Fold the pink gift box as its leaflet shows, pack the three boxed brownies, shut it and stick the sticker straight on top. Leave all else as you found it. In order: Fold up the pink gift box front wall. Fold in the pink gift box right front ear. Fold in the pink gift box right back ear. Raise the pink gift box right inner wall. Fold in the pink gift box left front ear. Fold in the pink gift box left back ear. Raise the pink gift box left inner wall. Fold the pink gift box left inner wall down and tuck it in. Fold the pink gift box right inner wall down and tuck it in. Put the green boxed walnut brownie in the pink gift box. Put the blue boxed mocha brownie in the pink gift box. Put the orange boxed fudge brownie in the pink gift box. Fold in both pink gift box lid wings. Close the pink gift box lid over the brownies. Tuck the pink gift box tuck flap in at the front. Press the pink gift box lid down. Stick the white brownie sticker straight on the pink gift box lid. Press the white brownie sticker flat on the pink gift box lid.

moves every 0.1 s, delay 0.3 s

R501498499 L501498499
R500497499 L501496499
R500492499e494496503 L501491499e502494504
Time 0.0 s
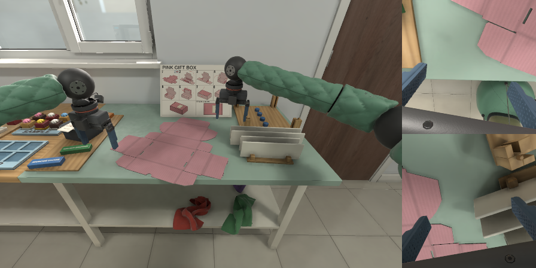C533 R535593423500600500598500478110e626553335 L411594373500600500598500478110e317557292

R500485498e495489503 L501485499e502487504
R501478498e495483503 L501478499e502481504
R501473498e494481503 L501473498e502480505
R501476499e494484503 L500476498e502482505
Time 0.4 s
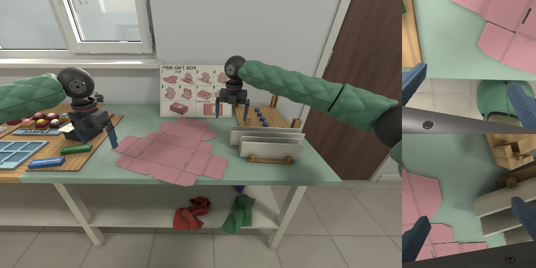C533 R535593422500600500598500478110e625553335 L412593373500600500598500478110e317556292

R500479499e494485503 L500479499e502483505
R500482499e494486503 L501481499e501483505
R501480499e494484503 L501479499e501481506
R501478499e495482503 L501478499e502480505
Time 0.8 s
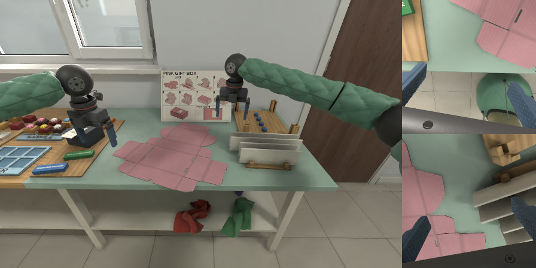C533 R535591422500600500598500478110e625552335 L411591373500600500598500478110e317556292

R501475499e494480503 L501476499e502478504
R501477498e494481503 L501477499e502479505
R501480498e494484503 L500479499e501481505
R501480499e494484503 L501480499e502482505
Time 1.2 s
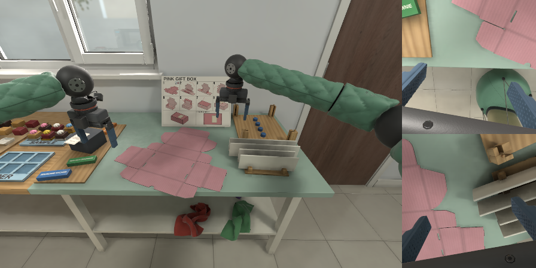C533 R535591422500600500598500478110e625553335 L412592373500600500598500478110e317557292

R500480499e494485504 L501481499e502483505
R500479499e494483503 L501478498e502481505
R500477499e494481503 L501476498e502479504
R501478498e494482503 L501478498e502480505
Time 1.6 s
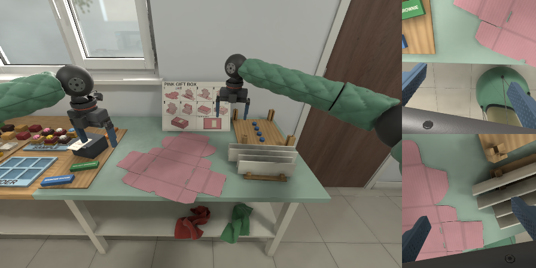C533 R535591422500600500598500478110e626553335 L412591373500600500598500478110e317557292

R501482498e494486503 L501482499e501482505
R501487499e494488503 L501487499e501483505
hold
hold
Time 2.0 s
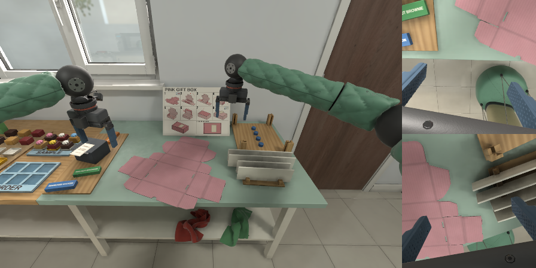C533 R535591422500600500598500478110e626552335 L412592373500600500598500478110e317556292

L500499499
hold
hold
hold
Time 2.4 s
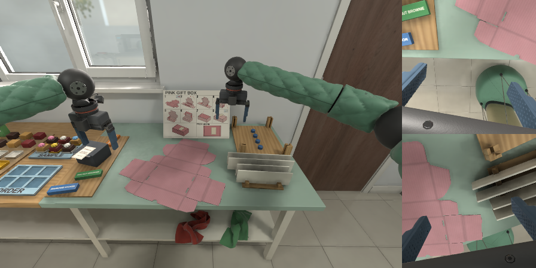C533 R535593422500600500598500478110e626553335 L412594373500600500598500478110e317557292

B499503499
B498509498
B496516496
B494522495
B492527494
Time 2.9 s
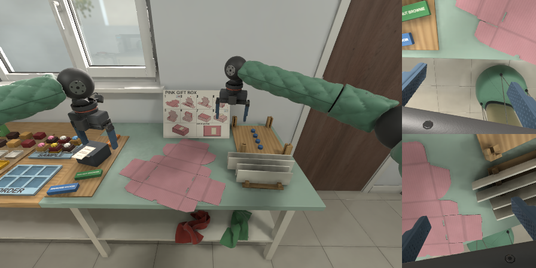C533 R534593422500600500598500478110e624553335 L411593373500600500598500478110e316557292

B491533493
B490538492
B489543491
B488546490
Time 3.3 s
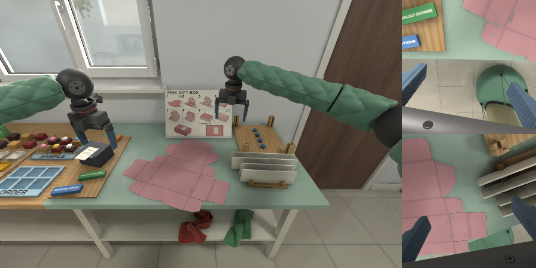C533 R534593422500600500598500478110e623553335 L411594373500600500598500478110e315557291

B487550489
B487552488
B486554488
B486556488
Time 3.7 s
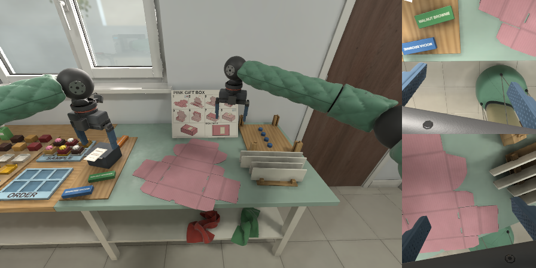C533 R534593422500600500598500478110e625553335 L411593373500600500598500478110e316557291

B486556488
B486554488
B486554488
B486552488
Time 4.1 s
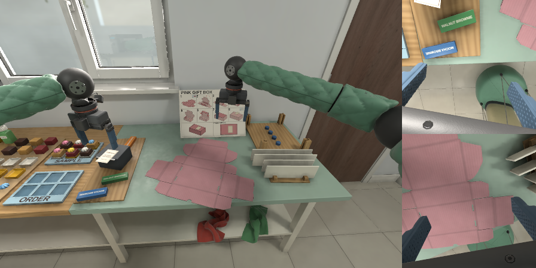C533 R534593422500600500598500478110e623553335 L411593373500600500598500478110e314557292

B487548489
B488546490
B489542491
B490538492
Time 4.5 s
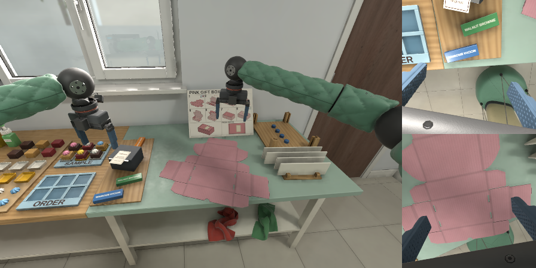C533 R535593422500600500598500478110e626553335 L412593373500600500598500478110e317557292

B492532493
B493527494
B495520495
B496515497
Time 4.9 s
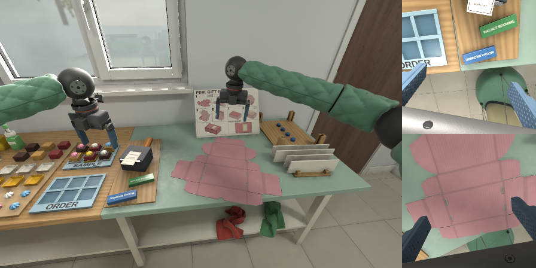C533 R535593422500600500598500478110e625553334 L412593373500600500598500478110e316557292

B498508499
hold
hold
hold
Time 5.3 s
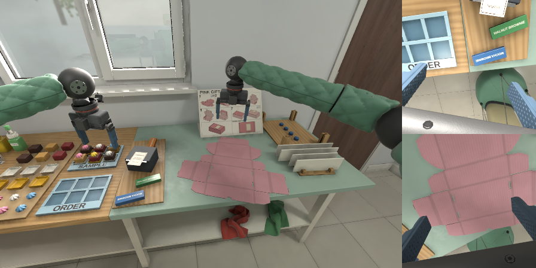C533 R535593422500600500598500478110e626553335 L412593373500600500598500478110e317557292

L501499499
L505499501500503500500
L515498504501509499500
L528498508501515499500
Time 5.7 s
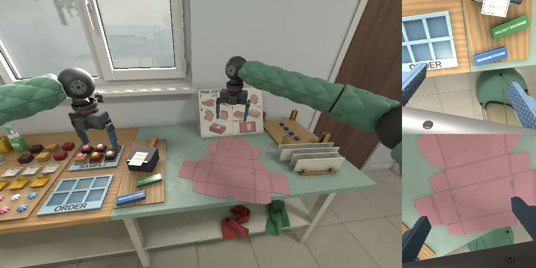C533 R535593422500600500598500478110e626553335 L412593373500600500598500478110e317557292

L538498510501520498500
L544498510501523498500e521498541
L544497509502523498500e521496539
L539497507502520498500e519497534
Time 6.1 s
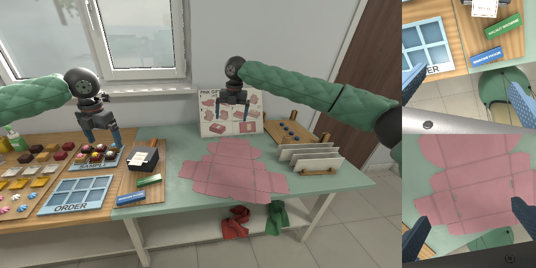C533 R535593422500600500598500478110e626553335 L420593376501600500593499464110e321557301

L532497504501517499500e518498530
L521498502501511499500
L509498500
hold
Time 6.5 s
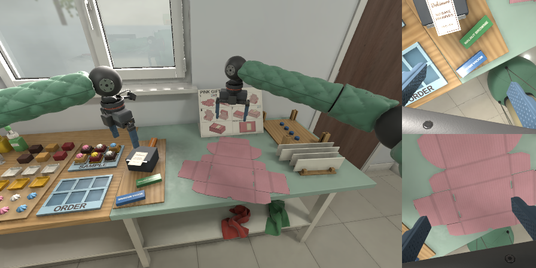C533 R534593422500600500598500478110e625553335 L436593379504600501578498437110e328555314

L500498498500500500500
hold
R501500497500499500480 L503499500500501500495
R503507488500493500500 L519502506500506500500
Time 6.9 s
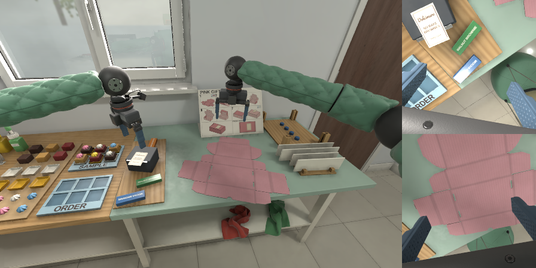C533 R534593422500600500598500478110e625553335 L439593380505600502574498432110e329555315

R504515478500485501463 L537505513501512499491
R506521473499481501500 L549507517501515499500
R506521471499480501480 L550507518501515499495
R504520470499480501500 L549507517501516498500e536504541
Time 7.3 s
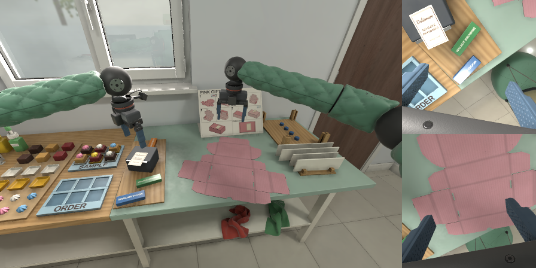C533 R535595419500600500599500485080e629555333 L444594382505600501570497428101e334555322

R504520469500480501479 L548508517501516498496e539503540
R504520469500480501500 L548509517502516498500e540503538
R505522469499480501480 L549512517502517498500
R505521471499480501500e513514490 L548515517502516499500
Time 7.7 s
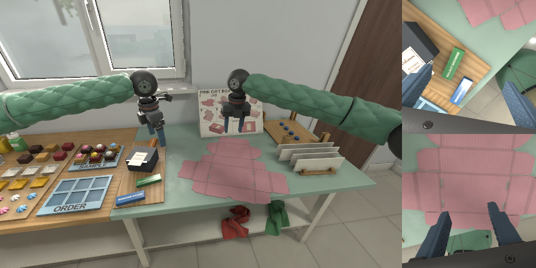C533 R536604409499600499600501510050e634560329 L461597388507600501554497416096e344556334

R504520471499480501490e511513491 L546520516501515499500
R504521470499480501500e512514490 L544523516501514499500
R504522470499480501500e510516491 L541526515501513498497
R504520470499480501500e511514490 L541528514501513498497
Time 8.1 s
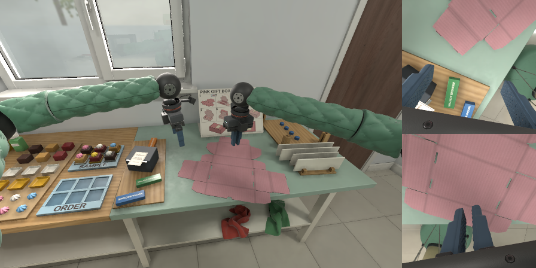C533 R538614396498600498591502541000e642566323 L483604397509600501531498405092e363558351

R505520470499480501500 L539530514501513499497
R505521471499480501500 L539530514502513499500
R505521471499480501500 L539531513501512499500
R504521470499480501500 L540532514501513498500
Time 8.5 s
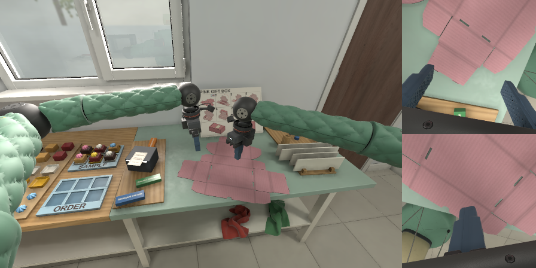C533 R539623384498600496576504565000e648571318 L500615403511599499512498401092e377564360

R504521470500480501500 L538531514501513498500
R504521470500480501500 L539532514502513499500e544519515
R504521470499480501500 L537530513502512499500e542516513
R505521471499480501500 L524519508501508499500
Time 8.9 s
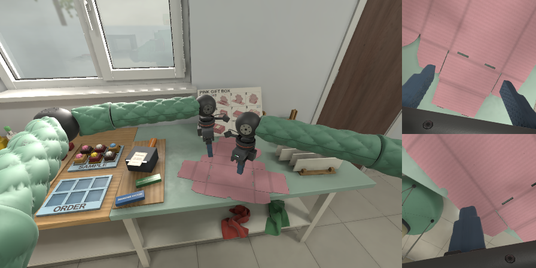C533 R540631374498600495557506582000e651575315 L513627409512599498496498400089e388570365

R504520473499481501500 L509507503
R502513480500487500500e505506494
R500504491500495500500 L499497499
hold
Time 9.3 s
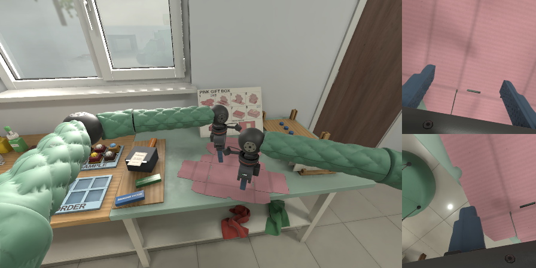C533 R542641360498600494528507596000e656580308 L527640414513599497479500402089e402575370

hold
hold
hold
L499497498
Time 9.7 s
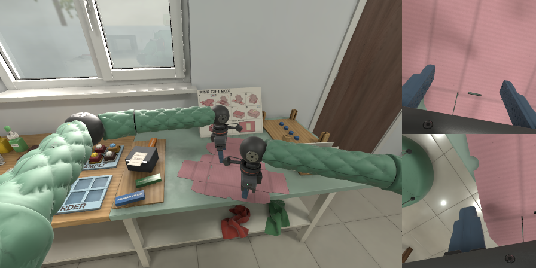C533 R543644357498600493520507598000e657580308 L528639414514599497479500402089e402575370

R499497498
L499497498
hold
hold
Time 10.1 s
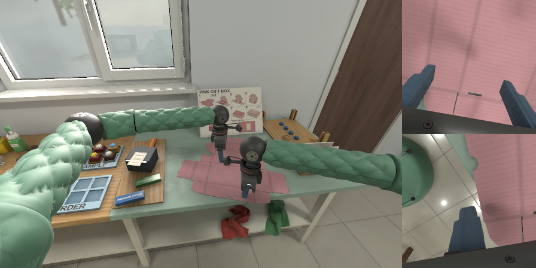C533 R542643357498600493521507598000e657580308 L527639414514599497479500402089e402575370

hold
R502503498507500498500 L499519500
R504506497514500497500 L498537501
R506508496518500496500 L499542501
R506508497518500496500 L500530500e509516500
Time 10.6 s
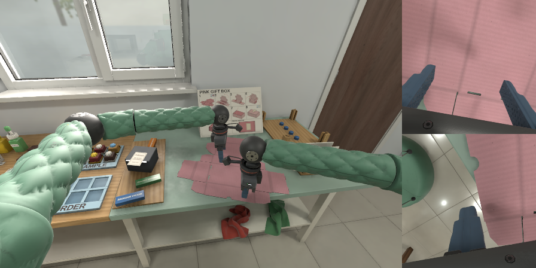C533 R542643357498600493521507598000e657580308 L527639414514599497479500402089e402575370

R506508497519500496500 L500522499
R505508497518500496500 L500514499
R505508496518500496500 L500511499
R506509497518500496500e504508493
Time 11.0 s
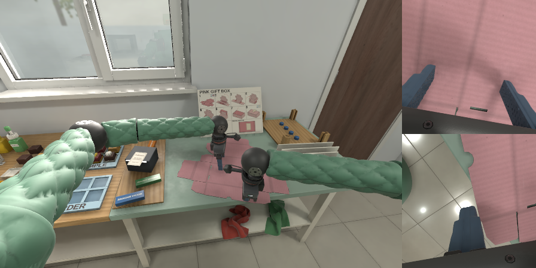C533 R545647356503599515520484597000e660581304 L527654415514599497479500402089e403582369

R506509498518500496500
R506508499518500496500
R505508499518500496500
R505508499518500496500
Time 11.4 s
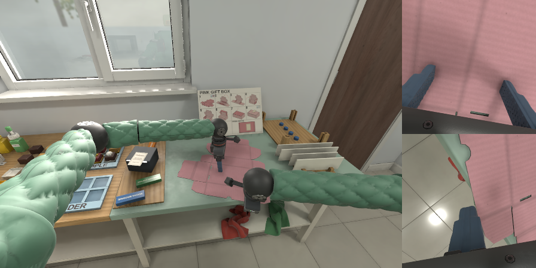C533 R547651356509590543519456588000e663585301 L527655416513599497479500402089e404583371

R504510502515500497500
R505512505511500498500
R505515511506500499500
R504513516e498503501
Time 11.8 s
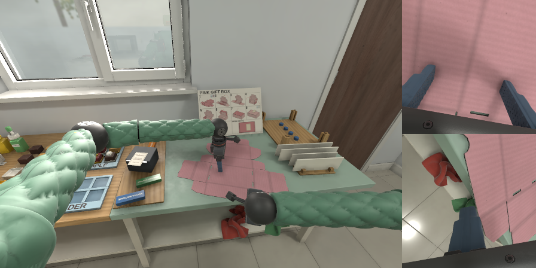C533 R550655356514576564516435574000e663591299 L527655416513599497479500402089e404583371

R500498515e495495507
R495480511e495488510
R493471511
R492469516
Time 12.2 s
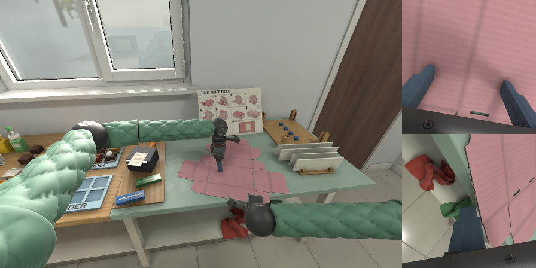C533 R551661361515571569515429569000e662593299 L527655416513599497479500402089e404583371

R492472520497500503500
R493474523494500507500
R494479525490500510500
R496483528488499512500e503484501
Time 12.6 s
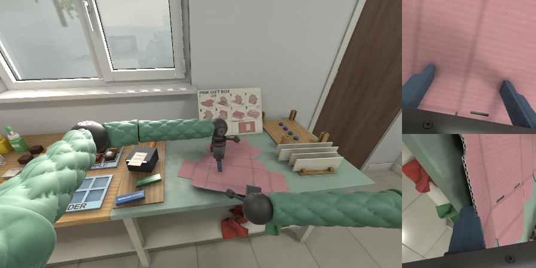C533 R549651366515571569515430570000e661587302 L527655416513599497479500402089e404583371

R498489530487498512500
R501495531487498511500
R503502531487497509500
R504508527488497507500
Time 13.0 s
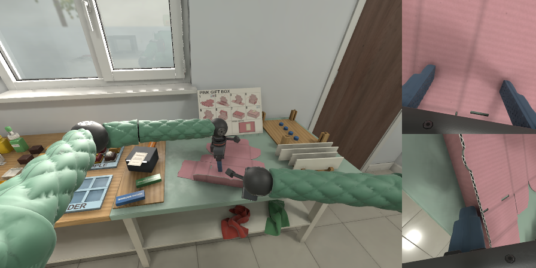C533 R548644376504582557523444579000e662581303 L527655416513599497479500402089e404583371

R503506517492498504500
R501501505496499501500
R498493492495499497500
R496489482491499495500e493486511 L499510497500502500500
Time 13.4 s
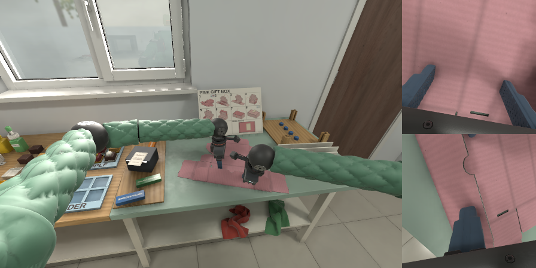C533 R549646387493591541526462589000e662580304 L527655416513599497480500402089e404583371

R494489474489499495500
R493493471488499495500
R493500470487499495500
R497505472486499495500
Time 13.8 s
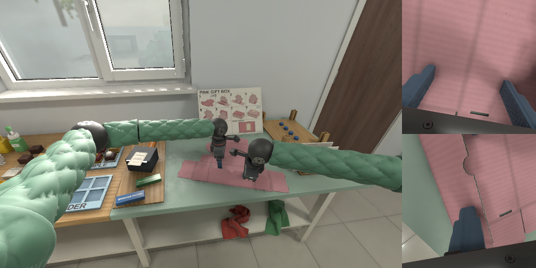C533 R548644383496595532524470592000e660576306 L527655416513599498480500402089e404583370

R516506474488500497500
R536503475490500499500
R550502475492500501500e531498463
R549501479492500502500e530495463
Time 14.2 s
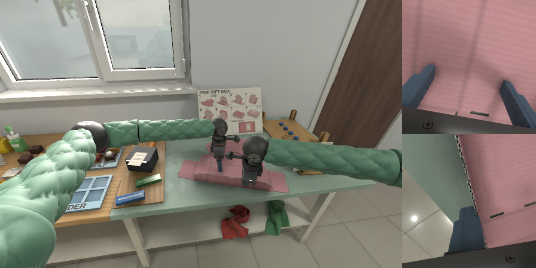C533 R547645372502599514521485597000e659575307 L527655416513599498480500402089e404583370

R542500493494500502500
R530498510496500501500
R516495525497500500500 L499510497
R502493533
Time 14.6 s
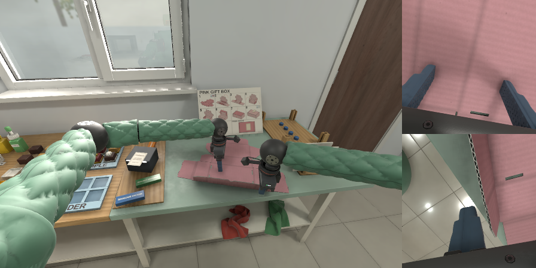C533 R564646363501600504521496598000e669573295 L527655416513599498480500402089e403583370

R488492535
R479493531501500500500
R471495526502500504500e479503526
R467498521503500509500
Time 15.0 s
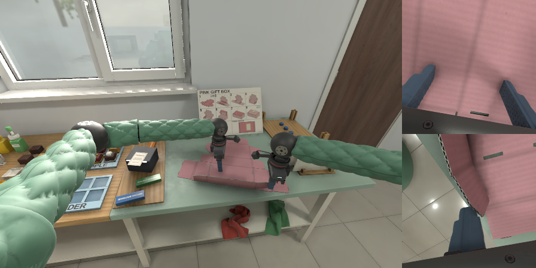C533 R572644373500600499521501598000e668572297 L527655416513599498480500402089e404583371

R464498514503500513500
R464497509503500514500
R477497504503500510500
R492499500501500504500
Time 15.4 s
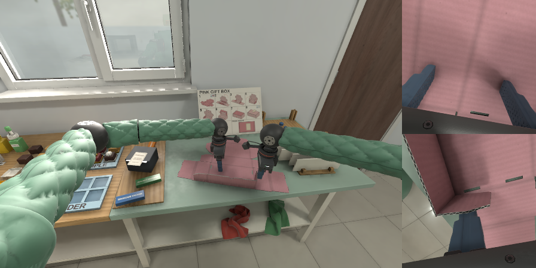C533 R560643383492600502521500598000e662575304 L527655416513599498480500402089e404583370

R514498496499500495500
R530497493498500488500e502486500
R537494488497500486500
R534492484497500488500
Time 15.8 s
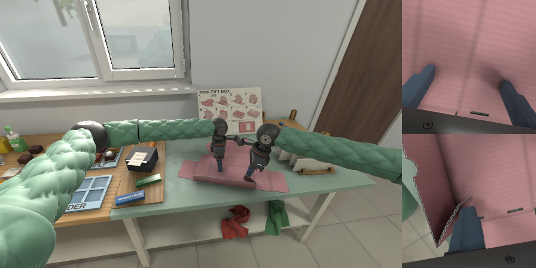C533 R553642385482598504521500598000e662577304 L527655416513599498480500402089e404583370

R521494488498500492500
R508497495
R500499499
hold
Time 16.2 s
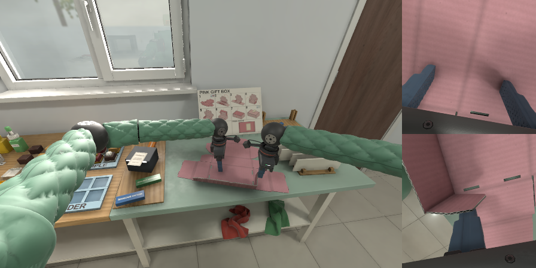C533 R567641380499600500521500598000e665571301 L527655416513599498480500402089e404583370

R500498500500501500500
R506496503501508499500
R511494506501515499500
R514493508501519498500
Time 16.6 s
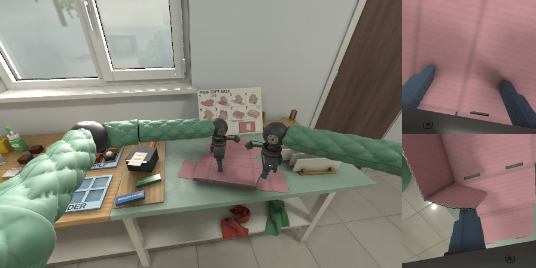C533 R568640380500600500522500598000e665570301 L527655416513599498480500402089e404583370

R513494509501519498500e500496501
R512495511501520498500
R511496513501520498500
R509498515501520498500
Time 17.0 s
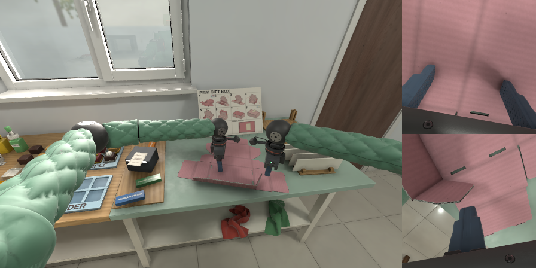C533 R573638383502600501544498590000e666569300 L527655416513599498480500402089e404583370

R507499516502519498500
R507500517502519498500
R507500517501519499500
R507499517501520499500
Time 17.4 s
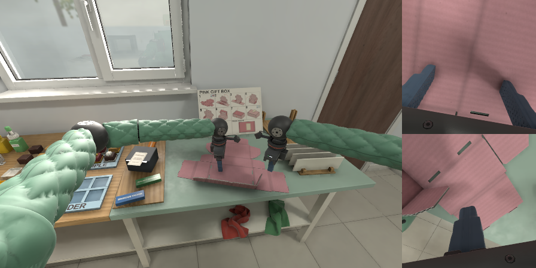C533 R577637388505600501565496576000e666569301 L527655416513599498480500402089e404583370

R507499517501520498500e490502511
R507500517501519498500e489501512
R507500517501519498500e489502512
R507501517502520498500e489505512
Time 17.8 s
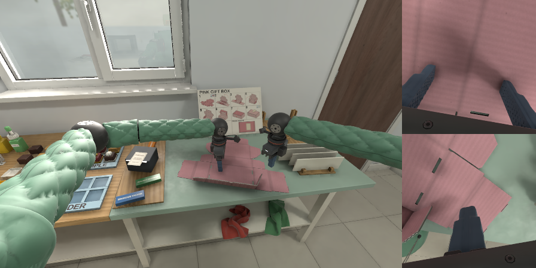C533 R580638396508600501585493552000e662570304 L527655416513599498480500402089e404583370

R506500517502520498500e488504513
R506502517501520498500e488505512
R505504515501519498500e487505513
R504510514501519498500
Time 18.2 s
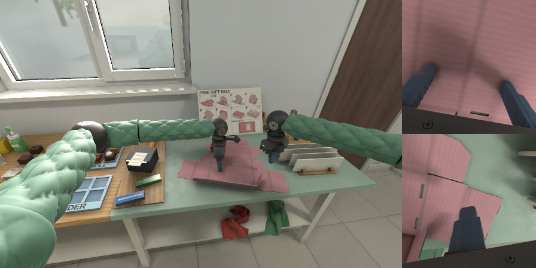C533 R584639403510599500596490526000e659570307 L527655416513599498480500402089e404583370

R503513513502519498500
R502517512502519498500
R501519510501518498500
R499526507501513499500
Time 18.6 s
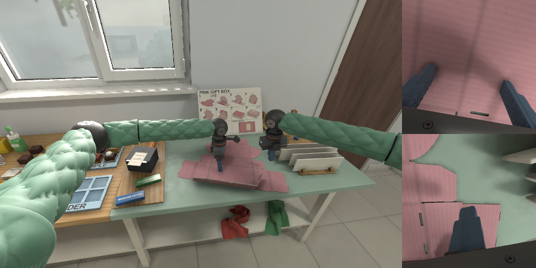C533 R585642409512599498599488503000e657571310 L527655416513599498480500402089e404583370

R498529504501507500500
R498522501e492512505
R497511500
R494502501
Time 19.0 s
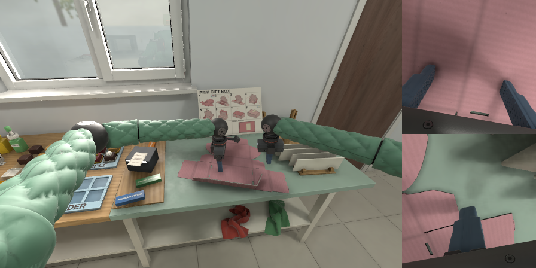C533 R586653413514599497597486480000e652578313 L527655416513599498480500402089e404583370

R490500501
R491499501
R493497501
R495494500
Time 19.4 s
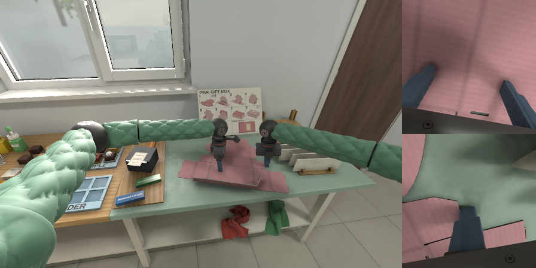C533 R584656413514599497597486480000e651579315 L527655416513599498480500402089e404583370

R495489500
R493483500501500503500
R490480501501500505500
R486479502501500507500
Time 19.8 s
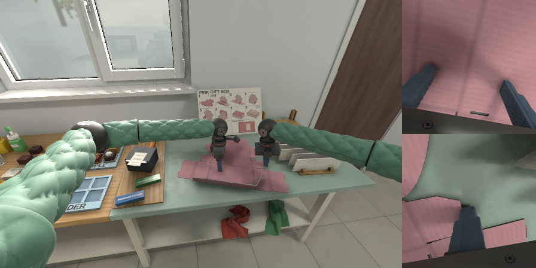C533 R584654413515599497597485480000e650578315 L527655416512599498480500402089e403583370

R484480502502500508500
R480483503502500508500
R478487504502500508500e494503505
R474493504502500508500e491504508
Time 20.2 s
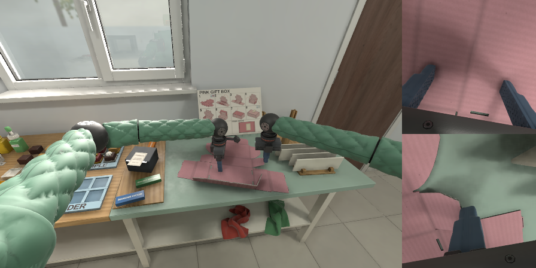C533 R581646414507600498598492480000e652576314 L527655416513599498480500402089e404583370

R473498505502500508500
R472501505502500511500
R474505505503500513500
R476510504503500514500
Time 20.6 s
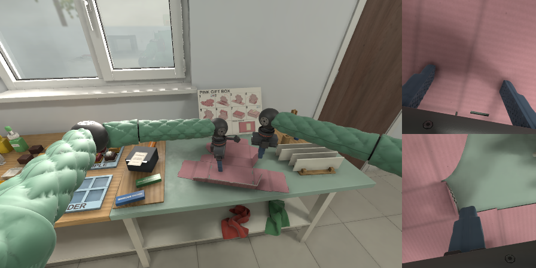C533 R572643416497600500598503480000e650576316 L527655416513599498480500402089e404583370

R478512503503500514500
R486508502502500509500
R496502500501500503500
R511491497499500493500
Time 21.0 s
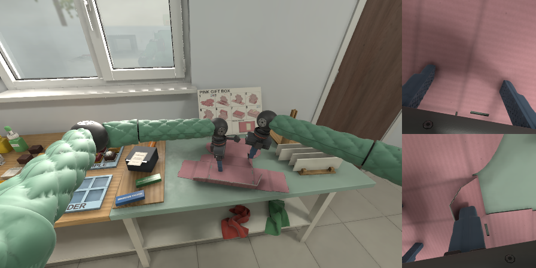C533 R563646418481598504596520480000e649582315 L527655416513599498480500402089e404583370

R525485494497500485500e497477508
R535482493497500482500
R536487492497500484500
R526493494497500489500
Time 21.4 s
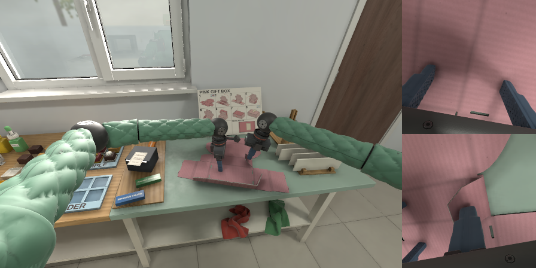C533 R565645417485599503597516480000e650582315 L527655416513599498480500402089e404583370

hold
hold
R499499499
hold
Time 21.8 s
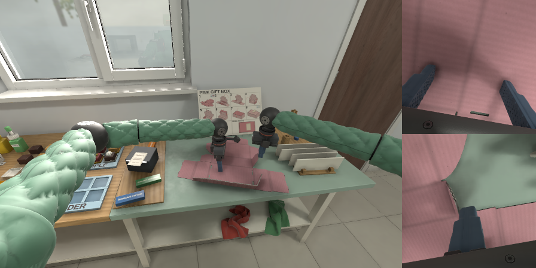C533 R575642415500600500598500480000e651576315 L527655416513599498480500402089e404583370

R502498496
R514497484500500498500
R526497471500500495500
R533501464499500495500e525496475
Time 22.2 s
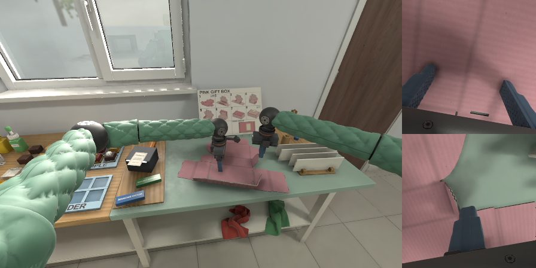C533 R575642415500600499598500480000e652576314 L527655416513599498480500402089e404583370

R532506463499500495500e524498474
R531509464499500496500e521501476
R530511464499500496500e521503474
R530512465499500496500e519502475
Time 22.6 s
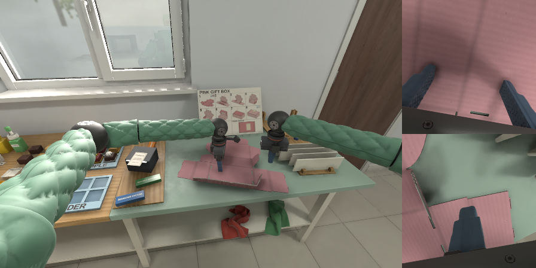C533 R587643402507600499598493480000e662574304 L527655416513599498480500402089e404583370

R527514467499500496500e516504477
R516521478499500497500
R506525489
R499520497
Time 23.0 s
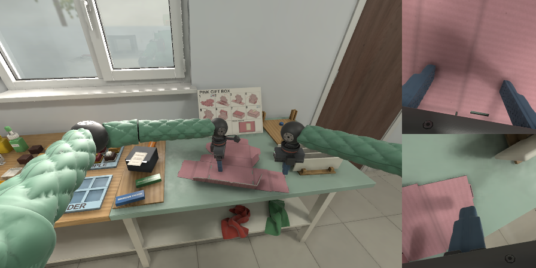C533 R599648388512599498597488480000e671574292 L527655416513599498480500402089e404583370

R497509500
R493502501
R491499501
R491498501
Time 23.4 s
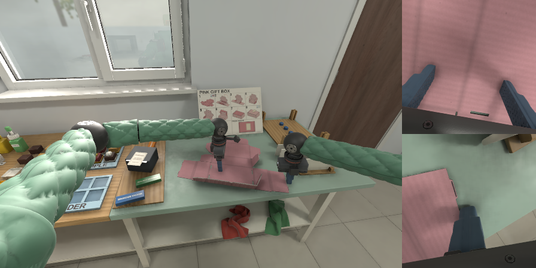C533 R601656385513599498597486480000e672577290 L527655416513599498480500402089e404583370

R492497501
R493493501
R493488501
R492480501501500502500
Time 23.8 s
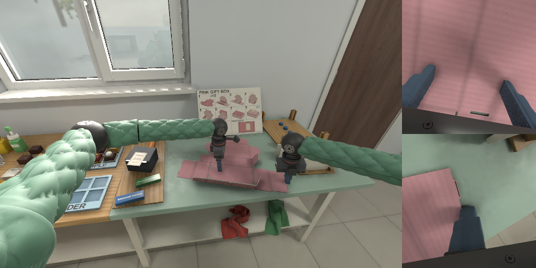C533 R599656386514599497597485480000e671577292 L526655416512599498480500402089e403583370

R489475502501500504500
R486470503502500506500e499492503
R485468503502500508500e500490502
R482467504502500508500e498493504
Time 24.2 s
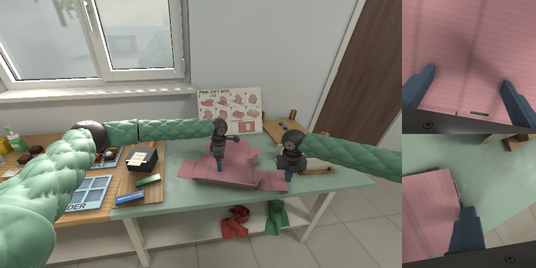C533 R598649386513599497597486480000e671575292 L526655416512599498480500402089e403583370

R478466505502500508500e497496505
R473468506502500508500e494498509
R469472506502500508500e491499513
R465478507502500508500e489502515
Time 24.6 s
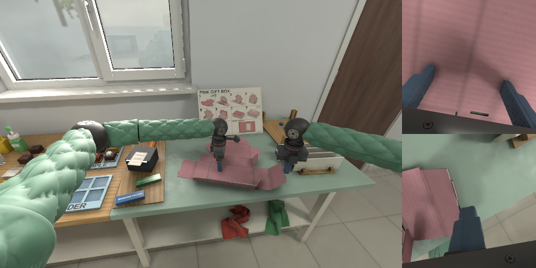C533 R592637387504600499598496480000e672571292 L527655416513599498480500402089e404583370

R461483508502501509500e488504516
R460490508503501512500e489511513
R457494508504500516500e490515511
R456498508504500517500
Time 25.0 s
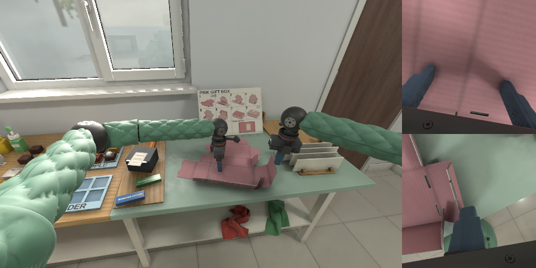C533 R579628390492600501598508480000e669571296 L527656416513599498480500402089e404583370

R457503508503500515500
R458510508503500515500
R461516507503500514500
R463520506503500514500
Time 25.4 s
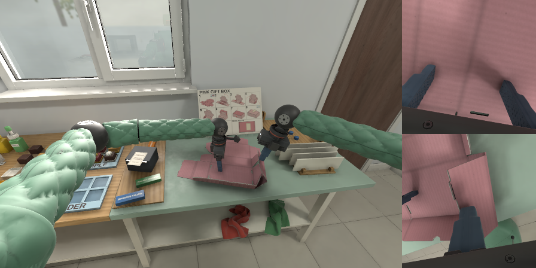C533 R564627393474596506594527480000e667574298 L527655416512599498480500402089e404583370

R466521505503500513500e487529506
R479515503502500508500
R496504499500500502500
R518488495498500494500
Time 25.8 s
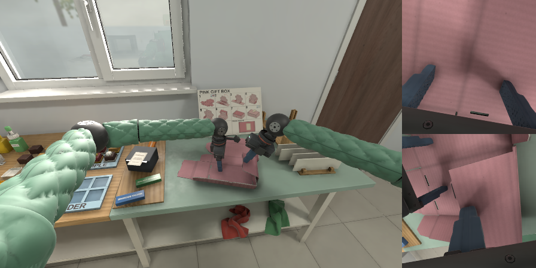C533 R547634397453588510586548482000e661587302 L527655416513599498480500402089e404583370

R535477492497500487500
R544473490496500483500
R547477490496500482500e508468498
R549485490496500481500e507472497
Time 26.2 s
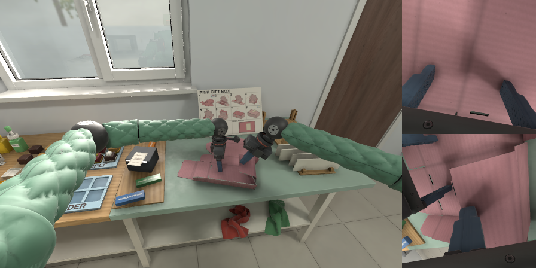C533 R551631395458590509588543482000e663584301 L527655416513599498480500402089e404583370

R550494490496500480500e506475497
R550503489496500480500
R547507490496500481500
R529505493497500488500
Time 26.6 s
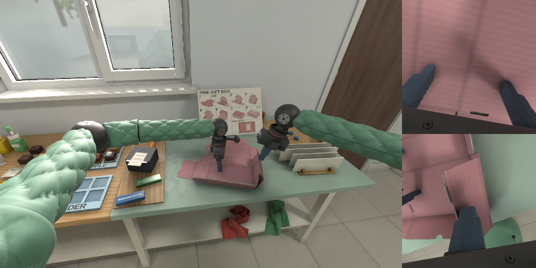C533 R570626392482598504596518480000e667572298 L527656416513599498480500402089e404583370

R511501497
hold
hold
R494480501500500500510
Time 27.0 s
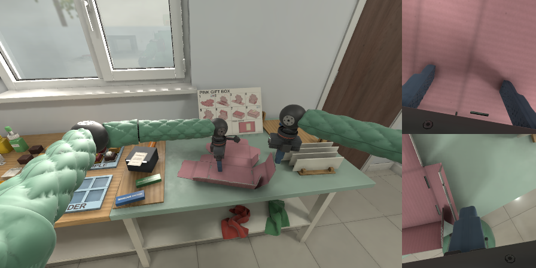C533 R583628389499600500598501480000e669569296 L527655416512599498480500402089e404583370

R487464502500500500528
R472468505e483487523
R458487507500500499535 L500507496500501499487
R452504509 L498490495
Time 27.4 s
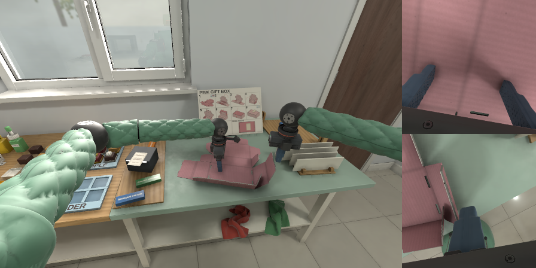C533 R581621390499600500598501480012e668566297 L527655416512599498480500402089e404583370

R451512508500500499515 L493471491500501500462e495489500
R454522505 L481461483501500502500e483482497
R458527503501499500506 L469464473501500504471e475481494
R466538502 L462472468501500506500e472484492
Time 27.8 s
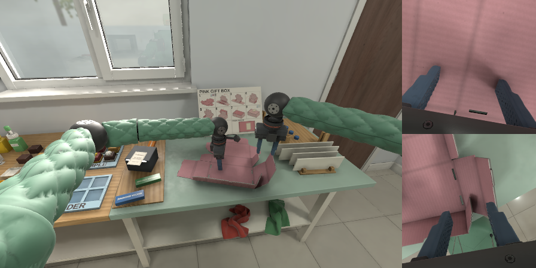C533 R566619392500600500598500480057e661564306 L526652414512599497479500402066e403582369

R475544503 L461474468501500506470e473485491
R487551501 L462476469501500506500e473485490
R495550500 L464478468501499506500
R500545499 L467485461
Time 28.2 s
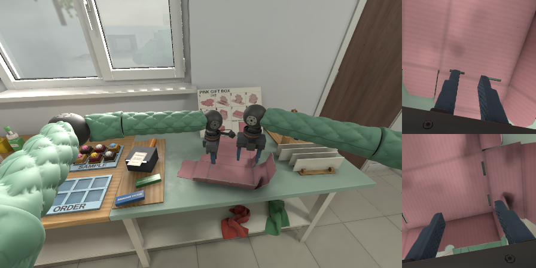C533 R550635394501600500598499480068e649572317 L512639403506600499479501402006e389572366

R501533499 L470494455500500502500
R501523499 L472500450
R501517499 L474505453e474503484
R501510499 L480519469
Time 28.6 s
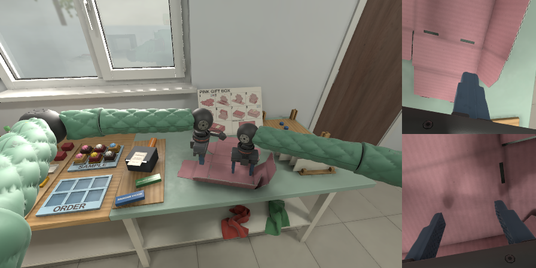C533 R548653394501600500598500480068e647582317 L498633388500600501480501402000e375568359

L486532490
L495531513
L502520528
L510505534
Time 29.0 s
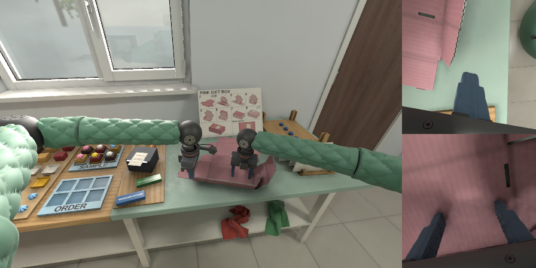C533 R549656396500600501598500481067e647584318 L490640376500600501480501402000e367572355

L516495532
L524490526e530497518
L531490520500500499500e533497519
L537493512499500495500
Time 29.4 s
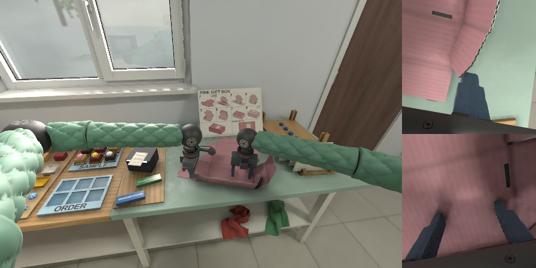C533 R549656396500600500598500481067e647584318 L493645388500600500480500402000e372574357

L539497507499500491500
L538499499498500487500
L535498493497500486500
L523498494498500490500
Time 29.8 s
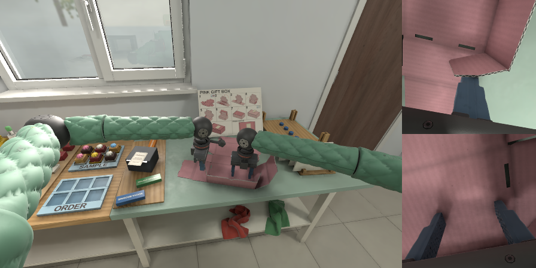C533 R548655395500600500598500480067e647584318 L504642394504600499480500402000e380573362

L507498498500500497500
L486498502502500505500e500492501
L470496505503500512500
L461493504503500514500
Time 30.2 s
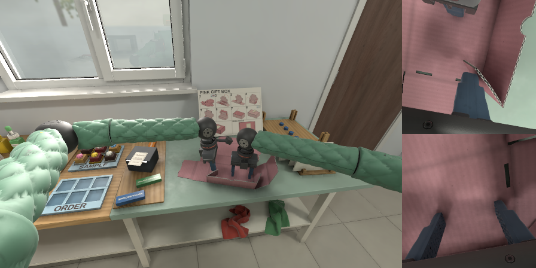C533 R548655395500600500598500481067e647584318 L516642393519598496480500402000e384579363

L463492499502500512500
L476493497501500507500
L491496498
hold
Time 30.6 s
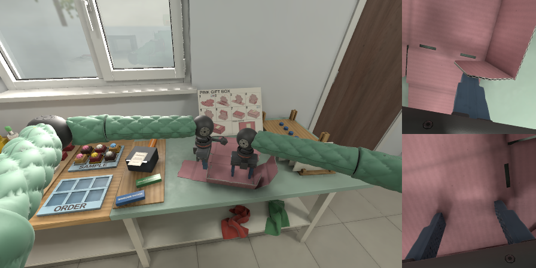C533 R548656395500600500598500481067e647584318 L502640394503600500480500402000e379572362

hold
hold
hold
hold
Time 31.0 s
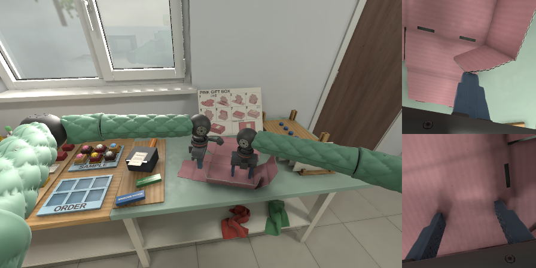C533 R548656395500600500598500481067e647584318 L500639394500600500480500402000e378572362

L501500500
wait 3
L496496504501492501500
L492493510502484501500
L490492513502480501500
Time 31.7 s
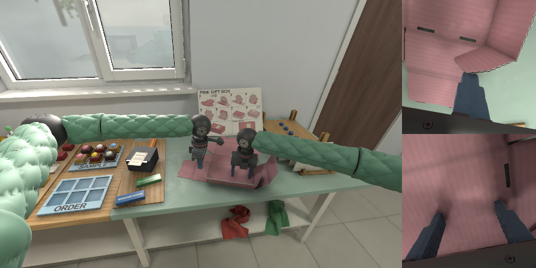C533 R548656395500600500598500481067e647584318 L500640394500600500480500402000e379572362

L491494514502480501500e502498501
L494496514501481502500e505497503
L496496516502480502500
L498498517502480501500
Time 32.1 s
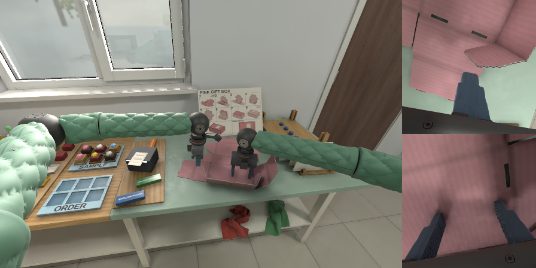C533 R548656395500600500598500481067e647584318 L497638398499600502501502400000e377571361

L499499518502480501500
L500500518502481501500
L501500518502481501500
L501500518502480501500
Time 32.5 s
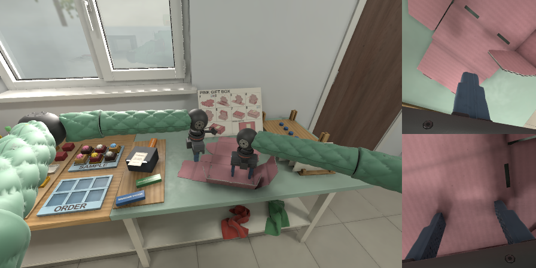C533 R548656395500600500598500481067e647584318 L495637405496600503529504404000e379571362

L502500518502480501500e514500507
L501500518502480501500
L501500518502481501500
L501500518502481502500
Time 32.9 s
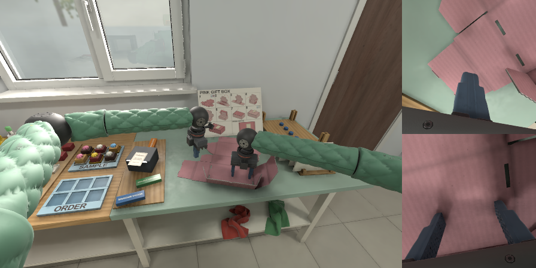C533 R548656395500600500598500481067e647584318 L495638412494600504551507414000e381571363

L501501518502481502500
L501503516502480501500
L501505515502480501500
L503509514502481501500
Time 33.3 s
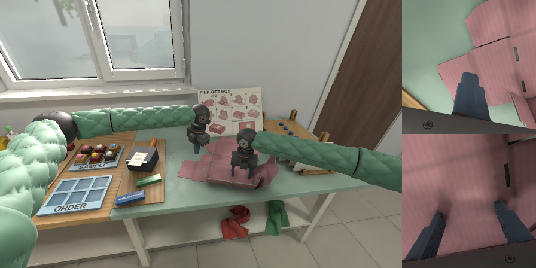C533 R548656395500600500598500481067e647584318 L495638421490599504575510435000e387571366

L504513513502481501500e517508506
L503517511502480501500e518511506
L503519510502482501500e517512505
L504526506501487501500e517517504
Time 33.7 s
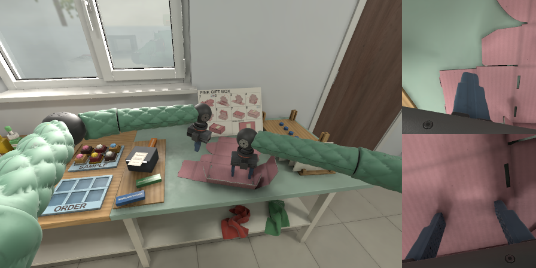C533 R548656395500600500598500481067e647584318 L496642427488599504590512458000e392574367

L503530503e515518503
L503524500500498500500e511514502
L503511500
L506502499
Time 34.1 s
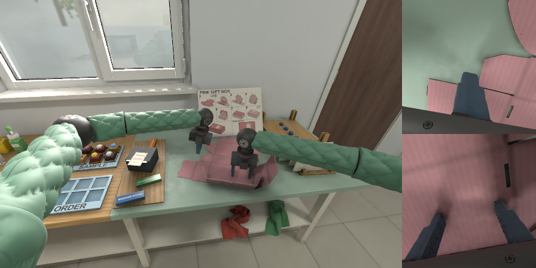C533 R548656395500600500598500481067e647584318 L497651431486599502597514480000e396579368

L509500498
L508499498
L506497498
L505494498
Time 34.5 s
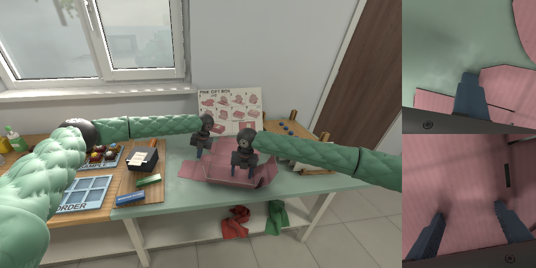C533 R548655395500600501598500480067e647584318 L499656431486599502597514480000e398580369

L504489498
L505484497500500497500
L508480496499500495500
L512479496499500493500
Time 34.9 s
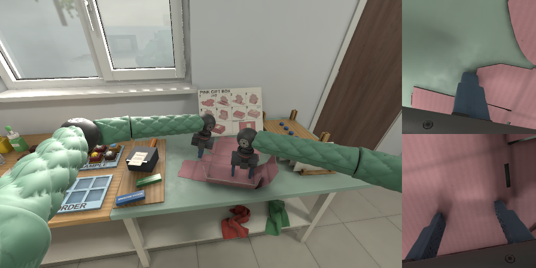C533 R548655395500600500598500480067e647584317 L499655431485599502597515480000e398579369

L515479495498500492500
L519482494498500492500
L522486493498501492500
L526493493498501492500e511505503
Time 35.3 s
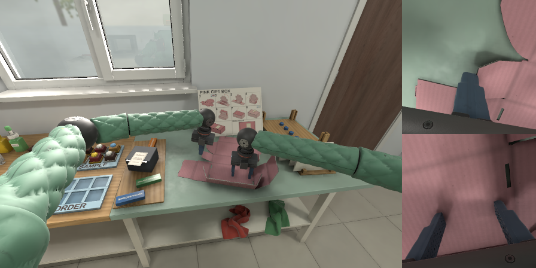C533 R548655395500600500598500480067e647584317 L502647431491600502598509481000e397578368

L528500492498500492500
L528505493498500490500
L527505494498500487500
L525509494497500485500
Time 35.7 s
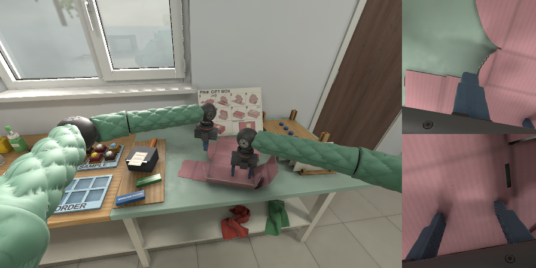C533 R548655396500600501598500480067e647584318 L510643429502600499598498480000e399578369

L523511494497500485500
L514508496
L504502498
L489491502502500507500e505489504
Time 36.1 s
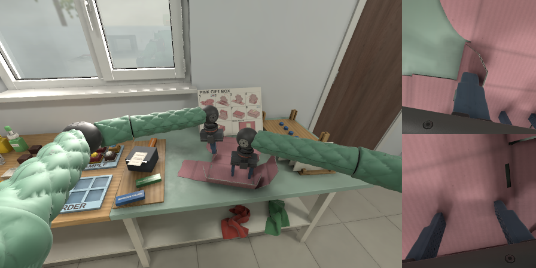C533 R548655395500600500598500480067e647584318 L519645427517599496597483481000e399584368

L475485504503500514500e505479506
L466483507504500518500e504475506
L464487507503500516500e501479504
L475492505502500510500e500488502
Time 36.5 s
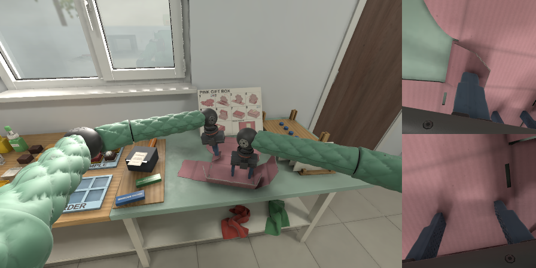C533 R548655395500600500598500480067e647584317 L520646426518598496596481481000e399583368

Le504498502
hold
hold
hold
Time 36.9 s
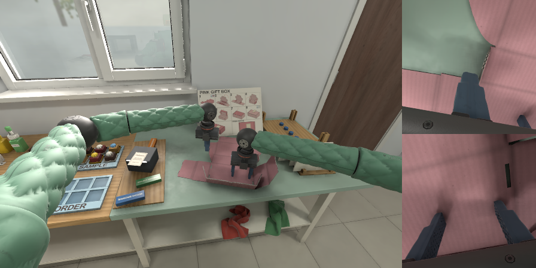C533 R548655395500600501598500480067e647584318 L508642429500600500598500480000e397577369

L497498498500500501500
L482497492501500503500
L466497485501501505500
L457501480501501505500
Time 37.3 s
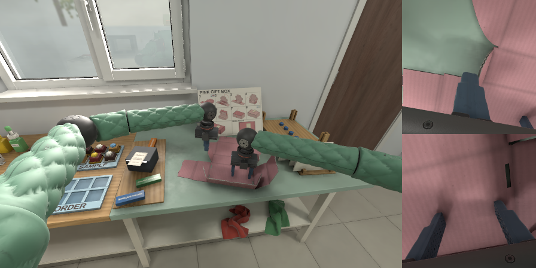C533 R548655395500600500598500480067e647584318 L508642429500600499598500480000e397577369

L457506479501501505500
L457510479501500505500
L458511480501500505500e471500485
L459512480501500504500e473499485
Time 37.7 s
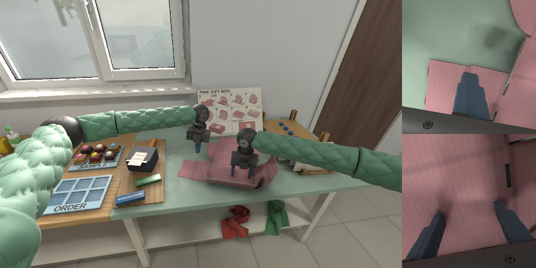C533 R548655395500600501598500480067e647584318 L492642422493600501598507479000e384576364

L462514481501501504500
L475520486500500503500
L489524493
L499521497
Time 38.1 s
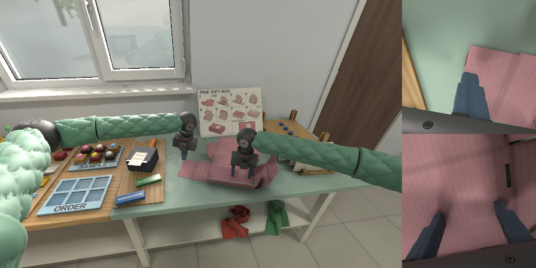C533 R548656395500600501598500480067e647584318 L475648414487599503597513479000e371575356

L503511498
L507502498
L510500497
L509499498
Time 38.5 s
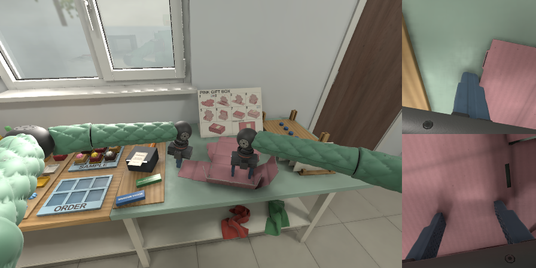C533 R549656395500600500598500480067e647584318 L472656413486599503597514479000e369578355

L505498499
L504494499
L505489499500501499500
L506481498500501498500
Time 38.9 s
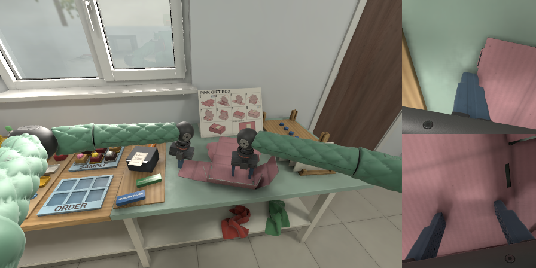C533 R549656396500600500598500480067e647584318 L474656412485599503597515480000e371579356

L508476498500501497500e501492502
L511470497499500495500e501491502
L514467496499500493500e500493501
L518466496499500492500e502495502
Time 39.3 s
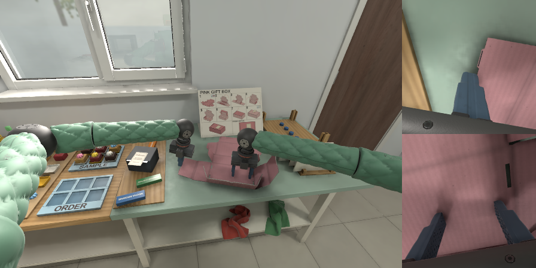C533 R549656395500600500598500480067e647584317 L475650412486599503597514479000e371577356

L522467495498500492500e505495504
L527468494498500492500e508494506
L530471493499500492500
L534477492499501492500
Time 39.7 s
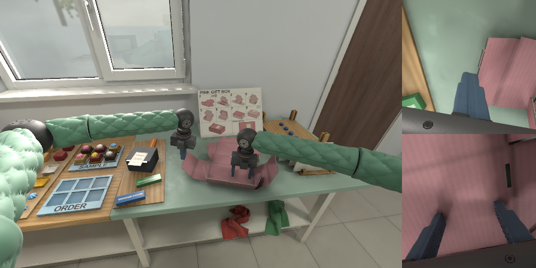C533 R549656396500600501598500480067e647584318 L481637411495600501598505479000e370573356

L536484492498500491500
L541489491497500488500
L543493490497500485500
L544499490497500484500e513517505
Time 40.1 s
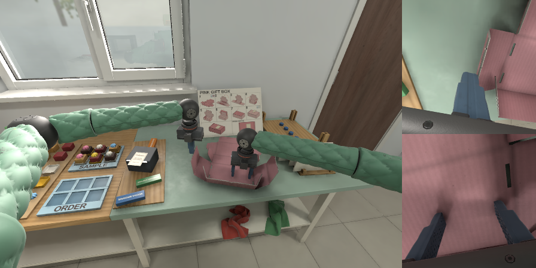C533 R549656396500600501598500480067e647584318 L494628408507600498598493479000e374572359

L542503490497500485500e514518505
L542509490497500485500e515523504
L540515491497500485500e514528502
L538520491497500486500e514530501
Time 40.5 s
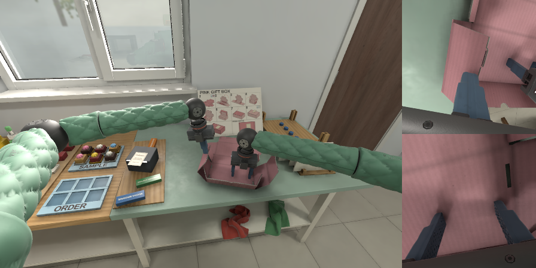C533 R548656396500600501598500480067e647584318 L511627404527596494594473480000e379578361

L534522492497500486500e514531500
L522516494498500491500
L505506497499500498500
L484490502501500506500
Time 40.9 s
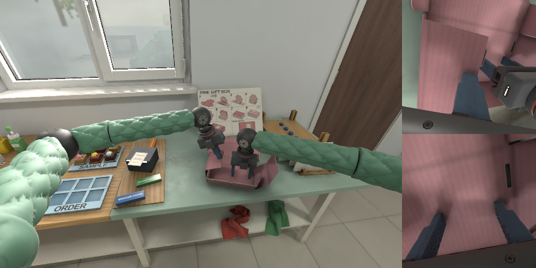C533 R548656396500600501598500480067e647584318 L526634401546588491586453481000e384588361

L467479505502500513500
L456474508503500517500
L454476509504501518500
L451484510504500519500e491471500
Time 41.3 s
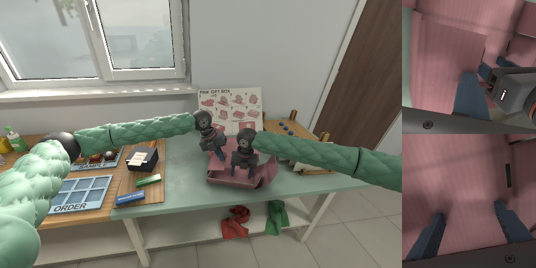C533 R548655395500600500598500480067e647584318 L524633401544589491587455481000e383588361

L451493510504500520500
L448501511504500521500
L452506509504500519500
L469505506503500512500
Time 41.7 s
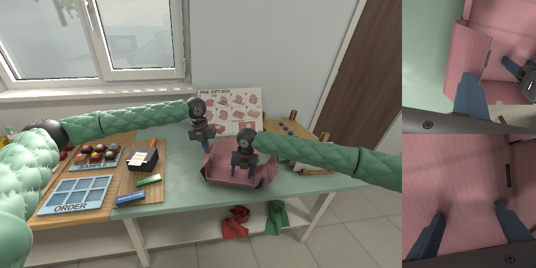C533 R548656396500600501598500480067e647584318 L503625406517598496596482479000e377574360

L487502502
L498499500500500502500
hold
hold
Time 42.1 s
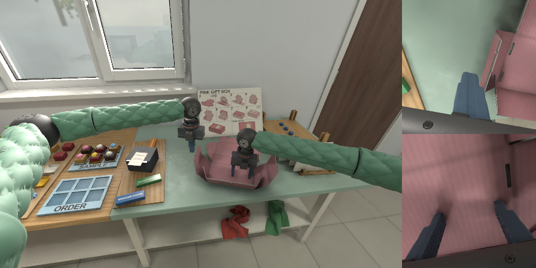C533 R549656395500600501598500480067e647584318 L490628409500600500598500479000e374571359

L502499511494501498510
L502498522487503495500e517505509
L503498529484503494500e521505511
L503497529484503494503
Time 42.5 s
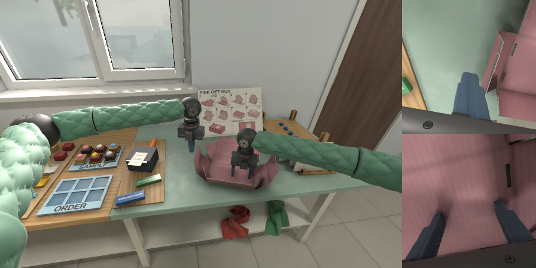C533 R548656396500600501598500480067e647584318 L490628410500600497598499478000e375571360

L504498528484503493500
L505499526484503493505
L510503525484503494500
L518509524484503494505
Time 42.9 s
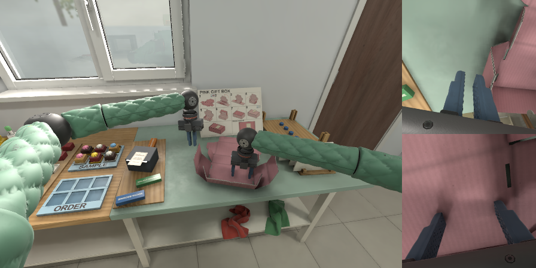C533 R548655395500600500598500480067e647584318 L491627422509596474596485476013e383573364

L528517520484503494500
L535522517485503494505
L540526514485503495500e572522514
L539526511486503495500e573519511
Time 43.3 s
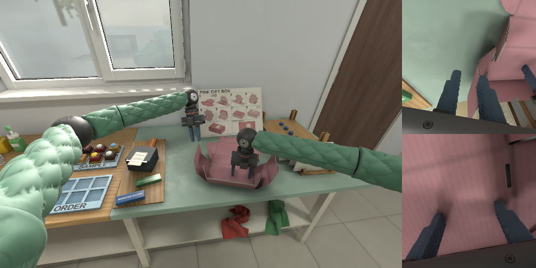C533 R548655395500600501598500480067e647584317 L496629431515588454593472477023e394577368

L528527497492502497500
L515527484497500499492
L505522479
L503517483
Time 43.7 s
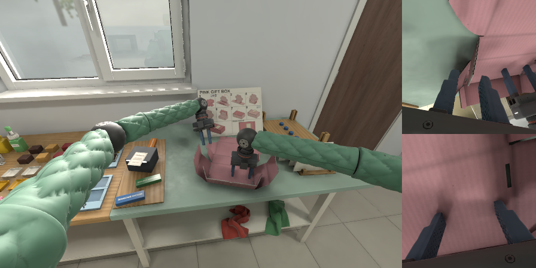C533 R548656395500600500598500480067e646584317 L512642436519574436590460480028e421587373

L503509491
hold
L500499499
L500499499500500500480
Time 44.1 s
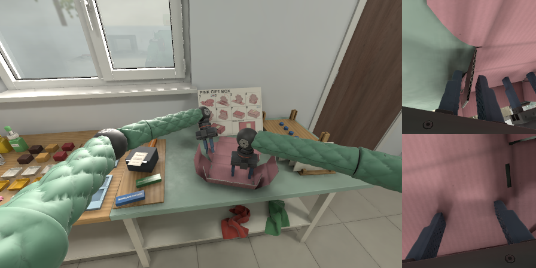C533 R548656395500600501598500480067e647584317 L514649430519574436590460481020e419592371

hold
hold
hold
R501501499500496500496 L501498499502500503500
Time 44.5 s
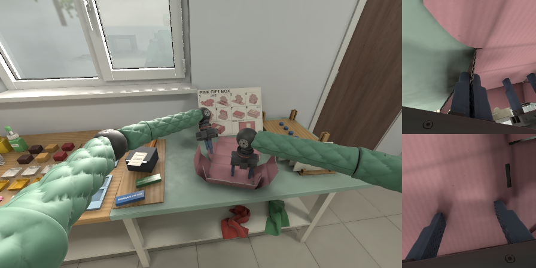C533 R548656395500600501598500480067e647584317 L514650430519574436590460481002e419592371

R501486499499488500500e498490504 L502497498506500509500
R502472498500482500494 L503496497510500514500
R503462498500480500500 L503495495513500514500
R503468496500480500504 L502494494515499513500
R502477497500480500500 L502494494515498512500e504483504
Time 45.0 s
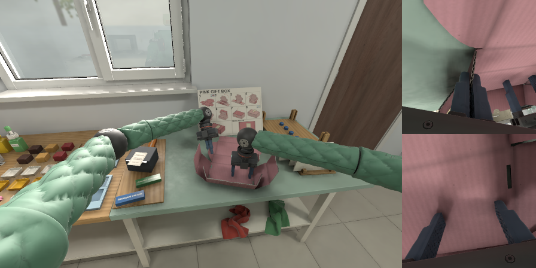C533 R548655395500600500599500486063e647582317 L514649429515576437592465480002e419590371

R503485497500480500509 L502494495516498510500
R505487498500480500500 L502495495516498508500
R505487498500480500504 L501496494517497507500
R505487497500481500500 L502496494518497506500
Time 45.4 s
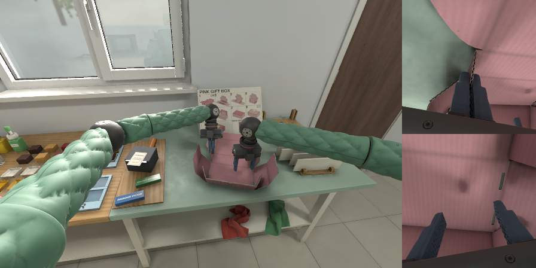C533 R549642394500600500598500518071e649574316 L515647427499590456597490477002e417581373

R505487496500481500505e501493500 L501496493519497504500
R505488497500480500500 L500496493519497502500
R505489498500480500504 L499497493519497501500
R506491497499480500500 L499498493519498499500e489495498
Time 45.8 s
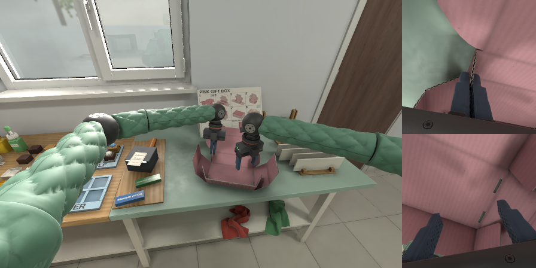C533 R551637393500600500591500542075e650572315 L516646425492596475598503480002e413576373

R508492497499481501507 L499498493519499498500e487495497
R509493497500481501500 L499499492519500497500
R511495497500481500506 L498499492519500496500
R512497496500481500500 L498500492518500496500
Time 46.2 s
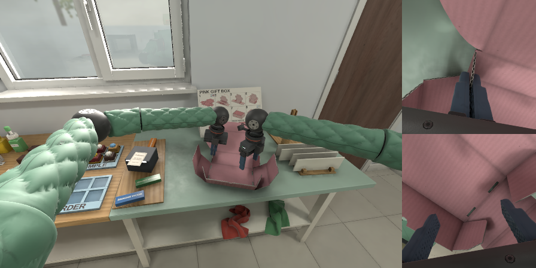C533 R554633392500600499573501569091e653568313 L516645423491600503599510486003e405571371

R512499496500481500507 L497501492518500496500
R513500496500481500500 L498502492518501496500
R514500497500481500506e504499496 L498503492518501496500e491506496
R514500497500481500500 L498504492517500496500
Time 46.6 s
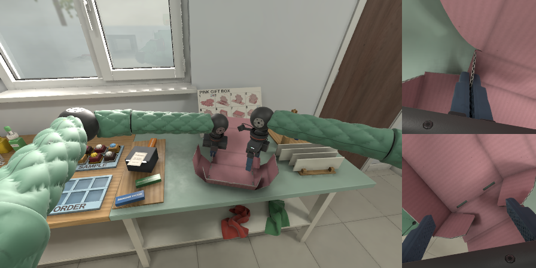C533 R559632391499600499551501586104e656568310 L515644420496595529599508489002e397571369

R511500497500484500500 L498505492517500496500
L498506493517500497500
R501499499500498500500 L498505494513500497500
hold
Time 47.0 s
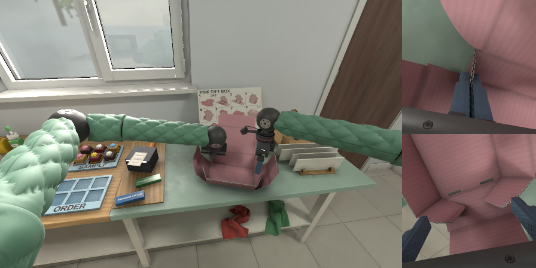C533 R564632391499600499529501596110e659567308 L515644417501586551599505490002e393572367

L499504499
hold
hold
R500509498
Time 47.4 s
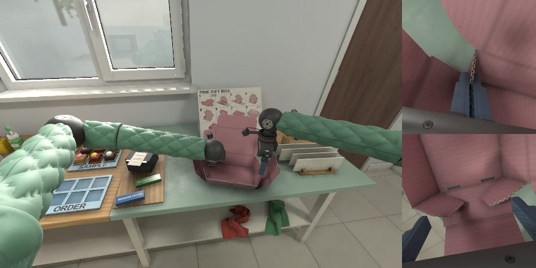C533 R565632390499600499522502598110e660567307 L515644416505575567599503490002e390575366

R500518497499499500500
R500519498
R499514499500500500497
R491509501500500500500
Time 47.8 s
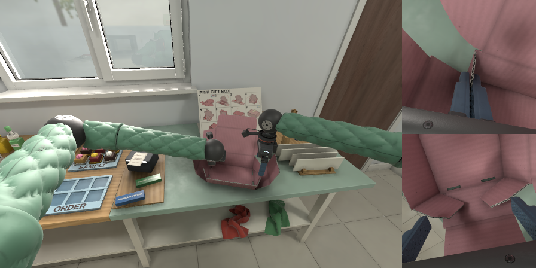C533 R565636390499600498522502598110e660569307 L515644416504574567600503491002e390576366

R485510503 L499504499499500500512
R486510503
R493511501
hold
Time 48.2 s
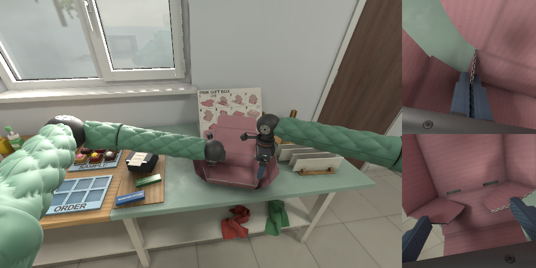C533 R563638391499600498521502598106e659571309 L514645416504574567600503491002e390576367

L500498500499500501516
L500496500
L498491499500500500503
L495476492497501498500e492487498
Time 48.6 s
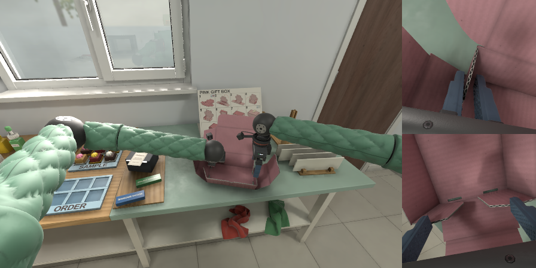C533 R561638392500600498521502598106e657571311 L514646416504575566600503490031e390576366

L493461485493503496500e484478495
L492454481489504495500
L491459480487505494500
L490466483486505494500
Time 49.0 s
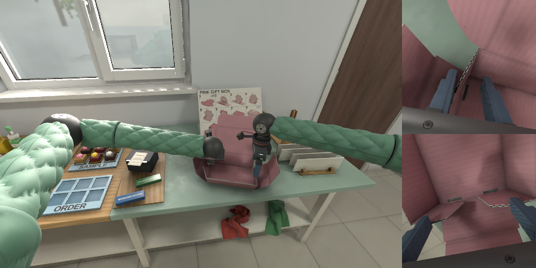C533 R561638392499600499521502598106e657571310 L513638413507578562599500489034e386571365

L487472486485506493500
L476479491484506493500e466491481
Re496505503 L465485497484506492500e460495476
L458491503484506492500e460499473
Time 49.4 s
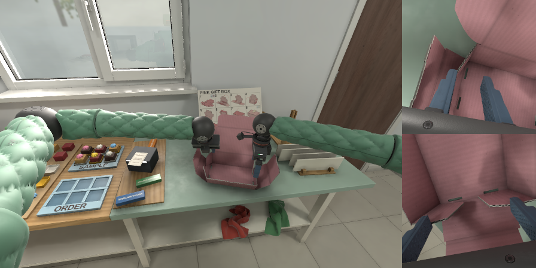C533 R561638392499600498521502598106e657571311 L509623406518587546598489482034e375565360

L459499507485506492500
L465508509485506493500
L472517509485506493500
L485532505486506494500
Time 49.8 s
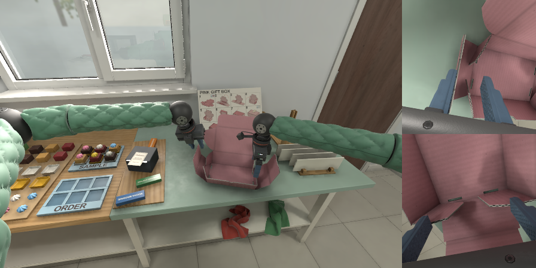C533 R561637392500600498521502598107e657570311 L493620407531592524594474478034e359563349

L497540502488505495507
L514529497e515515511
L527509495500501500519e520503516
L535494492504500501500
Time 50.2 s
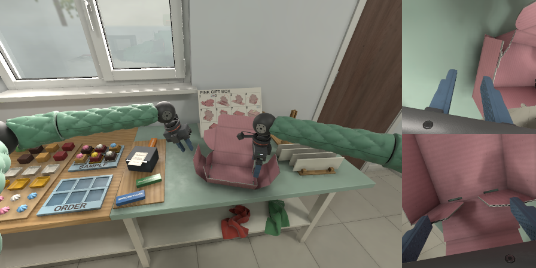C533 R562637392500600498521502598106e657570311 L486631410540591502589461477034e355570346

R501511497499500500488 L533490492506499502507
R500512498498500500500 L533491492506499502500
R500512499498500500476 L531495493504500502500
R499512500 L522498495502500501500
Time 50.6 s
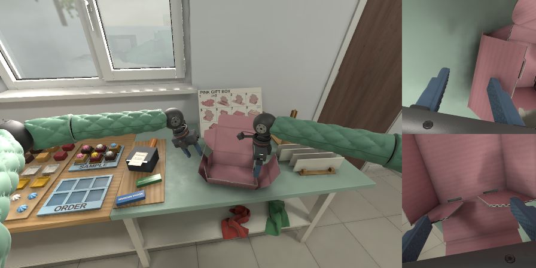C533 R561638392499600499521502598106e657570311 L496633408540591503589462476059e360571350

R500511500500500500489 L509498498
R500513500
R499512500500500501491
R499513500501500501500
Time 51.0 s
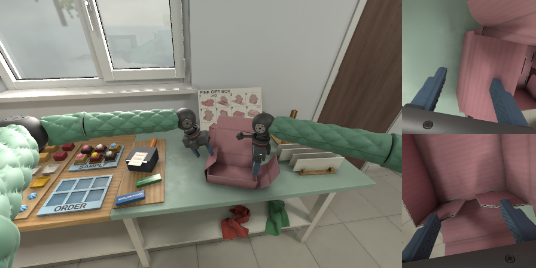C533 R561639393500600497521503598069e656570312 L506632406538592508590465475059e368570355

R499512500501500500500
hold
hold
hold
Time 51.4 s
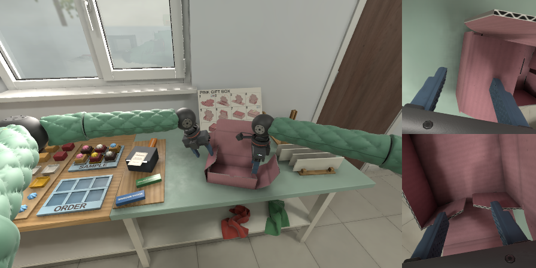C533 R561640394500600499521501598057e656571312 L506631406538592509590465475059e368570355

R500510498 L514503497502500500500
R501509498 L526508495504500499503e520505512
L528516492505501499500
R501509498 L522520493506500499500
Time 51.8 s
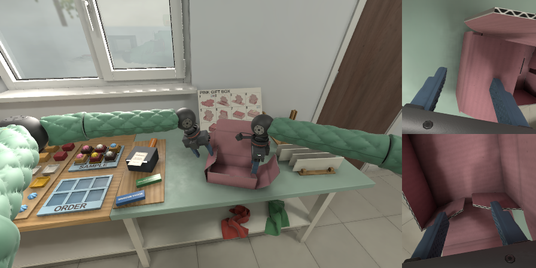C533 R561640394500600499521501598058e656571312 L506632406538592509590465475060e368570355

L513518494507499504500
L506510498508497510495
L502506500509495514500
L501506501510495515492
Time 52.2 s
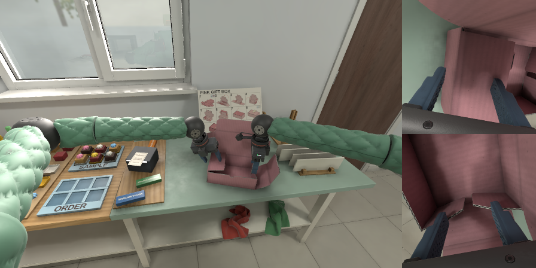C533 R561640393500600499521501598058e656571312 L516639403538591517590467472062e375574359

L500507502510495515500e526493514
L499508503510495513492e527494513
L498511506512495510500
L498516508515496505493
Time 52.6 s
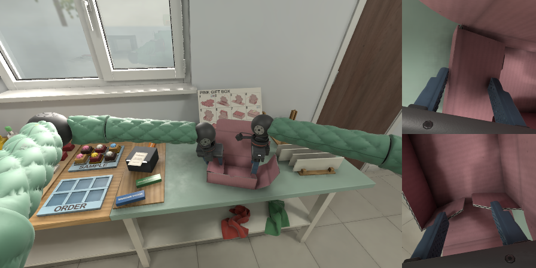C533 R560640394500600499521501598058e656571312 L517642404521593529596486474055e382572363

L498518510516498500500
L498518511515500496495
L497510509510501497500
L497504504504501499485
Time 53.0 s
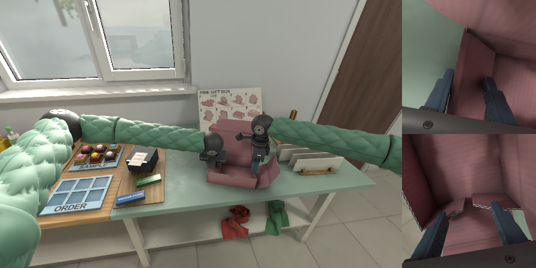C533 R560640394500600499521501598058e655571312 L516647406508588547598501480040e389571367

L497498502
L496498501500500500490
L494498501500500500490e500497500
L494498501501500501490e499498500
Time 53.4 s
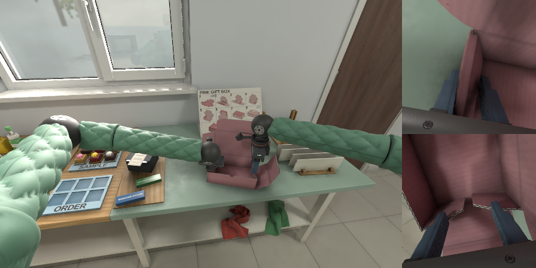C533 R561640394500600499521501598058e656571312 L515651409512582556598500479026e387575365

L496497501501500502490e502499501
Le502502501
L499499500500500501495
L499500500500500501494
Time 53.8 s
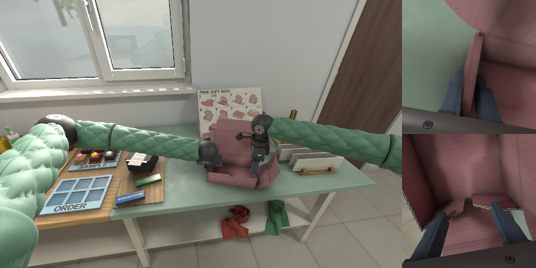C533 R560639394500600499521501598058e656571312 L513650410513582556598499479014e385574364

L500499499500500501495
L501499499500500500495
L501499499500500500495
hold
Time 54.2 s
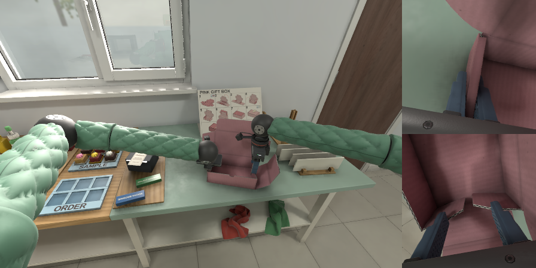C533 R561639394500600499522501598058e656571312 L513650410512582556598500479009e385574364

hold
L500507499
L500515499e505509501
L500522499e506512501
L500526499e507514501
L500521500
L500519500
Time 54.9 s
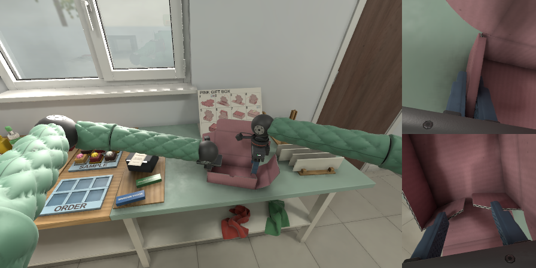C533 R561640394500600499522501598058e656571312 L513651410512582556598500480010e386575365

hold
L500516501
L501511501
L501506501
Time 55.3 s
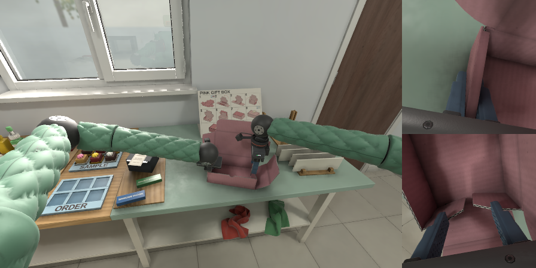C533 R561640395500600499522501598058e656572313 L513653411511583555598500480009e386576366

L501505501
hold
hold
R502493500499503501500
R504478500499507502490
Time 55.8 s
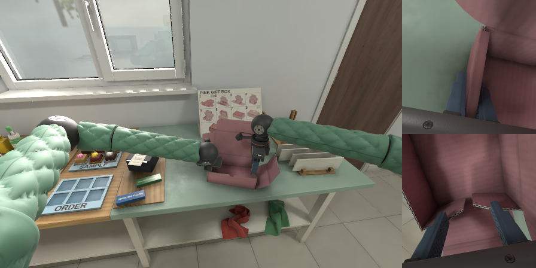C533 R561640394500600499521501598057e656571313 L513653410511583554598500479009e386576365

R506470497499512504500
R506472491499516505480e509494491
R508477488498519506500e512494488
R510481489498519505500e511498488
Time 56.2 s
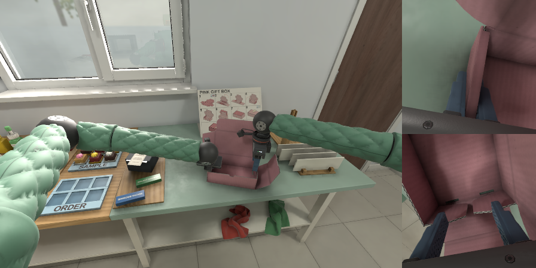C533 R562633393497600498530503595052e657569310 L513653409512583554598500479009e386575364

R512486493498518505500e511501488
R512487495498519506500e510503488
R515491496497519506500e510506487
R516490497498519505497e510503487
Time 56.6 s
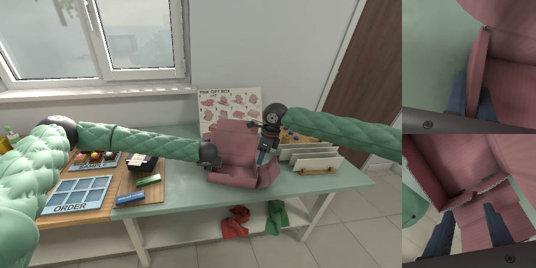C533 R565625390489599497554508584040e663567304 L513653409512583554598500479009e385575364

R517492498498519505500
R516493498498518505496
R517492498498518506500
R516494497498518505500
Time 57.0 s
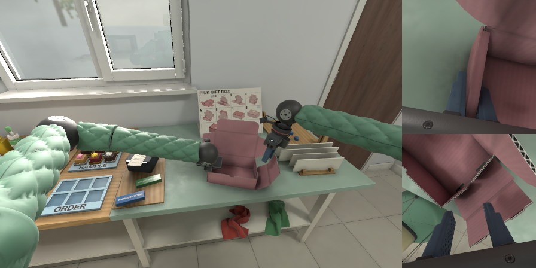C533 R572622389481598498573515566037e668567297 L513653409512583554598500479009e385575364

R517496497498519505500
R518497498498519505500
R520499498498519505500e511503482
R519501498498518505500e510503483
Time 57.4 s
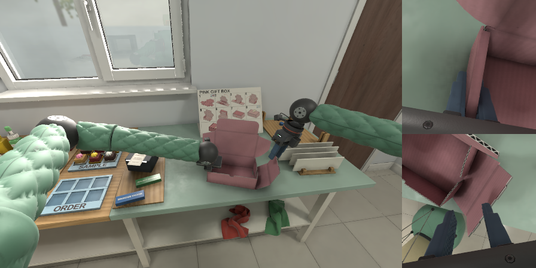C533 R578620388474597501585522548036e672568291 L513653409512583554598500479009e385575364

R518504497498518506500e508505485
R515507497498518506500
R513514498498519505500
R510522499498519505500
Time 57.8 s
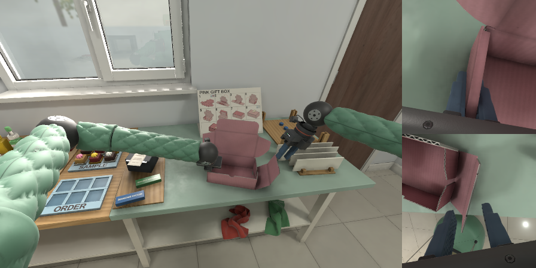C533 R587621387467594507593531520036e678569281 L513653410512583554598500479009e385575365

R503532500498518505500
R499535500498518505500
R497523500499511503500
R498507500
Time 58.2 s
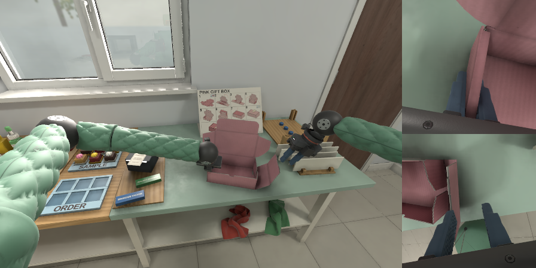C533 R591629387463592513592539494036e681574274 L513653410512583554598500479009e385575365

hold
R499499499
R497498499500500499506
R486496501501501498500e494498513
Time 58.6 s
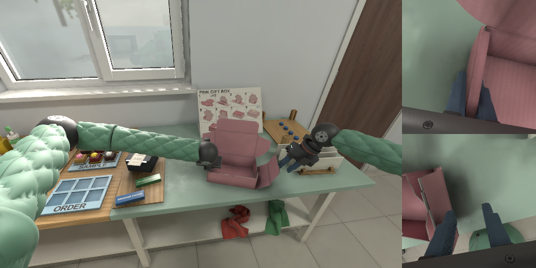C533 R590636387461591516590541484036e681577273 L513653410512583554598500479009e385575365

R473492504503502497517e489497522
R466489506504501496500e487496526
R465487507504501496506
R465489508504500496500
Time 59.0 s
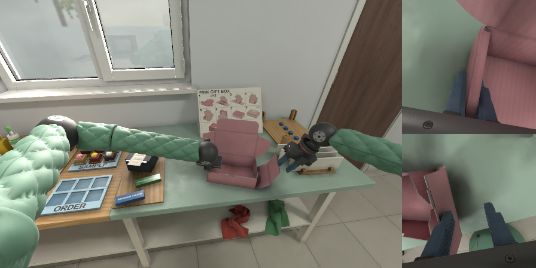C533 R585635388464591518591539484053e680576277 L513653410512583554598500479009e385575365

R465493507504500497500
R465499507504500498500
R466506507504500499500
R471515505504500500500e485510520
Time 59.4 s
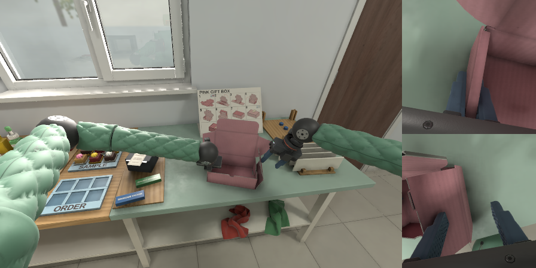C533 R572631391469592523592535485058e675575286 L513653410512583554598500479009e385575365

R476521502505500499500
R484518501504501494500
R491513500504503489500
R497508501503504485500
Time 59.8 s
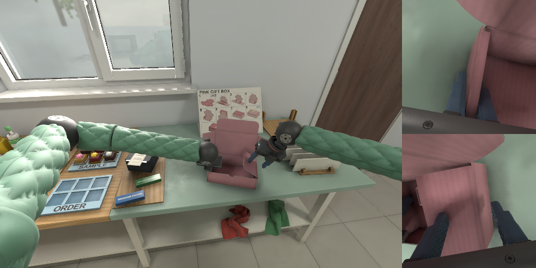C533 R560636394470591529593535487058e670577293 L513653410512583554598500479009e385575364

R499508501503505483496
R501507502503505483500
R502508502504506483488
R504512504507505485500
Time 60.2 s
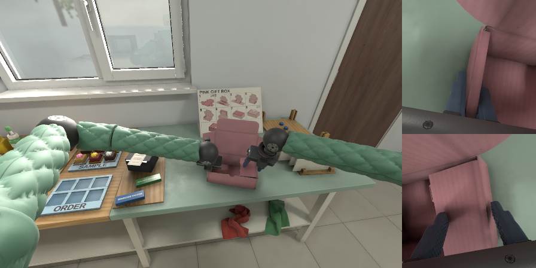C533 R558641394489593534597518484059e665576301 L513653410512583554598500479009e385575365

R505516506511504489493e490506510
R507518509514502493500e496512502
R506519510516500497494e501515496
R506512506511499499500e502513495
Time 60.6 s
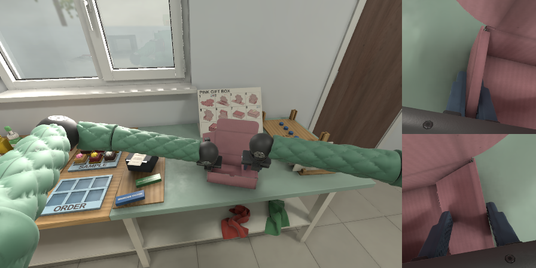C533 R560645396511590543597499477041e660576307 L513653410511583554598500479009e386575365

R504505502505499500485
R505499500501500500500
R505498499500500500490
R506497499500501499490
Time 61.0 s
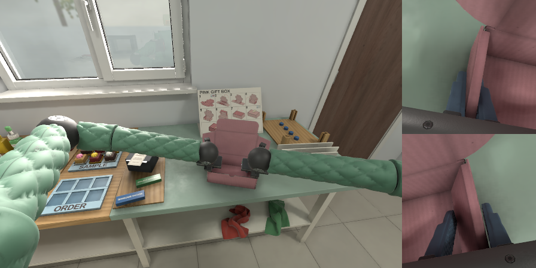C533 R562650399513582556598500478027e661579305 L513653410511584554598500480009e385575365

R506498499499501498490
R505499499499501498490
hold
R502499500
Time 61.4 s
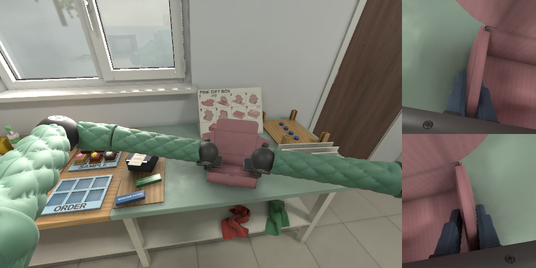C533 R563650398512582557598501478017e662579303 L513653410511584554598500479009e386575365

R502499500500501499493
R501499500500501499493
R500499500500501499495
R500499500500501499495
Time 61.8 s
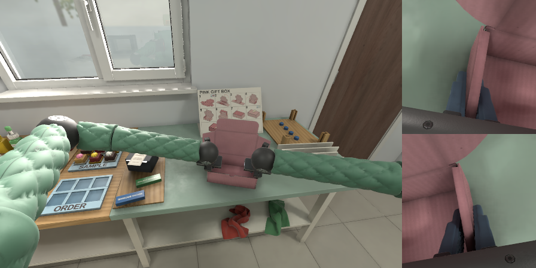C533 R564650398512582556598501478009e663579302 L513653410511584554598500480009e386575365

R500499500500501499495
hold
R500499500500501500500
hold
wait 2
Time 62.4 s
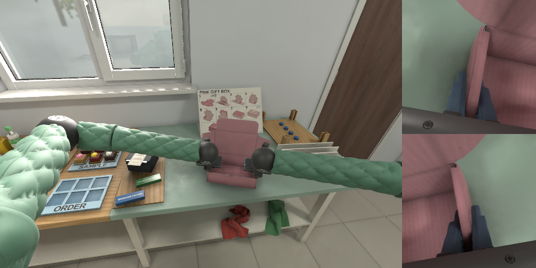C533 R564650398512582556598500479009e662579303 L513653410511583554598500479009e386575365

hold
R500507500
R500515500
R500522500
R500526500e494512504
R500522500e494511504
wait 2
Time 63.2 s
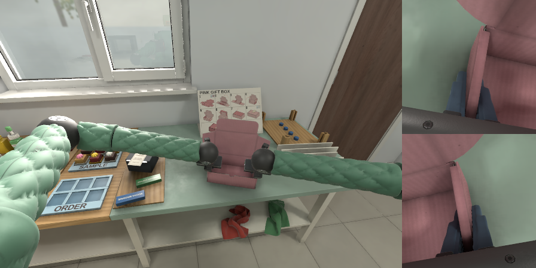C533 R564653399512582556598500479010e662581304 L513653411511583554598500480009e386576366

hold
R500511500
R500506500
R500505500
hold
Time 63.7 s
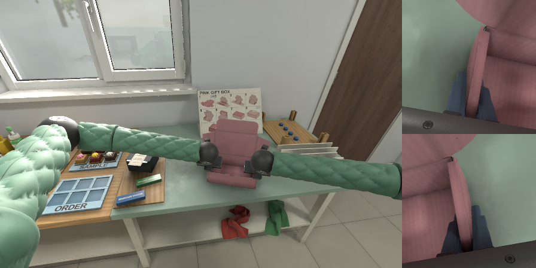C533 R564653399512582555598500479009e662581304 L513653411511583554598500480009e386576366

hold
R500505501502501499519 L500504499503500499519
hold
hold
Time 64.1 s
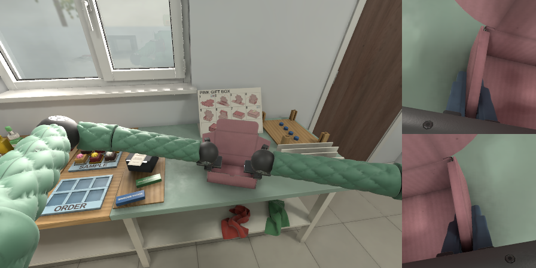C533 R564653399512583555598500479009e662581303 L513653410511583554598500480009e386575365

hold
hold
L499505499503500500500
hold
R500495500 L499495499
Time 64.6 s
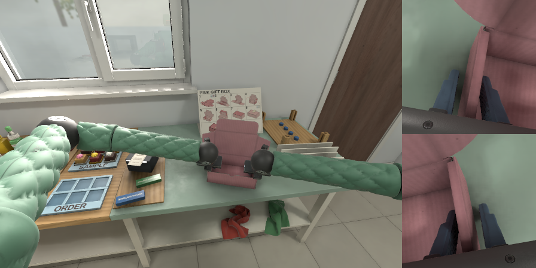C533 R564653399512582555598500479028e662581303 L513653410512583554598500479028e386576365

R500478500e500491503 L499479499e499492500
R500459498e502481502 L499459497e496482500
R499446494501501500500e504476500 L498446494502500500507e494476500
R500446490499502502500e505478498 L488447491501502500500e487474495
R502456490497503505500e505483496 L474458492499505502517
R505469492495504508500e508489492 L458472494497508503500
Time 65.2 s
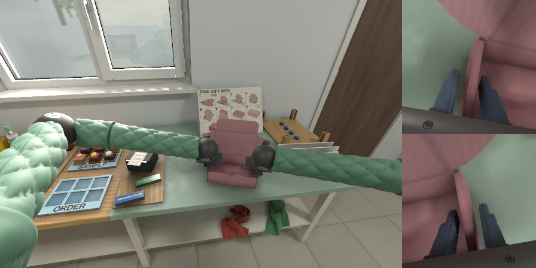C533 R564642397513582556598499478028e663573301 L512643408512582556598500479028e383568363

R505480494492506512503 L450488494496510503500
R506486494490508515500 L450498493495512504500
R506486494490508515500 L459501492494514505500
R508488492490508515500 L469502491494516505500e474494481
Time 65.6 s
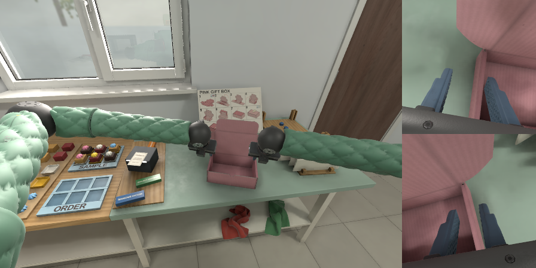C533 R565627395510584553597505474028e666568300 L503628407513583554596502473045e373561359

R508488492490508515503 L473503490493517505503
R509488493490508515500 L474504489493517506500
R508489493490507515500 L475505489493517506500
R507488494490507515500 L475505489493517506500
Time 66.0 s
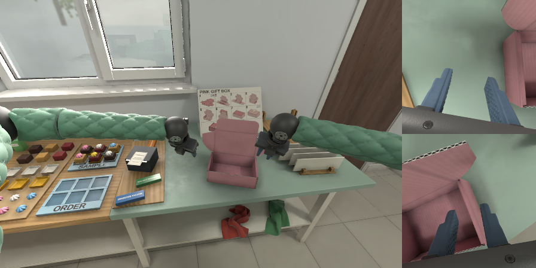C533 R568621392494592538589522461034e672568293 L485629403518589543588505452045e354558345

R508488496491508515500 L474504489493517506500
R506488497490508515500 L474505488493518506500
R506489498490508515503 L475504489494517505500e491497490
R505488500490508515500 L475505489493517506500
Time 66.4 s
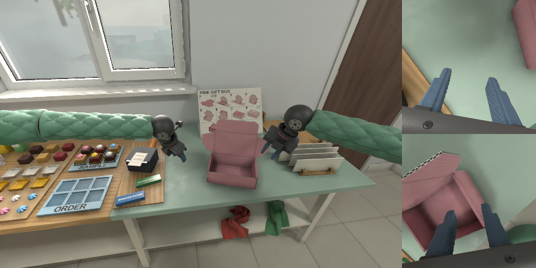C533 R571617390478594526578533447034e675570287 L474631399520594529573506431048e346557338

R505490502491508515500 L475505489493517506500
R504490503491507515500 L471509487494515505500
R503491504491507515500 L465512485496510504500
R502489504490508515500 L462515483497508503500
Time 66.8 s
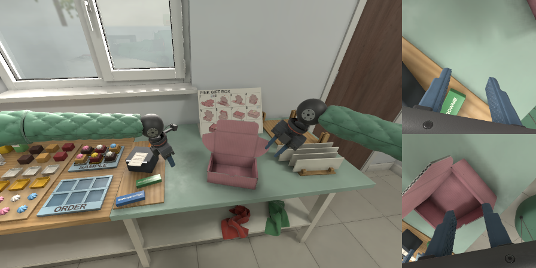C533 R573613390461590517563540434037e677572284 L463634395517597515553504415048e341556333

R502490505490508515500 L461516482497507502500
R503489506490508515500 L470512486498505502500
R503490507491508515500e497510503 L486505494
R504490507490508515500e497510503 Le503498504
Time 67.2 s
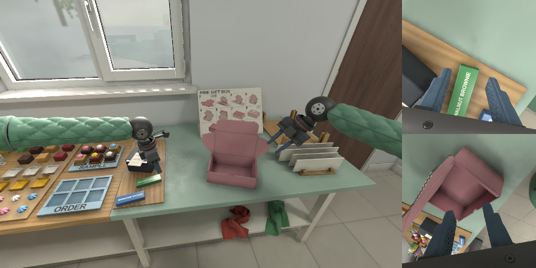C533 R574609392444582510546542422037e677576282 L449639389514599507539501408048e332559322

R504491508490508516500e497512502 L501499500
R502490507491508516500
R502490506491508515500
R502489506490508515500
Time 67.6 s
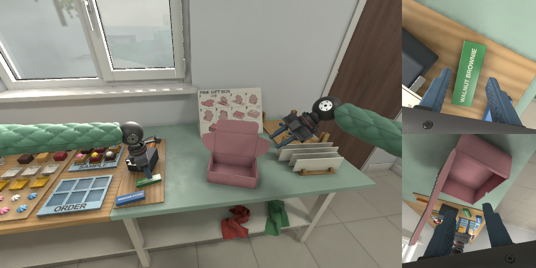C533 R576605395430571507531539413037e678578282 L444642387513599505536500407048e331559320

R502489506490508515500
R502490507491508515500
R502491507491508515500
R501491507491507515500
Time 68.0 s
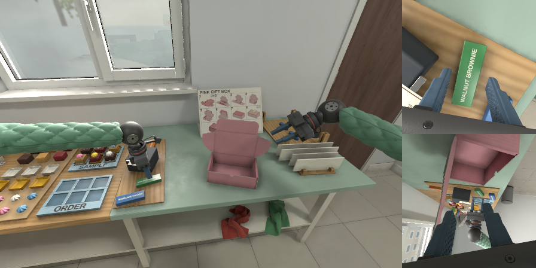C533 R576601399416554507511530405037e677584280 L443641387513599505537500407048e331558320

R500492508490508516500
R497493510490508516500
R494495513490508516500
R492496515491508515500e486528509
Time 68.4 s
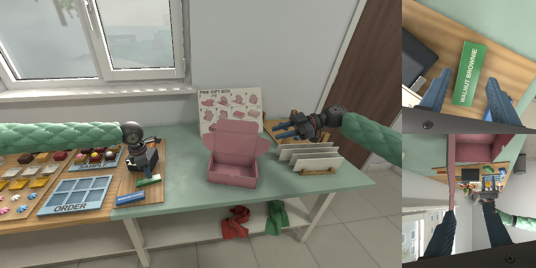C533 R577598401408538510497519402037e676588279 L443641387513599505537500407048e331558320

R490498515491508515500e482537509
R493499511493506511500e484531508
R496498505496503506500e489518506
R500497500
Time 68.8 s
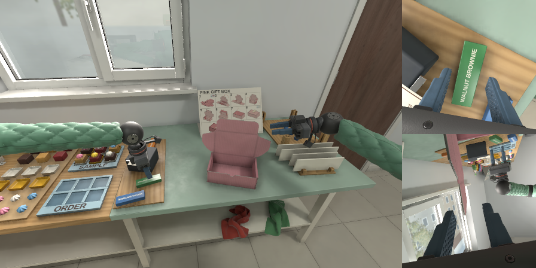C533 R574596408403517518482500402037e672600280 L443641387513599505537500407048e331558320

hold
hold
hold
L500511498
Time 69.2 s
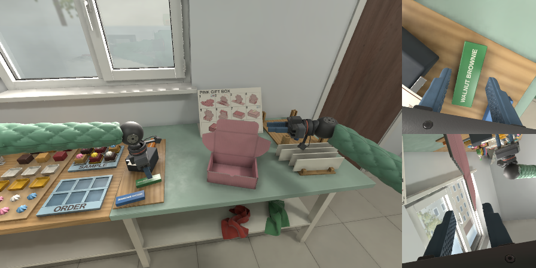C533 R573596410403511521478494403037e670604280 L443642387513599505537500407048e331558320

L499524498500499500500
L499529498
L500523499
L500512498
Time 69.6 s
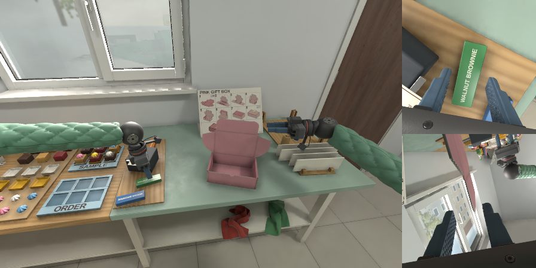C533 R573596410403511521478494403037e670604281 L443643387513599505537500407048e331558320

L501503498
hold
L501498499500500500496
hold
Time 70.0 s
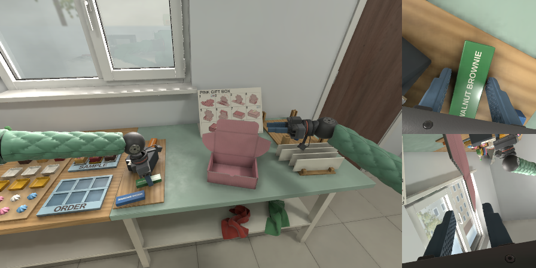C533 R573596410403511521478494403037e671604280 L443653386513599505537500407048e332562321

hold
L500498499500500500496
hold
L501498499500500500496
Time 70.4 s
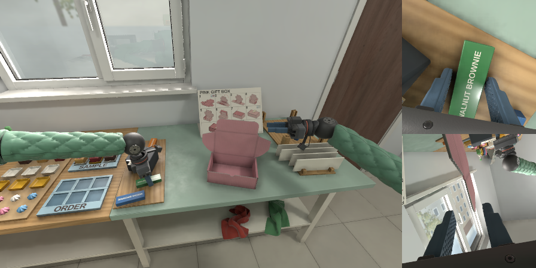C533 R573596410403511521478494403037e670604281 L443653387513599505537500407044e332562321

hold
L501499499500500500496
L500499499
L500499499500500500496
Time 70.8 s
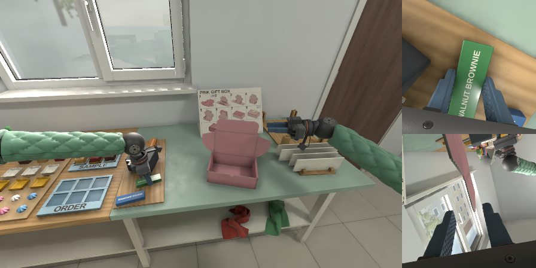C533 R573596410403511521478494403037e671604281 L443653387513599505537500407036e332562321

hold
L500497499
L501493499
L506477502501498500500
L513461505501495500500e508488513
L526457510500490500500
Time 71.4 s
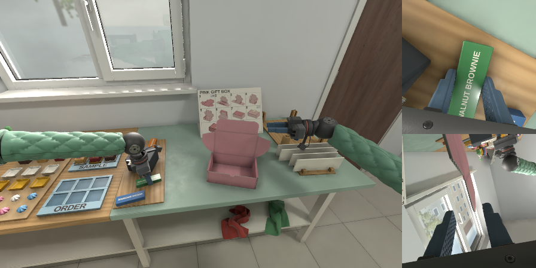C533 R573596410403511521478494403037e671604281 L443652387513599505537499407035e332561321

L537464515500486501500
L541474518500483501500
L537481517500482500500
L534486515500481499500e532493533
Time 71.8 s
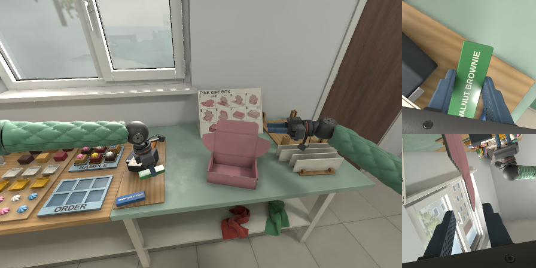C533 R573597410403511521478494403037e671605281 L450640390513599507546500411035e334558324

L532489513500481500500
L533490514501481500500
L532491514501482500500
L533491514500482500500
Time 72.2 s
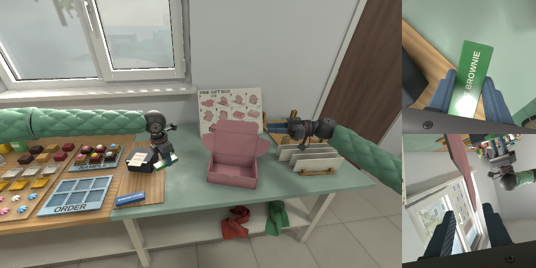C533 R573597410403511521478494403037e670605280 L467633397510599509570500429035e348554340

L533491514500481500500e536497528
L533492513501481500500e538494527
L533492511501482500500
L539493506500483500500
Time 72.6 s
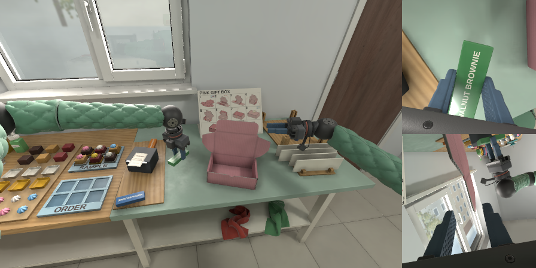C533 R573597410403511521478494403037e670605280 L480630404507599512587500450035e361553350

L545495500500485499500
L549499494501490500500e547501526
L551500490501494500500e550502525
L552501489500497500500e550502523
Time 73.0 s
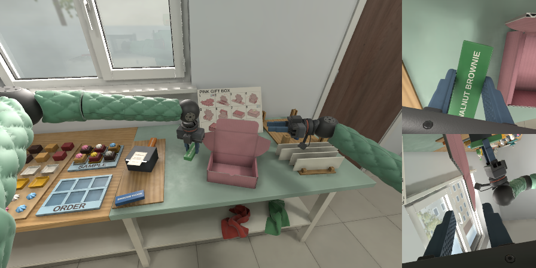C533 R572595410403511521478494403037e670604280 L493627407504599513595500470035e371550357

L553501490e550506521
L553502490e552505519
L552501490e552507517
L553501490e553506515
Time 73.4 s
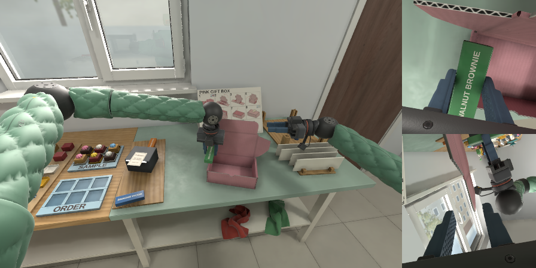C533 R572596410403510521478494403037e670604280 L517628403503599514598500478035e394550369

L551502491e553507513
L548508492e552512511
L540511494e545514508
L524510496e529512504
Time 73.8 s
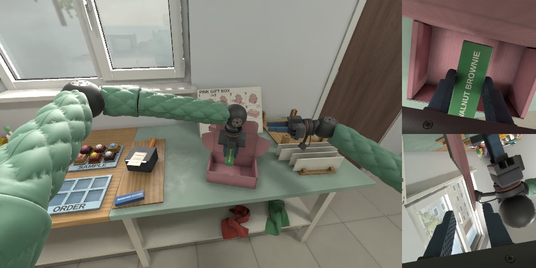C533 R572596410403510521478494403037e670604280 L539629399502599513598501478035e414550374

Re496504507 L508504498
hold
hold
hold
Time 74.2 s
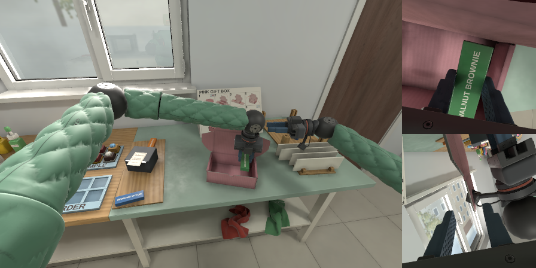C533 R572595410403510521478494403037e669603280 L550632398503599514598500478035e425551376

hold
L498498500
hold
hold
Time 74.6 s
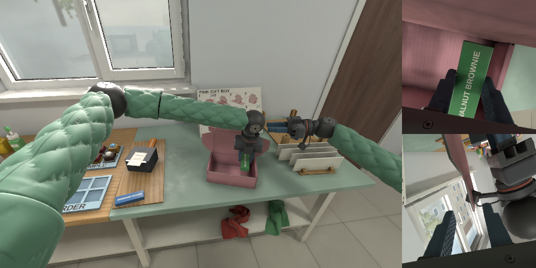C533 R572596410403511521478494403037e670604280 L550633398503599514598500478035e425552376

hold
hold
L500514500
L500529501
L499541500
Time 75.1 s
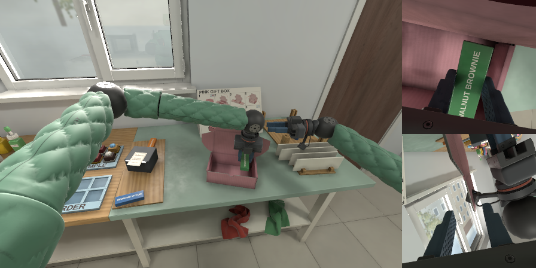C533 R572596410403510521478494403037e670604280 L550633398503599514598500478035e425552376

L499542500
L499534499
L499521499e506517500
L499508499e505509500
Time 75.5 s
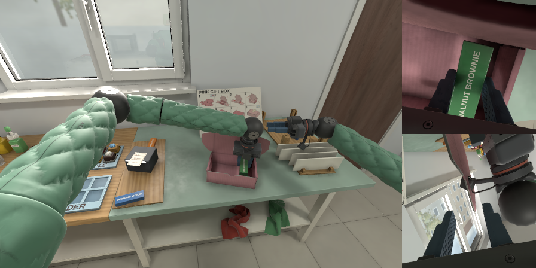C533 R572596410403510521478494403037e670604280 L550646398503599513598500478035e426561376

L499502498500500499511e504506500
Le504505500
hold
hold
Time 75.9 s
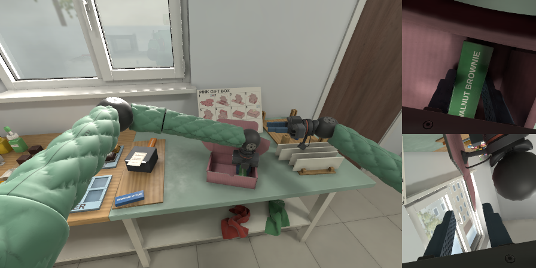C533 R572596410403510521478494403037e670604280 L550654398503599514598500478035e427565376

hold
hold
hold
hold
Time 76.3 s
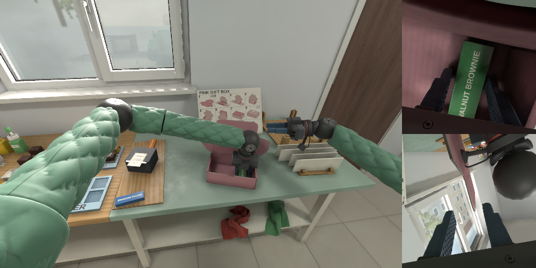C533 R572597410403510521478494403037e670604280 L550655398504599513598499478046e427566376

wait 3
L499486499
L498472499
L492459498e494482500
Re496506505 L484454497e487477499
L473454497
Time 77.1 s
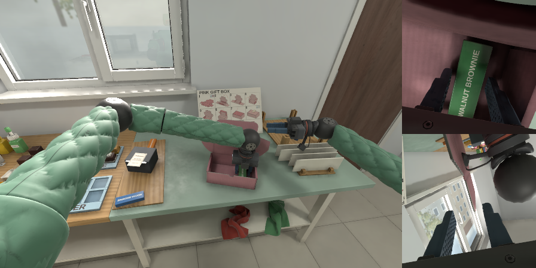C533 R572597410403510521478494403037e670604280 L550650398504599514598499478046e426563376

L463460498500500500503
L454472500500501500500
L450481504500503501506e457492489
L447490507499504501500e455495487
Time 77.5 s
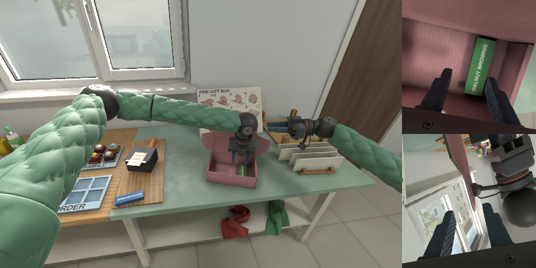C533 R572596410403510521478494403037e670604280 L540632397504599514598499478046e414552375

L447495509499505500509e457501486
L445498510500505500500e455506484
L445499509500505500503e456505482
R499499499 L445500507500505500500e459506481
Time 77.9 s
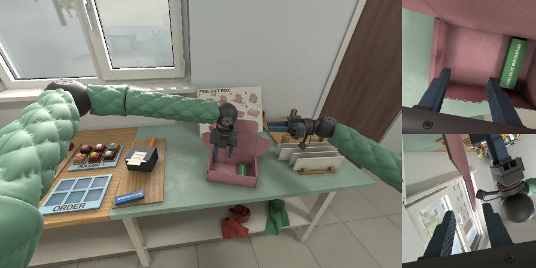C533 R572596410403510521478494403037e670604280 L519626400504599513596499473055e395549369

L445499504500505500500e459505479
L447500499500508500500e459504477
L450502491500512500500e462504476
L452503484500516501500
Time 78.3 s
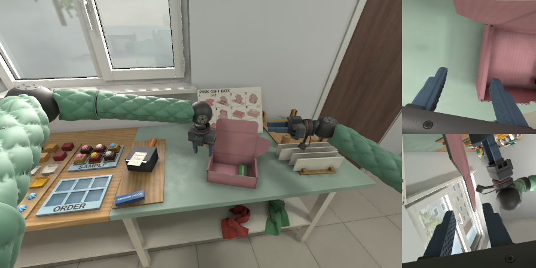C533 R572596410403510521478494403037e670604280 L497627403505599513594499466058e375550359

L455502478500518501500
L457504474500518500500
L459505472500518500500
L459505471500519500500
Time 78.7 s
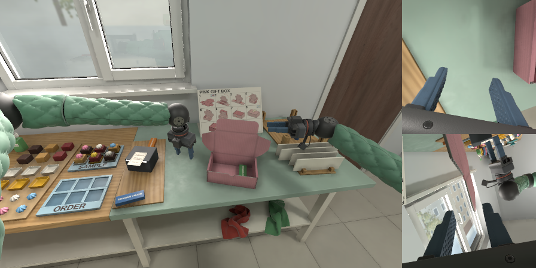C533 R573596410403511521478494403037e670604280 L480628399507599512587500450058e361550351

L458505471499519500500e466505465
L458504471499519500500e467504463
L457505471500519501500e469504462
L458506471500519501500
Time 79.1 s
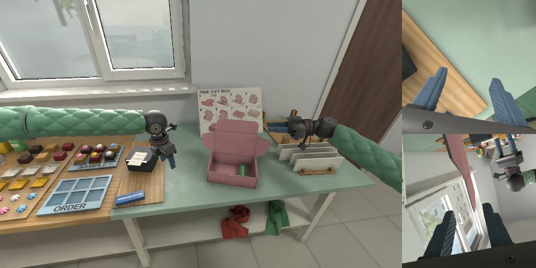C533 R573596410403511521478494403037e671604280 L461631387511599510568500427058e341554332

L461507472500517500500
L462510473500514500500
L463513474500510500500
L464515475499508500500
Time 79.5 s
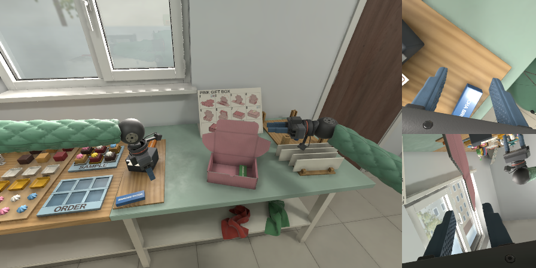C533 R573596410403511521478494403037e671604281 L444634376513599506546500411058e327557314

L467515477500506500500
L480509485500504501500
hold
hold
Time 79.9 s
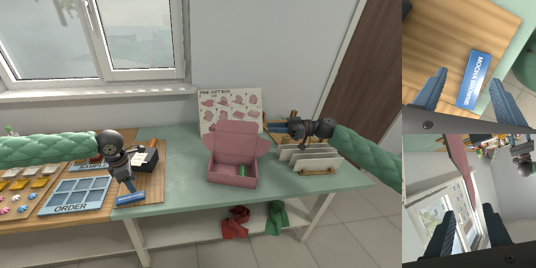C533 R573596410403511521478494403037e671604281 L429640366514599505535500406058e318560296

hold
hold
hold
hold
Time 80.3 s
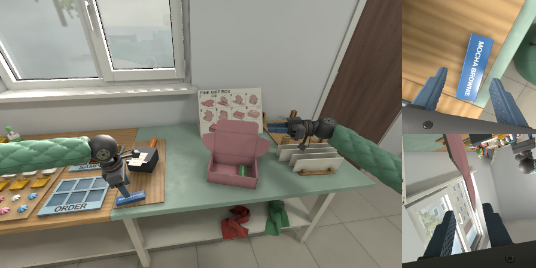C533 R573597411403511521478494403037e670604281 L427642365513599504533500406058e317560294

L501498498
hold
hold
L501498499
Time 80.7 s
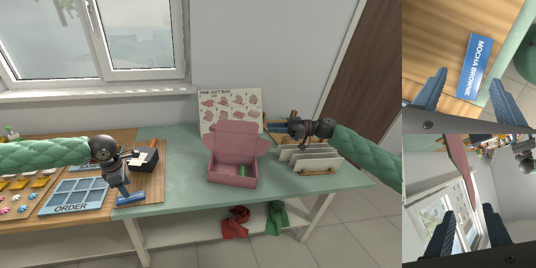C533 R573596411403511521478494403037e671604281 L427641364513599504534500406058e317560294

hold
L502503498
L503512496500501500500
L504518496
L503519497501501500500
L502516498
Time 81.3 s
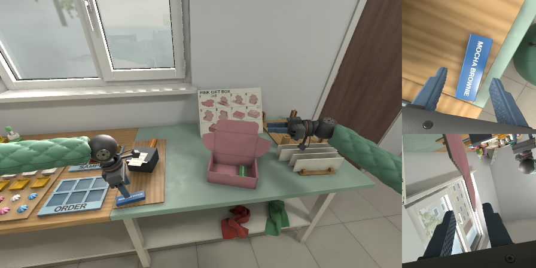C533 R573596411403511521478494403037e671604281 L428643364513599504533500406058e317561295

L501515498
L501512498
hold
hold
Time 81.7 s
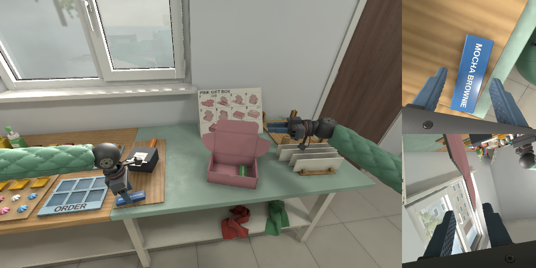C533 R573596411403511521478494403037e671604281 L429651363513599505532500405058e318562297

hold
L500498499500500500496
hold
L501499499500500500496
L501499499500500500496
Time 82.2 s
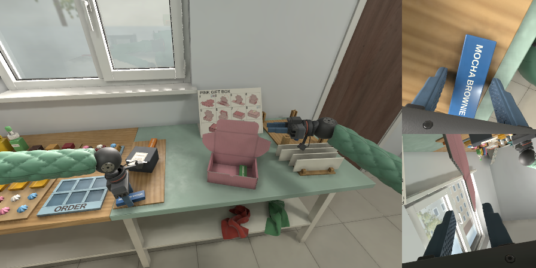C533 R573596410403511521478494403037e671604281 L429653363513599505532500405058e318563297

hold
L500498499500500500496
hold
L500498499500500500496
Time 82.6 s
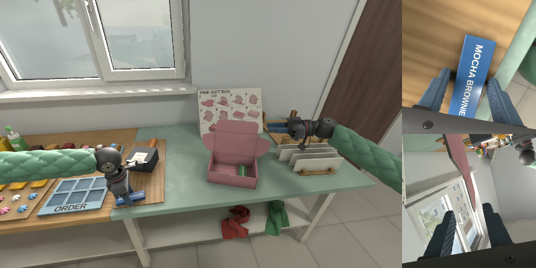C533 R573596411403511521478494403037e671604281 L429653363513599504532500405050e318563297

hold
L501498499500500500496
hold
L501499499500500500496
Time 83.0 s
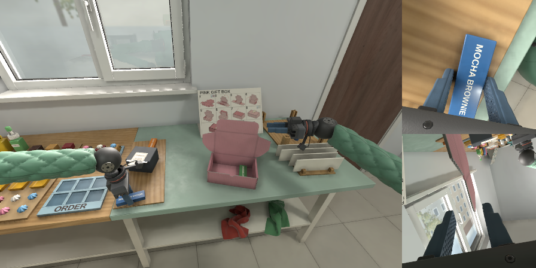C533 R573596411403511521478494403037e671604281 L429653363513599504532500405042e318563297

hold
L500499499500500500496
hold
hold
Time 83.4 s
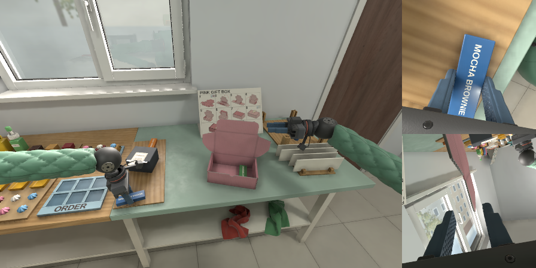C533 R573596411403511521478494403037e671604281 L429653363514599504532500405036e318563297

L501498499
L501496499500500500506
L503485501500499500500
L508467505501497500500
L518458511501492500500e509490521
L529461518500487500500e517489537
L538470525500483500500e526489549
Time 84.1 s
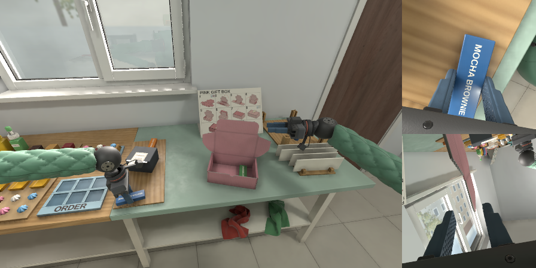C533 R573596411403511521478494403037e671604281 L429651363514599504533499406035e318562297

L543478529500481500500e531490555
L543484530500481500500
L545488530500481500500
L545490530500482500500
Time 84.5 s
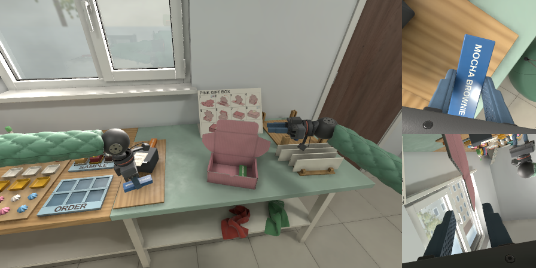C533 R573596411403511521478494403037e671604281 L440637371513599507548500412035e324558308

L546491530501482500500
L545491530501481500500e547493549
L545492530501481500500
L545491531500481500500
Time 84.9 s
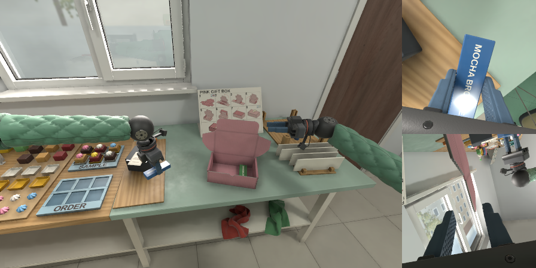C533 R573596410403511521478494403037e671604281 L460631385510599509572499430035e342554333

L546491530500482500500
L547492526501482500500e550497538
L548494519501482500500e551498535
L550495509501484499500e552499532
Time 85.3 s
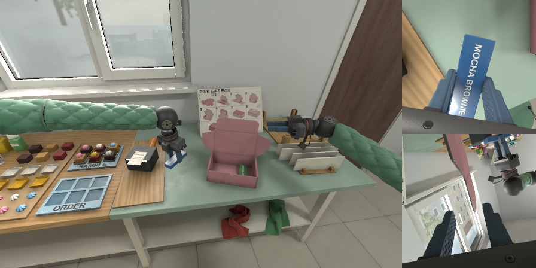C533 R573595410403511521478494403037e670604280 L478627398507599512588500452035e360550349

L552499498500488500500e551502529
L554501491500493500500e553501527
L554503490
L554502491
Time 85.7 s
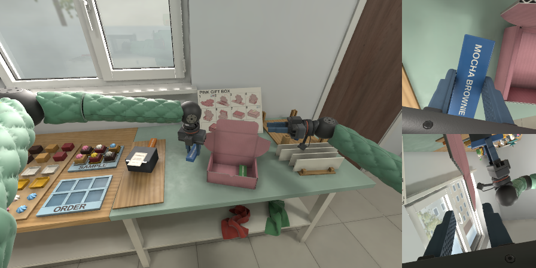C533 R572596410403511521478494403037e670604280 L498627404504599513597500474035e379550362

L553503492e554508520
L552506492501500499500e552506517
L547511494
L533512495
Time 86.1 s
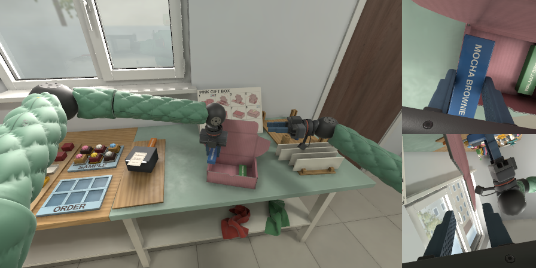C533 R572596410403510521478494403037e670604280 L517628401502599513598500478035e393550368

L515505497
hold
hold
hold
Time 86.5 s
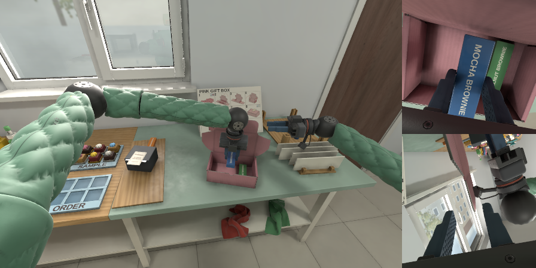C533 R572595410403510521478494403037e669603280 L537632398503599514598500478035e412552374

hold
L500499500
L499500501
hold
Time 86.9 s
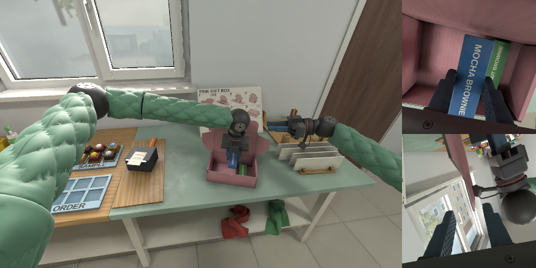C533 R572595410403511521478494403037e670603280 L537632398503599514598500478035e412552374

hold
hold
hold
L498513500500499500500
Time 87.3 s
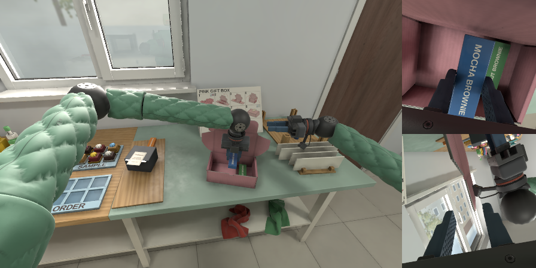C533 R572595410403510521478494403037e670603280 L537632399503599514598500478035e412552374

L498529501
Re494503506 L498542501e510525503
L499541501500500500500e510524502
L499533499e508521501
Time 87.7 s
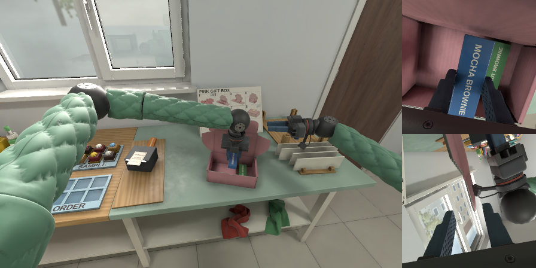C533 R572595410403510521478494403037e670604280 L537636399503599514598500479035e412556374

L499522499e507517501
L499508499
L498504498500500500511
L499498499
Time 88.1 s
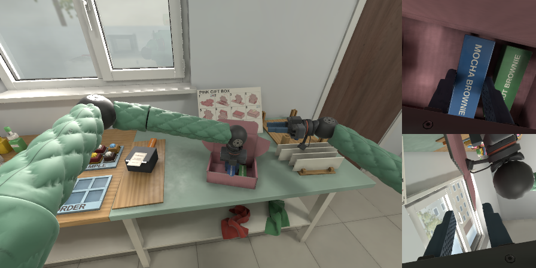C533 R572598410403510521478494403037e669605279 L536654399503599513598500479035e414564374

hold
hold
hold
hold
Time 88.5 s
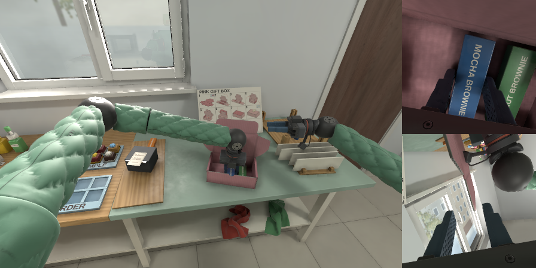C533 R572596410403510521478494403037e670604280 L536654399503599514598500479046e414564374

hold
hold
hold
L499498499
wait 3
L499485499
L497471499
L490457500e491482499
L481452500e483477496
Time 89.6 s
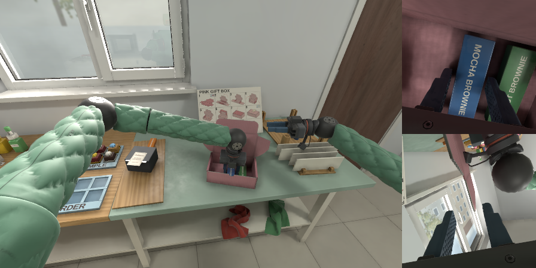C533 R572596410403510521478494403037e670604280 L536654399503599513598500479046e414563374

L469453500e474479493
L459460501500500500505e463484489
L450472504500499500500e458489486
L445485507499499500510e457496484
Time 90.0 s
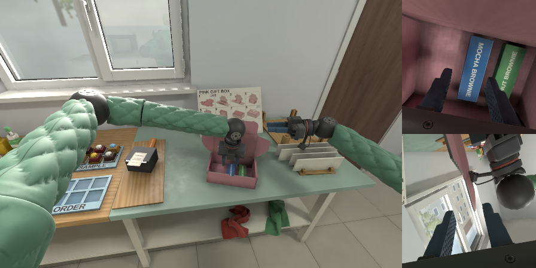C533 R572596410403510521478494403037e669604280 L532637399503599514598500479046e405554372

L443492509499498500500e455502482
L442497511500498500504e458503481
L445500513e462503481
L446501518500498501500
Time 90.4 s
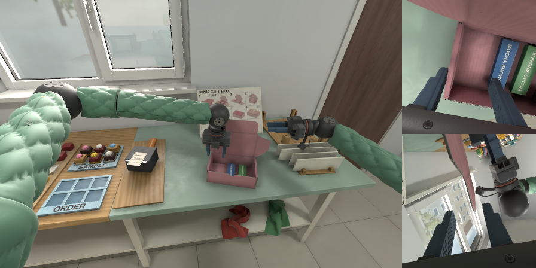C533 R572596410403510521478494403037e670604280 L511627402503599513598500480056e386549365

L447501524500497500500
L448503528500496500500
L452504531500496500500e481506488
L454504535500496501500e488504492
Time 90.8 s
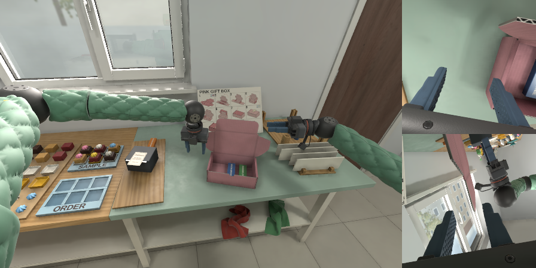C533 R573596410403511521478494403037e670604280 L492627407503599514598500482060e373549358

L456504535500496501500e490504493
L455505535500496500500e493507495
L456504536501496500500e494506496
L455505536501496500500e497506498
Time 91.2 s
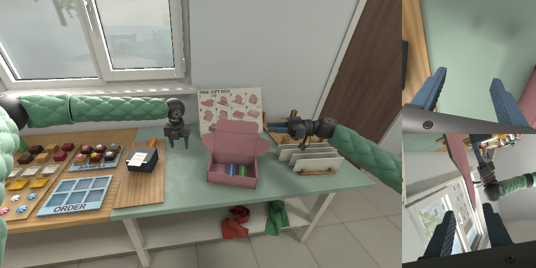C533 R573596410403511521478494403037e670605280 L470630422501599513599500488060e361552350

L456506535500496500500e499508500
L457507534500496500500e501508501
L459509533501497500500
L462514530501498501500
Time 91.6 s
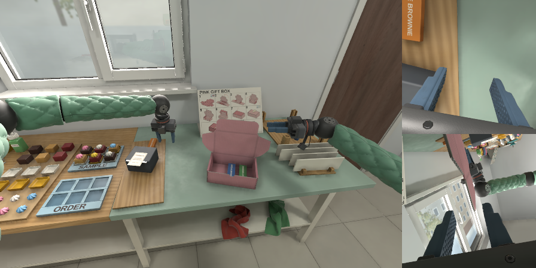C533 R573596410403511521478494403037e670604280 L452632437501599514600500494060e357554347

L466513528501498501500
L469515525
L480509515500499500500
hold
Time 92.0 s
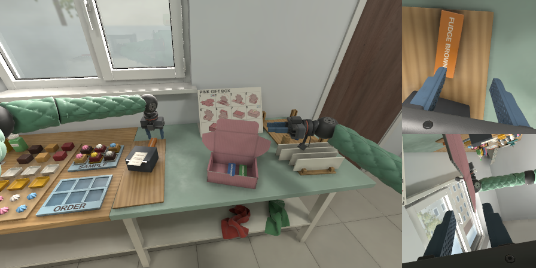C533 R573596410403511521478494403037e671604280 L435637451500599513600500498060e356557347

hold
hold
L501498499
hold
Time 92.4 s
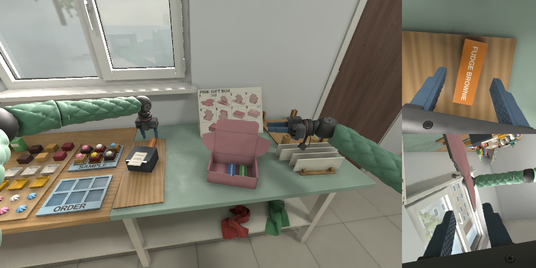C533 R573596410403511521478494403037e671604280 L428641456500599513600500499060e356559347

L502499499
hold
hold
hold
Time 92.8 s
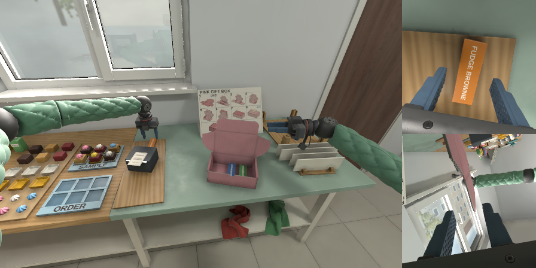C533 R573596410403511521478494403037e670604280 L428641456500599513600500499060e357559347

L500506497501499500500e508503507
L500515495
L500519494
L500518496500499500500
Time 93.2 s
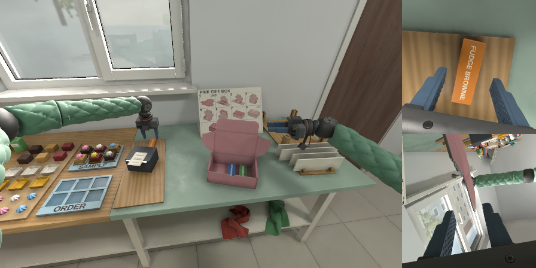C533 R573596410403511521478494403037e670604280 L429642456500599514600500500060e357559347

L500516498
L500514499
L500507499
hold
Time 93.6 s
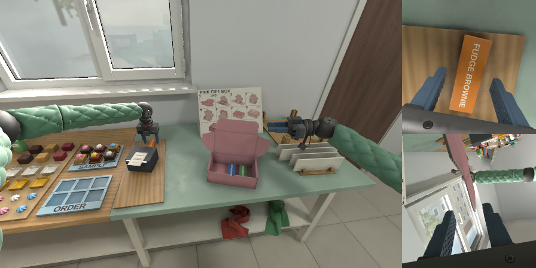C533 R573596410403511521478494403037e671604280 L429650455500599514600500501060e357562347

hold
L501498498500500500496
hold
hold
hold
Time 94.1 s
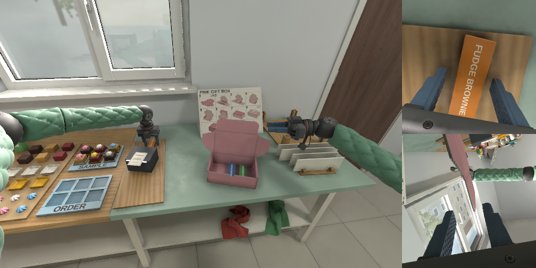C533 R573596410403511521478494403037e671604280 L429653455500599514600500501060e357563347

L500498499501500500496
hold
L500498499500500500496
hold
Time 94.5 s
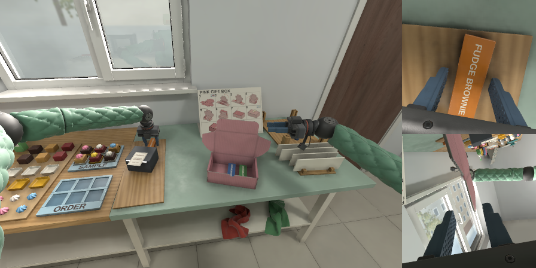C533 R573596410403511521478494403037e670604280 L429653455500599514600500501052e357563347

L501498499500500500496
hold
L500498499500500500496
hold
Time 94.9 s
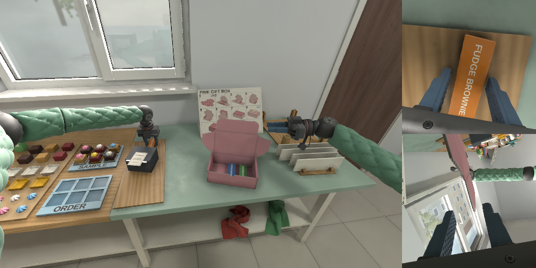C533 R573596410403511521478494403037e670604280 L429653455500599514600500501044e357563347

L500498499500500500496
hold
L501498499500500500496
hold
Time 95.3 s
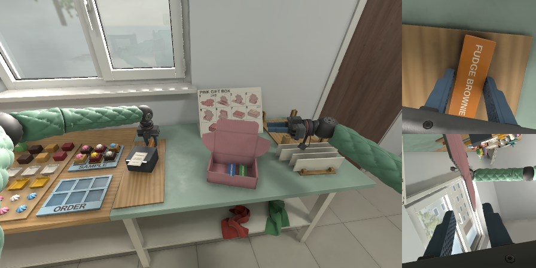C533 R573596410403511521478494403037e670604280 L429653455500599514600500501036e357563347

L500498499500500501496
hold
L500497499
L501496498500500500506
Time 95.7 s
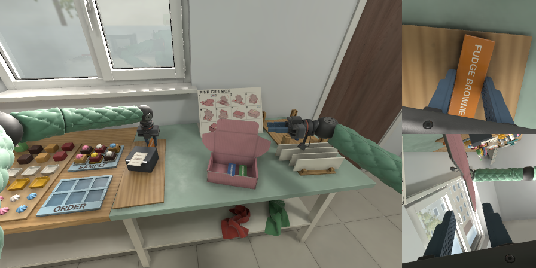C533 R573596410403511521478494403037e670604280 L429653455500599514600500501035e357563347

L501484498e506495505
L501464498e503487503
L506449495501501500500e501484501
L514449488500502500500e501486500
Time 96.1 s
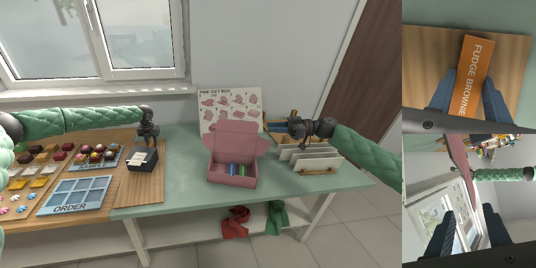C533 R573596410403511521478494403037e671604280 L429651455499599514600500501035e357562347

Re496501506 L525456481500504500500e504487503
L532469474499504500500e506492505
L539479470500504500500e508493506
L541491466500504500500e510497508
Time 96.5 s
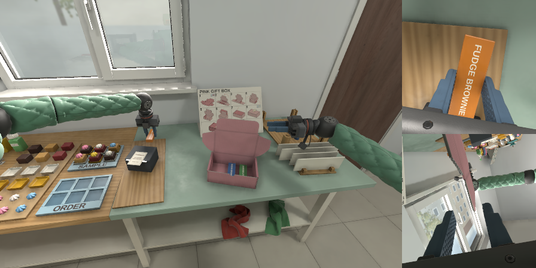C533 R573595410403511521478494403037e671604280 L434631451500599515600500498035e355553345

L542496466500504500500e511501509
L543495466499504500500e515498512
L543498465499503500500e516501513
L542498466500503500500e518501514
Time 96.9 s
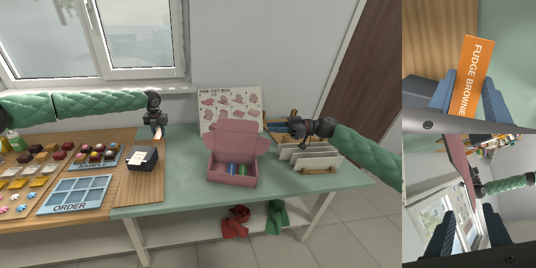C533 R573596410403511521478494403037e671604280 L450627438501599515600500492035e355552346

L542496466500503499500e518501514
L542498465500504499500e519501514
L542497466500504500500e522501516
L542498466500503500500e524501517
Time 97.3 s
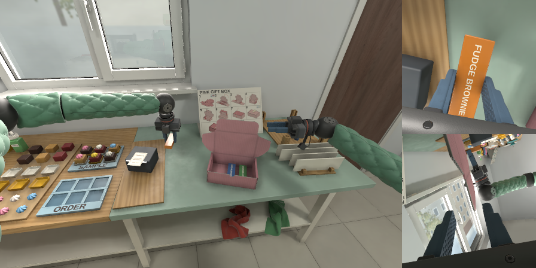C533 R573596410403511521478494403037e670604280 L467627424501599514599500488035e360551350

L543497468500503500500e527498518
L544499469500503500500
L547499475499503500500
L550500482499503500500
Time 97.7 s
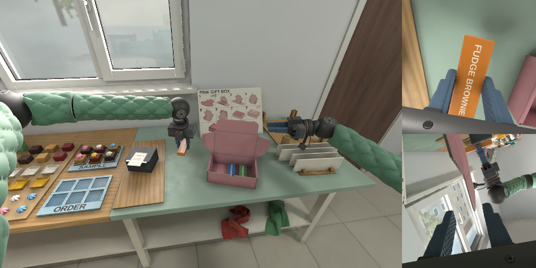C533 R573596410403511521478494403037e670604280 L484627411502599515599500483035e368550355

L553503489e547502525
L552505494e550504524
L549508496e548506521
L546513495
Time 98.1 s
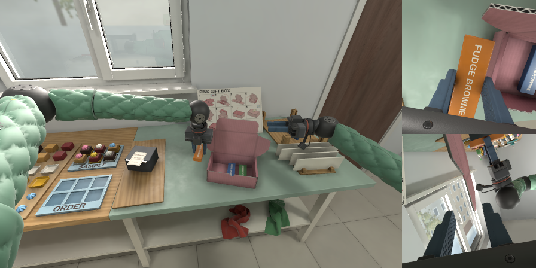C533 R572596410403511521478494403037e670604280 L505627403502599514598501479035e383549364

L533513496
L516506497
hold
L497498499
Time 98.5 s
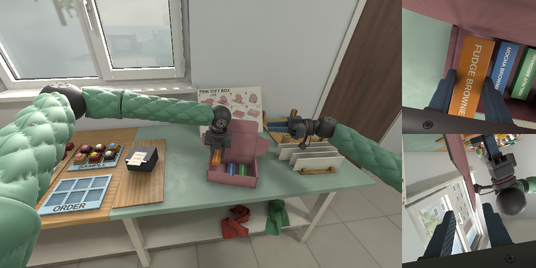C533 R572595410403510521478494403037e670604280 L523632402502599513598501479035e399551370

hold
hold
hold
L498499500
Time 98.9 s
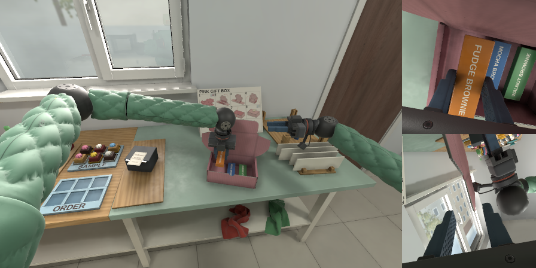C533 R572595410403511521478494403037e670604280 L524632401503599514598500479035e400552371

L497498500
hold
hold
hold
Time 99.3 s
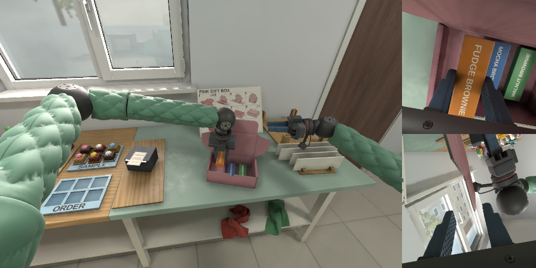C533 R572595410403510521478494403037e670604280 L523632402502599514598501479035e400552371

L500514500500500499500
L500530501e507519503
L499543500e509524504
L499542500
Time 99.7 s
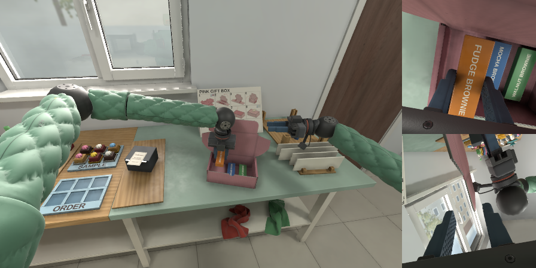C533 R572595410403510521478494403037e670604280 L523632402503599514598500479035e400552371

L499535499
L499522499
L499508499
L499501499501500500511
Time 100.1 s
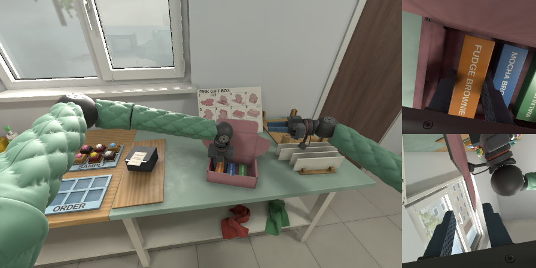C533 R572595410403510521478494403037e670604280 L523651402503599513598500479035e402561371

hold
hold
hold
hold
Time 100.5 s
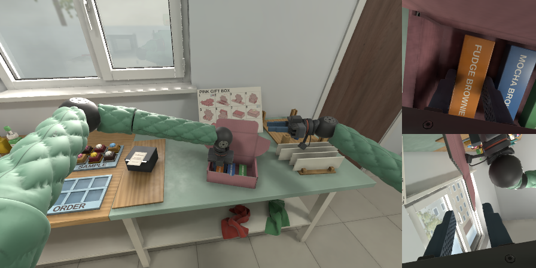C533 R572595410403510521478494403037e670604280 L523654402503599514598500479040e402563372

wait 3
L499498499
hold
hold
L499485499
L499471499e499489500
Re496500505 L499454498e498479500
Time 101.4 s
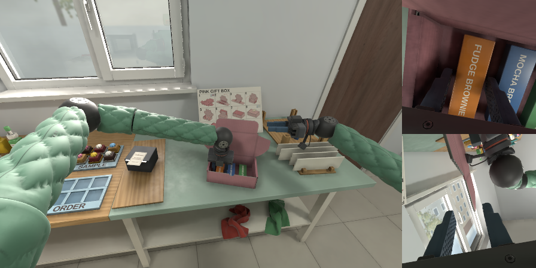C533 R572595410403510521478494403037e670604280 L523653402503599514598500479046e402563371

L497447496500501500500e497477499
Re495506507 L492449496500503499500e490479496
L485453498500506498496e482482493
L477468500501511497500e474493490
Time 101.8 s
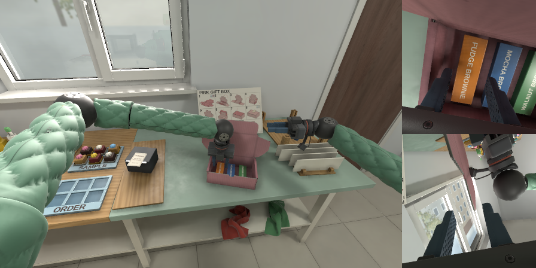C533 R572597410403510521478494403037e670604280 L523639401503599514598500479046e400556371

L472477504502516496500e467498487
L468485506503518495496e463503484
L467487507503519494496e462506482
L468485508503519494497e463505481
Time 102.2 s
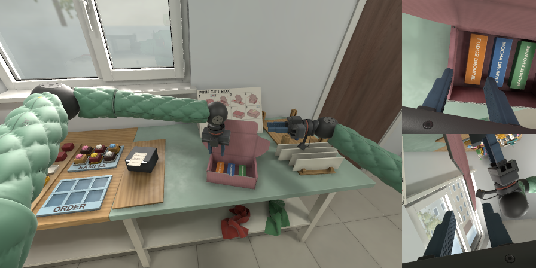C533 R572596410403510521478494403037e670604280 L516625401508599515595497468042e392550368

L472484508503519495500
L479486508503519495500
L487488507503519495500
L491490507503519495500
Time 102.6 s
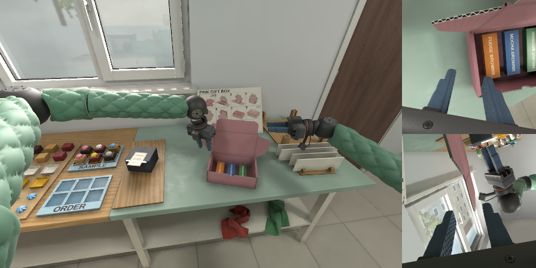C533 R573596410403511521478494403037e670604280 L503618405521596515580492440036e372550358

L493489507503519495500
L494488507503519495500e494504496
L495487507503518495500
L495486508503518495500
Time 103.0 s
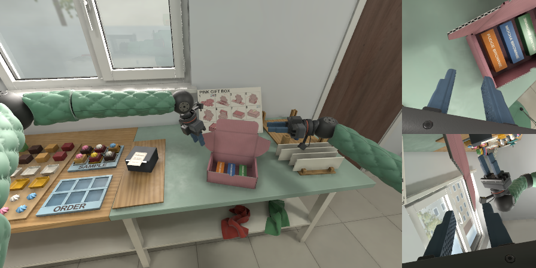C533 R573596410403511521478494403037e670604280 L498614409532594512560490421036e364552353

L495487508502519494500
L495488508503519494500
L496488508503519495500
L496489509503519495500
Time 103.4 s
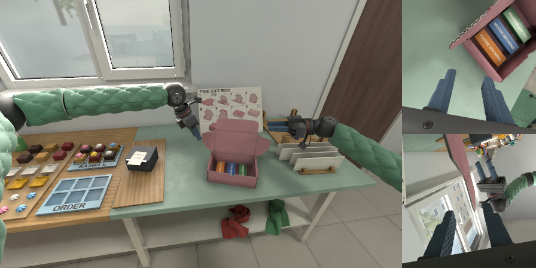C533 R573595410403511521478494403037e670603280 L496609412541591505536489407036e361553351

L498490510503519495500e508506506
L500494512503519495500
L503496515503519495500
L507502518503518495500
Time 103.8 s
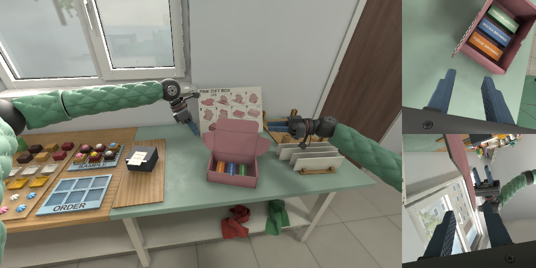C533 R573595410403511521478494403037e671603280 L495605416548588497509491401036e361556351

L509504520503517495500
L506504513502511496500
L503501504501505498500
hold
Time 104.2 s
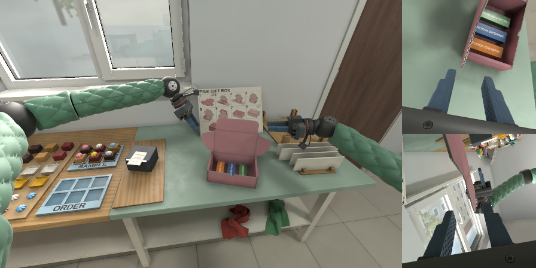C533 R573595410403511521478494403037e671603280 L497605424552584487483496402036e367560355

hold
L499498499
hold
hold
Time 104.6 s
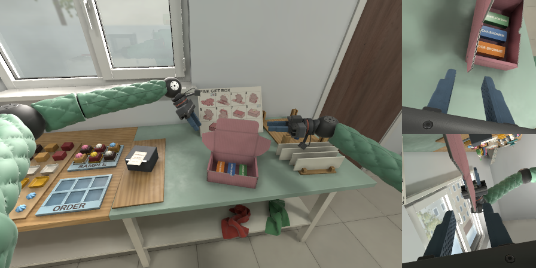C533 R572595410403511521478494403037e671603280 L498606425553583485478497402036e368561355

L501499499
hold
L500498499
hold
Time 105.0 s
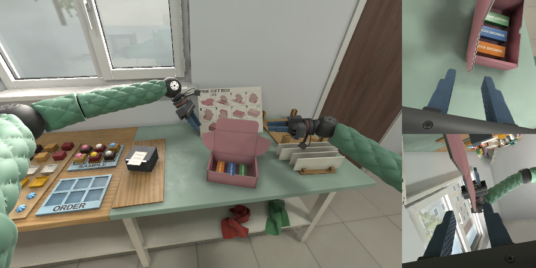C533 R573595410403511521478494403037e670603280 L498606425553583485478497402036e368561355

hold
R490499501500499500496e488510510 L505508497501499500497
R480500502500499500493e482517515 L511517494501498500494
R474501503e481516517 L514523493501498500500
R476501503500500500486 L513522494501498501484
R479500503 L512517495
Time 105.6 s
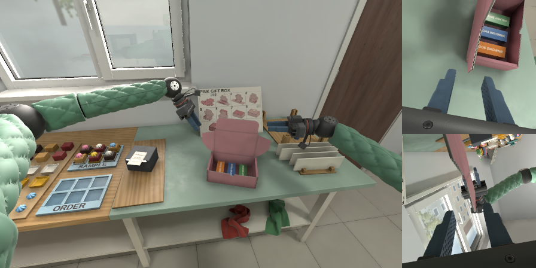C533 R570596410403510520479494402037e668607282 L499609425553584486479497402036e369563356

R485500501 L509512496
R492499500 L505505497
L501501498
R499498499
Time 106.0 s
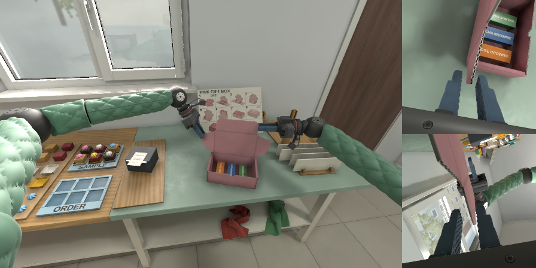C533 R561597412403510520479493402020e664609286 L505618423553584488481498402020e371566357

R500498499500500500480 L500498499500500500480
L500498499
hold
hold
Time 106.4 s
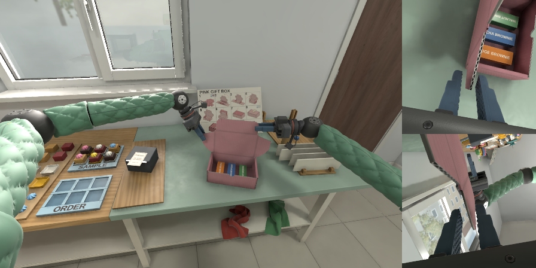C533 R559597412403511520479494402020e664610286 L505619422553584488481498402020e371566357

R500499499501500500500
R499499496508500498500
R499499494516500497500
R499499493520500496500
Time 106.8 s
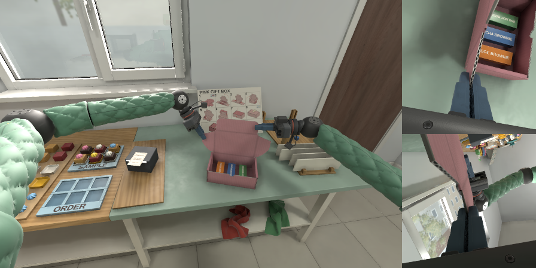C533 R559597412403511520479494402002e664610286 L506619422553584488481498402002e371566357

R499500493520499496500
R499500493521500496500
R499501492521500495500e495512498
R499501492521500495500e495513497
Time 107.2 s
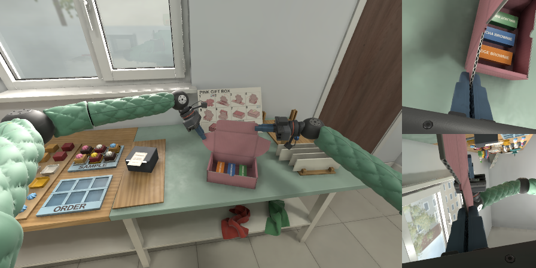C533 R559597410403510522479515403002e664612284 L506619422553584488481498402002e371566357

R499502493521500495500e494514497 L500499499500500500500
R499502494522500496500e493516497
R499503494522500496500
R499503494521499495500
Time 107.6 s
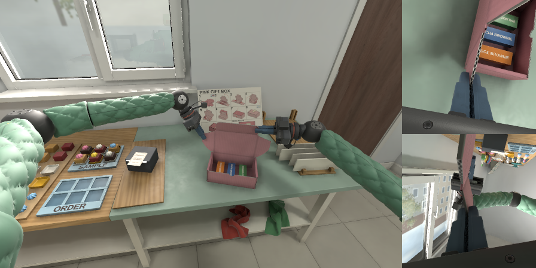C533 R559598407404510526481546413002e663618281 L506619423553584489481499402002e371566357

R499503494521499495500
R499504495521500496500
R499504495521500496500
R499504495521500496500
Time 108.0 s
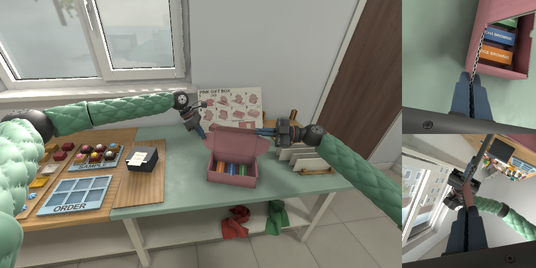C533 R558599405404508528486570430002e662623278 L506619423553584489481499402002e371566358

R499504496521500495500
R499505496521500495500
R499505497521500496500e488516499
R499505497520500496500e487516499
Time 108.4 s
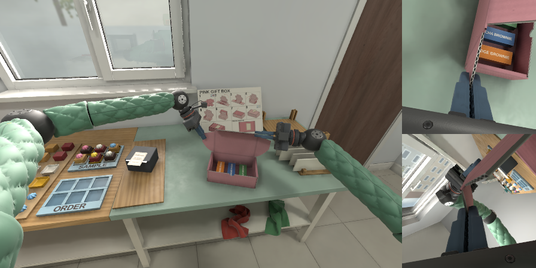C533 R558602404405505530490588454002e659631275 L506619423553584489481499402002e371566358

R499505497521500495500e486517500
R499505498521500495500
R500505498521500495500
R500505499520500496500
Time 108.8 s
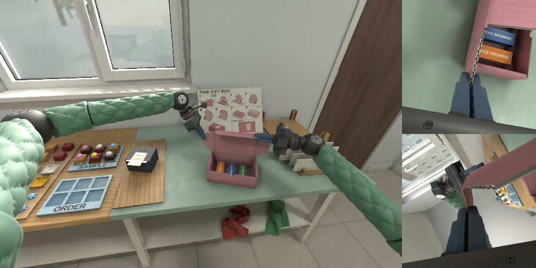C533 R558604403405502531496598481002e655637273 L506619423553584489481499402002e371566357

R500505499520500496500
R500505500521500496500
R500505500521500495500
R500505501521500495500e484513504
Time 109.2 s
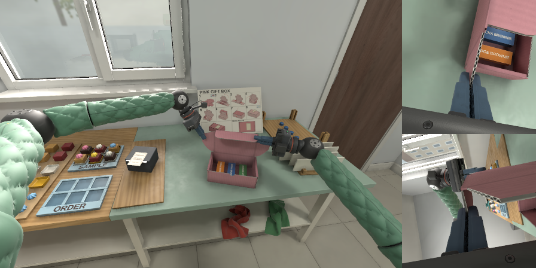C533 R558607403405499531502600509002e649644271 L506619423553584489481499402002e371566357

R500504501520500496500e484512504
R500504502521500496500
R500504502519501496518
R500502501513501497500
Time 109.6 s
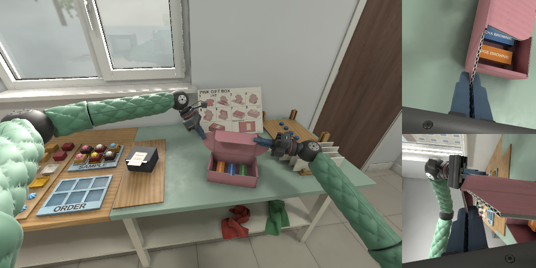C533 R558609403405496530507594534002e645649271 L506619423553584489481499402002e372566357

hold
hold
R501499498499500500514
R505498496494500501500
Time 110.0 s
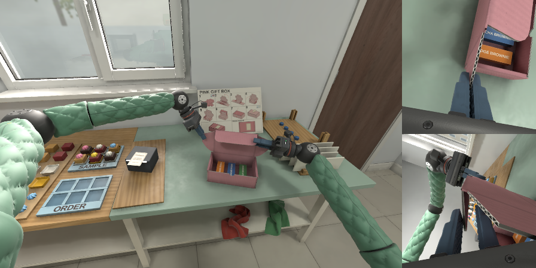C533 R558611404405494530512584554020e640653272 L506619423553584489481499402002e372566358

R511496494491499501500
R516496493496497496500
R517496493504494490500
R517496494508492486500
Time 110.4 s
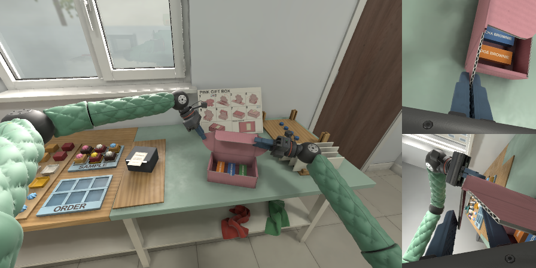C533 R560610403405495530511587548035e642652271 L506619423553584489481499402002e372566358

R516496494509492485500
R515495494510492485500
R513496495510492485500
R513496496510492485500
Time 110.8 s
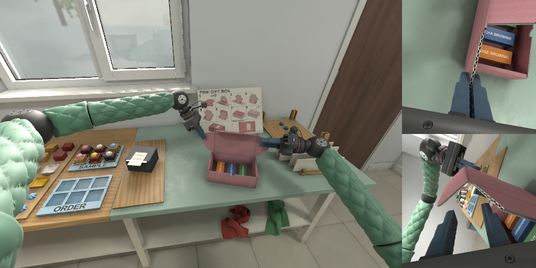C533 R566610401403507522518582554034e647646272 L506619423553584489481498402002e371566358

R513495497510492485500e510476516
R512496497510492485500
R512495497510491485500
R512496497509491485500
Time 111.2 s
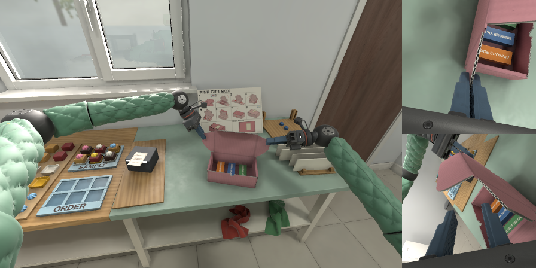C533 R572608400405527513528566569034e654635277 L506619423553584489481498402002e371566357

R512495497509492485500
R512496498510493485500
R511497499510492485500
R510496501510492486500
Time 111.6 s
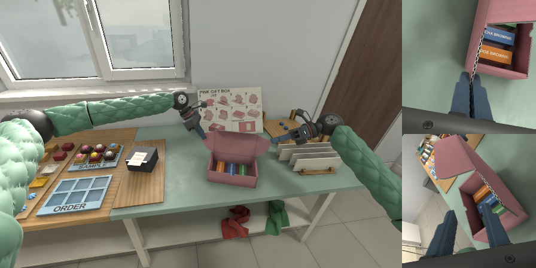C533 R577607399411546506531550581034e658626281 L505619423553584489481498402002e371566357

R508497503509492486500
R507498505510492485500
R505498507510492485500
R504499509510492485500
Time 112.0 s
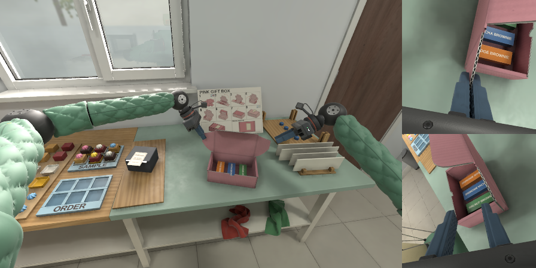C533 R581606400422562504530532590034e660619285 L505619423553584489481498402002e371566357

R503499511509492485500
R502499512510492485500
R502499511509493486500
R502499507506495491500
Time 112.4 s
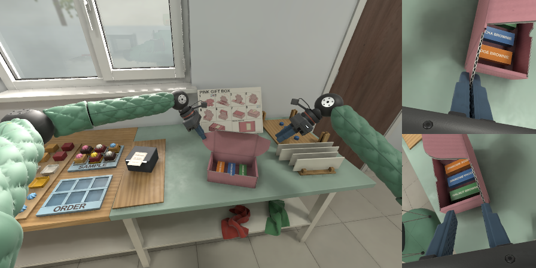C533 R583606403434575506525515596034e660614289 L505619422553584489481498402002e371566357

hold
hold
hold
hold
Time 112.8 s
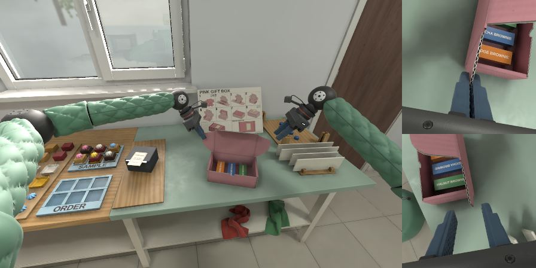C533 R583607407446584508518502598034e659608294 L506619422553584489481498402002e371566357

hold
R500499498
hold
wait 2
R494507500
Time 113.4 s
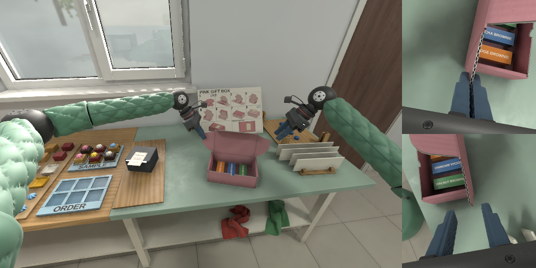C533 R583607407446584508518502598034e659608294 L506619422553584489481498402002e371566357

R488517502501501500496
R484523504
R486521504501501499486
R488517502
R491512501500500500500e493505505
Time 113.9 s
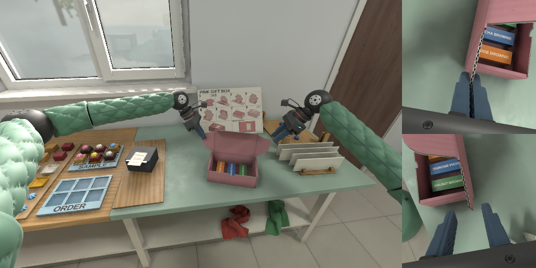C533 R580612407446584509519501598034e658610294 L506619422553584489481498402002e371566357

R495506500
hold
hold
R500499499500500500480
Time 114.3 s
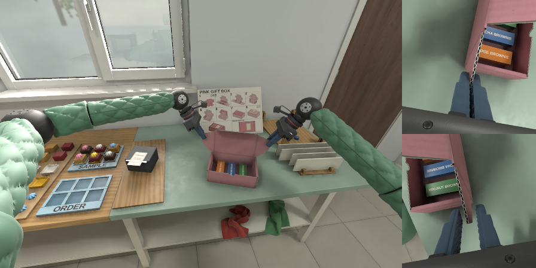C533 R576618409446584509519501598020e656613295 L506619422553584488481498402002e371566357

hold
hold
hold
R500498497500504500500 L500499498500497500500
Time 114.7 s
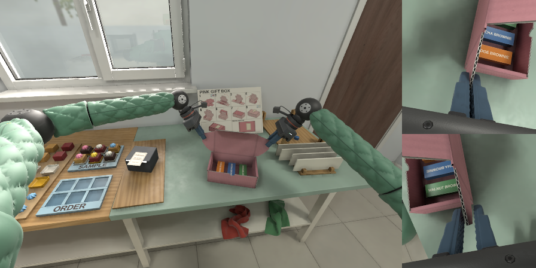C533 R576619409446584509519501598002e655613295 L506619422553584489481498402002e371566357

R499498494501512500500 L500499497500492500500
R498498491501518500500 L500499496501489500500e498496499
R498498491502519500500 L500499496501487500500
R497498491502519500500 L500499496501485500500
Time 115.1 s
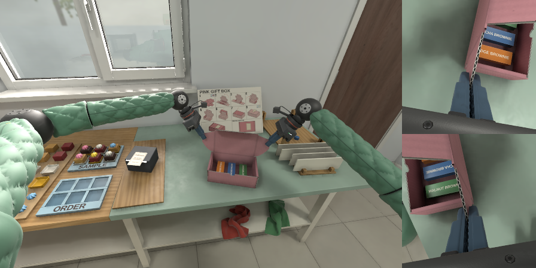C533 R576619408447584511523501597002e656613294 L506619422553584490484498401002e371566357

R497499492502519500500 L500499494501484500500
R496498492502520500500 L500499492501482500500
R495499491502520500500 L501499491501482500500
R495499491502520500500 L501499490501481500500
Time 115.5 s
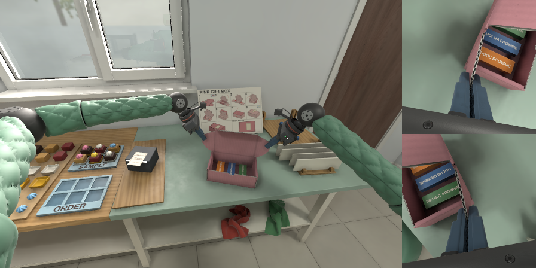C533 R574619405453584529551499586002e660616287 L506619421554584503506500400002e366563354

R494499492502519500500 L502499490501482500500e501494501
R494499493503519500500 L502499490502481499500
R493500493503519500500 L503499491502481499500
R493500493503519500500 L503500491502482499500
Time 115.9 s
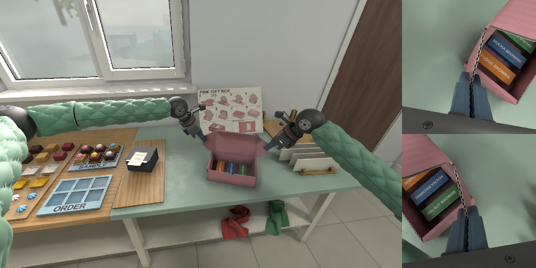C533 R572619402463583543573497568002e662618283 L506619417552583519531502405002e363561352

R493500493503519500500 L504500491501482499500
R493501494504519501500 L504500491502482499500
R493501494504519501500 L504500491502482499500e510503507
R492501495504519501500 L505501491502482498500
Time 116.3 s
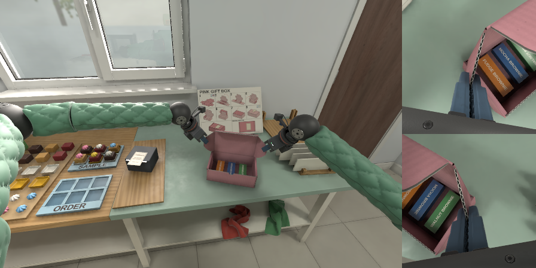C533 R570619400475581553587495549002e661621282 L507619414547582533552504415002e363559352

R492501495503519501500 L505500492502481498500
R491501495504519501500 L506500492502481498500
R492501496504519501500 L506500493502482497500
R491501497504519502500 L506501493503482497500
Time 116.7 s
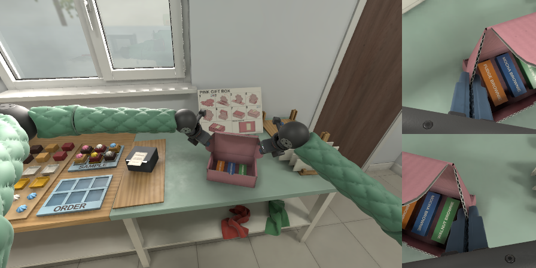C533 R567620398491577563598495519002e655627284 L509620411538579549575505434002e366562355

R492501497504518502500e480512511 L507500493503483497500e520509512
R492501497504518502500e479512511 L507500493503482497500e522508513
R492502498505519502500e477513512 L507500494503482496500
R493504496508514501500 L507501494503483496500
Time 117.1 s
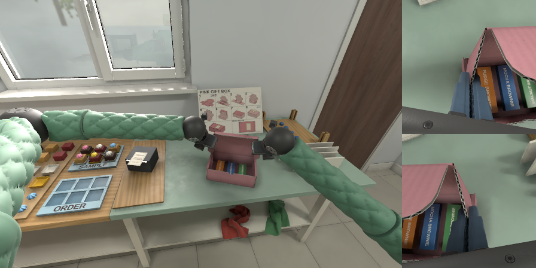C533 R563621397507574567600498492002e648633288 L511621409527575560589504456002e373566358

R495507492514507499500 L507500495503482496500
R498511489518502497500 L506503493506486496500
R499514489519500496500 L503506490512493496500e509516503
R499517490519499495500 L499510489516498496500e500519498
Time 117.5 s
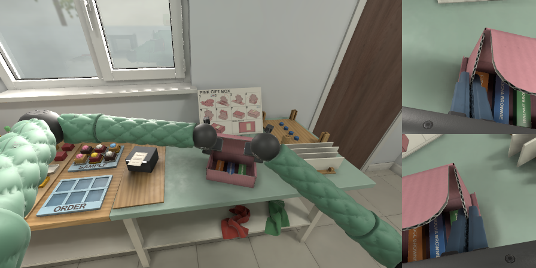C533 R561622395520565573596502472002e643638288 L514622407514571569598500480003e381570362

R499518492519499494500 L497511490518500496500e501520497
R500518493518498494500 L497512491519500496500e500524496
R500519494518498494500 L498514491520501497500e500525496
R501515496514499495500 L498513492520502497500e501522496
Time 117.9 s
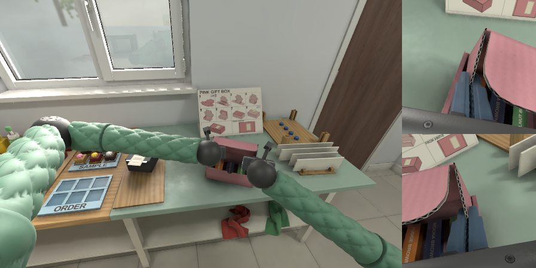C533 R560627392523540589596504474002e646644277 L514625404514554583599497485003e382577363

L498513493520502497500
R501503499500500499514 L499510494516501498500
hold
L500500498
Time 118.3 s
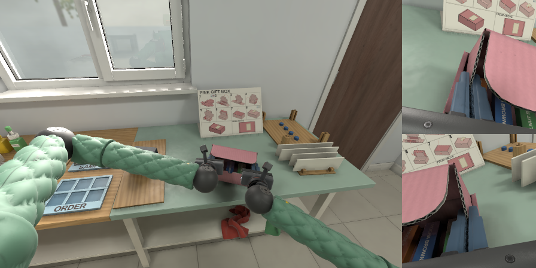C533 R559632390522519596597503477002e648648268 L513631401517531593598497483003e382584361

L500499499501500500500
hold
hold
hold
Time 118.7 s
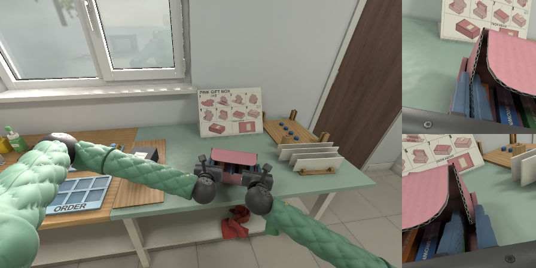C533 R560633390523520595597502477016e648648268 L513633400518521596598497482002e382589360

hold
R500496490
R499493473500499499500e509497490
R502491469497495496495
R509491480493491493500
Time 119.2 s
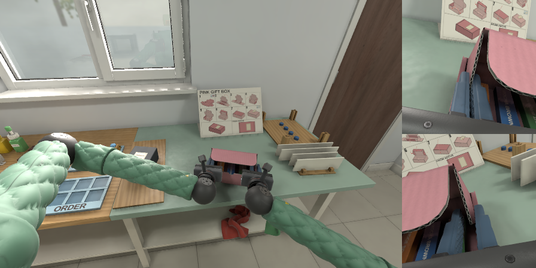C533 R560633389523521595597502476016e649648267 L513633400518521596598497482002e382589360

R516492494489489491492
R520493500488488491500
R520494501488488491500
R519494502487487491500
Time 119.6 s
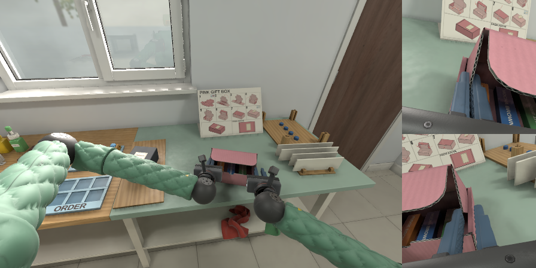C533 R562630381516525595599494485007e655643263 L513633400518521596598497482002e382589361

R517494505487487491493
R515494507488488491500e521460505
R513495511488488491500
R511495514488488491500
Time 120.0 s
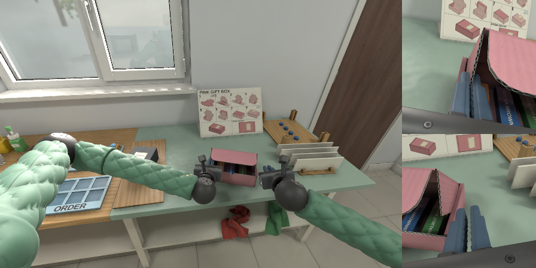C533 R570628382504541591598480505000e668627261 L513633400518521596598497482002e382589360

R509497518488487491500
R506498521488487491500
R505498525488487491500
R502499525488488491500
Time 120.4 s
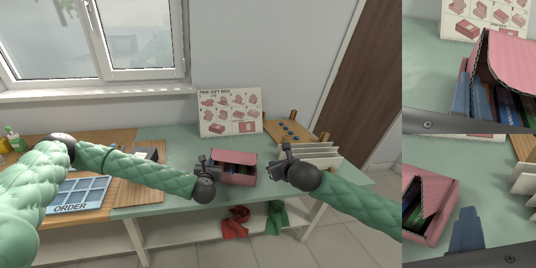C533 R575626387495556583592471525000e675612264 L513633400518521596598498482002e382589360

R502499526488488490500
R501499526488487490500
R501499525488488491500e488481533
R499500525488488491500
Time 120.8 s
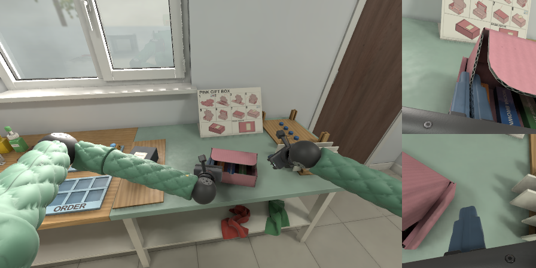C533 R577627399489572569580465549000e675600275 L513633400518521596598498482002e382589360

R497500523488488491500
R493502521488487491500
R486502520489487491500
R477505519489488490500
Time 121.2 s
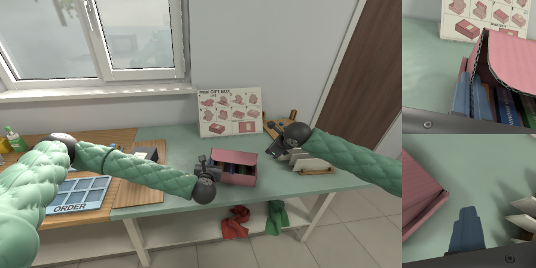C533 R577627408488582556567465566000e671594284 L513633400518521596598498482002e382589360

R469508516488488490500
R464510514488488490500
R462510513489488491500
R461510512489488491500e454493544
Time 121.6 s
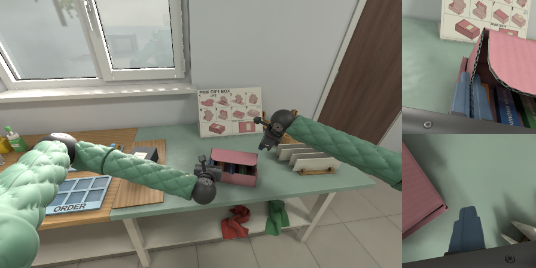C533 R571630416491592539549470582000e662590299 L513633400518521596598498482002e382589360

R462512510489488491500
R465515508490490492500
R468522504493492494500
R474528501
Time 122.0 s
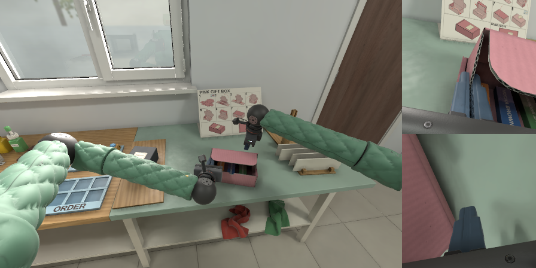C533 R554635422499598520528481594000e642586320 L513633399518521596598498482002e382589360

R484526497
R494514497
hold
R500498499
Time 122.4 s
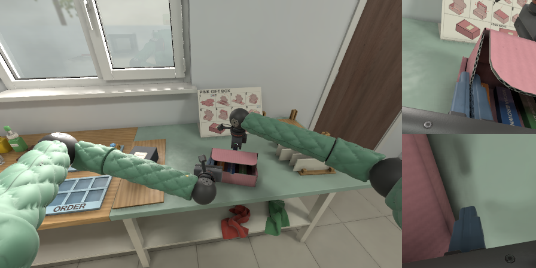C533 R544645423503599514520486597000e633588326 L513633399518521596598498482002e383589360

hold
hold
hold
R501498500 L501498499
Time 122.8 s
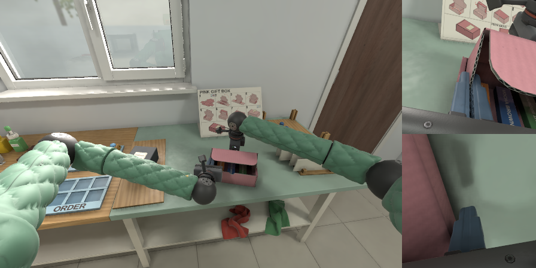C533 R543647423503599514520486597000e631590327 L513633399518521596598498482002e382589360

hold
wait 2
R499496496
R498494493499499500500 L502499499500500500514
R498495494
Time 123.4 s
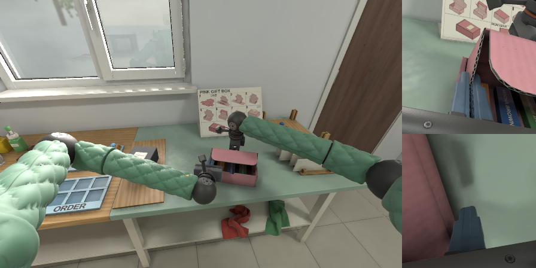C533 R543647423503599514520486597000e631590327 L513633399518521596598498482002e383589360

R499499496 L501499498
R500501498
L499498496
L494494481e497500498
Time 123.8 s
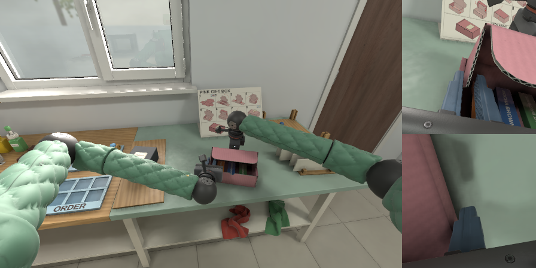C533 R542646422503599513519487597000e631590327 L513633399518521596598498482016e383589360

L488490466498500500500e492500495
R500500499502500500500 L482488463492500502500e484493493
R500501499503500500500 L480487470486500503503e479486492
R501503500504501499500 L484485477483501504500e483479494
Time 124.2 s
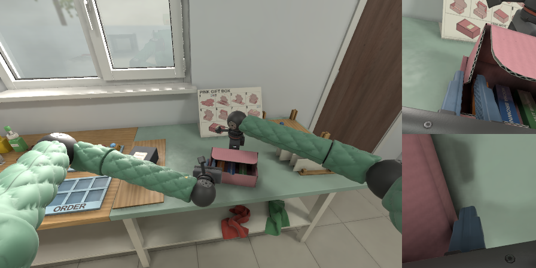C533 R542646422503599512519487597000e631590327 L511631392518522596598497482016e380589359

R501505500 L490484481482501504507
R501504500503500500500 L499480484482501504500
R501502500 L506479486482500504508
L512478488482500505500
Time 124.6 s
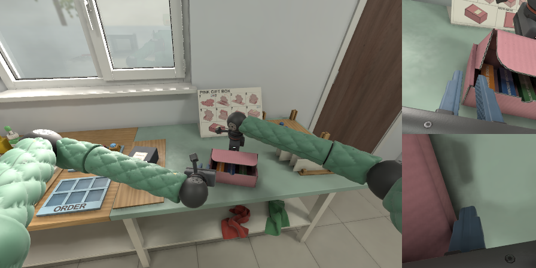C533 R542647422504599515520484597000e632590327 L504627383518540590598498481026e374584357

R501501499501500500500 L515478489482501505506e516478512
L518480491483501504500e519478513
L523484492484500504500
L535493496486500503500
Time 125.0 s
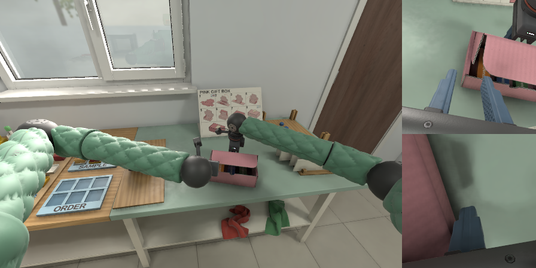C533 R542647422503599516520484597000e632591326 L507618378515565575598500481040e377573360

L546501501488500502500e549502521
L549511506492501502500e550507519
L545514509495501501500e544509515
Re497500502 L528510506e528510508
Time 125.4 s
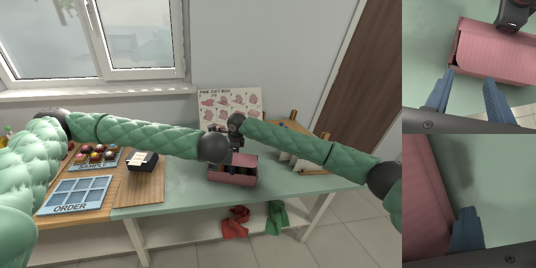C533 R542647422503599516520484597000e632591326 L521615376512579560598500481040e392569367

L510503501
L500498498500500500500
L499498498
hold
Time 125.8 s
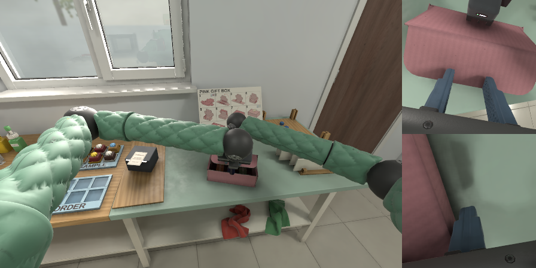C533 R541647422503599516520484597000e631589326 L533619379511582556598500480040e403571371

hold
L502499504501500500500
L502501509501499500500
L503507510
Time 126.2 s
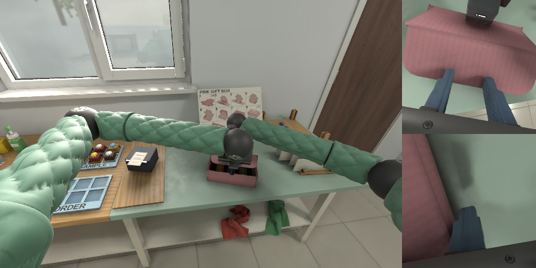C533 R542647422503599516520484597000e632589326 L533619379511582556598500480040e404571371

L502512509
L502513508
L502511507
L502509508
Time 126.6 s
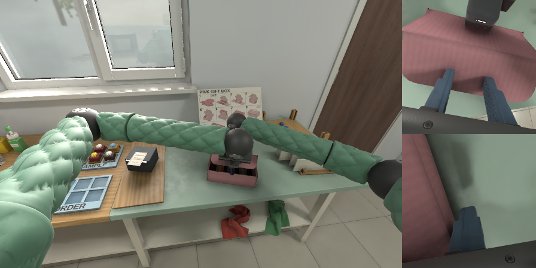C533 R542647422503599516520483597000e632589326 L534622383511582556598500481040e404572371

L502508509
R500501498 L501510505e501504500
R499503496501499500500 L500514500
R499506497503499500500 L500516497
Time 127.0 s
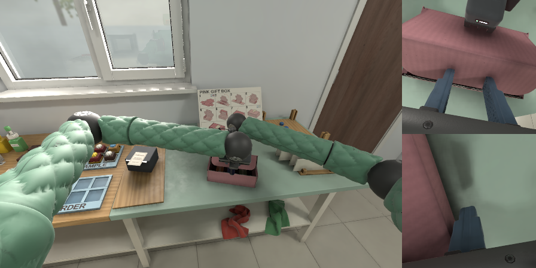C533 R542647422503599516520483597000e632590326 L534626386511582556598500481040e404575371

R500507500505499499500 L500515496
R501508502505500499500 L500512497
R501507503505500499500 L499510498
R501505502
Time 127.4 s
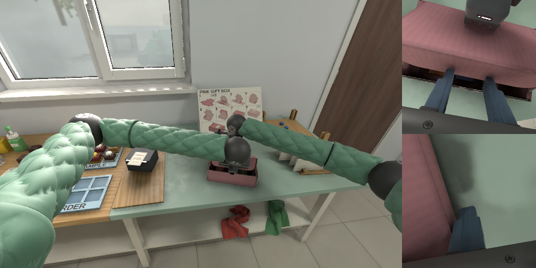C533 R541649422504598518519481596000e632590326 L534632386511582556598500481040e404577371

hold
hold
hold
R501504502503500499500
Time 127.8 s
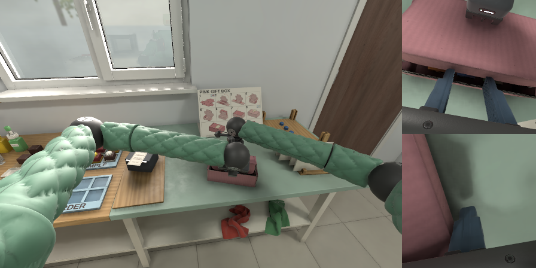C533 R542650423504598521519478596000e632591326 L534635385511582556598500481040e404579370

R502507504505500499500 L499497497
L493489485501501501500
R502501501 L484481474503502503496e491489499
R501482501 L471482480506505507500e482484496
R501461500 L461489494508508511493e474480493
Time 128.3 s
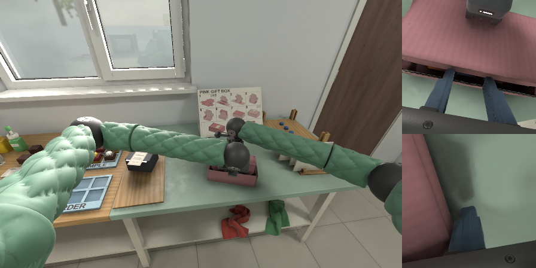C533 R542651424504597524518476595000e632592326 L534634384511582556598500481040e403579370

R499448496499500501500 L454493504509509514500
R497453489494500501500 L454494506509509515497
R496461483489500502500 L454495507509509515500e467484487
R495468476485500503500 L454495507510509515497e466481486
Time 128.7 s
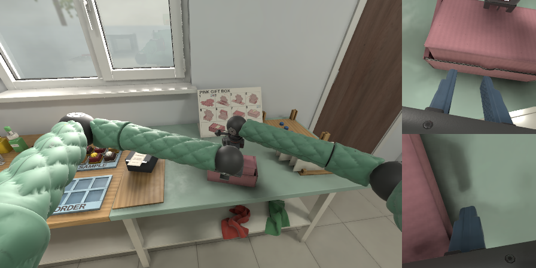C533 R542643424505597525518475595000e634587326 L521629379507578563595513473033e393571367

R495477469485500503500 L455495507510509514500e466485483
R494481462487500502500 L455496507510509515500e464486482
R493490456493500501500 L458497506509509514500e467489481
R492501451 L459498506509509515500e467491480
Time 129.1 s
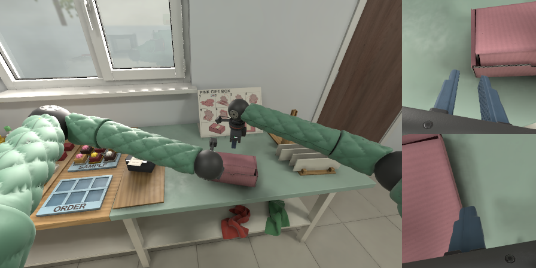C533 R540628416501600509519491598000e634581327 L502627382500569572586537465027e379564361

R493510460 L462496508509509515500e469492480
R495520472e502509496 L464498507510509515500e471493480
R497525484e500516496 L464501507510509515500e471495479
R499522489e498516497 L464500508510509514500e470495475
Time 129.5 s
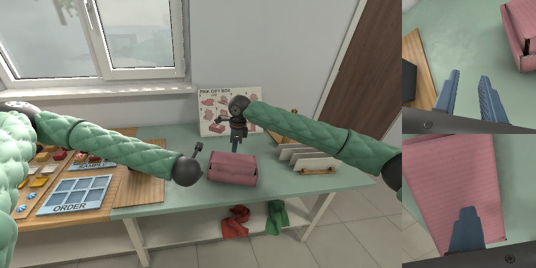C533 R537625399500600500519500598000e639583323 L485626385498559581572558460027e365558353

R500521491e500515496 L464500506509509514500e469497473
R500518491 L464500504509509514500
R500512493e498509499 L463501501510509514500e463511463
R501501497 L460504499510509514500e458522454
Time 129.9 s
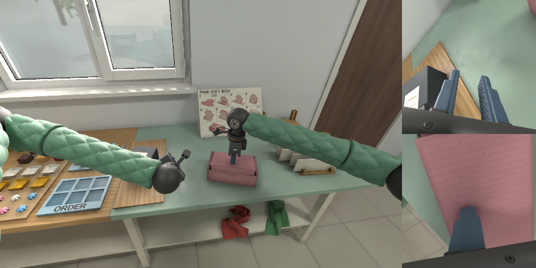C533 R536635393500600500519500598000e640588321 L469627389498546589552576461027e352557343

R505482504 L456506496510509515500e456523447
R511467510 L455506493510510515500e458520441
R521463519 L455506490510510515500e461514439
R530470527 L454507490510509514500
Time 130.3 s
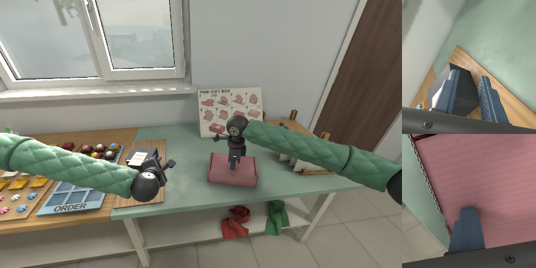C533 R536639391500600500519500598000e641589321 L454629390502534594531589467027e335563324

R534475531 L454511497509509513500
R532479530 L457514503508508512500
R521485520 L471509504505505508500
L488503501
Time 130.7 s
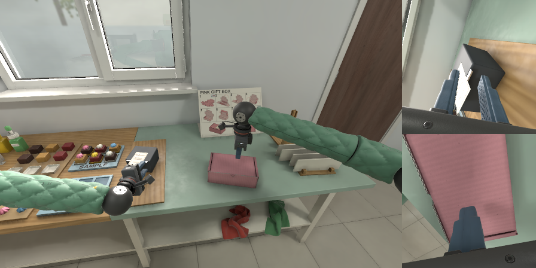C533 R546626401500600500519500598000e644581321 L435632387509522597508597477027e320566299

hold
hold
hold
hold
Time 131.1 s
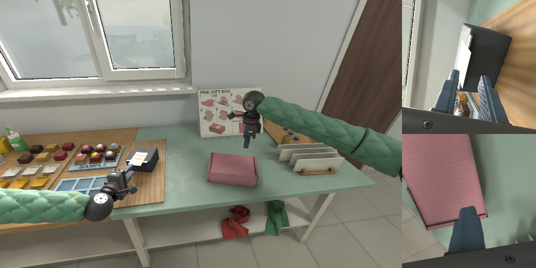C533 R553621407500600500519500598000e644579321 L425636389513517598497598483027e316566290

L501498499
hold
L501497499
hold
L501498499
hold
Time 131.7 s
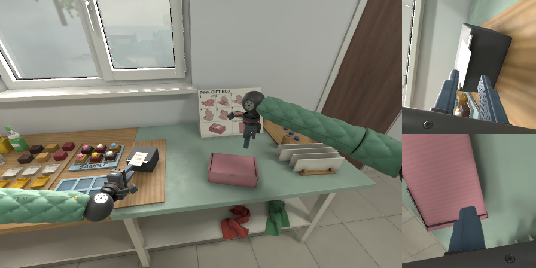C533 R552621407500600500519500598000e644579321 L425636389513517598498598483027e316566291

L501499503500500500497
L502499512
L503498519
L504498521500501500500
L503499516
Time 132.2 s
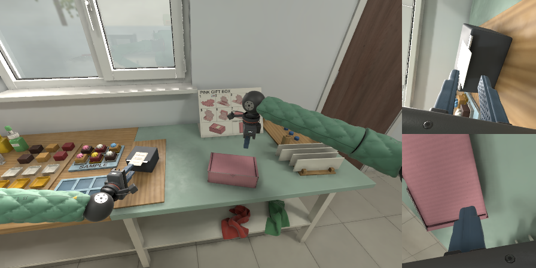C533 R552621407500600500519500598000e644579321 L425636389513518598498598483027e316566291

L502499507
hold
hold
L500498499500500500476
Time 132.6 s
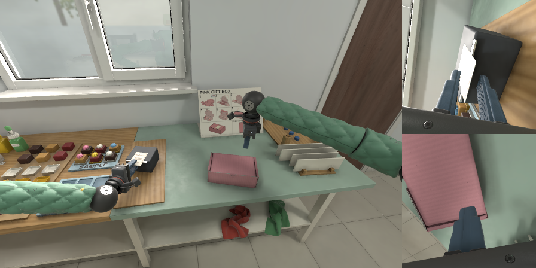C533 R552621407500600500519500598000e644579321 L427636397514518597498598482024e319566296

hold
hold
L501498499
hold
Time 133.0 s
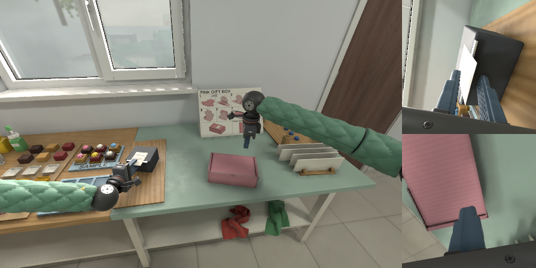C533 R552621407500600500519500598000e644579321 L426636398514518597498598482024e318566296

hold
L501497498
L501489498
L504477498
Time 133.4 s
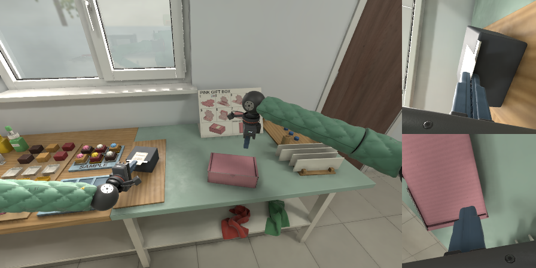C533 R552621407500600500519500598000e644579321 L426635398514516598498599484000e318566296

L509469498
L523472498
L541483500
L556492500500501500500
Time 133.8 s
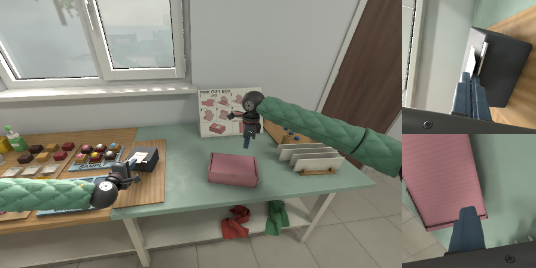C533 R552621407500600500519500598000e644579321 L427631398514517598498598483000e318565294

L559496501
L560496500e540508564
L559496498e544507563
L558496498501501500500e547506559
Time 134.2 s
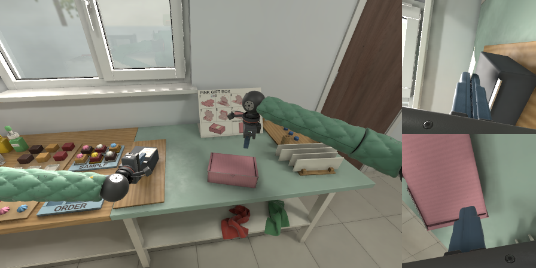C533 R552621407500600500519500598000e644579321 L444624398514518597498598482000e327567312

L558496499e549508555
L559497499500501500500e553508553
L559498499e553509549
L560498499500501500500e556509546
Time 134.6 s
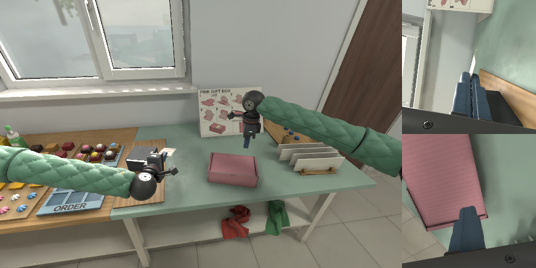C533 R552621407500600500519500598000e644579321 L468622398515517597498599483000e345569335

L560498498e558511542
L558499497500501500500e557512536
L558501494e559513533
L558503491e561515530
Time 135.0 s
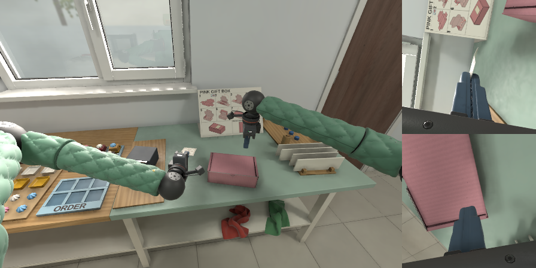C533 R552621407500600500519500598000e644579321 L489622398516518597498598482000e361572350

L557503488e561515526
L556505487e560516522
L554507487e559516518
L548510488e553517513
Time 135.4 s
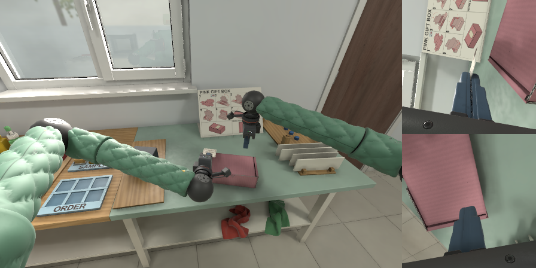C533 R552621407500600500519500598000e643579321 L512623396517518597497598482000e385577363

L540513490501501500500
L526512494
L512507496
L502500499
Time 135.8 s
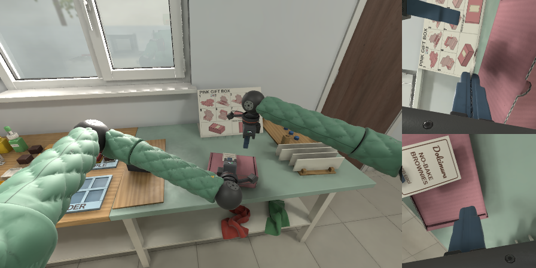C533 R551621407500600500519500598000e643579321 L534627391517518597497598482000e408583371

L499498499
hold
hold
hold
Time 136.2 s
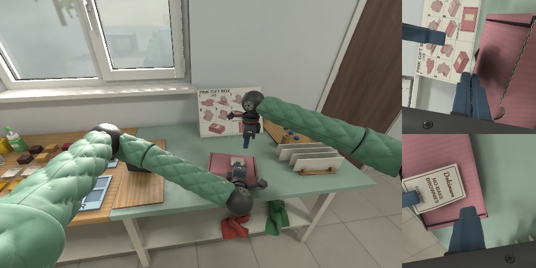C533 R551621407500600500519500598000e643579320 L541630390518517597497599483000e416587372

L498499500
hold
hold
hold
R489511497 L500505501499501500500
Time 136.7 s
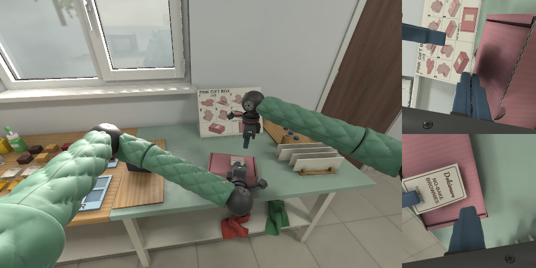C533 R551621407500600500519500598000e643579321 L540630390518517597497599483000e415587372

R480523495500499500500 L500511502
R477530495 L499513502e500506499
R484525497 L499510500
R492521498 L500504499
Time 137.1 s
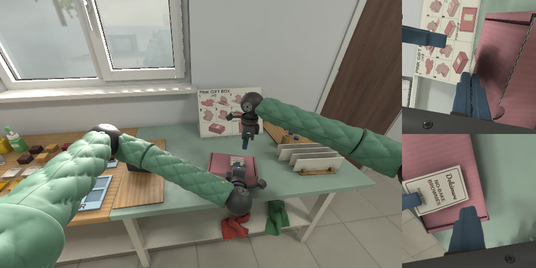C533 R548626406500600500519500598000e641582322 L540633391518518597497598482000e414588371

R497517498 L500501498
R499515499
R499513499e496507501
R499509499
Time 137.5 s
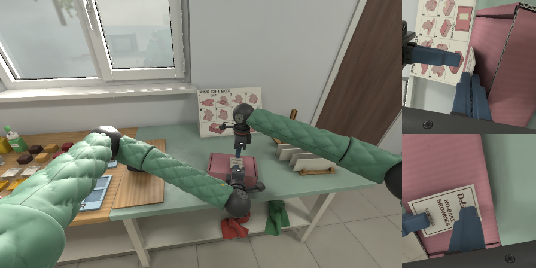C533 R543636405500600500518500598000e638587322 L540636391518518597497598482000e415589371

L500498499500500501510
L500499499500500500509
hold
hold
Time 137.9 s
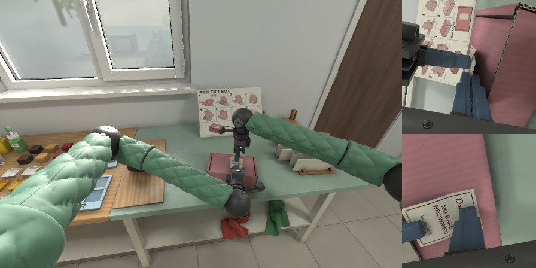C533 R543639405500600500518500598000e638588323 L540636391518518597497598482000e415589372

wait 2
L499499498
L498498493
L496496486500500501505
L487494474499500501500e493500499
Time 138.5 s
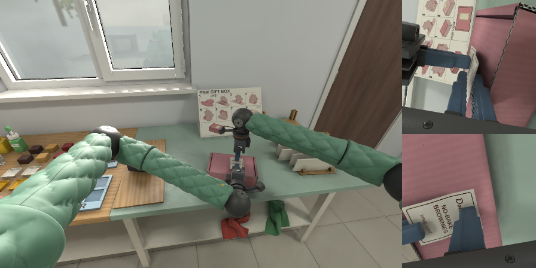C533 R543638406500600500518500598000e638588323 L540635391518518597497598482008e415589372

R500502499 L476491467497500501517e483498497
R499495498 L462487475493500501500e463491493
R499489496 L450488490490500502513e445486487
R497489488 L443485499490500502500e433477483
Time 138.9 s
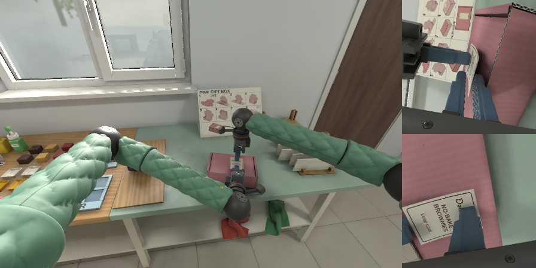C533 R543638406500600500518500598000e638588323 L538635386518519597496598482013e414589371

R497496482 L443485500490500502512e434477478
R498506486 L445485500489500502500e435475474
R500512494 L449486501490499502500e439476473
R500510499 L467491501494499501500
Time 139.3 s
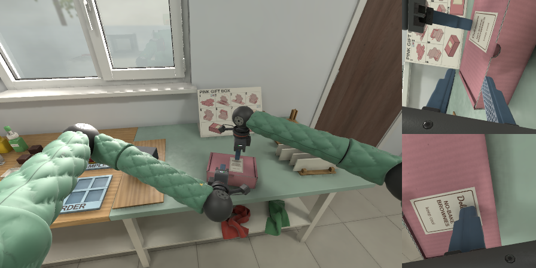C533 R543636402500600500518500598000e640587321 L517629379518532593494595469047e388580364

R501503500
R501495498 L501499500499500500500
R501489495
R499490488
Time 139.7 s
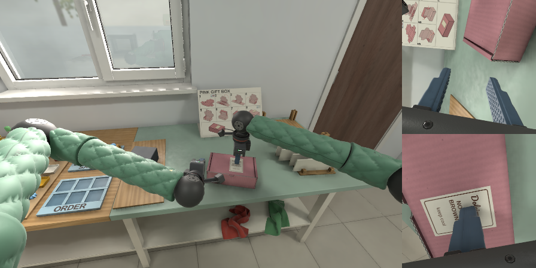C533 R543639401500600500518500598000e641589321 L500625381517542589492591458050e372574357

R498497483 L500498497
R498506486
R499511493
R500509498
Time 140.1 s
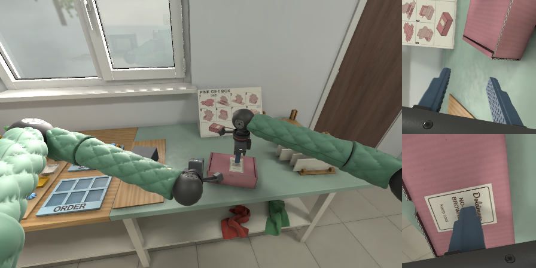C533 R542636398500600500518500598000e641587320 L501625380517543589492590458050e371574356

R501502499
R501496498
R500489495
R499489488
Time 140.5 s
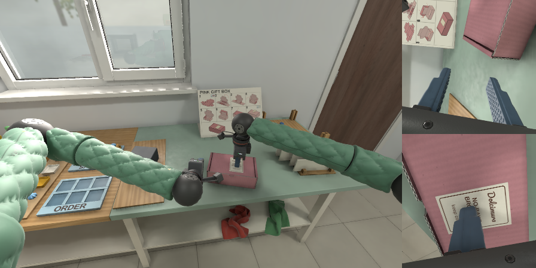C533 R542639395500600500518500598000e642589319 L500625380517543589492590458050e372574357

R498496483
R499507486
R500512494
R500509499
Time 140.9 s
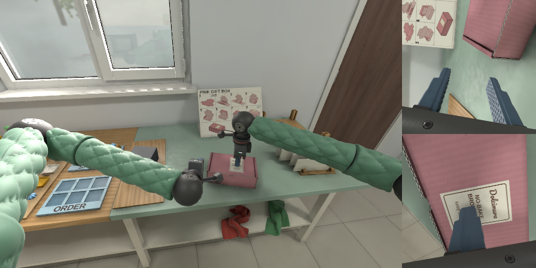C533 R541636392500600500518500598000e644589318 L501625380517543589492590458050e372574356

Re497502502
hold
hold
hold
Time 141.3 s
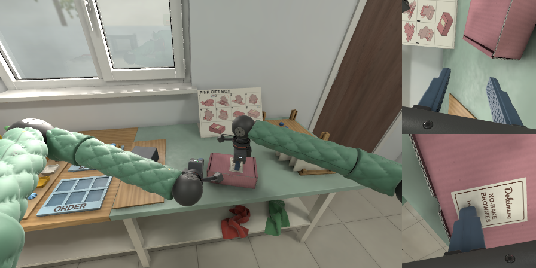C533 R541639390500600500518500598000e644590318 L500625381517543589492590458050e372574357

hold
hold
L501499499
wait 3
R504485499500500501510
R509467498500500501528
R520459496
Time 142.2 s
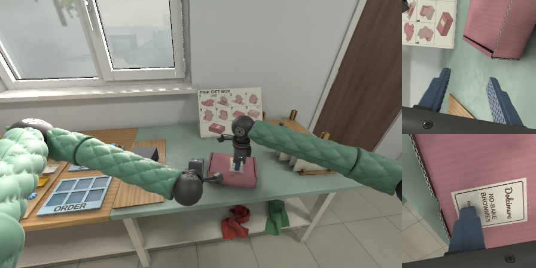C533 R541639390500600500518500598000e644590318 L501625381517543589492590458050e372574357

R529465492500499500527 L501497498
R537469491500500500500e523484483
R538471492500500500526e523484482
R538472492
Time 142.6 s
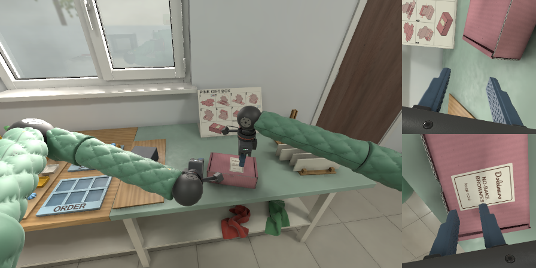C533 R548626388500600500518500598048e650584314 L501625380517543589492590458050e372574357

R534475493
R523482495
hold
hold
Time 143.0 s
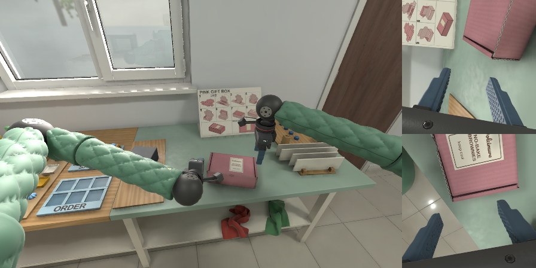C533 R563615386500600500518500598074e659577306 L501625380517543589492590458050e371574357

hold
hold
hold
hold
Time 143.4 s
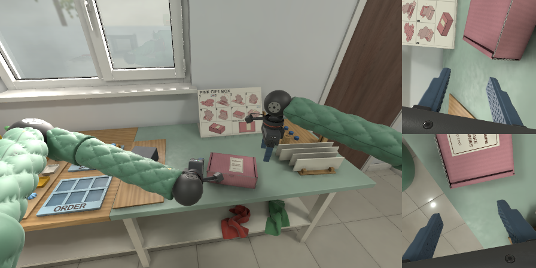C533 R565614385500600500518500598074e661576305 L501625380517543589492590458050e371574357

R499499498
hold
hold
hold
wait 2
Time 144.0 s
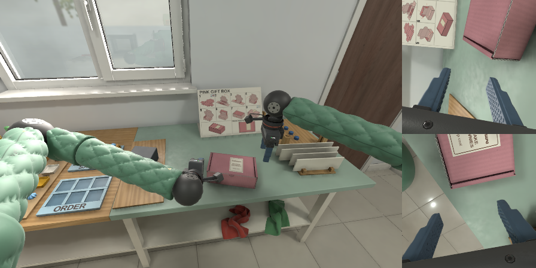C533 R565614385500600500518500598074e661576305 L501625380517543589492590458050e371574357

hold
hold
hold
hold
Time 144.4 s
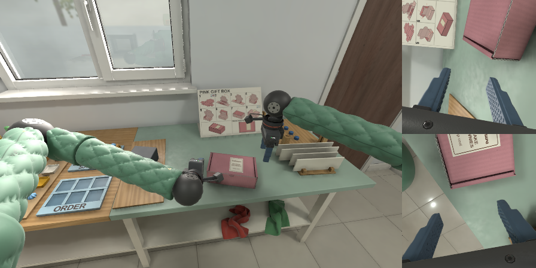C533 R565614385500600500518500598074e661576305 L501625380517543589492590458050e371574357

hold
hold
hold
hold
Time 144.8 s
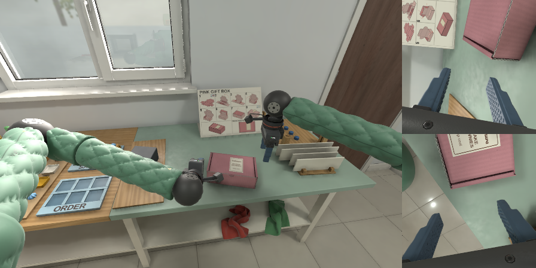C533 R565614385500600500518500598074e661576305 L501625380517543589492590458050e371574357

done
